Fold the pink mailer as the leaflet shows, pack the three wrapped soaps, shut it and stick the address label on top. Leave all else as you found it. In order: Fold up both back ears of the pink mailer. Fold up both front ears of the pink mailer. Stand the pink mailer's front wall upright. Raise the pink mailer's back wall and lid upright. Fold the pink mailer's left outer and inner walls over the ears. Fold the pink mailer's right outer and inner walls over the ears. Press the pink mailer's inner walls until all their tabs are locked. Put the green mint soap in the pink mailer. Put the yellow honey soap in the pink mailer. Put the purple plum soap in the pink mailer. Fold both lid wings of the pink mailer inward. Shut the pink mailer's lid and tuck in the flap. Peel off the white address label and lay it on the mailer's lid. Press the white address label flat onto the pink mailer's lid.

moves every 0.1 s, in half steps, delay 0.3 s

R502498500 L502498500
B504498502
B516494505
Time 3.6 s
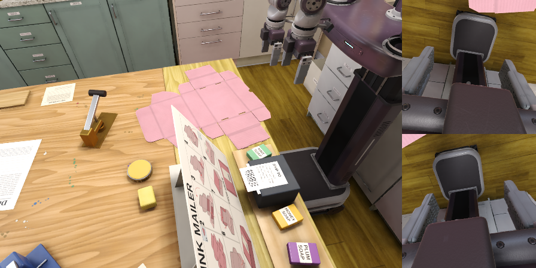C548 R560644480500600500484500599094e575519485 L566625425500600501483499599094e599507418

B531489510
B544485514
B551482517
B552482518
B547484516
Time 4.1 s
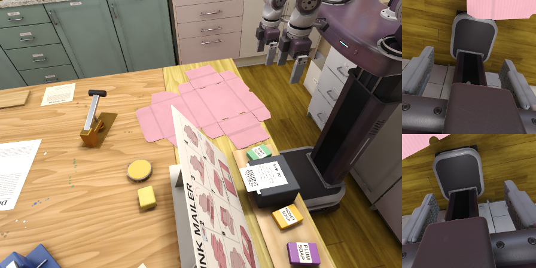C548 R549644480499600500482500598094e562519486 L557625425499600501480499598094e589507419

B537487513
B523492508
hold
hold
hold
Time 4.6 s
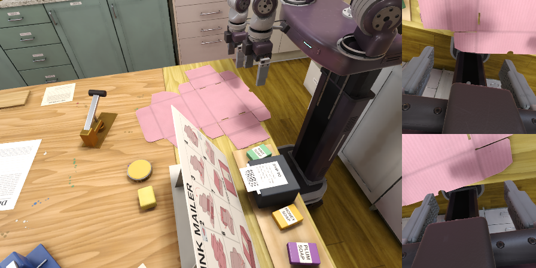C548 R523645479501600500477500597094e539519485 L533625425500600501475499597094e569507420

hold
hold
hold
hold
hold
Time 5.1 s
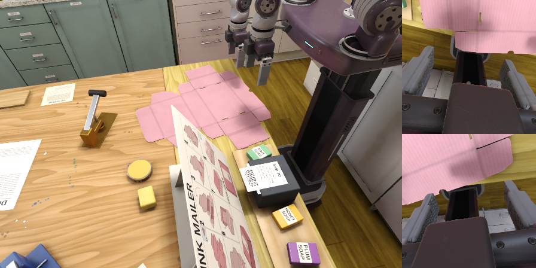C548 R525644478500600500477500597094e538519485 L535625424500600501475499597094e568507420

hold
R462512506500496500460 L483528479500496500460
R415528512500492500460 L460558456500494500460
R391538516500492500460 L447576445500492500460
R391538516500490500460 L447576445500492500460
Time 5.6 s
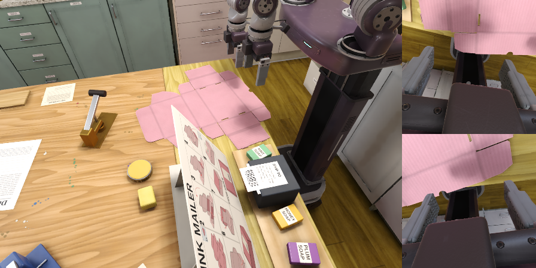C548 R522645479500600500476500597089e536521485 L534627423499600501474499597089e566509419

R397536517500490502460 L453574446498492500460
R401534517500490502476 L457570446498490502480
R401532517502490502500 L457570448498490502500
R397534515502490502500 L453570446500492502500
R395536515500492502500 L451572445500492502500
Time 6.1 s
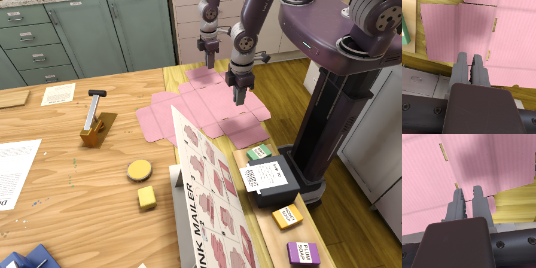C548 R494655483501600499468501595000e522534490 L519647409501600501467500594000e548526410

R403532515500492502500 L455568448498492502500
R439520511 L474542467
L493514488
hold
hold
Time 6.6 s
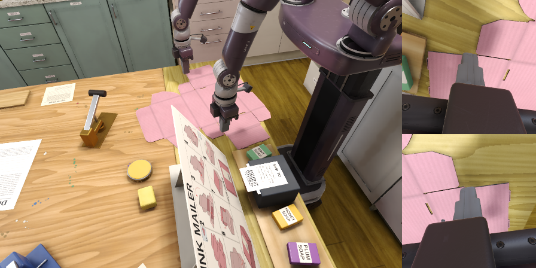C548 R469664486501600500461501592000e512551494 L508664397501600500461500592000e539544402

hold
hold
R498498500
R500498500
hold
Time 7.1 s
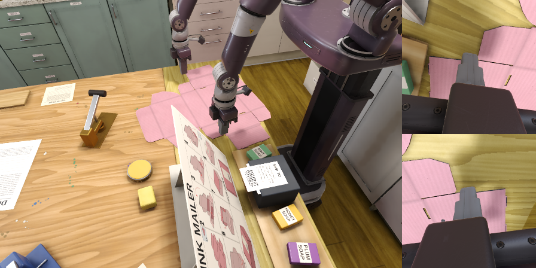C548 R469663487500600500461500592000e512551494 L508664396500600500461500592000e539544402

hold
R497524488 L496524500
R493550480 L490550497
R495550482500498500500 L490550497
R499532490 L494532502
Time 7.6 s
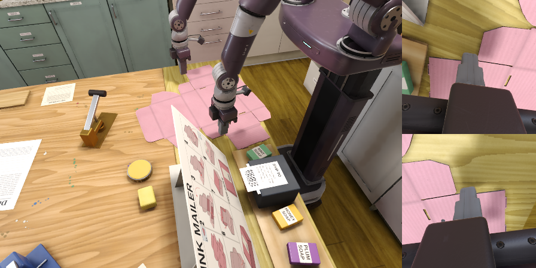C548 R469665486500600500461500592000e511553493 L508665396500600500461500592000e538546402

R504518496 L502518504
R506512500 L504510502
L504510502
hold
hold
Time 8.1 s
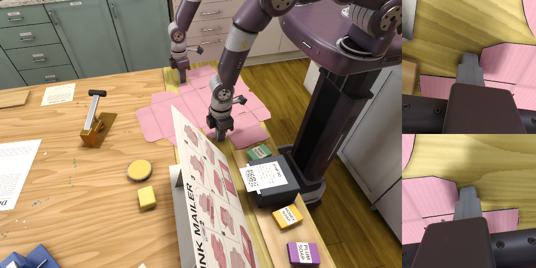C548 R468673483499600500460500592000e510561492 L505673396499600500461500592000e536553401

R508504494 L502506508
R511500489 L499500514500498500500
R509494488 L499496514
R506486492 L499486510
R509456486 L497456516
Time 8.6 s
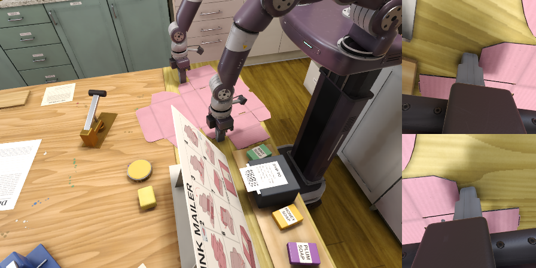C548 R468673482500600500460500592000e510561491 L505673397500600500460500592000e535553402

R513438481 L495436520
R508468496498500500500 L500466506
R499516518 L509516484
R493542518 L507542482
R496542504 L502540496
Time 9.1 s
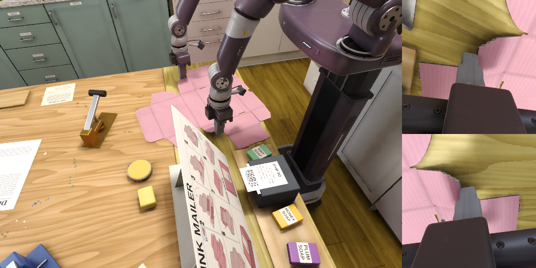C548 R469665480499600501460499592000e512553490 L505665399500600499460501592000e537546404

R504524496 L500524506
R508500492 L499502510
R510476491 L499476512
R511460485 L497458516
R515450473 L489450527
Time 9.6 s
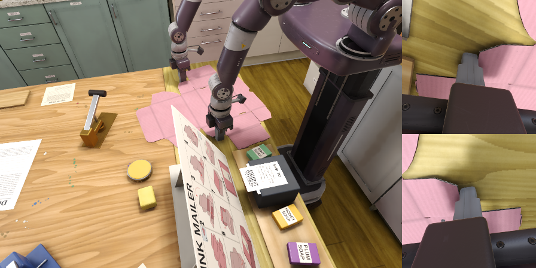C548 R468672482500600500460500592000e510559491 L505673398500600500460500592000e536552402

R520450459 L482450539
R527462445 L475460555
R529478435 L471476565
R527496435 L471496565
R525510441 L475510559
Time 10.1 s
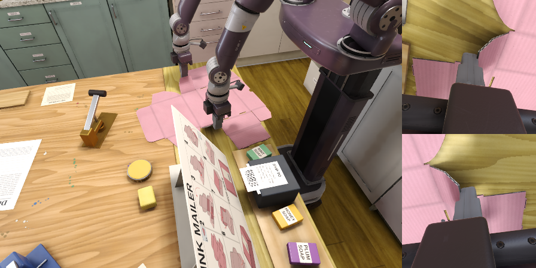C548 R472661474499600500461499592000e514550486 L502661406500600500460500592000e537544409

R524526453 L483526549
R522534463 L486534539
R517542473 L490542530
R511542481 L493540520
R506526490 L497526510
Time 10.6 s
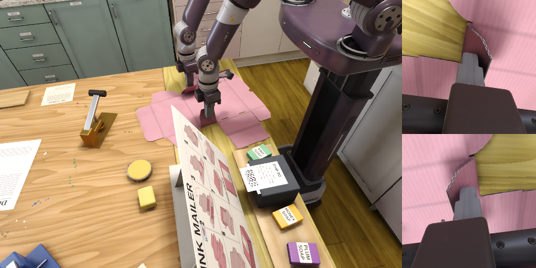C548 R478665460500600500460500592000e517552477 L496665420500600500460500592000e534550418

R502508498 L500508504
R499500514 L499500516
R496500530 L496500530
R494502540 L494502538
R494502538 L494502536
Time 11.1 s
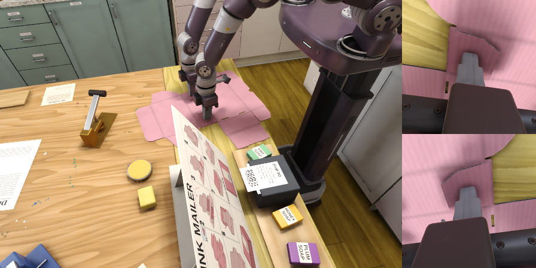C548 R479671458500600500460500592000e517557475 L494671424500600500460500592000e533555420

R497502526 L497500524
R499496518 L504496504
R488474539 L520474467
R478454571 L537454434
R485460595 L562462423500500498500
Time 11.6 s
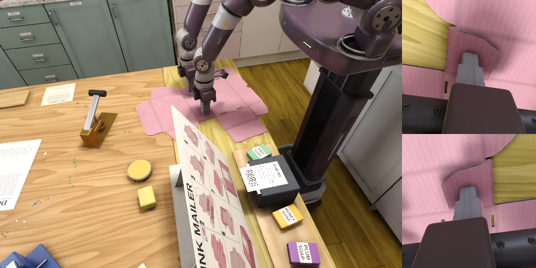C548 R478671465500600500460500592000e515556480 L493671430500600500460500592000e533556425

R503484608 L584486424502500494500
R510500615 L592500429502500492500
R510504613 L592504431502500494500
R512506613 L594506433502500494500
R518510613 L597510435502500492500
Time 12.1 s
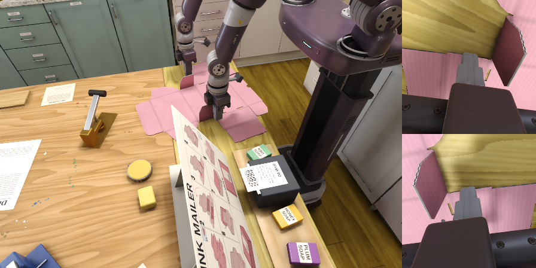C548 R475665489500600499460501592000e513549496 L509665412502600502460499592000e538545412

R524512609 L599514441502500492500
R527514599 L595516449502502494500
R519510563 L562510469
R509504524
L504500498
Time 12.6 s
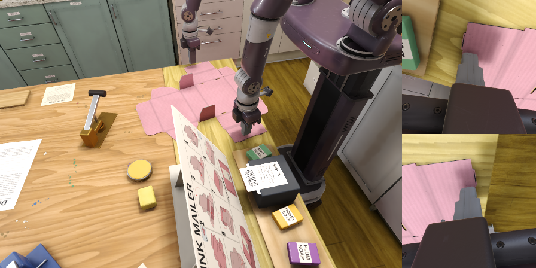C548 R480668518500600499460501592000e513549515 L533668396507600504460499592000e543543397

R500498500
hold
hold
R504496500 L504496498
R506496502 L504496498
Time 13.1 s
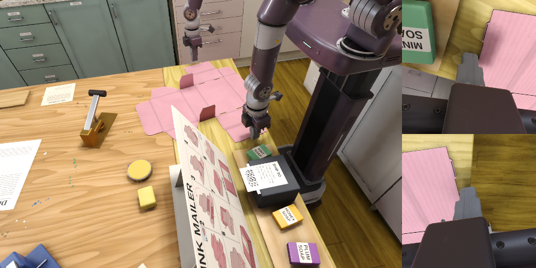C548 R481669521500600500460500592000e513550517 L536669394508600504461499592000e544543395

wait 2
R502498498
hold
R504506498 L502506500
R504524496 L502520502
R504532492 L500526506
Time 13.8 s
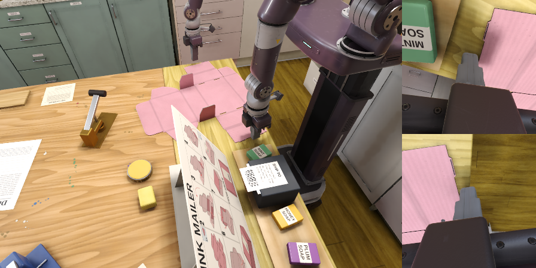C548 R481668521500600500460500592000e513549517 L536669394508600504461500592000e544543395

R505518488 L495516512
R507500488 L495502512
R506494492 L500492508500500500500
R506474492 L500474506
R511444483 L495442514
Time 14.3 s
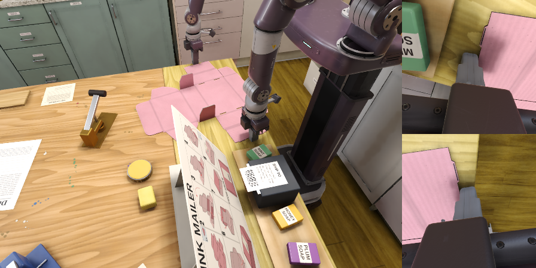C548 R482673519500600500461500592000e512553516 L535673396508600504461500592000e542547396

R518426469 L488424529
R527426451 L482426547
R524444459 L486446539
R512468497 L504468506502500500500
R519492523500500496500 L530494496502500498500
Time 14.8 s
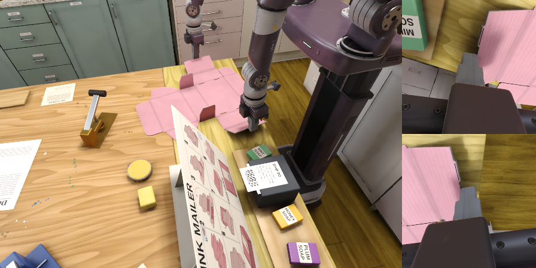C548 R484660514499600501461499592000e517540511 L533659402508600503460500592000e546535402

R555512523503500490500 L555514523502500496500
R587526514505500486500 L571526554504500494500
R600530507505500486500 L575530566504500494500
R592538497505500486500 L561538567504500494500
R579552480507500486500 L541554568504500494500
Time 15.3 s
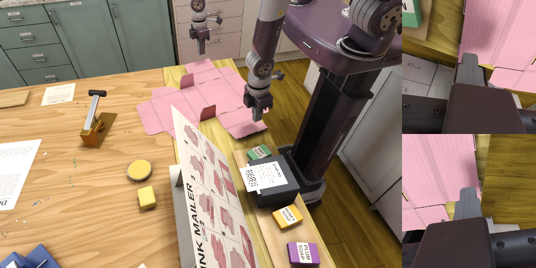C548 R495659516505600502461500592000e519537512 L542659408511599505461500592000e547533406

R555556475507500488500 L521556555502502494500
R529544479 L506542532
R513524485 L497524518
R511508483 L493510518
R513498483 L493498518
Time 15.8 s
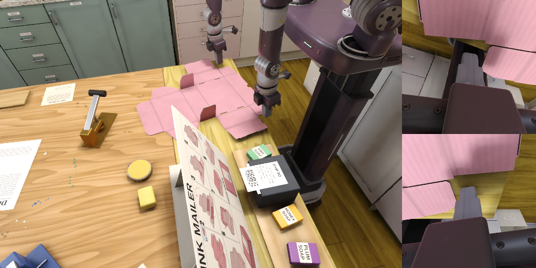C548 R512671513515599507461499592000e517547508 L551671422516599506461501592000e547545418

R511494487 L497492510
R507476488 L496476508
R511446481498500498500 L489446517
R511448485 L489446513
R502490506 L498488494504500502500
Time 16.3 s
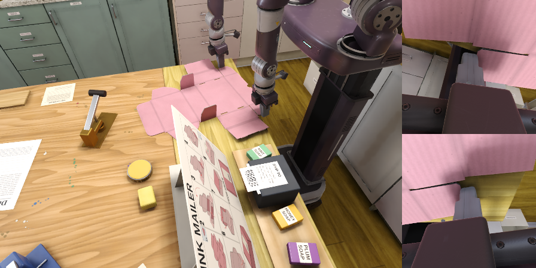C548 R513671510514599508461498592000e518546505 L551671425516599505461501592000e547545421

R495530520 L507528480
R495542512 L503542488
R500534500 L500534500
R504514492 L500516506
R506492490 L500492508
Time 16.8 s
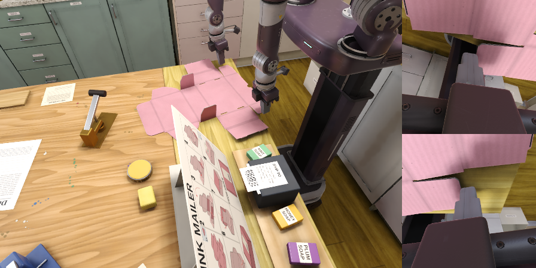C548 R513670510516599507461500592000e518545506 L550670424516598507461500592000e547544419

R511470487 L497470512
R513456479 L493456520
R518448467 L486448531
R524454453 L478452547
R529468439e514468453 L471466563e505480524
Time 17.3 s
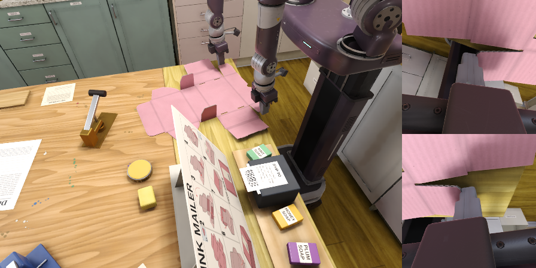C548 R514667508515599507460499592000e519542504 L550667427516599506461500592000e547541422

R531488436 L468486568
R527500439 L471500563
R527516447 L477516555
R524528455e503512476 L482528545e480530537
R520538465e494536466 L486536533e485518519
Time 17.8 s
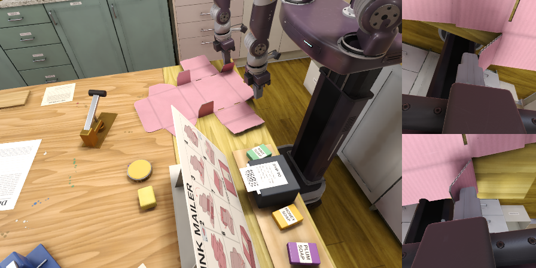C548 R520661494515599507461499592000e523536492 L543660441516599506461500592000e548536433

R513542475 L491542526e485544521
R509536484 L493536516500500500500
R504516492 L498518506
hold
hold
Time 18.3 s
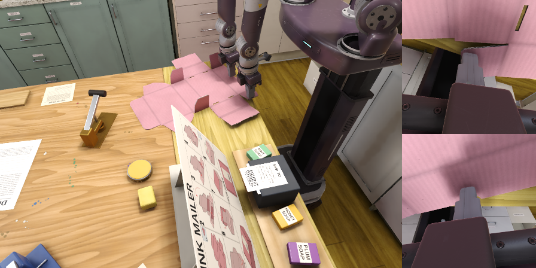C548 R524670485516599507461500592000e522544484 L540670450516598507461500592000e544545440

hold
hold
hold
hold
R502500500
R502500498
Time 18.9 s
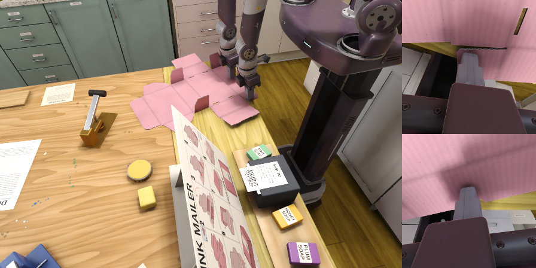C548 R524670485516599506461500592000e522545483 L540670450516598507461500592000e544546440

hold
hold
hold
R502506500 L502506500
R502512498 L502512498
R506510490500504500500 L503510488500504500500
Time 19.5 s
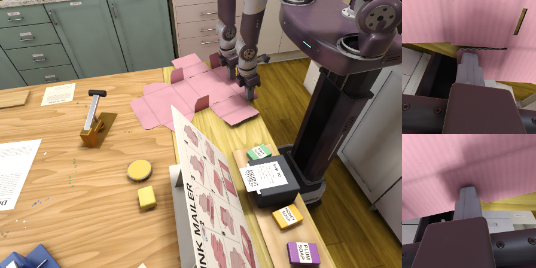C548 R524671485516599506461500592000e522545483 L540670450516598507461500592000e544546440

R511504477500510502500 L503504472500508500500
R525504451502518500500 L503502444500516500500
R536504428502524500500 L502502416500524500500
R538506416500528500500 L503502404500530500500
R538504420498528498500 L501502410500528500500
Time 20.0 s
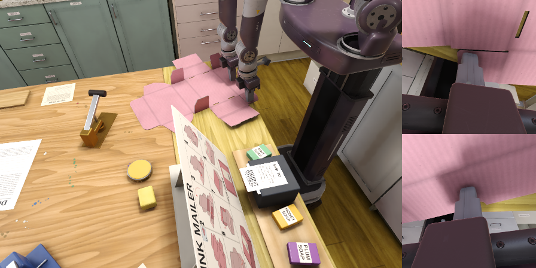C548 R526672480515599506468500595000e524546479 L539672445516599506467500594000e542547436

R527504439498522498500 L499502436498522500500
R516504463498512498500 L500502462498514500500
R509498482498506498500 L501502482
R502486496
R491454522500494498500
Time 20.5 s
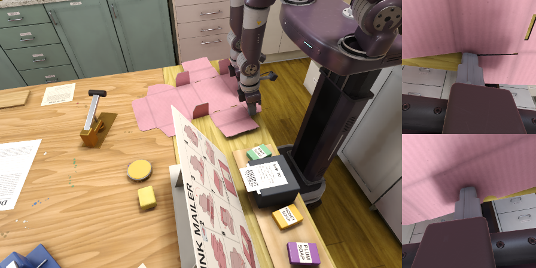C548 R533672463516599503487499599000e532546467 L539672426517599503487499599000e540547422

R481428549502488498500
R474424571500484500500 L502502500
R470434585498484500500
R469450597500488500500
R469466605
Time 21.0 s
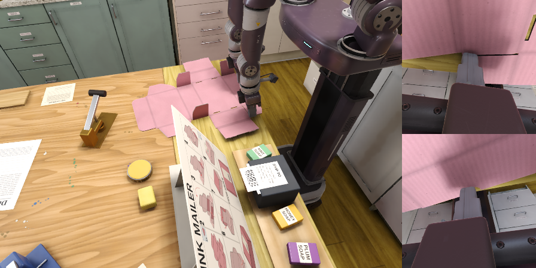C548 R530660471517599503481500598000e531535475 L539672425517599502488500599000e539547422

R470486609
R475506603
R486536569
R497554524502500500500
R507534476
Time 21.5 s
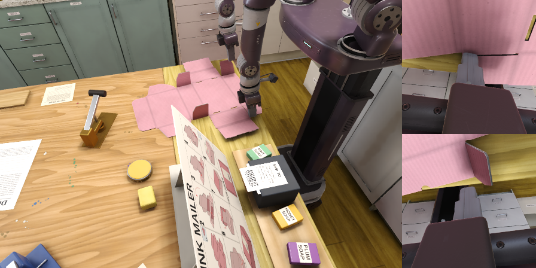C548 R522653498516599503476501597000e526529498 L539672425517599502488500599000e539547422

R517516439
R520508429
R519514435
R517526449
R512536459
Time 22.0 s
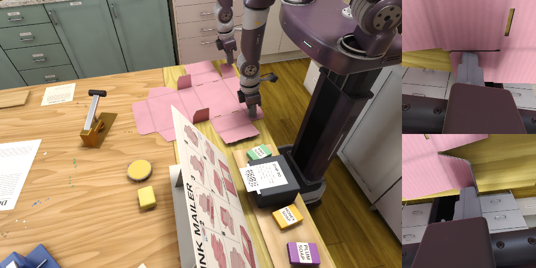C548 R523660493516599505476499597000e524535492 L539672425517599502488500599000e539547422

R510542468
R507540478 L502500500
R505528490 L502488496
R502514496 L507478488500498500500
R500504498 L522484465500486502500
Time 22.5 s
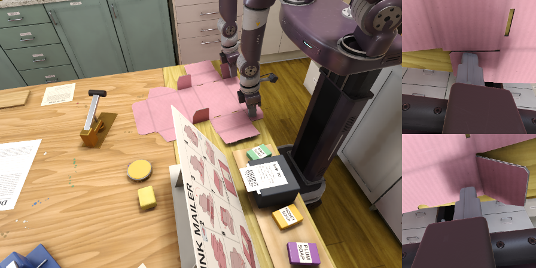C548 R526670482517598504476500597000e523544482 L539672425517599502488500599000e539547422

R502500500 L535498448500476502500
L528502459500482500500
L511500485
hold
hold
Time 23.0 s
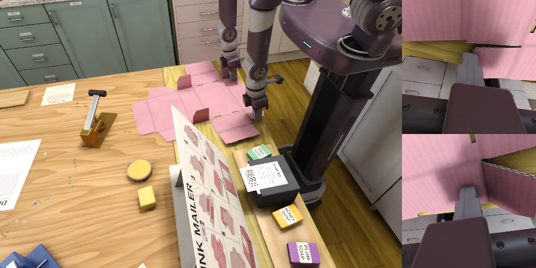C548 R526672482517599504476500597000e523546482 L543670416516599505476499597000e542544413

hold
L504500500
R502500500 L506506500500494500500
R502504500 L510514501500486500500
R502506500 L510518503500484500500
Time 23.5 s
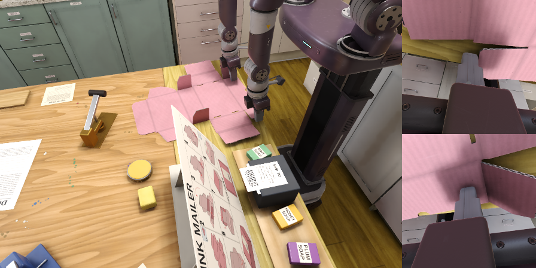C548 R526672482517599504476500597000e523546482 L543670416516599504476500597000e541544413

R502508500 L506516502
R502510500 L502512502
hold
hold
L498506508
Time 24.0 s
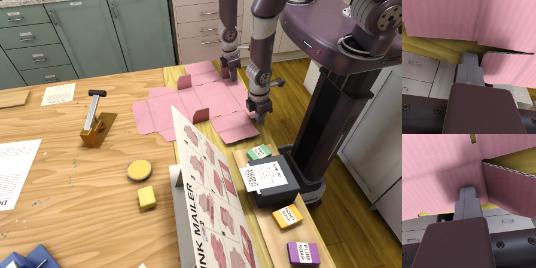C548 R526672482516599504476500597000e522546482 L545673417515599505468500595000e542547413

L497502514
L495498516
L495490514
L493462516
L493440520
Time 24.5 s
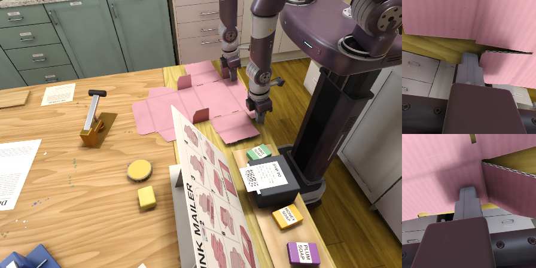C548 R526672482516599504476500597000e522546482 L545673418516599505468500595000e541547415

L498468502
L507514480
L507540480
L502540494
L500524502
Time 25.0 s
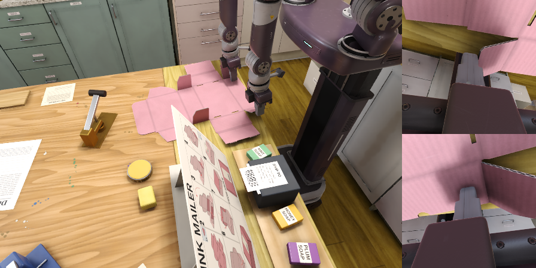C548 R526672482516599504476500597000e522546482 L545667418516599505468500595000e543542414

hold
hold
L496498506
L492496510
L491478512
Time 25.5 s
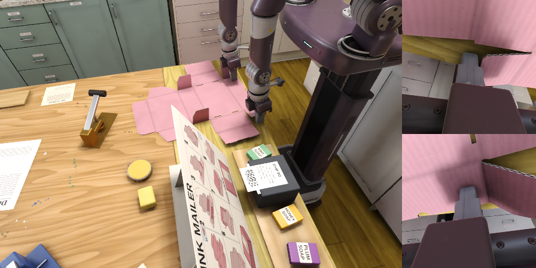C548 R526672482516599504476500597000e522546482 L545673417516599505468500595000e542547414

L491460516
L489450527
L486450541
L481460555
L477474563500500500500
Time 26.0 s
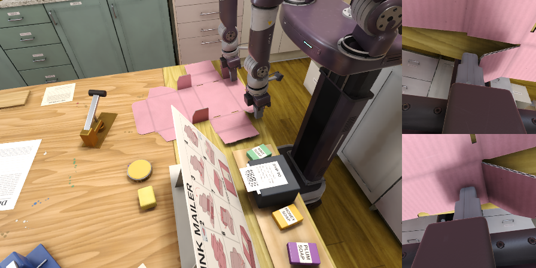C548 R526672482516599504477500597000e522546482 L543666421516599505468500595000e543541417

L477494565
L481510555
L498514508
L514512459
R502506500 L523510433
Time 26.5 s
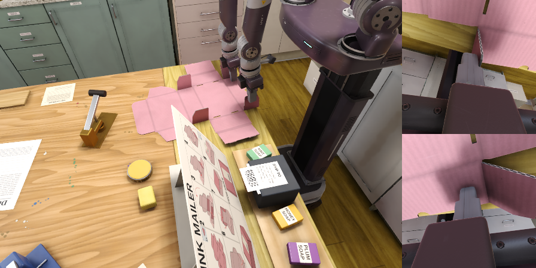C548 R526672482516599504476500597000e522546482 L538661436516599505468500595000e544537429

R502498502 L525510435
R498464506 L516508459
R489426513 L509500484
R476418541500494500500
R464432570502488500500
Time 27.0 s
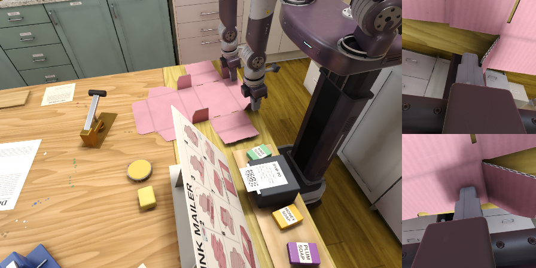C548 R525669482517599504476500597000e523544483 L541664424516599506468499595000e543539419

R455462590502488498500
R455494592500490498500
R475534559
R493558520
R507540490
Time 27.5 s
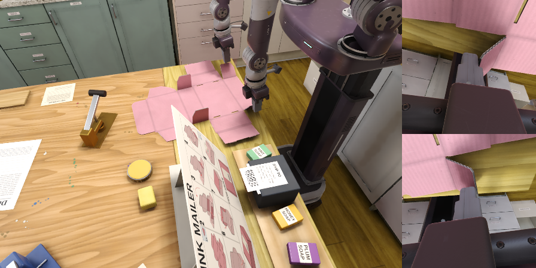C548 R516656499517599505469501595000e523532499 L542664424516599505468500595000e543539419

R511508475 L502498502
R518482453 L492486530
R525474435 L481476559
R528484431 L478484569
R523504439500500500500 L479504563
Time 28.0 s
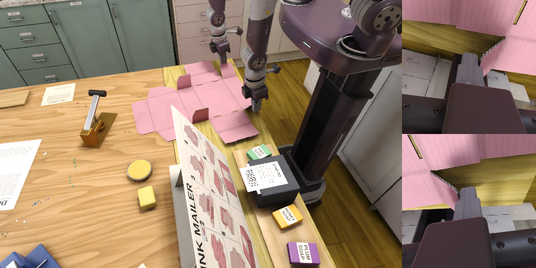C548 R516663497517598506468500595000e521538496 L541663426516599505468500595000e544538421

R519524451 L483524551
R514536459 L486536539
R512542471 L490542530
R509540480 L493540520
R506526490 L497526510
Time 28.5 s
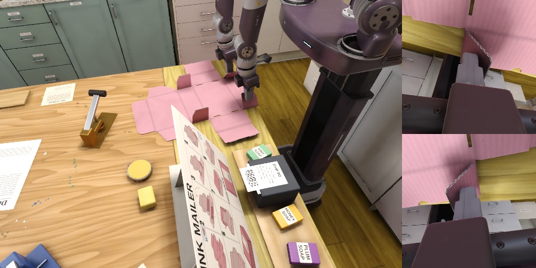C548 R521665482516598506468499595000e524540483 L536665441516599505468500595000e543541433

hold
hold
R492482538496476500500 L502462502501530512500
R480464575490450499540 L500424502501562522540
R475464589488432497540 L486414509501582522540
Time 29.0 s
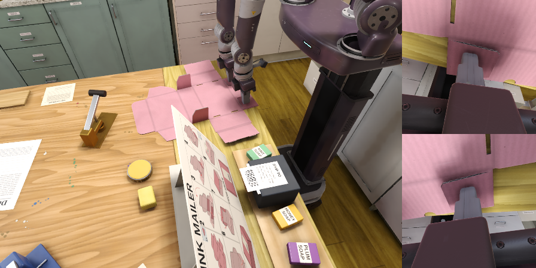C548 R522671480516599506468500595000e523545480 L535671444516599505468500595000e541547435

R480476579488422497540 L465430514503592516540
R485490555488414495539 L431468519507596516540
R488498529488414495500 L403508523515596519538
R494502508490418495500 L394534539523592521500
R500502496490422497500 L395544557529586525500
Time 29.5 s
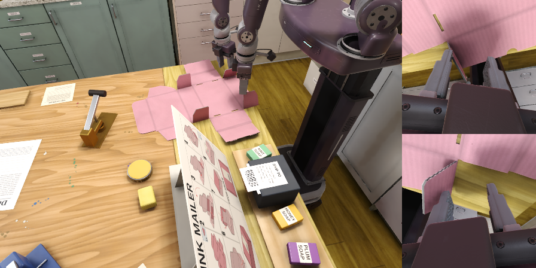C548 R517664498515599504420509560078e520539497 L527655447500600503538497592076e549532436

R511502481488422497500 L404550569531578530500
R518502467488426495500 L416552570530568534500
R518500457490438497500 L445546549523544525500
R518498455494454498500 L477534521
R514498467496472500500 L494522506504502504500
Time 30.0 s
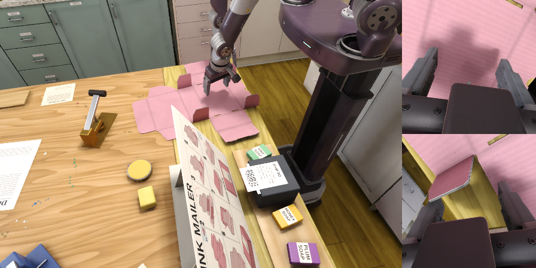C548 R517666496515599505402516490078e519540494 L501667462490595530592497539084e543554433

L502514500
R498500496 L502516500
R490498495 L502520500
R480482491500500502500
R467462486498500506500
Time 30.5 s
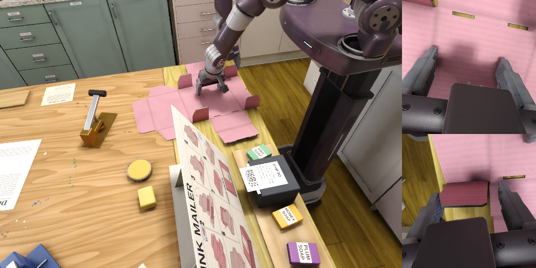C548 R520665489514599505407515468078e520540488 L497671465488593536595500532084e543562433

R451454481495502510500
R437456479495502512500
R427466476495500512500 L504520500
R425480476495500512500
R427496476495500514500
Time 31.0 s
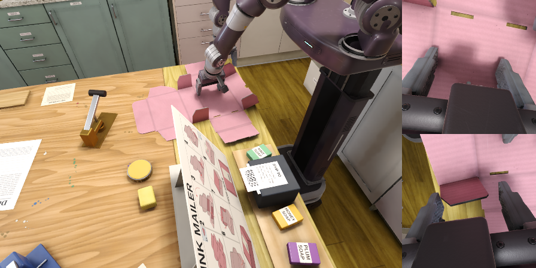C548 R512657486511599504406511468079e523533488 L497671465488593536595500532084e542562433

R431508478497500514500
R443516481497500512500 L504516500
R455520486497502510500 L504510500498500500460
R472516491 L510482495
R490508495498500504500 L517446487
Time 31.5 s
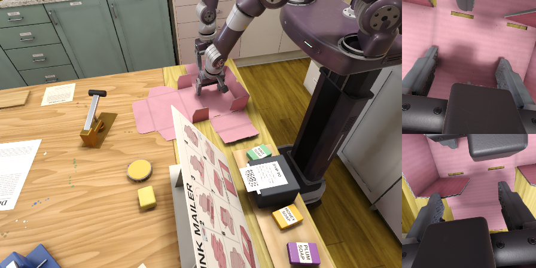C548 R496655480503600501406503467078e521535487 L497671465488593536595500532084e542562433

R498504498 L533414488
L556406493
L578424506
L589450517
L579486522
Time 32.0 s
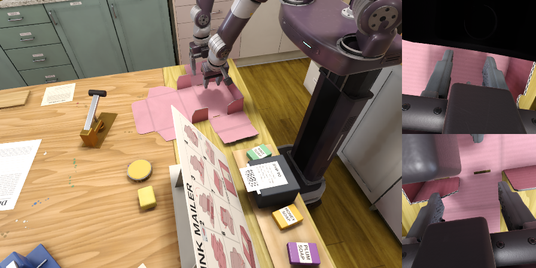C548 R492657479501600500406502467078e520536487 L504656463487593535595501532044e549546431

L559518525
L531548528502500498500
L504568530
L493572528
L491566524500500500460
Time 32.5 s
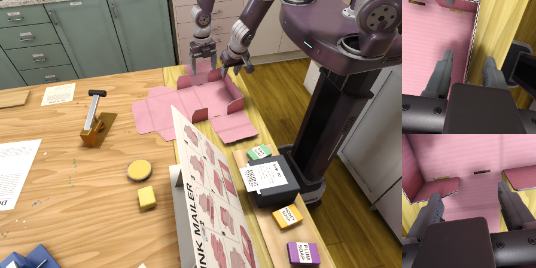C548 R492657479501600500406501467078e520537487 L520655468487593535595501532044e560542434

L493540514500500500460
L498514504500498502471
L502502500
hold
hold
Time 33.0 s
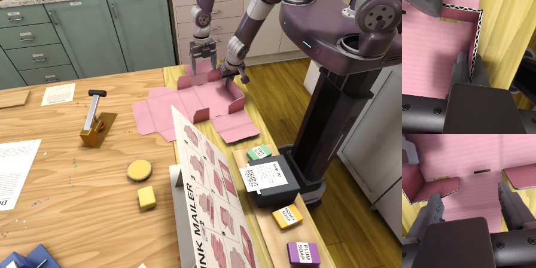C548 R492656479502600500406502467078e520536487 L518668473488593535595500532007e556555438

R496486502 L506502502500502500500
R492468502500504504500 L510502503
R474468497500506504500 L520502505500506500500
R456480494500508502500 L528502509500508498500
R450494495500510500500 L532502510500508498500
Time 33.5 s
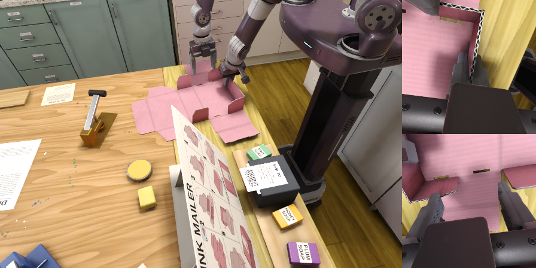C548 R491654479501600500405501468078e521534488 L518668473487593535595501532007e557555438

R452502498500508500500 L532502510500508498500
R466506500500506502500 L528502507500508498500
R482508503500506502500 L524502505500506498500
R492506502 L516502503
L510502501500502496500
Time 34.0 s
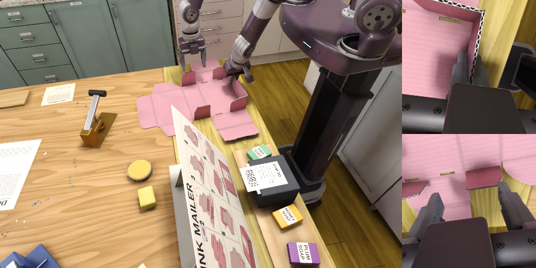C548 R480652478501600500403501474078e518538488 L524668476489593536597502526007e561554439

hold
R502498500
R502502500
R500516500 L502506498
R498534500 L502508498
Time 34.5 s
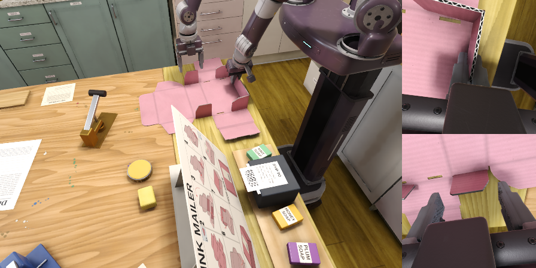C548 R478653479500600500403500476078e517539489 L526668476490593537597501524007e561554439

R502556502 L502512498
R506568502 L502514498
R512548503
R518514503
R526484505 L504514500
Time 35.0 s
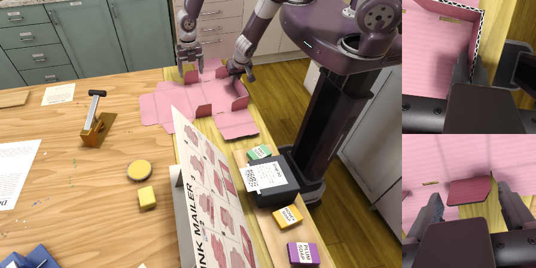C548 R479664479500600500403500476078e514548488 L526668476490593537597501524007e561555439

R536468508
R547460512
R561460515
R573468518
R581478520
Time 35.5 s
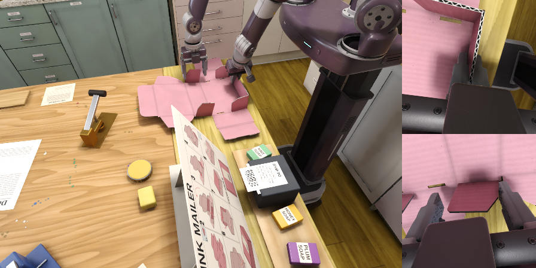C548 R483660480497600500403497476080e517542489 L526668476491593537597500523007e560554439

R579494522 L502510498
R569508520 L502506498
R550516511 L502504498
R530520504
R516520499
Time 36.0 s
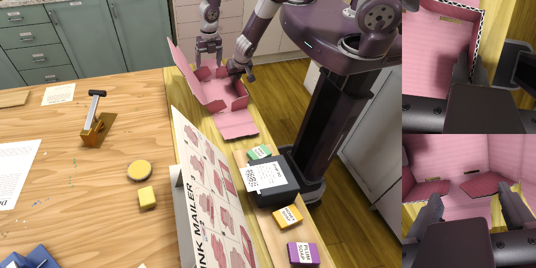C548 R500655484497600500403497476078e524532490 L526668476491593537597501523007e561554439

R510520499500500494482
hold
hold
hold
hold
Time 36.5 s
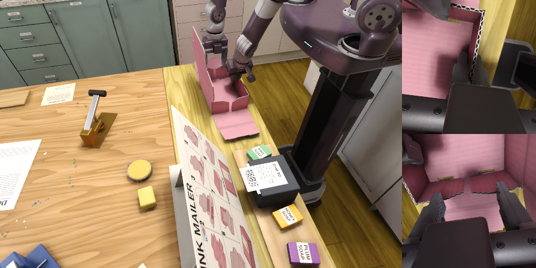C548 R504656485500600500403500476060e523533490 L526668476492593537597499524007e560555439

hold
L502504498498500502521
hold
hold
hold
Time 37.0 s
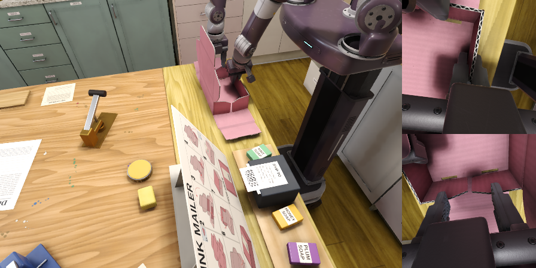C548 R504656484500600500403500476059e523533490 L526669476492593537597499524024e560555439

L501480488
L506444468
L511420450
L513418439
L510436424498486492500
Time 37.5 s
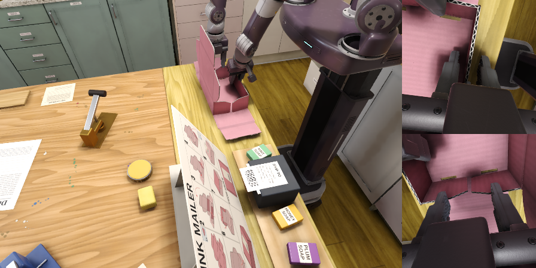C548 R504656484500600500403500476059e523533490 L527664473490593536597500524028e562550437

L507460410495464484500
L503482400491448478500
L501496394489442475500
L499504394487442477472
L499506392487440479500
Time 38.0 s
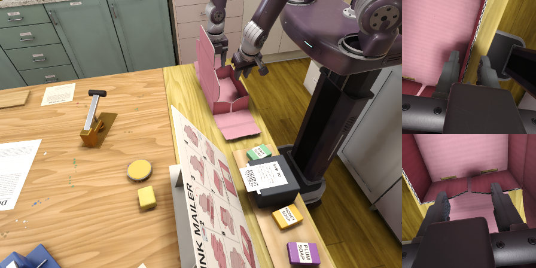C548 R504656484500600500403500476059e523533490 L529649453491594532589493545028e565534426

L499506394487440481500
L499510394487440483500
L499520396487438483500
L499534398487438485500
L497544404487438489500
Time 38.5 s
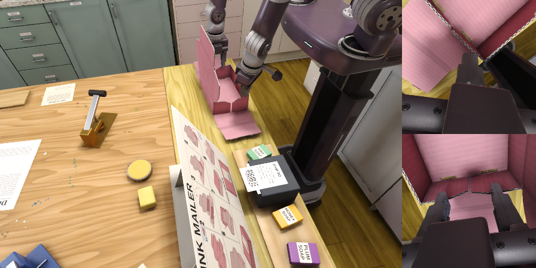C548 R504656484500600500403500476059e523533490 L529651425495598519552487584000e557530414

L497550406484438491500
L498546418486446491500
L499536440490460495500
L500528454492468498500
L500522460492472498500
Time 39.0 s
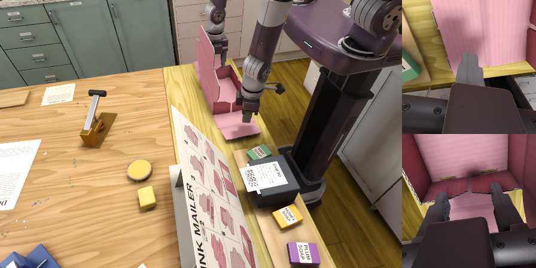C548 R504656484500600500403500476059e523533490 L528661401498600507501493600000e546537400

L498520462492474498500
L499516474494484498500
L501508490496494500500
L500502500498498500500
L500500502
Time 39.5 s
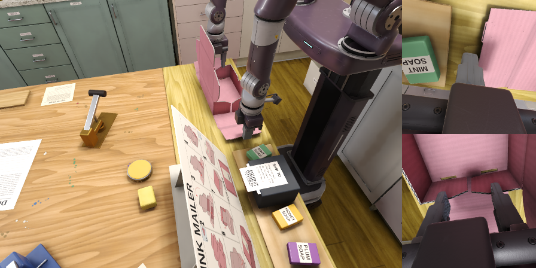C548 R504656484500600500403500476059e523533490 L528667391500600501477499597000e540541393

hold
hold
hold
hold
L498500500
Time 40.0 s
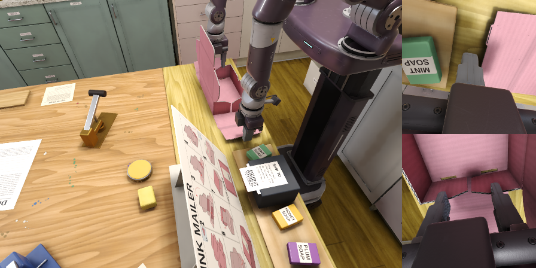C548 R504656484500600500403500476059e523533490 L528667391500600500476500597000e539541393

L496500500
hold
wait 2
L496522504
L494540510
L493532516
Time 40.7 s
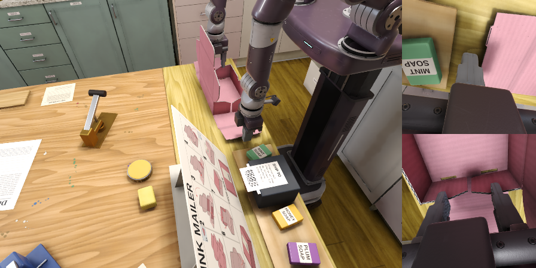C548 R504656484500600500403500476059e523533490 L528667391500600500477500597000e539542393

L493506520
L493478520
L491458522500500504500
L482446531497500516500
L472448539494500530500
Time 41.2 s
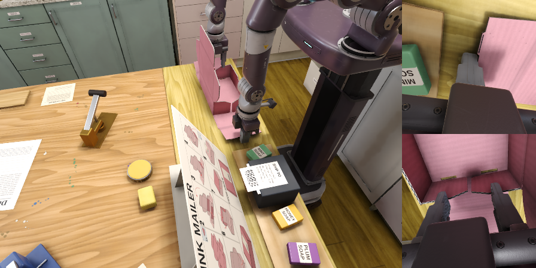C548 R504656484500600500403500476059e523533490 L527671394500600500476500597000e537545396

L466462542496500548500
L466482540501500560524
L478516531515496559500
L491540522528494549500
L501542514525496529500
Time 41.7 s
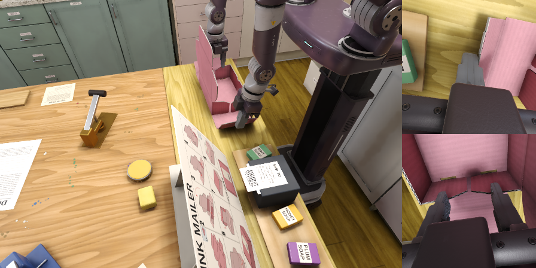C548 R504656484499600500403499476059e523533489 L521661402468595497476496597015e540537404

L503536510
hold
hold
L491476514508500508500
L481454525515502517503
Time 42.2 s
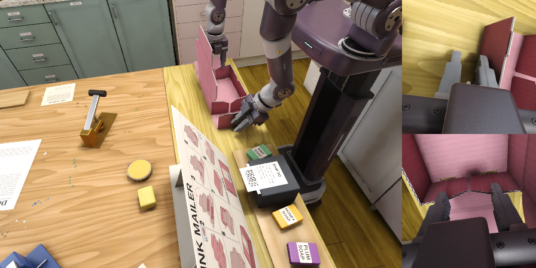C548 R504656484499600500403499476059e523533490 L520667405447585508477476594024e539550396

L478440539511500517500
L481440551499498512530
R500516504500500500500 L483450563492498508500
L482466571488498503515
L480492583488500501500
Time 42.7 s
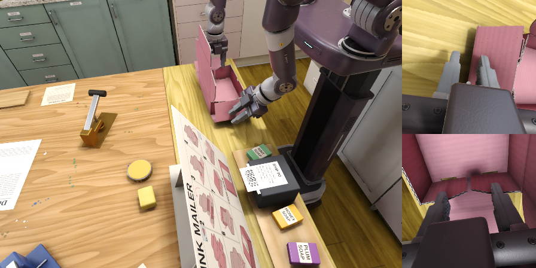C548 R504656484500600500403500476059e523533490 L517656412439578513479469593056e540543401

L477516591488500501491
L480530577484500501500
L487534551478500499480
R502514502 L495538526470500496500
L500538506466500494482
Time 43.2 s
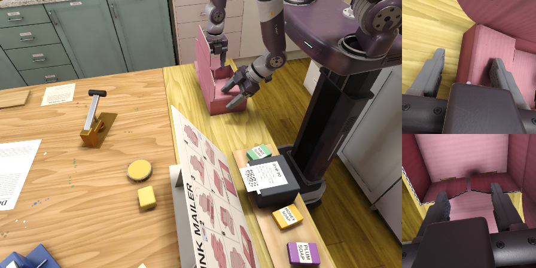C548 R504656484499600500403499476059e523533489 L512655432437578503479480596061e540542431

L500540496478500495500
R502516502 L501536490492500496495
L501530484496500498500
L503524484492500498500
L503516482488500495500
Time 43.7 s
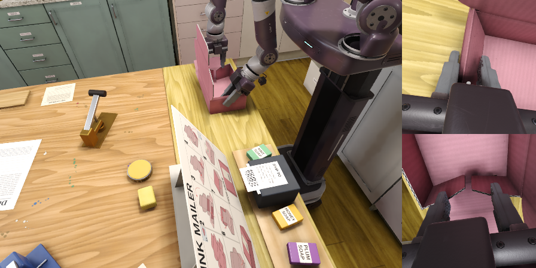C548 R504656484499600500403499476059e523533489 L512664434439578486478500598025e541550444

L503510482484500495500
L503508484488500497475
hold
hold
hold
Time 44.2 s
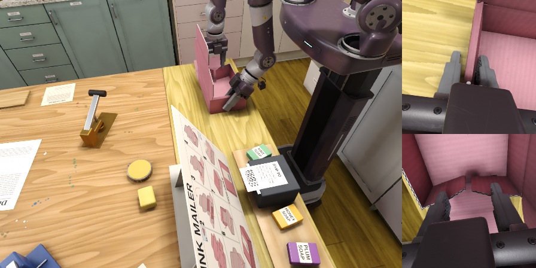C548 R504656484499600500403499476059e523533489 L512667432441578480479509597015e540553445

hold
hold
hold
hold
R502490498 L503508490488500497500
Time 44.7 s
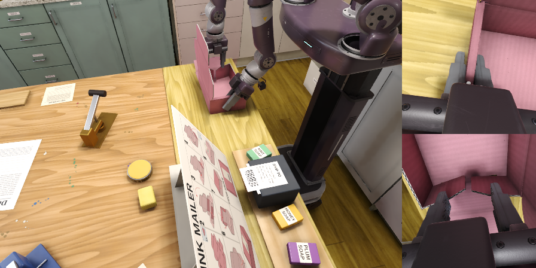C548 R504656484499600500403499476058e523533489 L512667432441579482479507598014e540553444

R502470504500506498460 L500512492484502497500
R494470532500536500460 L500514492
R489488566500568500460 L500514492486502497504
R484506583500586500481
R482514585500588500500 L500516492488500497506
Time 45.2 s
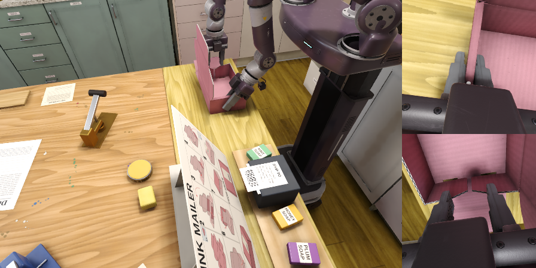C548 R504652487499600500401499486019e525529492 L512667432441578481480508598015e540553445

R482520583500588500500
R484528579500590500500 L500516492492500500507
R486538575502590500500
R484544573502588500500
R484546573502588500500 L500516494
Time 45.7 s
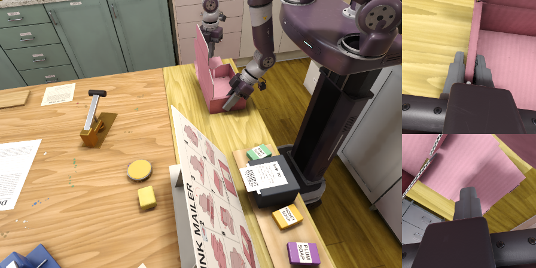C548 R499656508500600499421500561000e521533508 L512667432441578480481511598017e540553445

R487544567500582500500
R492528542500554500500
R497510516
hold
hold
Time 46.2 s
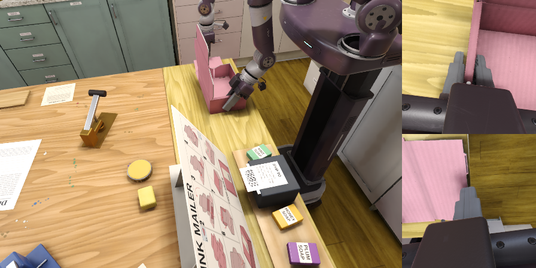C548 R496667525500600499479501598000e517543521 L512667432441578479481512598017e540553445

hold
hold
R498500498
hold
R498500498
hold
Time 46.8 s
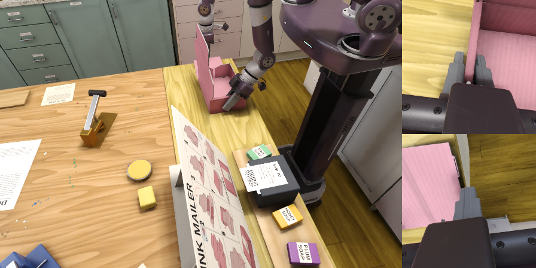C548 R496667526500600500480500598000e517544521 L512667432441578479481512598017e540553446

hold
hold
R496504508
R491512516500498500500
R493524512
R498530500
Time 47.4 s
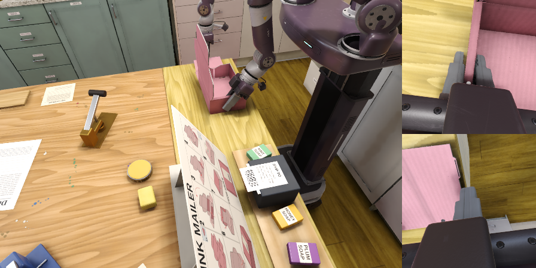C548 R496667526500600500480500598000e516544522 L512667432441578479481512597017e540553446

R505520488
R505502480
R505478478
R503458476502500502500
R500448466503500514500
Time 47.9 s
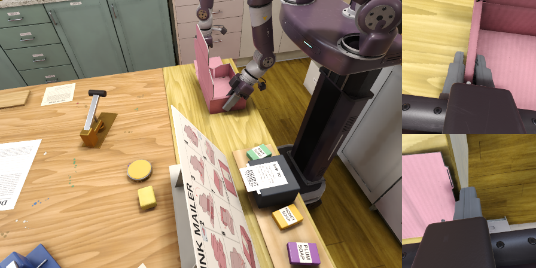C548 R495673526500600500479500598000e515549522 L512667432441578479481512597017e540553446

R494448458502500530500
R490464455494500542500
R490480455486500547500
R492502458470500545524
R499532472450502534500
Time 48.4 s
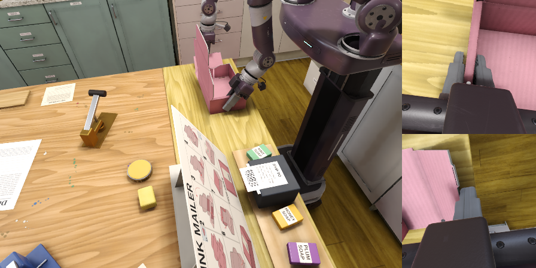C548 R495662519485599502480495598000e520537516 L512667432442578479480512597017e540554446

R505532476439502523500
R513508473447502513500
R518482461470502508503
R517456447488502509500
R513444441501502512530
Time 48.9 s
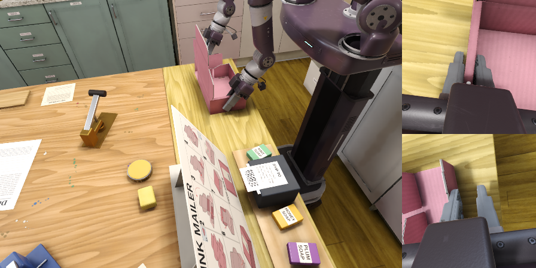C548 R493662513454584470481524595023e520545531 L512667432442578479480512597017e540554445

R515454435507500510500
R516478427510500507516
R518504415510500507500
R518524415512500507490
R515532435518500509500
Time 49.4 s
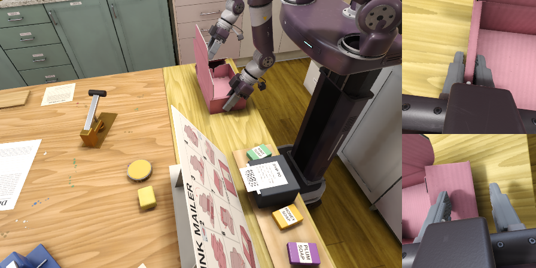C548 R497652498447578466480527594069e522538516 L512667432442579479480512597017e540554446

R510534460524500509479
R505538484532500508500
R500538500530500506483
R497536512516500503500
R499538510506500500493
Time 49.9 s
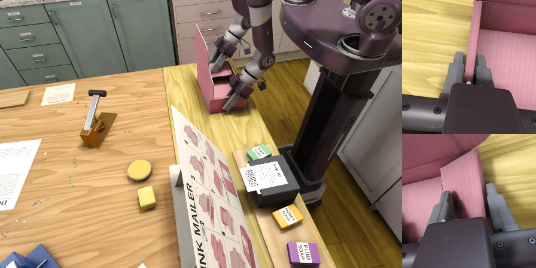C548 R500658482441578479479510597046e523547488 L512667432442579479480512597017e540553446

R497530512504500500500
R495524512510500501500
R495516516516502503500
R495508514514502503475
hold
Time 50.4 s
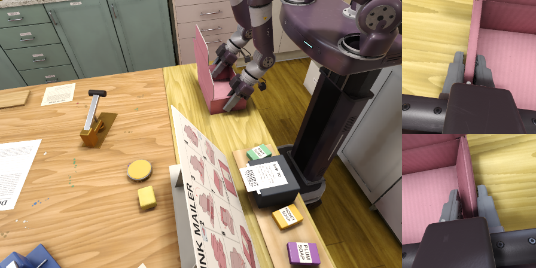C548 R500666484439578489478497598025e521554486 L512668431443579479480512597017e540553446

R498504504
R498504504506502502500
hold
hold
hold
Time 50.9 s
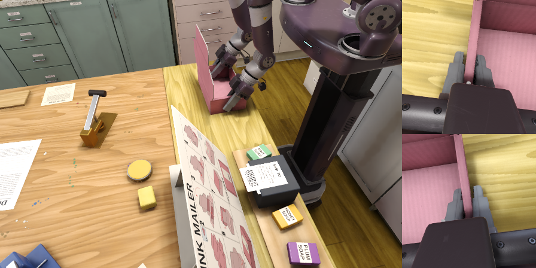C548 R500667486439579492479493597014e521554485 L512668431442579479481512597017e540554445

hold
hold
R498504504508502502500
R498508504512502503500
R498510506514502505500
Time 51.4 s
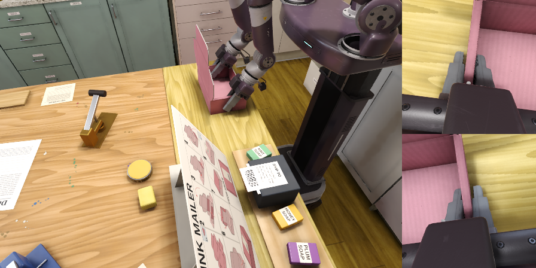C548 R500667486439579492479493597014e521554485 L512668431442579479481512597017e540554445

R498512506514502505500
R498514506512502503504
hold
R498514506510502503506
hold
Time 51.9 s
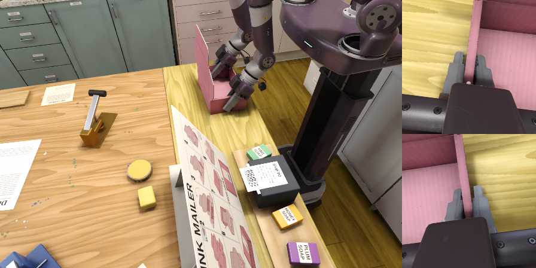C548 R500667486438579494478491597015e522555484 L512668431442579479481512597017e540554445

R498516504508502502507
hold
hold
hold
R498516504504504500508 L496516498496500502507
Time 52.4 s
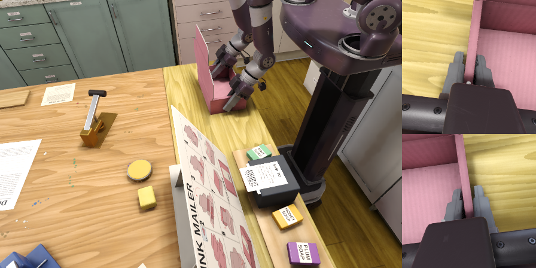C548 R500667486438578496478488597017e522555483 L512668431442579479481512597017e540554445

R498518502 L498518498
R498518502 L498520500
R498518502504502502518 L498518500494502502519
hold
R498508500500502504500 L496510498496500506500
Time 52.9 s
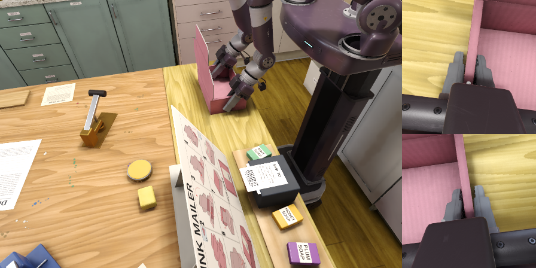C548 R500668486438579496479488597018e522555483 L512668431443579479480511597017e540554445

R500490498490502503500 L496490502508498508500
R506470498480502499500 L498468508522496509500
R520444503481502487500 L512442509542502496500
R536428508487500473500 L534426508555510479500
R540422510500500460500 L544422500538508462500
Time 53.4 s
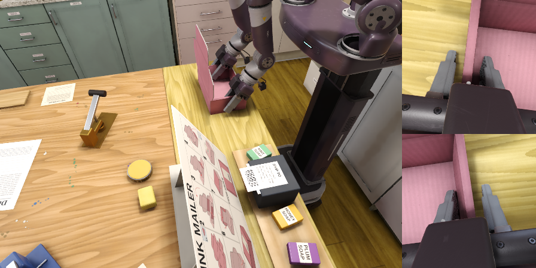C548 R500666486441580492479494598036e522552486 L512666433442580485480505598036e540551443

R531428512510502452500 L540428492510504452500
R515452515510502460500 L524452491496502462500
R499478516505500474500 L508476492493500474500
R489492515505500482500 L500492494495500480500
R489494513505500484500e488490509 L500494492497500484500e502496496
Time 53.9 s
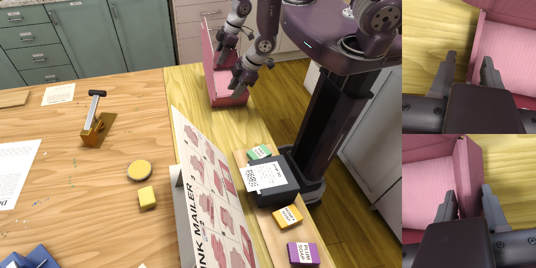C548 R508649488469595492479501598036e530525494 L520649433468594507482486597036e547526427

R494494510503500484500 L502492494497500484500
R495492510503500484500 L504490494497500484500
R491490518507500484500 L505494486493500486500
R489490519509500484500 L505496486495500484500
R492494510503500484500 L502494494499500484500
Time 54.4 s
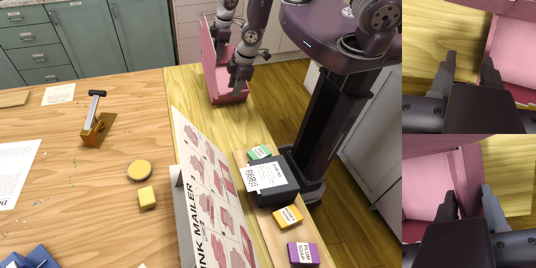C548 R505647492484599495479501598036e528522497 L520647432484599504480493598036e547523426

R496496504501500484500 L504492498499500484500
R496494508501500484500 L504492494497500484500
R493492514505500484500 L504494492497500484500
R493492514505500486500 L504494494497500486500
L500494496498500492500
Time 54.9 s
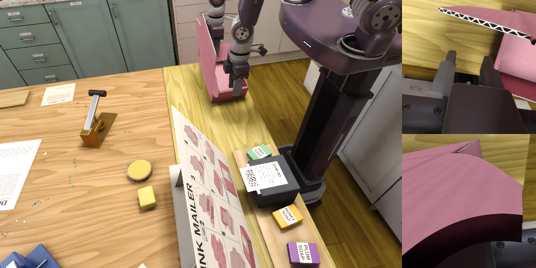C548 R503645495499600499479501598036e526522498 L520645430498600500479499598036e546523425

L502498498
hold
hold
hold
R502498500
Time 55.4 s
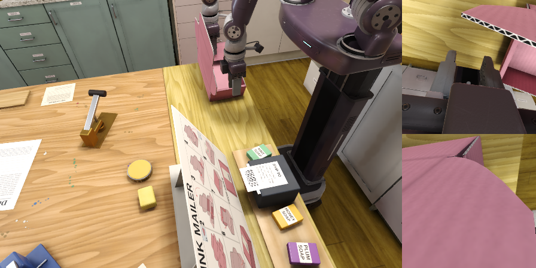C548 R502644497505600501479500598036e525522499 L520644430505600499479502598036e545524425

R504498500 L504498498
hold
hold
R504508492
R507520484
R507536472500500504500
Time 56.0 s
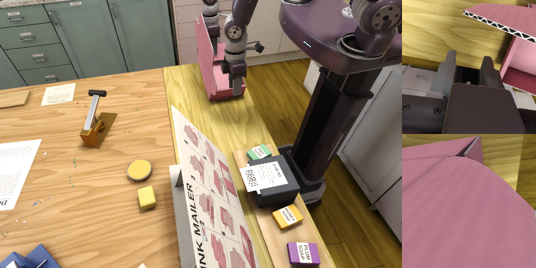C548 R502644497505600501479500598036e525522499 L521644429505600499479502598036e545523425

R506548464500500508500
R504554460495500520500
R502552462490500534500
R503538472488500545500
R503522480483500551500
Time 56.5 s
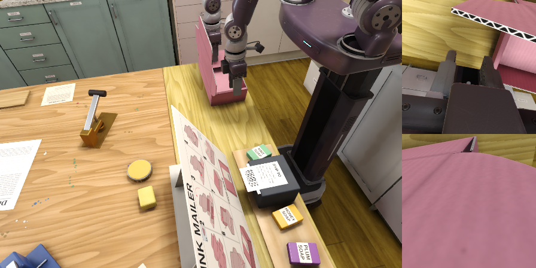C548 R503653490501600500479500598036e521530493 L521644429505600499479502598036e545523425

R501510490483500555500 L504500500
R502506494483500553500
R502502498490500534500
R502498500495500514500
hold
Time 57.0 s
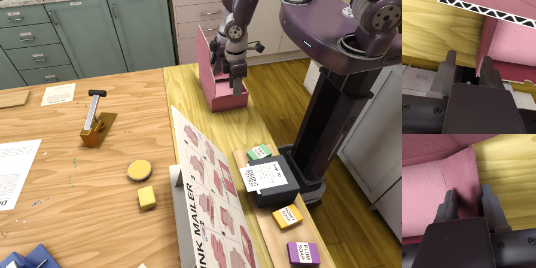C548 R502661485460591489479503598036e519542489 L521644429505600499479502598036e545524425

hold
L495522522500500502500
R502502500502500502493 L486550539500500504500
R498516502501502514500 L488570533502500506500
R496528506503504524492 L495578516502500506500
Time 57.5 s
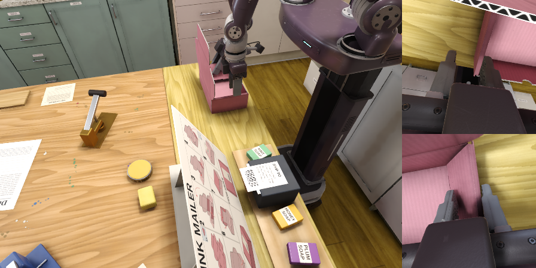C548 R502661485450586486478504598036e519544489 L521645430505600499479502598036e544525426

R498528508505502520500 L500582504502500506500
R499520510509500510500 L500578500502500506464
R499512512514500505500 L502550500
R499504512516500505500
hold
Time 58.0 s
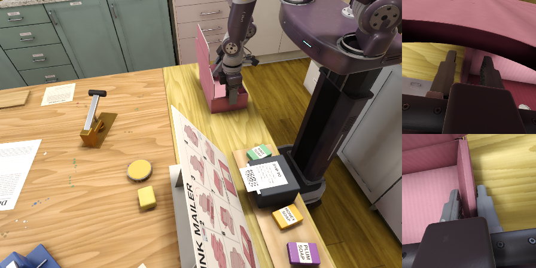C548 R501666486440579489479498598024e518555486 L518664435501600500479501598036e536542431

hold
R502502504502500500500
R502500502502500500476
R502500502
R502500500500500502500
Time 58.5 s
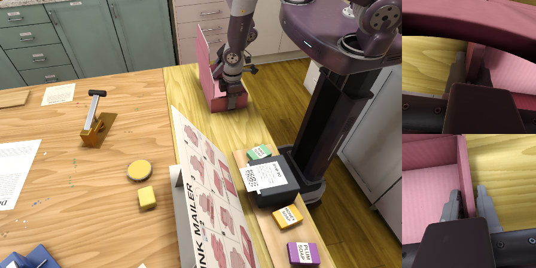C548 R501667487438578495479490597024e518556483 L518668435500600500479500598013e536544431

hold
hold
hold
R500506504510500505500
R500510508514500505500
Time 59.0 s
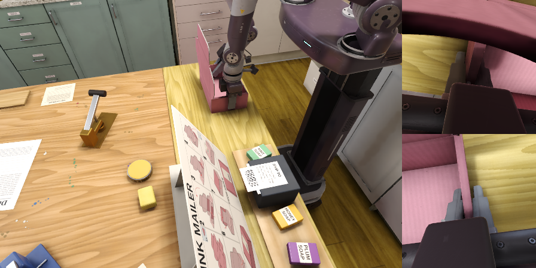C548 R501667488439579494480492598014e518556485 L518668435500600500479500598013e536544431

R499512510
R500514508514500505504
hold
R500514508512502503506
R500514508508502502500
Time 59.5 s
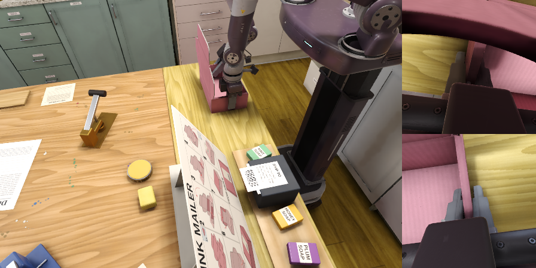C548 R501667488439579494479491597014e518556485 L518668435500600500479500598013e535544431

R500514508506502502506
R500516508
hold
hold
R500516506506502502508
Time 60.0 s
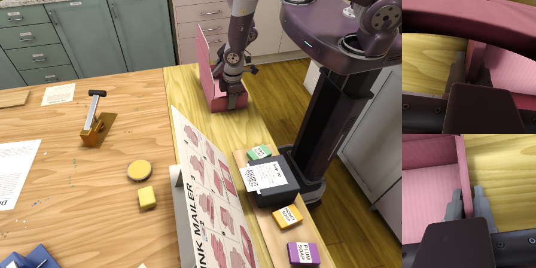C548 R501667488438578496479489597016e518557484 L518668435500600500479500598013e535544431

R500518506506502502510
R500516504
hold
R498508500502500504500
hold
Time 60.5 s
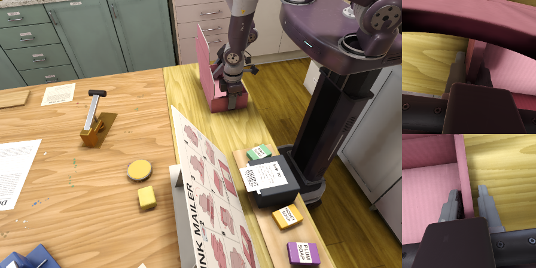C548 R501668488439579497480487597026e518557482 L518668435500600500479500598013e536544431

R498508500500500506491
hold
R498508502
hold
hold
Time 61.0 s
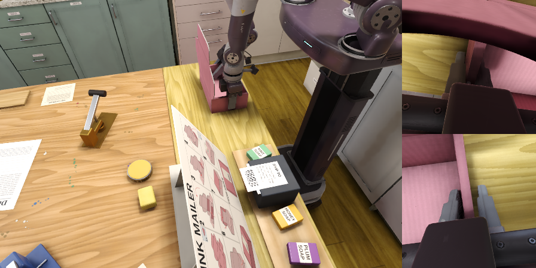C548 R502669488439579498479487597019e519557482 L518668435500600500479500598013e536544431

hold
hold
R498508502502500506520 L502502500500500500525
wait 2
R498508502
R500498500492500504500 L500474500
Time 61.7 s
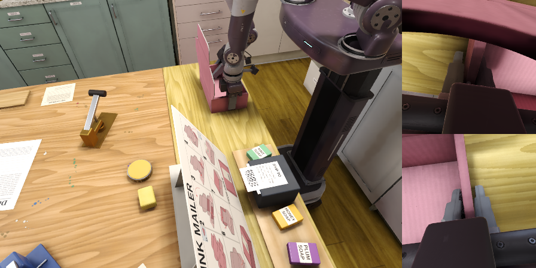C548 R502669488439579498480486597038e519557482 L519669435500600500479500598038e535544431

R504478494482500501500 L500432500
R512454495478500493500 L502400494
R526434499483500481500 L511394481
R534428506494500466500 L522418453500494500528
R532426508506500452500 L534458422500490500500
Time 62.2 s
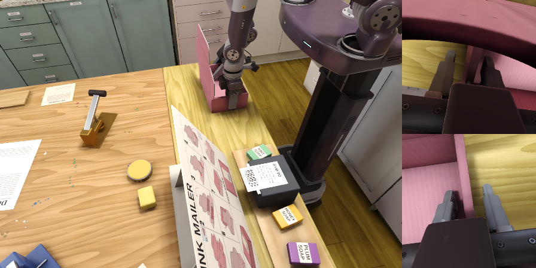C548 R502666488440580493480494598038e518552487 L518660435500600500479500598038e540534429

R517432517513500447500 L539488400500486498500
R500442538517500447500 L540498392500486498500
R485450563515500449500 L539500394498486500500
R476456581510500452500 L541500396498486500500
R471460593508484464500 L541498396498486500500
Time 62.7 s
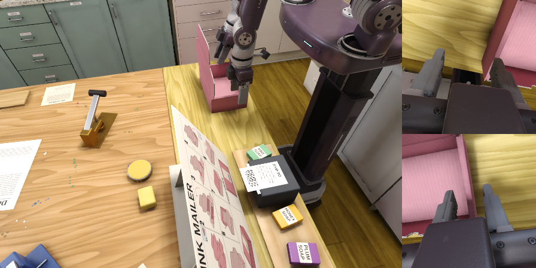C548 R508648491472596494479500598038e528522496 L525646418499600501472499596066e546522414

R469468593503458482500 L541498396498486500500
R469474589502438496500 L543500396498486498500
R470476587502430502500 L543500394500486498500
R477480567502442502500 L534500416500488500500
R488490535502470502500 L518500455
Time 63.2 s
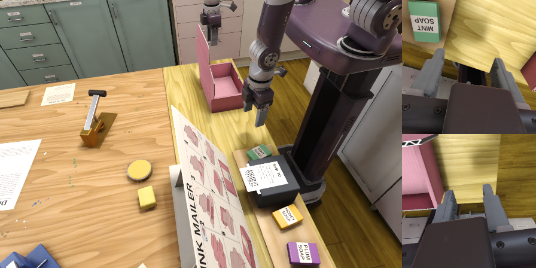C548 R501638512501600499461501592038e528517512 L534646391499600500460499592066e552522393

hold
hold
hold
R502498500500500500500
L502504500
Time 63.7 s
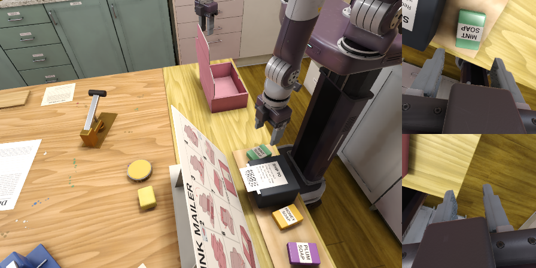C548 R496636523500600500433500575038e529517517 L539646377499600501454499589066e556522385

L502536500
L500570500
L500588500
L500588500
Re498500500 L504568500e484568491
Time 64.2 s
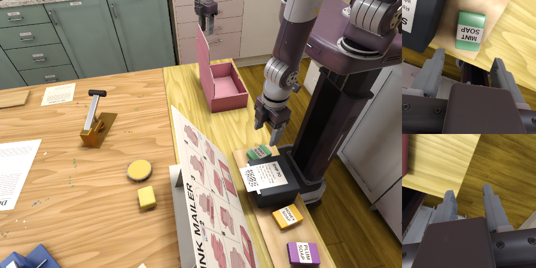C548 R496636523500600500433500575038e529517517 L539651377500600500454499589066e552528383

Re496500500 L504544500e498546498
L504522500
hold
L502502500
L500500500
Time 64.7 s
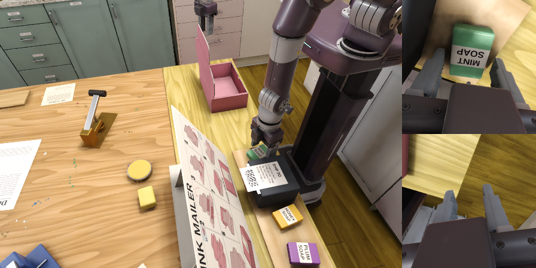C548 R496635523500600500433500575038e529517517 L539669376500600500454500589066e548543380

L502500500500500500475
L502498500
hold
hold
Re500502500 L502474500e498476500
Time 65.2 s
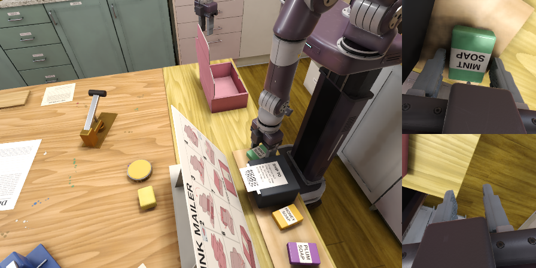C548 R496636523500600500433500575038e529517517 L539670376500600500454500589047e548544381

Re502502500 L500430500e504432502
Re502502500 L502420500e512426507
L504454502
hold
hold
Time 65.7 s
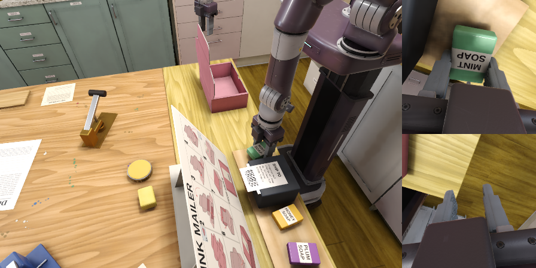C548 R496636523500600500433500575038e529517517 L539661376499600500454500589047e550533381

hold
hold
L488476537500504500500
L474456577500510500500
L465454598500512500500
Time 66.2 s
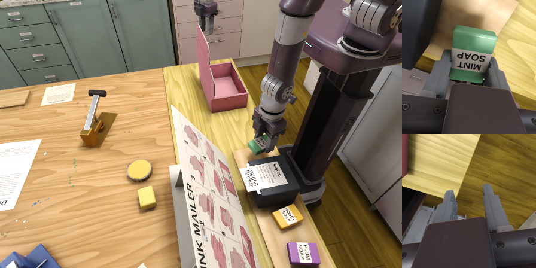C548 R496636523500600500433500575038e529517517 L539658377500600500454500589047e550532382

L463464602500512500500
L461476604500512500500
L463486604502512500500
L461492606502512500500
L463496606502512500500
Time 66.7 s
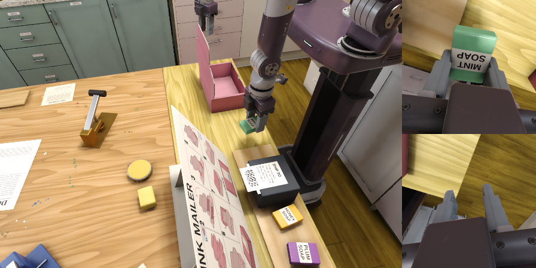C548 R496636523500600500433500575038e529517517 L531649397500600499462501593047e547524403

L461498606502514502500
L461498606502512502500
L461498606502512500500
L463500606502512500500
L461502604502508502500
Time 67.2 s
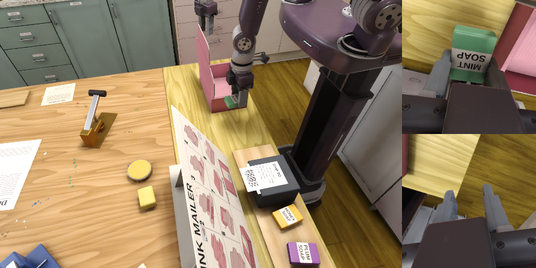C548 R496636523500600500433500575038e529517517 L521648425500600499473500596047e544526424

L461506602
L465524596
L472548585
L481578551
L493594520
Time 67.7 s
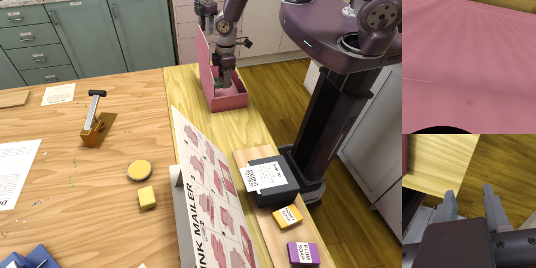C548 R496636523500600500433500575038e529517517 L511650453500600500479500598047e543534441

L502582502
L502552498
L502524498
L504508498500500500510
L502502498500500500509
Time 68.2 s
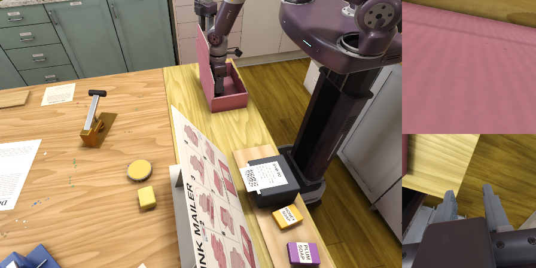C548 R496636523500600500433500575038e529517517 L507669462500600500479500598047e538552447

L502500498
hold
hold
hold
L502450498
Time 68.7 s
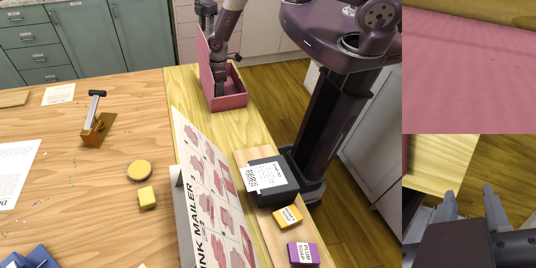C548 R496636523500600500433500575038e529517517 L507672462500600500479500598056e537553447

L502404498
L505382490
L511394475
L521426441
L531464407
L538488392
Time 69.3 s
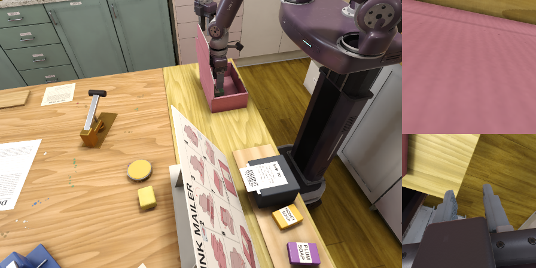C548 R496636524500600500433500575038e529517517 L507653461499600501479499598056e543535443

L540496388498498498510
L542500386
L540500386500496500500
L540498388500496500500
L540498386498496500500
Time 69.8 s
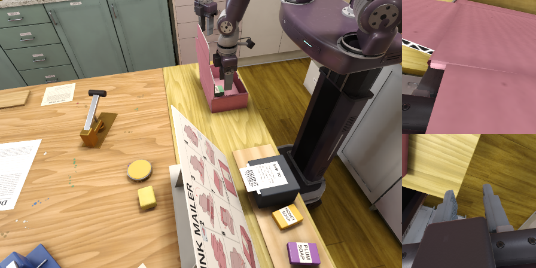C548 R496636523500600500433500575038e529517517 L515646436500600500479499598066e545526427

L540498386498496500500
Re500500500 L540500386498496498500e506494418
L540500388498494498500
L540500388
L540500386498496500500
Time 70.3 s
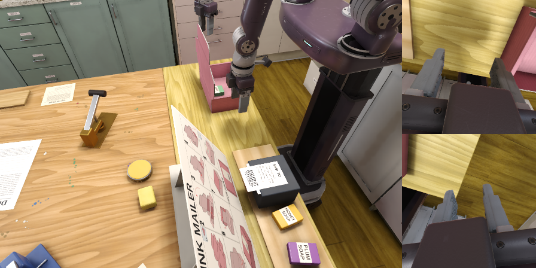C548 R496636523500600500433500575038e529517517 L524646407499600501476499597066e547523406

L540500386498496500500
L540500386498494500500
L540498388
L540498386498496500500
L540500386498496498500
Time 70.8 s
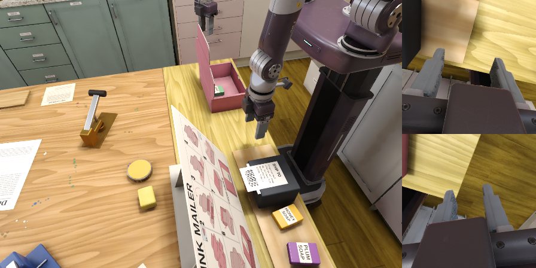C548 R496636523500600500433500575038e529517517 L533646378499600501472499596066e554523385

L540500388498494498500
L540498388498494500500
L540500388498496500500
L540500386498496500500
L540498388498496498500
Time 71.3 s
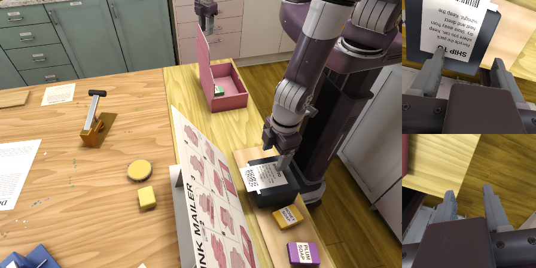C548 R496636523500600500433500575038e529517517 L542646349500600501468499595066e565527367

L537498394498496498500
L526500431
L511498475498498500500
hold
hold
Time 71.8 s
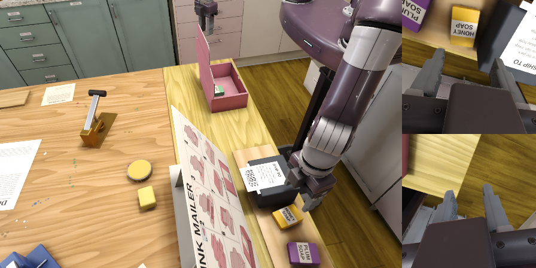C548 R496635523500600500433500575038e529517517 L551646320500600501465499593066e573534355

hold
hold
L502500502
hold
L502498504
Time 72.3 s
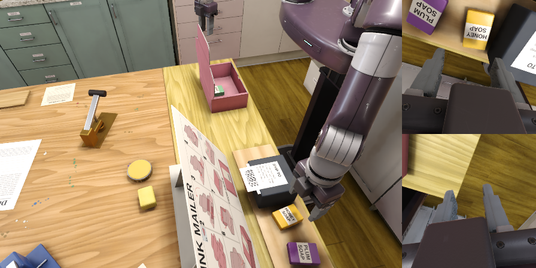C548 R496636523500600500433500575038e529517517 L551646319500600500464500593066e573534355

hold
hold
hold
L498506502500534500522
L492516504500570500500
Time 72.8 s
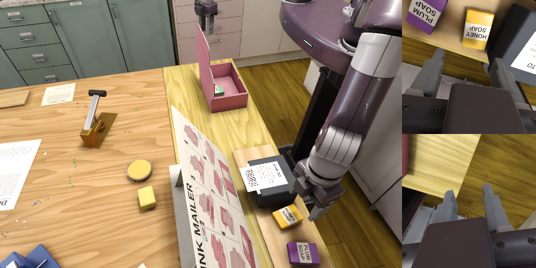C548 R496636523500600500433500575038e529517517 L551647320500600500464500593066e573534355

L490522503500586500500
L492522504500586502500
L492520504500586502500
L492520506500586500500
L492520504500586500500
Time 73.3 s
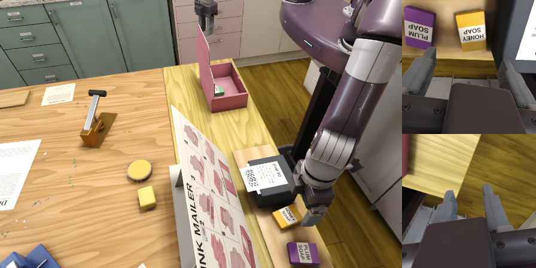C548 R496636523500600500433500575038e529517517 L550650320500600500511500599088e571537354

L496528504500586500500
L500538502498586500500
L506550498496584502500
L506504490500496500500 B500500500
L511502489500472500500
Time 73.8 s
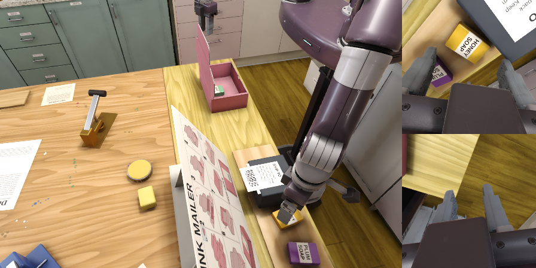C548 R496636524500600500434500575038e529517518 L545652322500600503577498564087e568541354

hold
hold
L498492508
L500496508496502502500
L502504502496514502500
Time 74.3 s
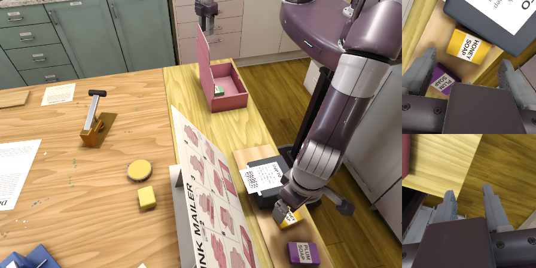C548 R497635522499600501433499575038e529517517 L545654320501600505581496558088e569541354

L506512498496526502500
L508514500494532502500
L506518504494532502500
L504536504494520502500
L502558502
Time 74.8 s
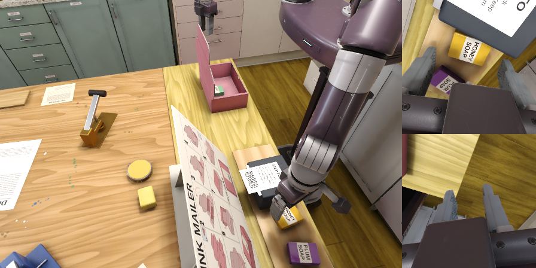C548 R496636523500600500434500575038e529517518 L545655321500600501588499547088e568541354

L502558502500502500500
L500544500
L500524500
L502510502
hold
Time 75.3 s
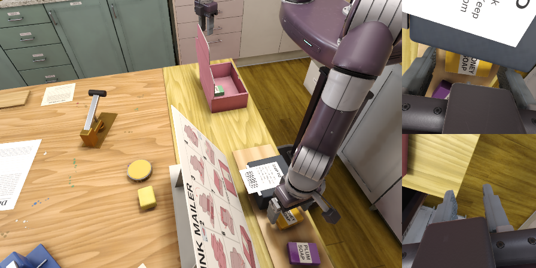C548 R496636523500600500434500575038e529517518 L545667322500600499594501535088e566551352

hold
L502496500500500500475
hold
hold
hold
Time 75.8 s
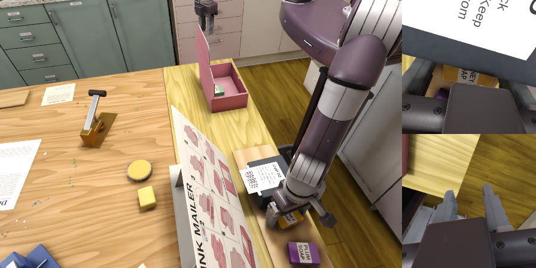C548 R496636523500600500434500575038e529517518 L545669322500600499594501535086e566552352

L502492502
L502456502
L502412500
L504388500
L506388500500500500500
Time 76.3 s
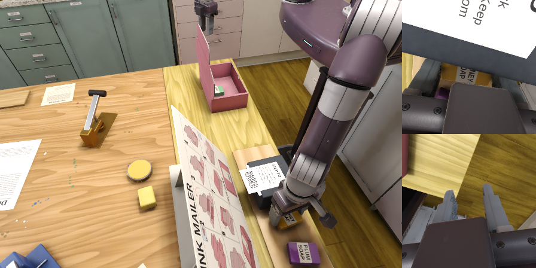C548 R496636523500600500434500575038e529517518 L545668322500600499594501535069e567549352

L504424500
L502468500
hold
hold
L492498546
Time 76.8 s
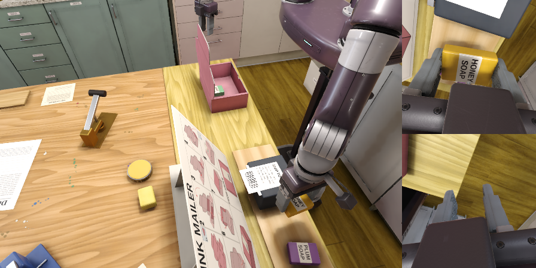C548 R496636524500600500434500575038e529517518 L546645321499600498594502535069e571533357

L480498591500502500500
L474498613500504500500
L474500613502506500500
L475500609
L475500609502504500500
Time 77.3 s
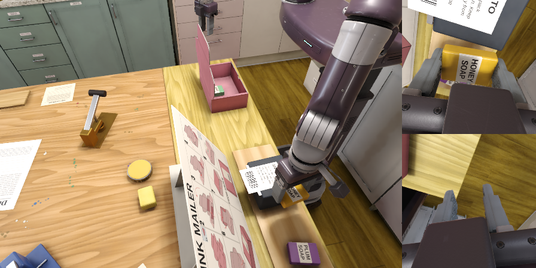C548 R496635523500600500434500575038e529517518 L543645332499600498594501534069e566529364

L475500609502504500500
L475500609502504500500
L475500611502504500500
L475502611502506500500
L475502609
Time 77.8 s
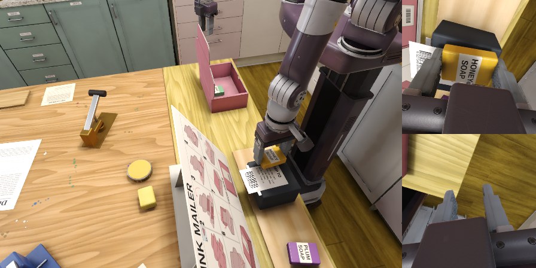C548 R496636523500600500434500575038e529517517 L536646361500600498595501531069e558524380

L475500609502504500500
L475500609502504500500
L475502609502504502500
L475502609502504502500
L475500609502504500500
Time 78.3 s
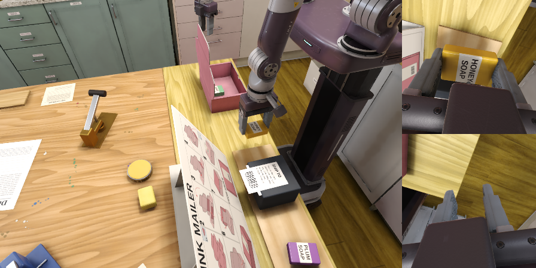C548 R496636523500600500434500575038e529517517 L529646389501600498596500527069e550523399

Re500502500 L475500609502504500500e478506575
L473502609504504500500
L475502607504506500500
L475502607
L475500607
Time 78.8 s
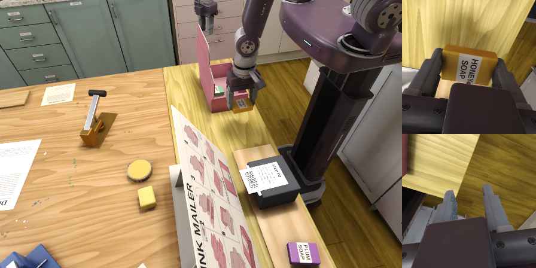C548 R496636524500600500434500575038e529517517 L523647418500600498597500524069e545524419

L475500609502502502500
L473500609
L475502607
L473504607
L473510605
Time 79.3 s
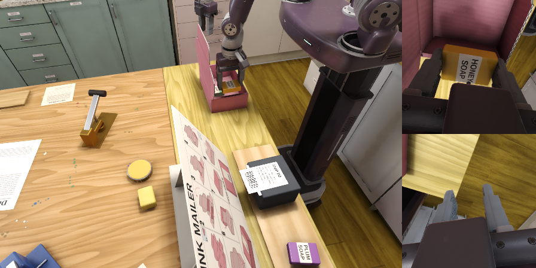C548 R496636524500600500434500575038e529517517 L516648446500600499598500520069e545529438

L477526599
L482550585
L487578551
L497592520
L502562502
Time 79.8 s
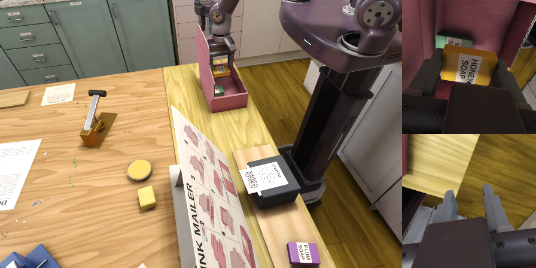C548 R496636524500600500434500575038e529517517 L509652473501600500598500520069e544541453

L502522498
hold
hold
hold
hold
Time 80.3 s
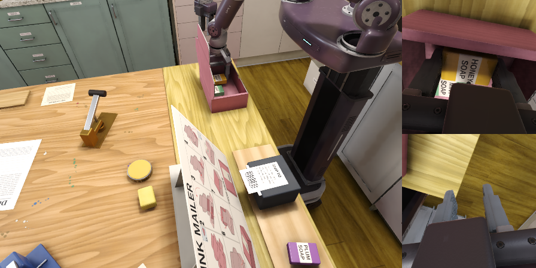C548 R496636524500600500434500575038e529517517 L508667478500600500598500520069e542553456

hold
L500498496
hold
hold
L504498498498500500500
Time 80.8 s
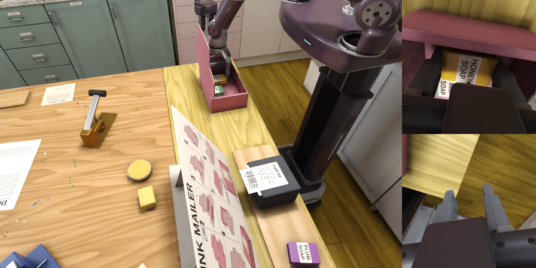C548 R496636524500600500434500575038e529517517 L508667478500600500598500520069e542553456

hold
L504506500
L506520500
L506522500
L504514498
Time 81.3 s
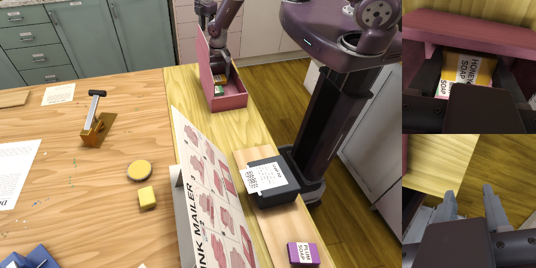C548 R496636524500600500434500575038e529517517 L508667478500600499598500520069e542553456

L504504498502500500510
L504500498502500500509
hold
hold
hold
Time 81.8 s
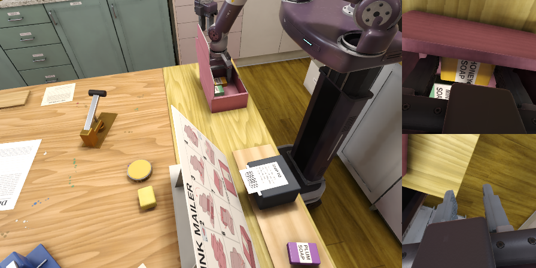C548 R496636524500600500434500575038e529517517 L509671478501600500598499520078e541556456

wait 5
L502450498
L502404496
L504384490
L511394475498500500500
L517426441
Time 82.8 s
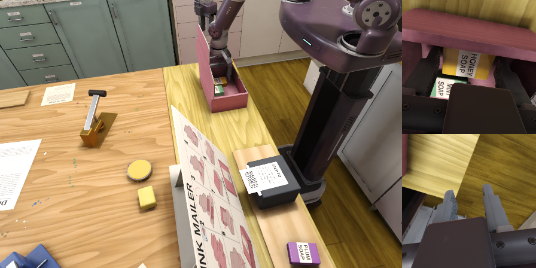C548 R496636524500600500434500575038e529517517 L509661478500600500598500520078e543548455

L527464407
L532488387
L534496384
L534498386500492498500
L536498388498482500488
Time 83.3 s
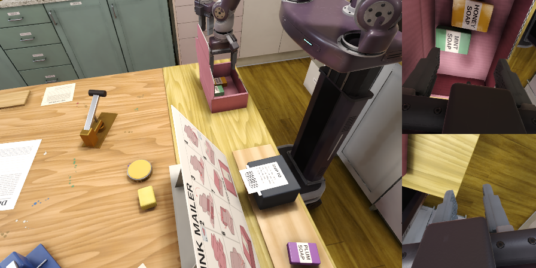C548 R496636524500600500434500575038e529517517 L513646460500600500598500520078e547530444

L536498388498476500500
L534498386498474500500
L534498384498472500500
L534500384496472500500
L534500386496472500500
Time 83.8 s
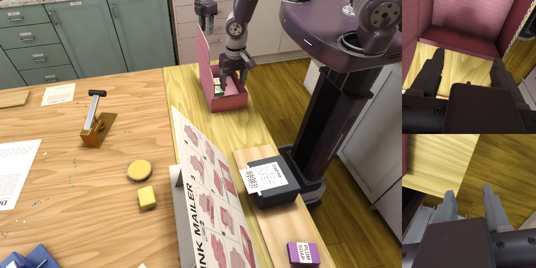C548 R496636524500600500434500575038e529517518 L521646431500600500594500535066e547524426

L534498386498470502500
L534498386498470502500
L534498386496472500500
L534498384496472500500
L532498383498472502500
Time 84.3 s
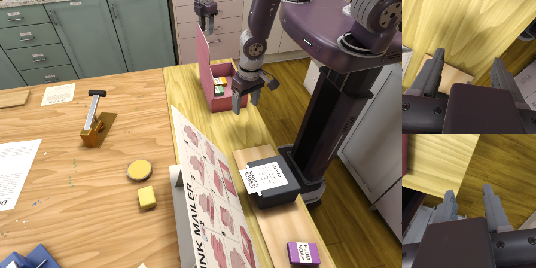C548 R496636524500600500434500575038e529517518 L528646402499600499581502558066e549522405

L532498385498472502500
L534498386496470500500
L534498386496470500500
L534498384498470502500
L534498386498472502500
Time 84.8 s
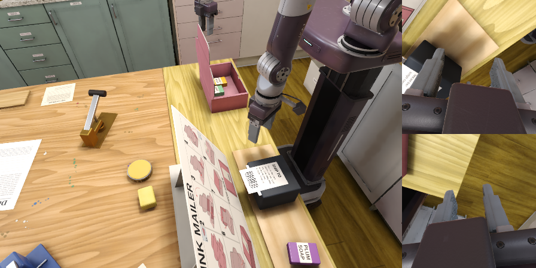C548 R496636523500600500434500575038e529517518 L536646372498600497564503577066e557523384

L534498386496472500500
L534498386496472500500
L534498384496470502500
L534498386498470502500
L534498386498472502500
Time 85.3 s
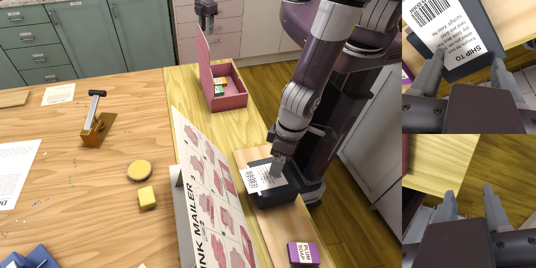C548 R496636523500600500434500575038e529517518 L544646342498600496543504590066e566527368

L534498386498472502500
L534498388496472502500
L534498388496470502500
L531498395496472502500
L521498433498482500500
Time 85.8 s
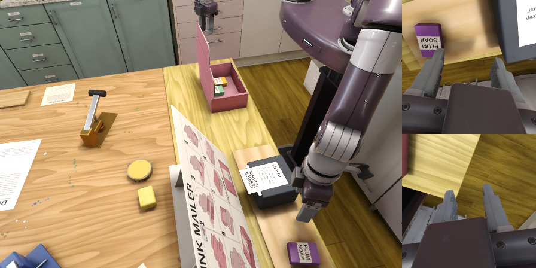C548 R496635523500600500434500575038e529517518 L551646313497600495518505598066e575535354

L509498474
hold
hold
hold
hold
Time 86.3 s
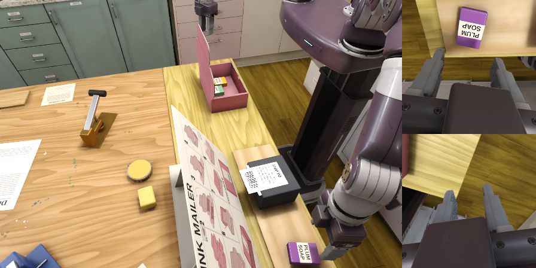C548 R496635523500600500434500575038e529517517 L555646298497600494505506600066e578542348

hold
L502498504
hold
hold
hold
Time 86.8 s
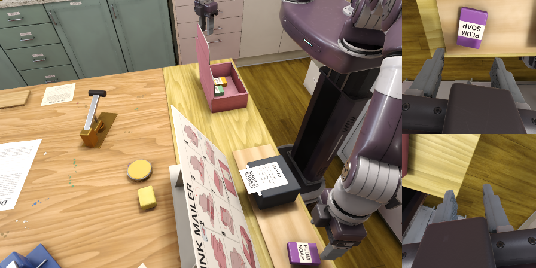C548 R496635523500600500434500575038e529517517 L555646298497600494505506600066e578542348

L498536500502500498500
L494574498506500498500
L492594496508500496500
L492590494508502496500
L496568498
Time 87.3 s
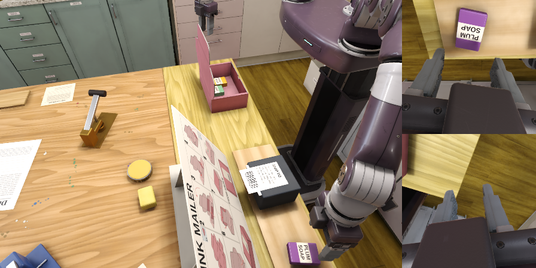C548 R496636523500600500434500575038e529517518 L554653298499600496505504600066e577549346

L500544502
L502520502
L502508502
L502500502
hold
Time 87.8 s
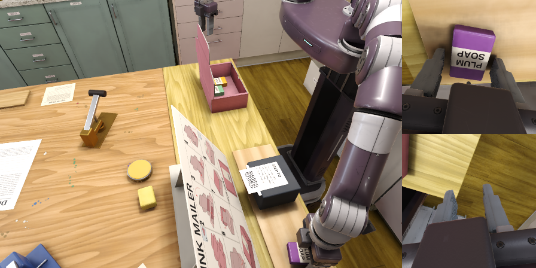C548 R496635523500600500434500575038e529517518 L553669297500600500506500600066e575566344

hold
L502498502500500500475
L502496502
hold
hold
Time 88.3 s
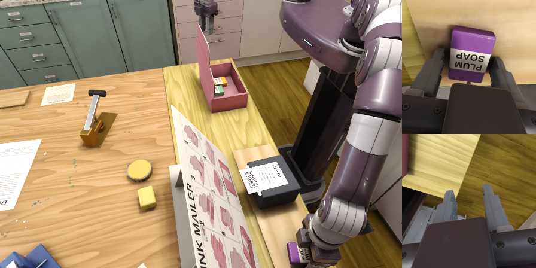C548 R496636523500600500434500575038e529517517 L553670297500600500506500600058e576566344

L502490502
L500452502498500502500
L500410500494500504500
L502386502494500504500
L504390504496500502500
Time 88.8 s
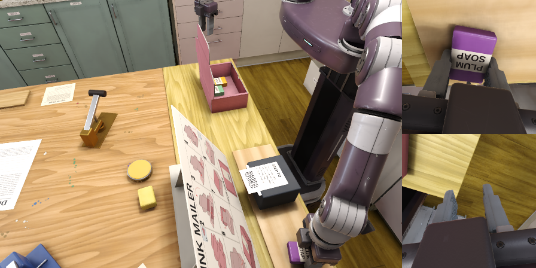C548 R496636523500600500434500575038e529517517 L553666297500600499506501600047e576562344

L502428504
L502472502500500500500
L500496500
hold
L500498510
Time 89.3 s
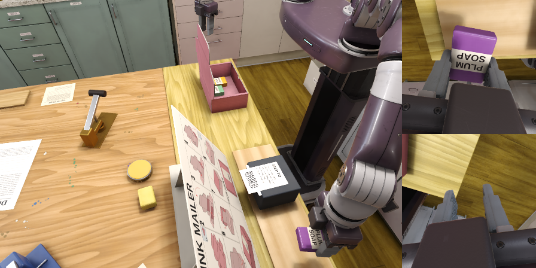C548 R496636523500600500434500575038e529517517 L553646297498600496506505600047e577545348

L492496548500496500500
L482496587500494500500
L479496607502494500500
Re502500500 L477496611502494500500e472452539
L477498611504494500500
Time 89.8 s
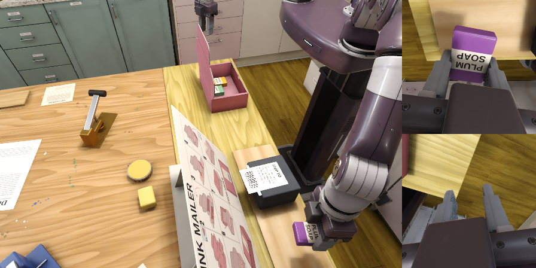C548 R496635523500600500434500575038e529517518 L551646306498600495504505600047e575539351

L477498611504492500500
L479500609504492500500
L479498611502494500500
L477498611502494500500
L477498611502492500500
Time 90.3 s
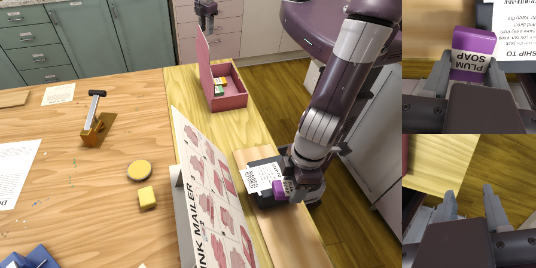C548 R496636523500600500434500575038e530517517 L545646334499600496497504600047e568529363

L477498609504492500500
L477498609504494500500
L477498611504494500500
L479498611502492500500
L479500611502492500500
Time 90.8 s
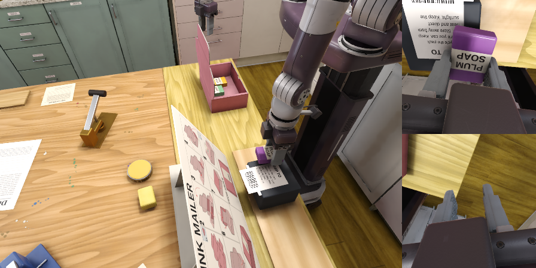C548 R496636523500600500434500575038e530517517 L539646362500600497491503600047e559524378

L477500609504494500500
L477500609504494500500
L477498609502492500500
L479500609502492500500
L479500609504494500500
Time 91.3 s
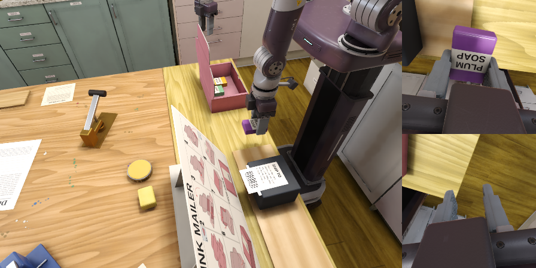C548 R496636524500600500434500575038e530517517 L533646391500600498485502599047e551522397

L477500609504496500500
L477500609
L477500609
L477498609
L477498609
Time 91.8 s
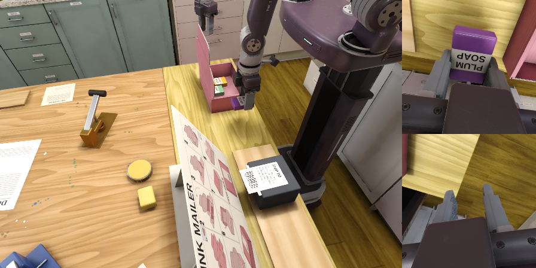C548 R496636524500600500434500575038e530517517 L527647420501600499480501598047e548523418

L477504605502500502500
L484534585
L489564562
L494588532
L497598512
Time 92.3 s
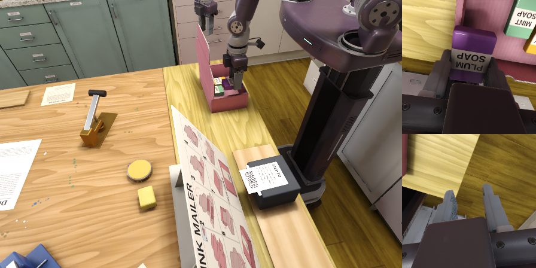C548 R496636524500600500434500575038e530517517 L521649446500600499480501598047e547528437

L500580500
L502552498
L502524498
L504510498500500500510
L502502498500500500509
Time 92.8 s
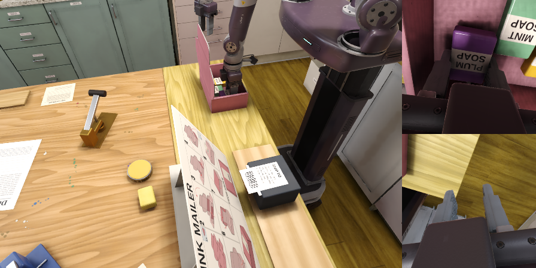C548 R496636524500600500434500575038e530517517 L520670451500600500480500598047e540546442

hold
hold
hold
hold
hold
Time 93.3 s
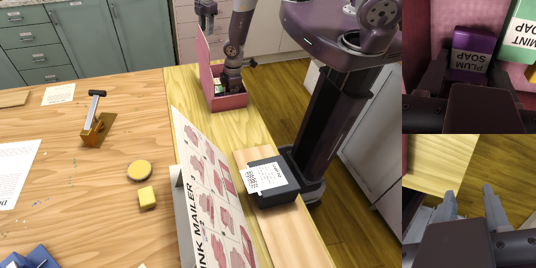C548 R496636524500600500434500575038e530517517 L520671451500600500480500598056e540548442

hold
L504498498
L504498496
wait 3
L502458500
L502416498
L500396496500508500500
L500398490500520500500
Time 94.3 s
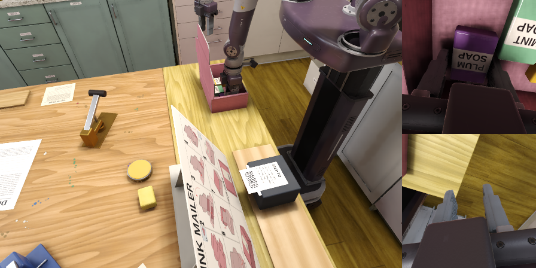C548 R496636524500600500434500575038e530517517 L521671450500600500480500598056e540545442

L499406472502544500500
R502496494500496500500 L499418448506568500484
R504490468498470500500 L494436426506580502500
R505482440494444500500 L492452412506582502500
R504478428492432500500 L493460404504582504500
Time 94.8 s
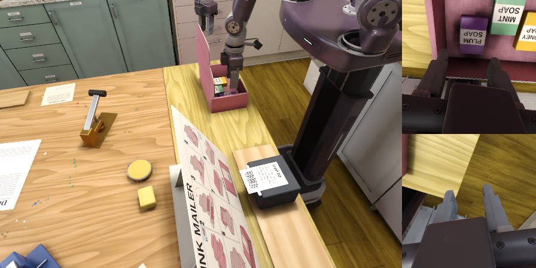C548 R496636524500600500433500575038e530517517 L520646447499600502502499600056e549524434

R497474430490430502500 L491460403504584506500
R481472441490428502500 L478458413504582506500
R462470452490428504500 L462454426504582506500
R446470465490428504500 L438456449504582508500
R441470477490432506500 L425460470502578510500
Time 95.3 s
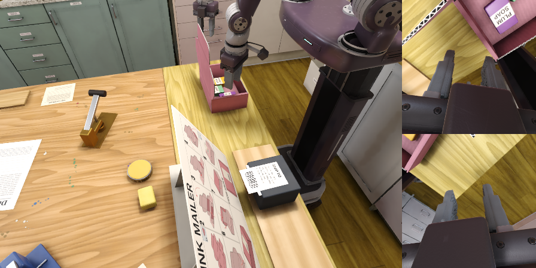C548 R496631508501600494405503531038e532514509 L517634424498600508570496571040e553516416

R463482488492458504500 L449476487500548506500
R488492497 L482490497500518502500
hold
R506496500 L506496500
hold
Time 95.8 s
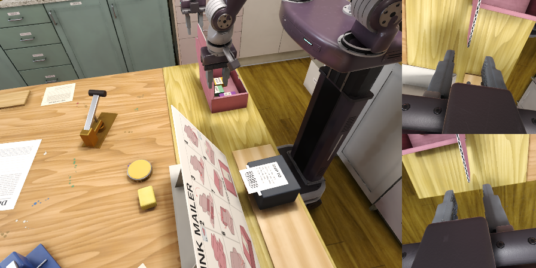C548 R484625501503599488402500480038e529516508 L502625415498599512598499520040e551517411

hold
hold
L500500500
hold
hold
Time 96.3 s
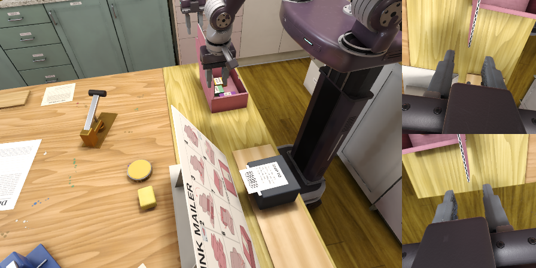C548 R484625502503599488402500480038e529516508 L503625415498599512598500520040e551517411

hold
hold
R511524475 L499524528
R518546453 L495548552
R516540461500498500500 L498542542
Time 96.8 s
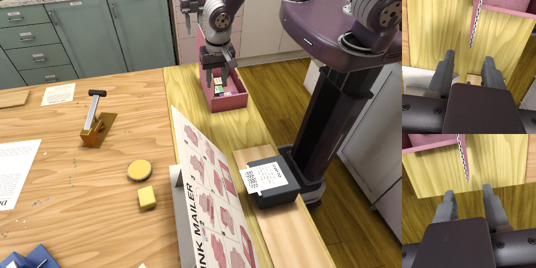C548 R484625502503599488402500480038e529516508 L502625415498599512598500520040e551517411

R507518480500498500462 L499518520500500500460
hold
hold
hold
R504498500500506502500 L506500500500494502500
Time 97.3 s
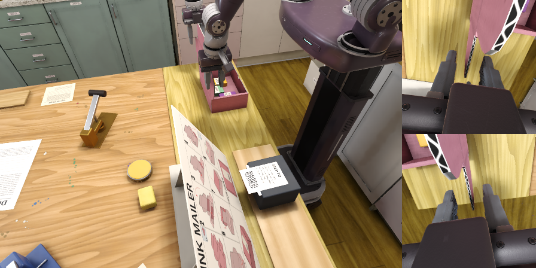C548 R486632494503599488402500479021e526520504 L501632423498599511598499520007e547522415

R514498501500532502500 L514500503500468502500
R528496499500560500500 L526498509500440500500
R538496496500582500500 L533498518500418500500
R543496490500592500500 L535498524500408500500
R541496482500596498500 L530498532500406500500
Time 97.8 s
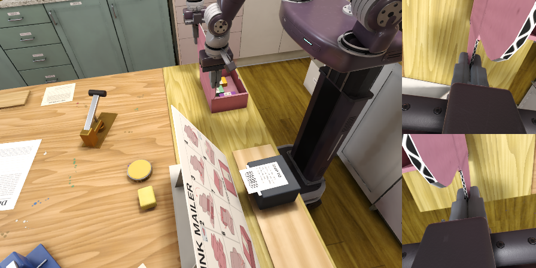C548 R488632495500599488400499494005e529518504 L503632423495599511594500535005e549520416

R537498476500594498500 L524498537502406500500
R530498469500594500500 L514498539502406502500
R528498465498596500500 L508498540500404502500
R522496463498592500500 L502498540500406502500
R514496461498590500500 L498498540500410502500
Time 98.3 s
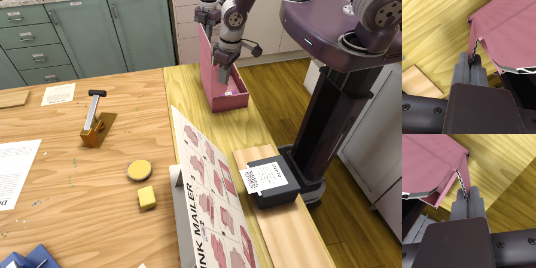C548 R497632492491599492429500570005e534513499 L510632430489599504537500593005e553516423

R508498462500582500500 L492498536500418502500
R504498466500570500500 L491498530500430502500
R503496480500542502500 L495498518502458502500
R504496494498510502500 L500498506502490500500
R504498510498470500500 L506498490500530500500
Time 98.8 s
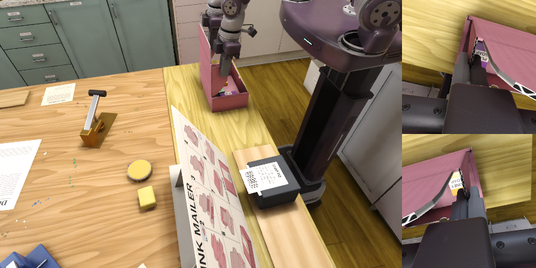C548 R501632483488599501501500600005e536512491 L510632439489599494459501591005e554518432

R501498524500438500500 L513498477500562500500
R496498532502418500500 L512498469500580500500
R490498536502410502500 L508498464500588498500
R486498533500410500500 L502500462500590498500
R483498529500414500525 L496500464500586500525
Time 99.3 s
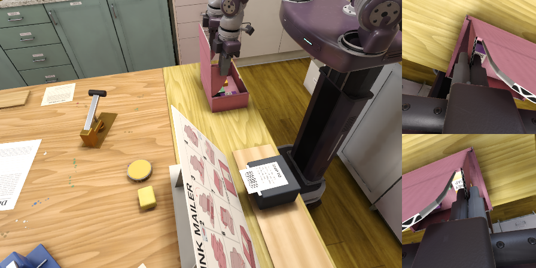C548 R501632485488599497484501599005e535512494 L511632437488599497476500597005e554517428

R489502517502440500500 L495498478498560500500
R496500508502474502500 L498498490498526500500
hold
R506496502 L506498498
R519482525500492500500 L527482483500510500500
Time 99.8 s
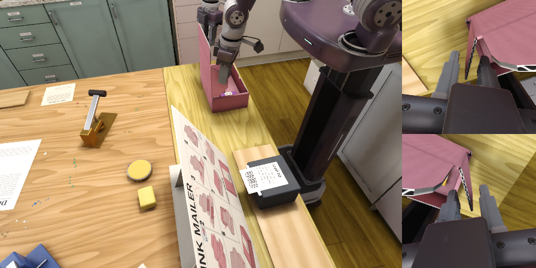C548 R497632491492599490426501568030e533513501 L510632430489599505540500591030e553516422

R531466554500478500520 L552466462500522500520
R519474555492466500500 L542474456510534502500
R496496540480456497500 L516496459520544505500
R477512527472450497500 L490512463528548507500
R463522512464442500500 L473522473533558516500
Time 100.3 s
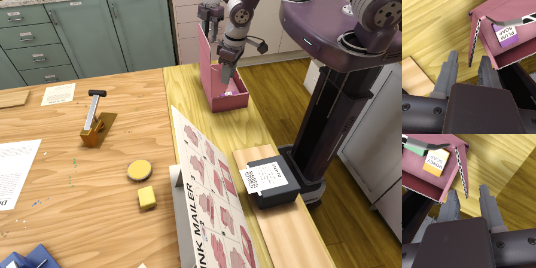C548 R500628498493599489419501559049e538510507 L516628425489599507550500586050e559512417

R460530496454434506500 L463528484539568524500
R461532482447430511500 L458532500542572534500
R465532470445432519500 L459532512544570540500
R479522475459452518500 L471522513532548534500
R493508488482480509500 L490508506515522517500
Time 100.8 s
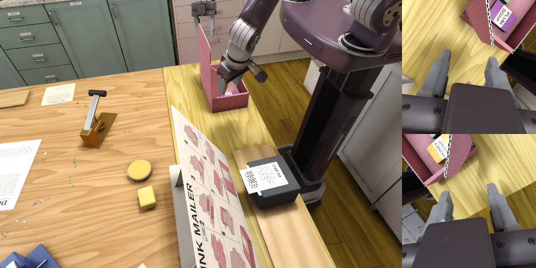C548 R493633502506590457401511509050e525526521 L510633418488590541587489548050e553525401

R502498496496496504500
hold
hold
R510500460500500500497 L492500540498500500497
R518500423500500500496 L484502577500500500496
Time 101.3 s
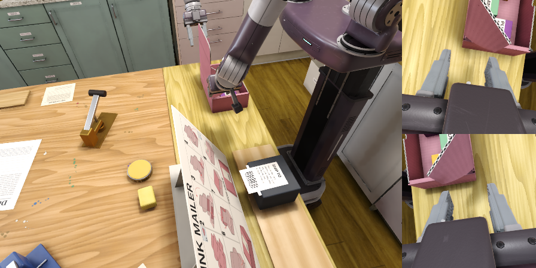C548 R488637498513579440402500479050e520535524 L505637420488579561598500520050e550534396

R522498419e496484450 L486500583500500500500e494502532
R519496435500500500492 L491498568500500500492e494502544
R518498455e499496480 L496498546e495500530
R513500471498502500482e501498482 L501498530500500500482e499502512
R507498478e500500492 L497498520e496502510
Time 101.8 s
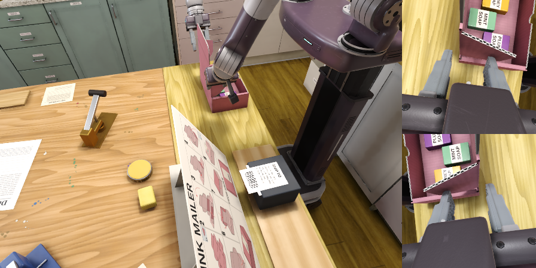C548 R491637485513579440402500479038e520532515 L502637433488579560598500520038e548534405

R501500480498498498490e495506488 L493500518502502500490e494506510
R497502478498496498488e495508488 L489500515502502500490e488508507
R497502478500498498494e493508486 L489502515502502500494e492506508
R503502478500498500500 L493500516500502500494
L497500518
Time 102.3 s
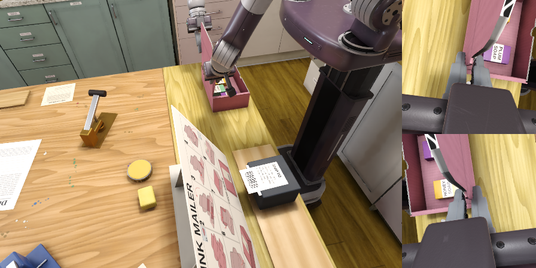C548 R491636482512579440402500480008e520532514 L501637436487579560598500521011e547534406

hold
hold
R509502480500500498490 L499502518500500500490
hold
hold
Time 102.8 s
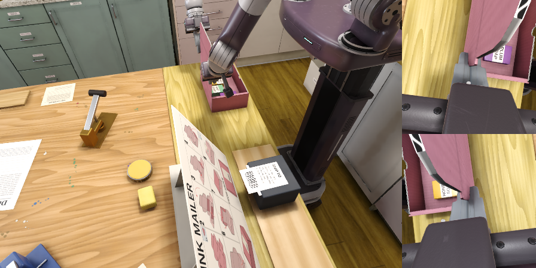C548 R490636482512579440402499480004e520532513 L499636436487579560598500520005e547535406

R511502481498500500526
R515502483
R517502487500500498526
R520502491
R520502501500496500504
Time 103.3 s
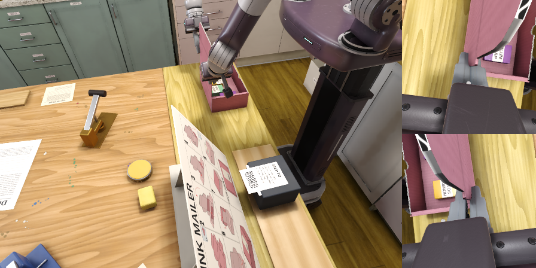C548 R490636482512579440402499480030e520532514 L499637436487579560598500521004e547535406

R515502519
R506500542 L501500512
R493500570 L502500504500500500500
R482494581504498500503
R461474552518502507500
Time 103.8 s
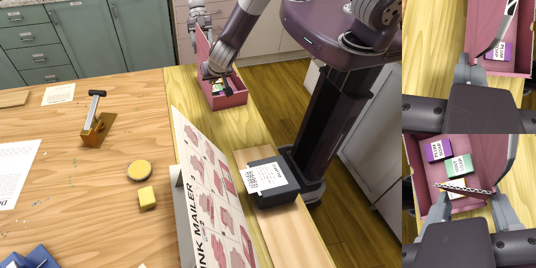C548 R492637485512579439402500480055e520532517 L499637438488579560598500520004e546535408

R441448511535502516500
R435432481543502520500
R442426467545504522500
R460430452545504522500
R477432437543504522500
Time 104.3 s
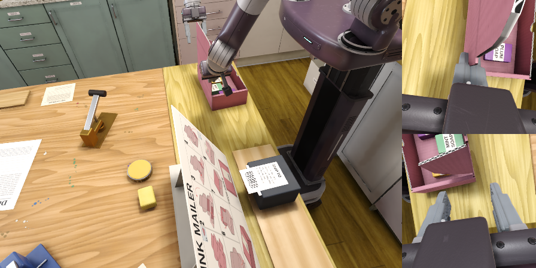C548 R482630497506588453402496480058e524524515 L499637439488579560598500520004e546535407

R492438424541504520500
R504446418535502516500
R514460413522502509500
R527478399
R531490405 L502500510
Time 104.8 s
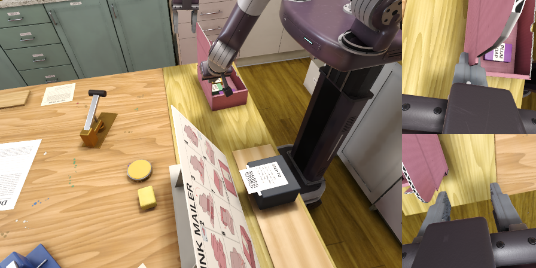C548 R474613482487599491403486479057e535511496 L499637437487578561598500521004e547536406

R532492411498502500500
R534492410
R536490416
R546492452500502494500
R557498491500502490500
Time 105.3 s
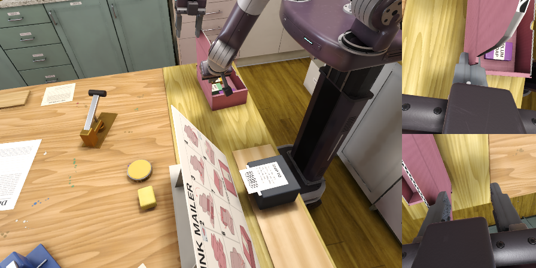C548 R481607457484599497404484479058e541510483 L499637439488579560598500520003e546535408

R557512513501500488500
R553524515501500486500
R547538512503500486500
R540548510503500486500
R530552507503502488500
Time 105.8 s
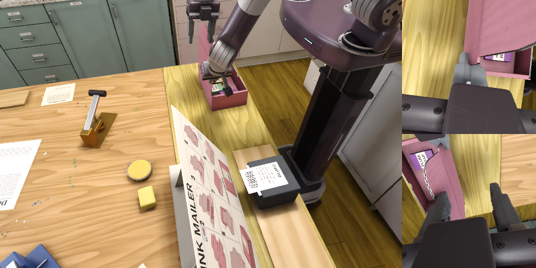C548 R492607449489599498403489479057e545508481 L500637438487579560598501519004e547535408

R524552507503502488500
R516546505503502486500
R508540504503500484500 L500496500502496498526
R504526504501500488500 L504496500
R504512502 L510498500502498498532
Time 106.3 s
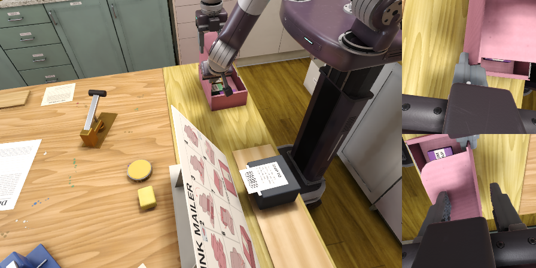C548 R500619451500600500402500479057e541513478 L500637438488579560598501519004e546535408

R510508504 L514498497
R516508507 L519498489500500500505
R514506505 L521498471
R506504504 L520498451
L520500429
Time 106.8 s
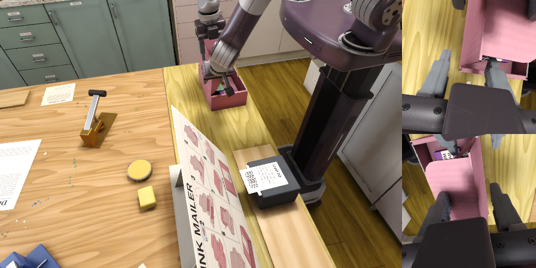C548 R501623451507600501402507479058e538516477 L501637438487579560598500520055e548534407

L520500421
L515500447
hold
hold
hold
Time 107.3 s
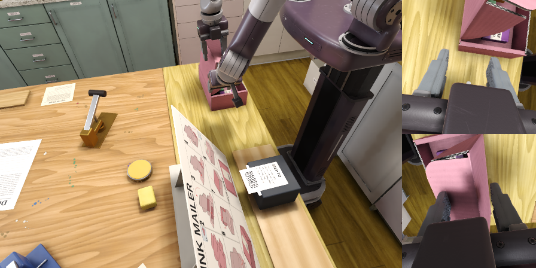C548 R503623451507600501402507479058e539516477 L506637422487579561598500521055e550534397

hold
hold
hold
L502498504
hold
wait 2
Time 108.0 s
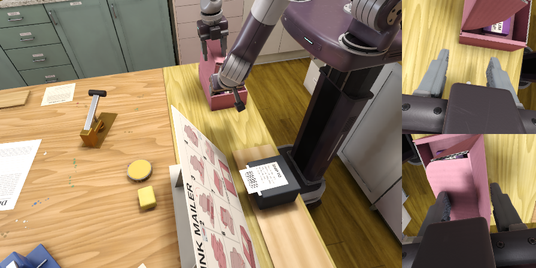C548 R503623451507600501402507479058e539516477 L506637421487579560598500520055e550534397

R500502504 L455506514486498503500
R504506506 L413518528474496507515
R523518511 L400532541474496507500
R547534516 L411546550480496505500
R557544517500500504500 L439564561488498503500
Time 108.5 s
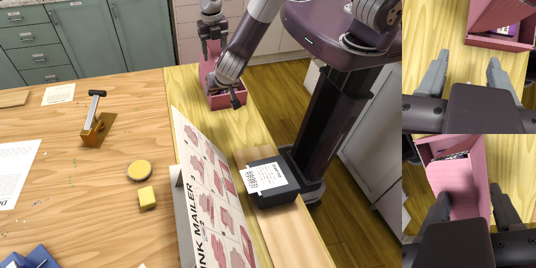C548 R503624452507600501402507479058e539516477 L498639424485584553598504521057e547535402

R555550517500500510500 L465576570494498504500
R551556517497500522500 L480586571
R541554514495500530500 L489582566
R528536505495500520500 L498554542
L501520518
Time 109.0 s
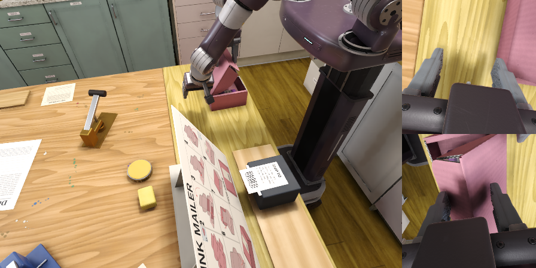C548 R515635455499600500402499480058e543516475 L483656440483588544597508522070e537552414

hold
R502500500500500500500
hold
hold
L502498500
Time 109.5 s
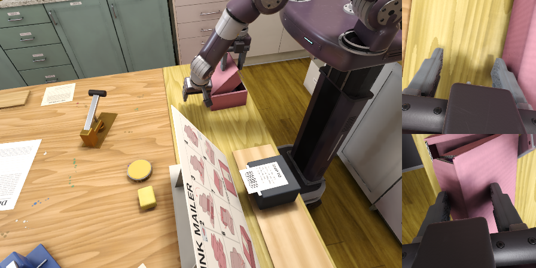C548 R518639456489599498403489480058e545518474 L482663445482588544597508522070e536558418

hold
L502498498
hold
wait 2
R504514500498500510500
R508530502495498520506 L504498500
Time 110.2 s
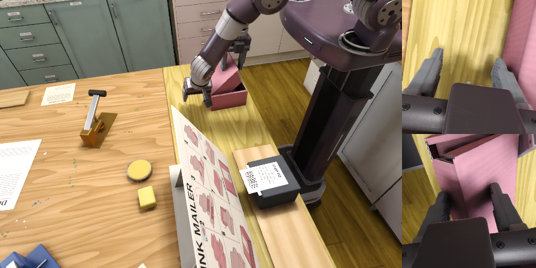C548 R518639456490599498403489479058e545518474 L482663445482588544597508522070e536558417

R512536503495498522500
R510536504495500522500 L504498502
R508538504497500516500e543556526
R508538504
R504530502500500500500
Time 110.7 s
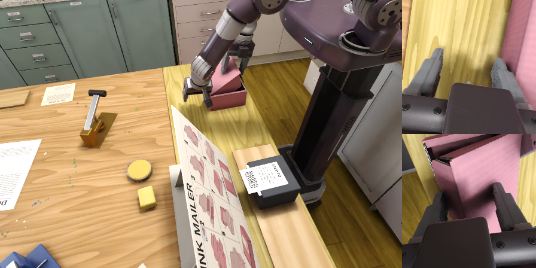C548 R519646456474597494406474480065e557528480 L483663445482588544597509522070e536558417

hold
hold
R502504504502500494505
R504506504505500482500e461490476 Le502500500
R506510504507500472500e469494482 Le494496500
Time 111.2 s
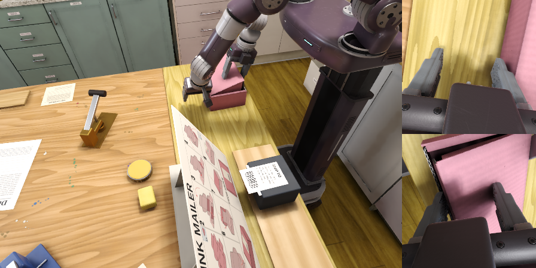C548 R520651456471595493407470480065e559534482 L482663445482588544597508522070e536559417

R508510502508500468500
R508510504506500468500
R508510504507500470506
R508512504507500472500
R508512504505500476500
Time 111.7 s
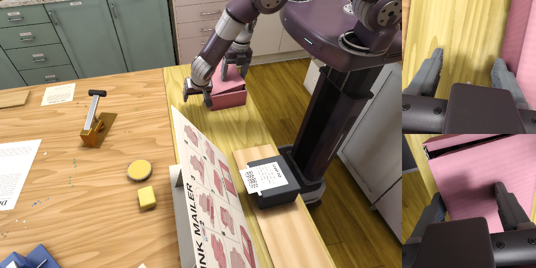C548 R520652456492600498403492479070e549533476 L483663445482588544597508522070e535558417

R506510504505500482500
R506508502503500488500
R506508502502502492500
hold
hold
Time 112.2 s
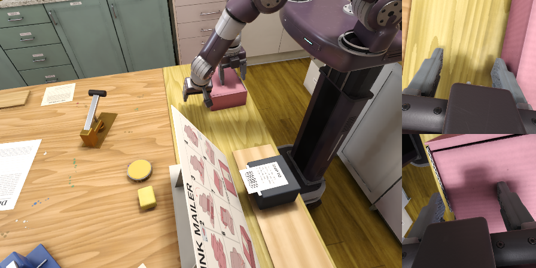C548 R521654456510599502403510478076e542536475 L483663445482588544597508522070e535558417

hold
R506508504
R502490510 L500482494498494496460
R491458522 L499454486495482488460
R474446541500500500500 L499432480491468480460
R457464566500498504500 L503426476485452473500
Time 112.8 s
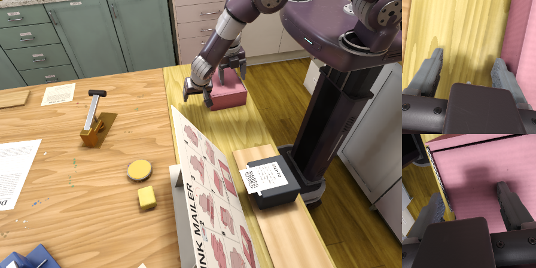C548 R521654456510599502403511479076e542535475 L483663445482588544597508523070e535557417

R461488564500498504500 L505442480485456475500
R478498535 L502470490491476486500
R494500510
hold
L504500498500500500500
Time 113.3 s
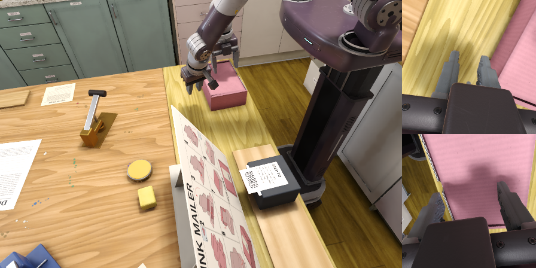C548 R513646468510600501403510478076e540530484 L483648440487594531585495552028e536543419

L504498500
R495498512500500502460 L506492494498492496500
R472500541500500506460 L515474477489468487500
R449500570498498508460 L528460461481446479500
R440500583498498508464 L538460454477438477500
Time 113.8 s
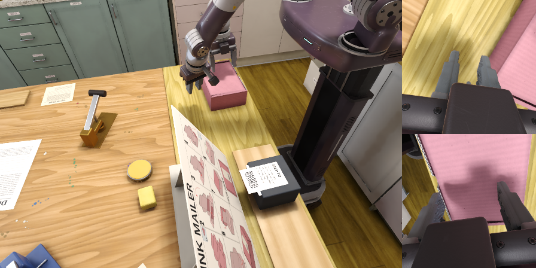C548 R512646468509600502403509478076e539530484 L483648440488595530585494553028e536542419

R438500585500498508500 L545468448475434479500
R438500583500498510500 L549474444475434481500
R446500573500498508500 L547476442476448493500
R470498543 L537484440485492523500
R491498514 L529490437488532547500
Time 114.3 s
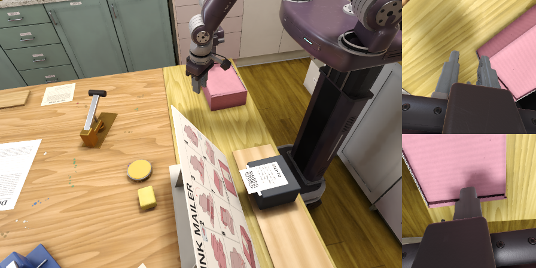C548 R498647487503600500403503477000e533531497 L491640429496599509547494588028e541531420

L527492433483550557500
L525492441479550557500
R502498498500500502500 L520494453478540547500
L516494453472530541500
L516496459472524533500
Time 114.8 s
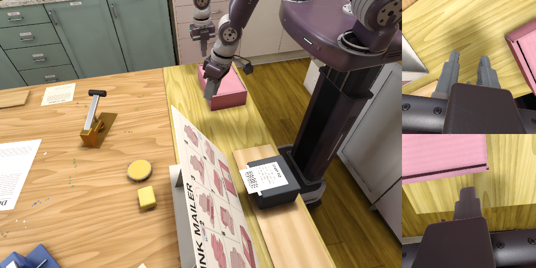C548 R492647495501600500403501476000e531532500 L499638413465594499552521583028e555524413

L514498455473504529500
L519500435473472529500
L526498413469446527500
L535498404461434522500
L535498402455428516500
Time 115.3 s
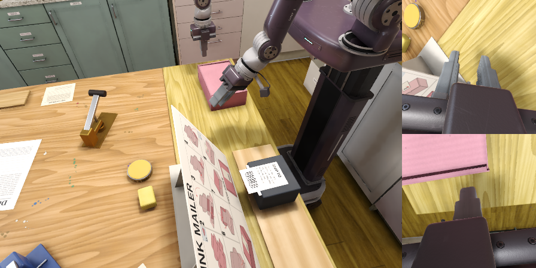C548 R492647495500600500403500476000e531532500 L502636400436576486552556564028e565530411

L535498404454426508500
L533498403452426500500
L533500403452424494500
L533506407455422486500
R504498500 L530520417457420478500
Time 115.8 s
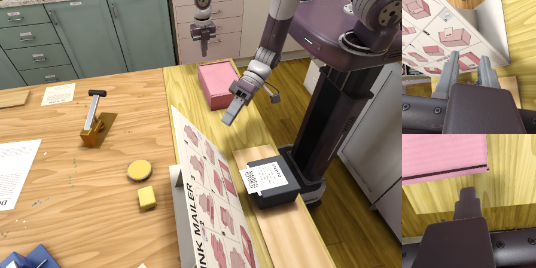C548 R492647495500600500403500476000e531532500 L510636375453550428506584555028e553542417

L525526439467432476500
Re496502500 L517520471485462487500e483580483
hold
hold
hold
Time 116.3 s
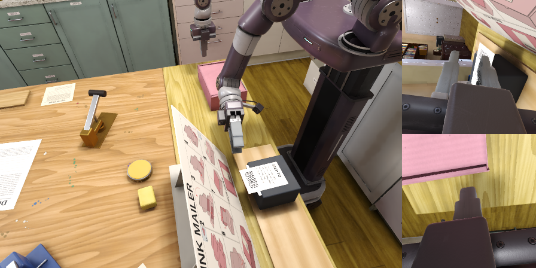C548 R492647495500600500403500476000e532532500 L516640355515521403497598521028e540567412

hold
hold
R498500498 L498502500
L500502500500500500500
R502498500
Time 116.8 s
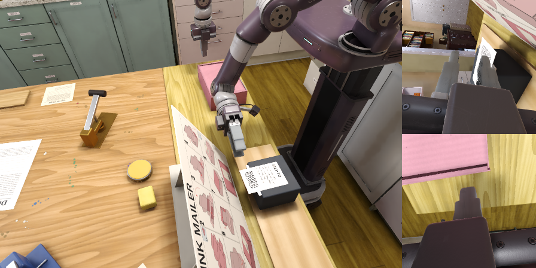C548 R492647495500600500403500476000e531532500 L517640355516521404496598521028e540568412

L502498500
hold
R502498500 L502502500
L504534496
L509566488
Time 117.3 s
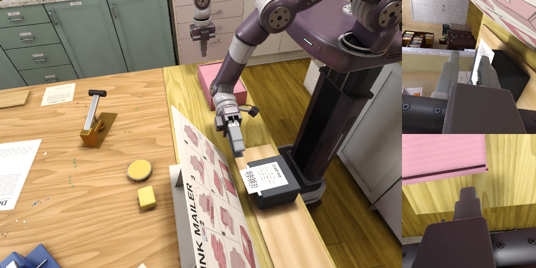C548 R492647495500600500403500476000e531532500 L516640355516521404496598521028e540568412

L513564473
L514538457500500500500
L512516455
L510506464
L507500480
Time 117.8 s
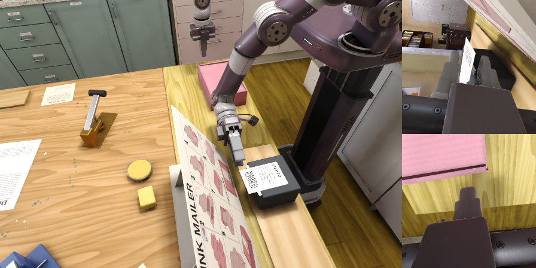C548 R492647495500600500403500476000e531532500 L518651351517521404496598520028e540579408

L504496492
hold
hold
L502498500500500500472
hold
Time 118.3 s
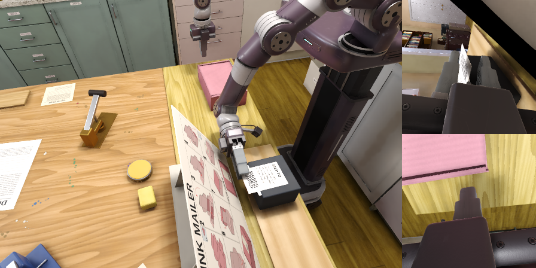C548 R492647495500600500403500476000e531532500 L519652344516521404496598520028e540580405

hold
hold
L502498500
L504486502
L508468502
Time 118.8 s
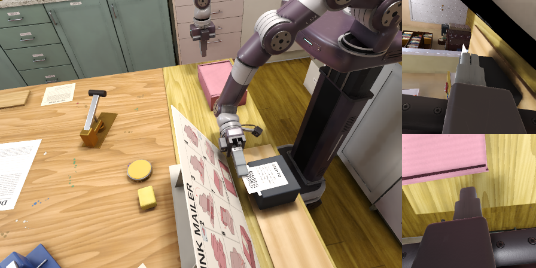C548 R492647495500600500403500476000e531532500 L519652344516520403496598520000e540580405

L522440505
L536420510
L528436507
L514472503
L504494500
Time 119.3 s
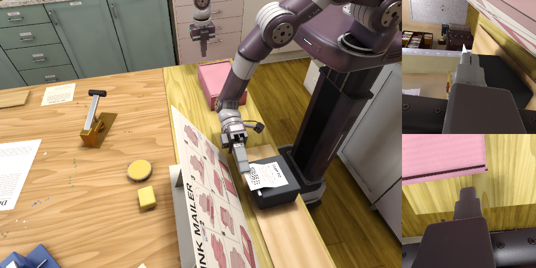C548 R492647495500600500403500476000e531532500 L522644345516521404496598521000e542567405

hold
hold
hold
hold
L506496502
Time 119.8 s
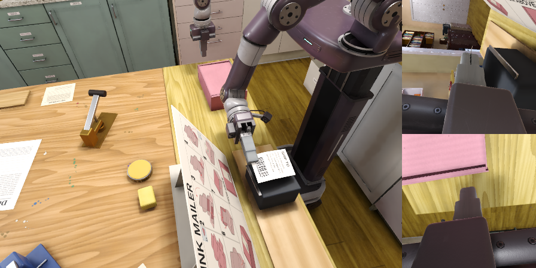C548 R492647494500600500403500476000e531532500 L524638345516521404497598520000e543564406

hold
hold
L504490500
L516454507
L525420519502504500500
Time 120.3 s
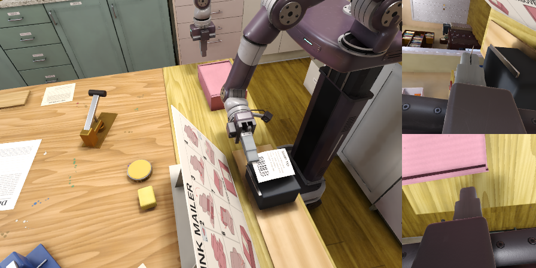C548 R492647495500600500403500476000e531532500 L525638346516521404497598520000e543563406

L514422551516530503500
L496446582528556501500
L481472603538576498500
L473488609540586492500e595406527
L469498609537590486500
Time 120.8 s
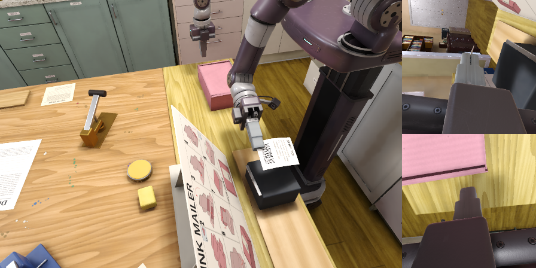C548 R492647494500600500403500476000e531532500 L527625353502528404499596528000e552541412

L469500609533592482500
L469500609525592481500
L471500611519592483500
L470498613511592487500
L470496613506594492500
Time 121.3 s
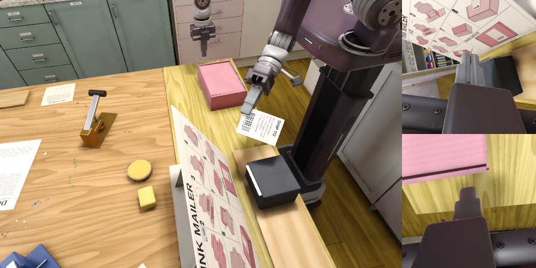C548 R492647495500600500403500476000e531532500 L519622381443557441539582542000e573522415

L477500611504594500500
L484502613506594508500
L496506614509594516500
L513510613513594521500
L524514613519596525500
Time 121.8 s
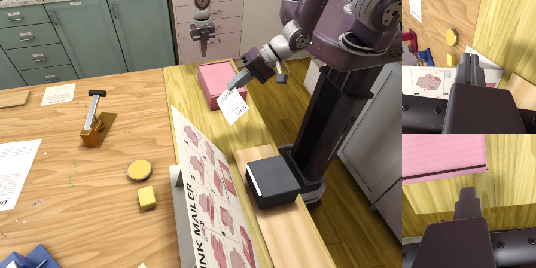C548 R492647495500600500403500476000e531532500 L511622409423564502564577501000e578521410

L530514614527594527500
L533514612537594526500
L535514608541592522500
L535520606537578514500
L529528606530560509500
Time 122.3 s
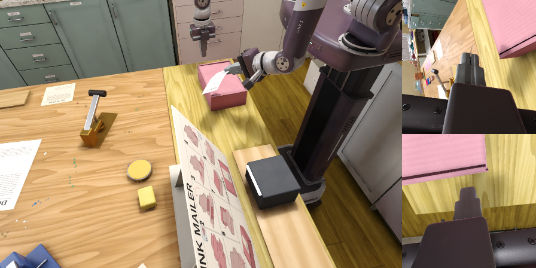C548 R492647495500600500403500476000e531532500 L514625439442543570533590472000e562537402

L515546599518534505500
L506558584
L502540548502502500500
L501516516
hold
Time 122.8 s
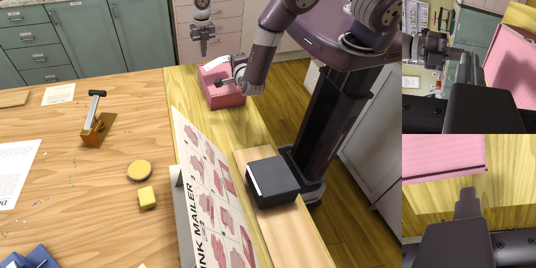C548 R492647495500600500403500476000e531532500 L519634466485518597512598484000e548560411

hold
hold
hold
hold
L502500500
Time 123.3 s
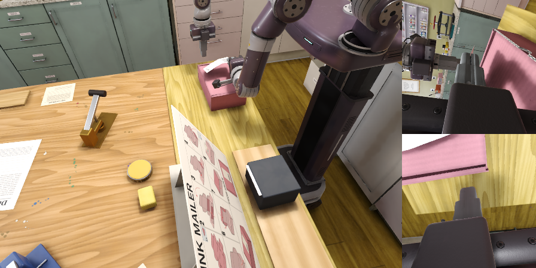C548 R492647495500600500403500476000e531532500 L519638469485517597512598485000e547562413

hold
hold
hold
R509496480 L508516502488494493500
R514496463 L514534505477490485500
R518494455500502500500 L516544503473492479500
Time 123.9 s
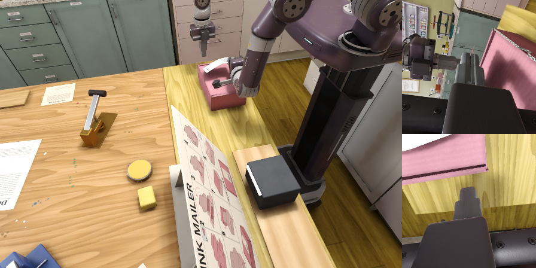C548 R492647495500600500403500476000e531532500 L519638470485517597512598484000e547562413

R516494457 L512546501473496477500
R509496470 L506530500483498485500
R505498488
R502498500500500500500
hold
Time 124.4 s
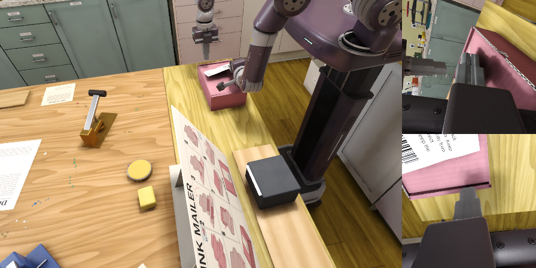C548 R495646485500600500403500477000e533531494 L521647470484538591527590467000e548559416

R502498500
hold
hold
hold
R504498500
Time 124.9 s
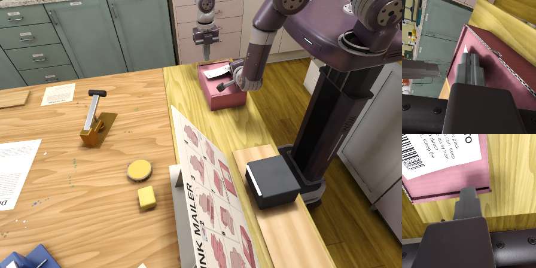C548 R495646485500600500403500477000e533531494 L521648470484539591528590466000e548559416

hold
hold
hold
R512502459 L504498500
R522508421 L506498500
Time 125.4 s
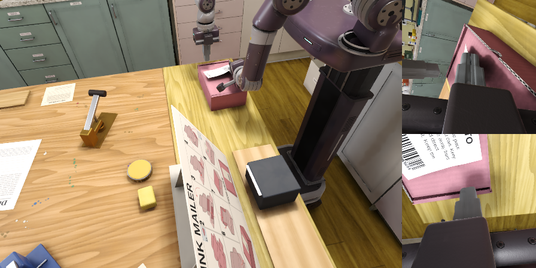C548 R495646485500600500403500477000e533531494 L521648470484539591528590466000e548559416

R524528413 L506498500
R524546429
R516544461 L502500500
R509530486
hold
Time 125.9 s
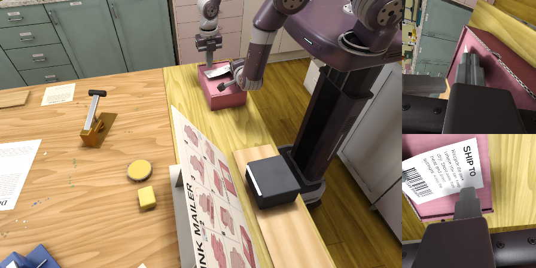C548 R499650471500600501403500477000e533536484 L522648471484539591528590466000e548559416

L504498502500500500512
R502508500 L504494502
L504492498
L515486485
L526480469
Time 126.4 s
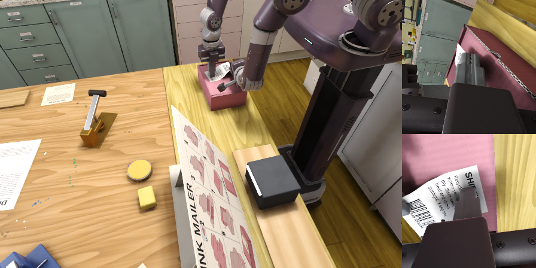C548 R500655467500600500403500477000e533538482 L522648471483539591528590466012e548559416

L523474445
R506504502500500500540 L518474425
R518480505500500500540 L508472414
R534460510500500500540 L500470414
R543482512500500500526 L494468416
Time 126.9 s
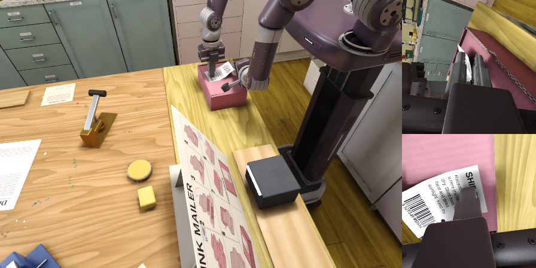C548 R500655467500600500403500477000e533538483 L526644462483539591528590466012e551554408

R549520512 L490468415500502500500
R534532508 L486470413
R514526503 L484474419500502500538
L490482449
R502510502 L497494482
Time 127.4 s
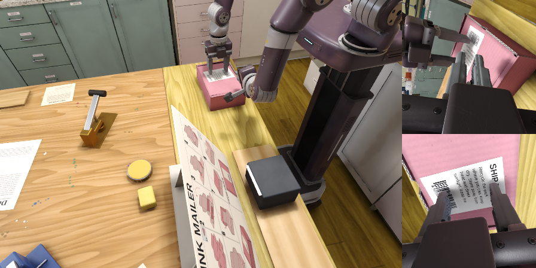C548 R509654469500600500403500477056e537535483 L525636439484539591528590466012e554548392

hold
hold
hold
hold
hold
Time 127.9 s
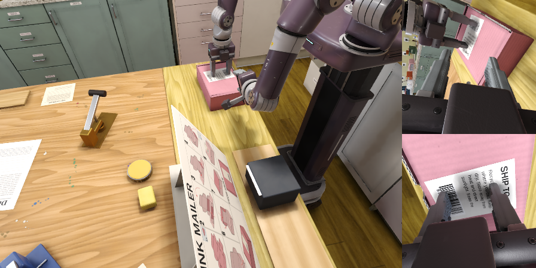C548 R509655469498600500403498477056e537535483 L523633430484539591528590466050e555547388

L498498502
L496498502
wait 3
R502508502498500506500
R502506502497500514500
R502506502498500510500
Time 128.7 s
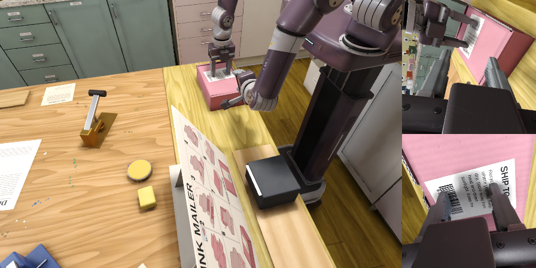C548 R509655469498600500403498477056e537535483 L522633430484539591528590466050e554547388

hold
hold
hold
R499472512500500500500 L502498500
R497440526500500498500
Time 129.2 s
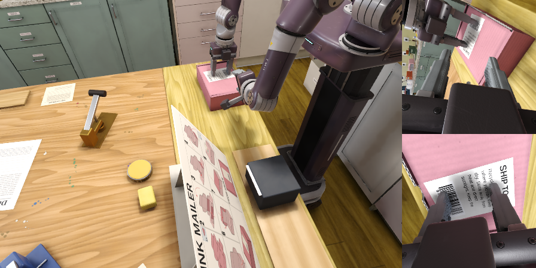C548 R509655469492600498403492477056e539534483 L522633430484539591528590466050e554547388

R493438554500500496500
R490458580502500496500
R487472595502500494500
R485476597502500494500
R485478597502500494500
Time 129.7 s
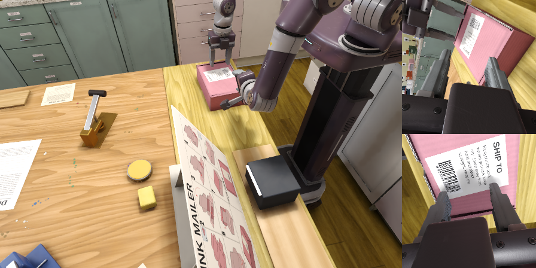C548 R508644479495600498403495477056e541525491 L522633430484539591528590466050e555547388

R488478588502500494500
R493484558
hold
hold
hold
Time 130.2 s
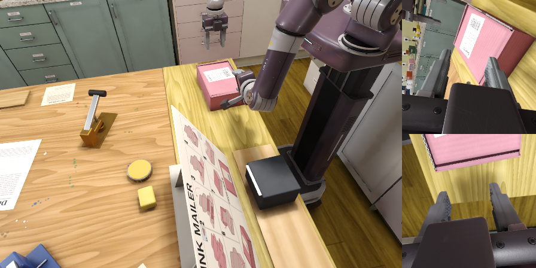C548 R504639501500600499403500477056e539522504 L522633431484539591528590466050e555547388

hold
hold
hold
hold
hold
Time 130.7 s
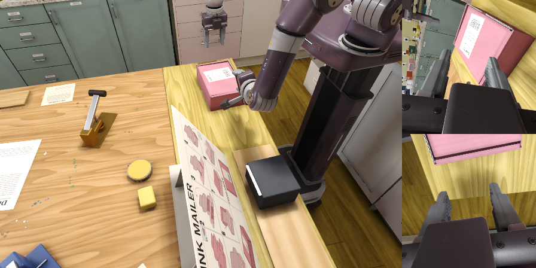C548 R504639502500600499403500477056e539522504 L522633430484539591528590466050e555547388

hold
hold
hold
hold
hold
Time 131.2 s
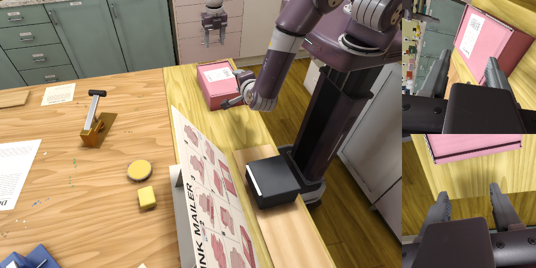C548 R504639502500600499403500477056e539522504 L522633430484539591528590466050e555547388

done
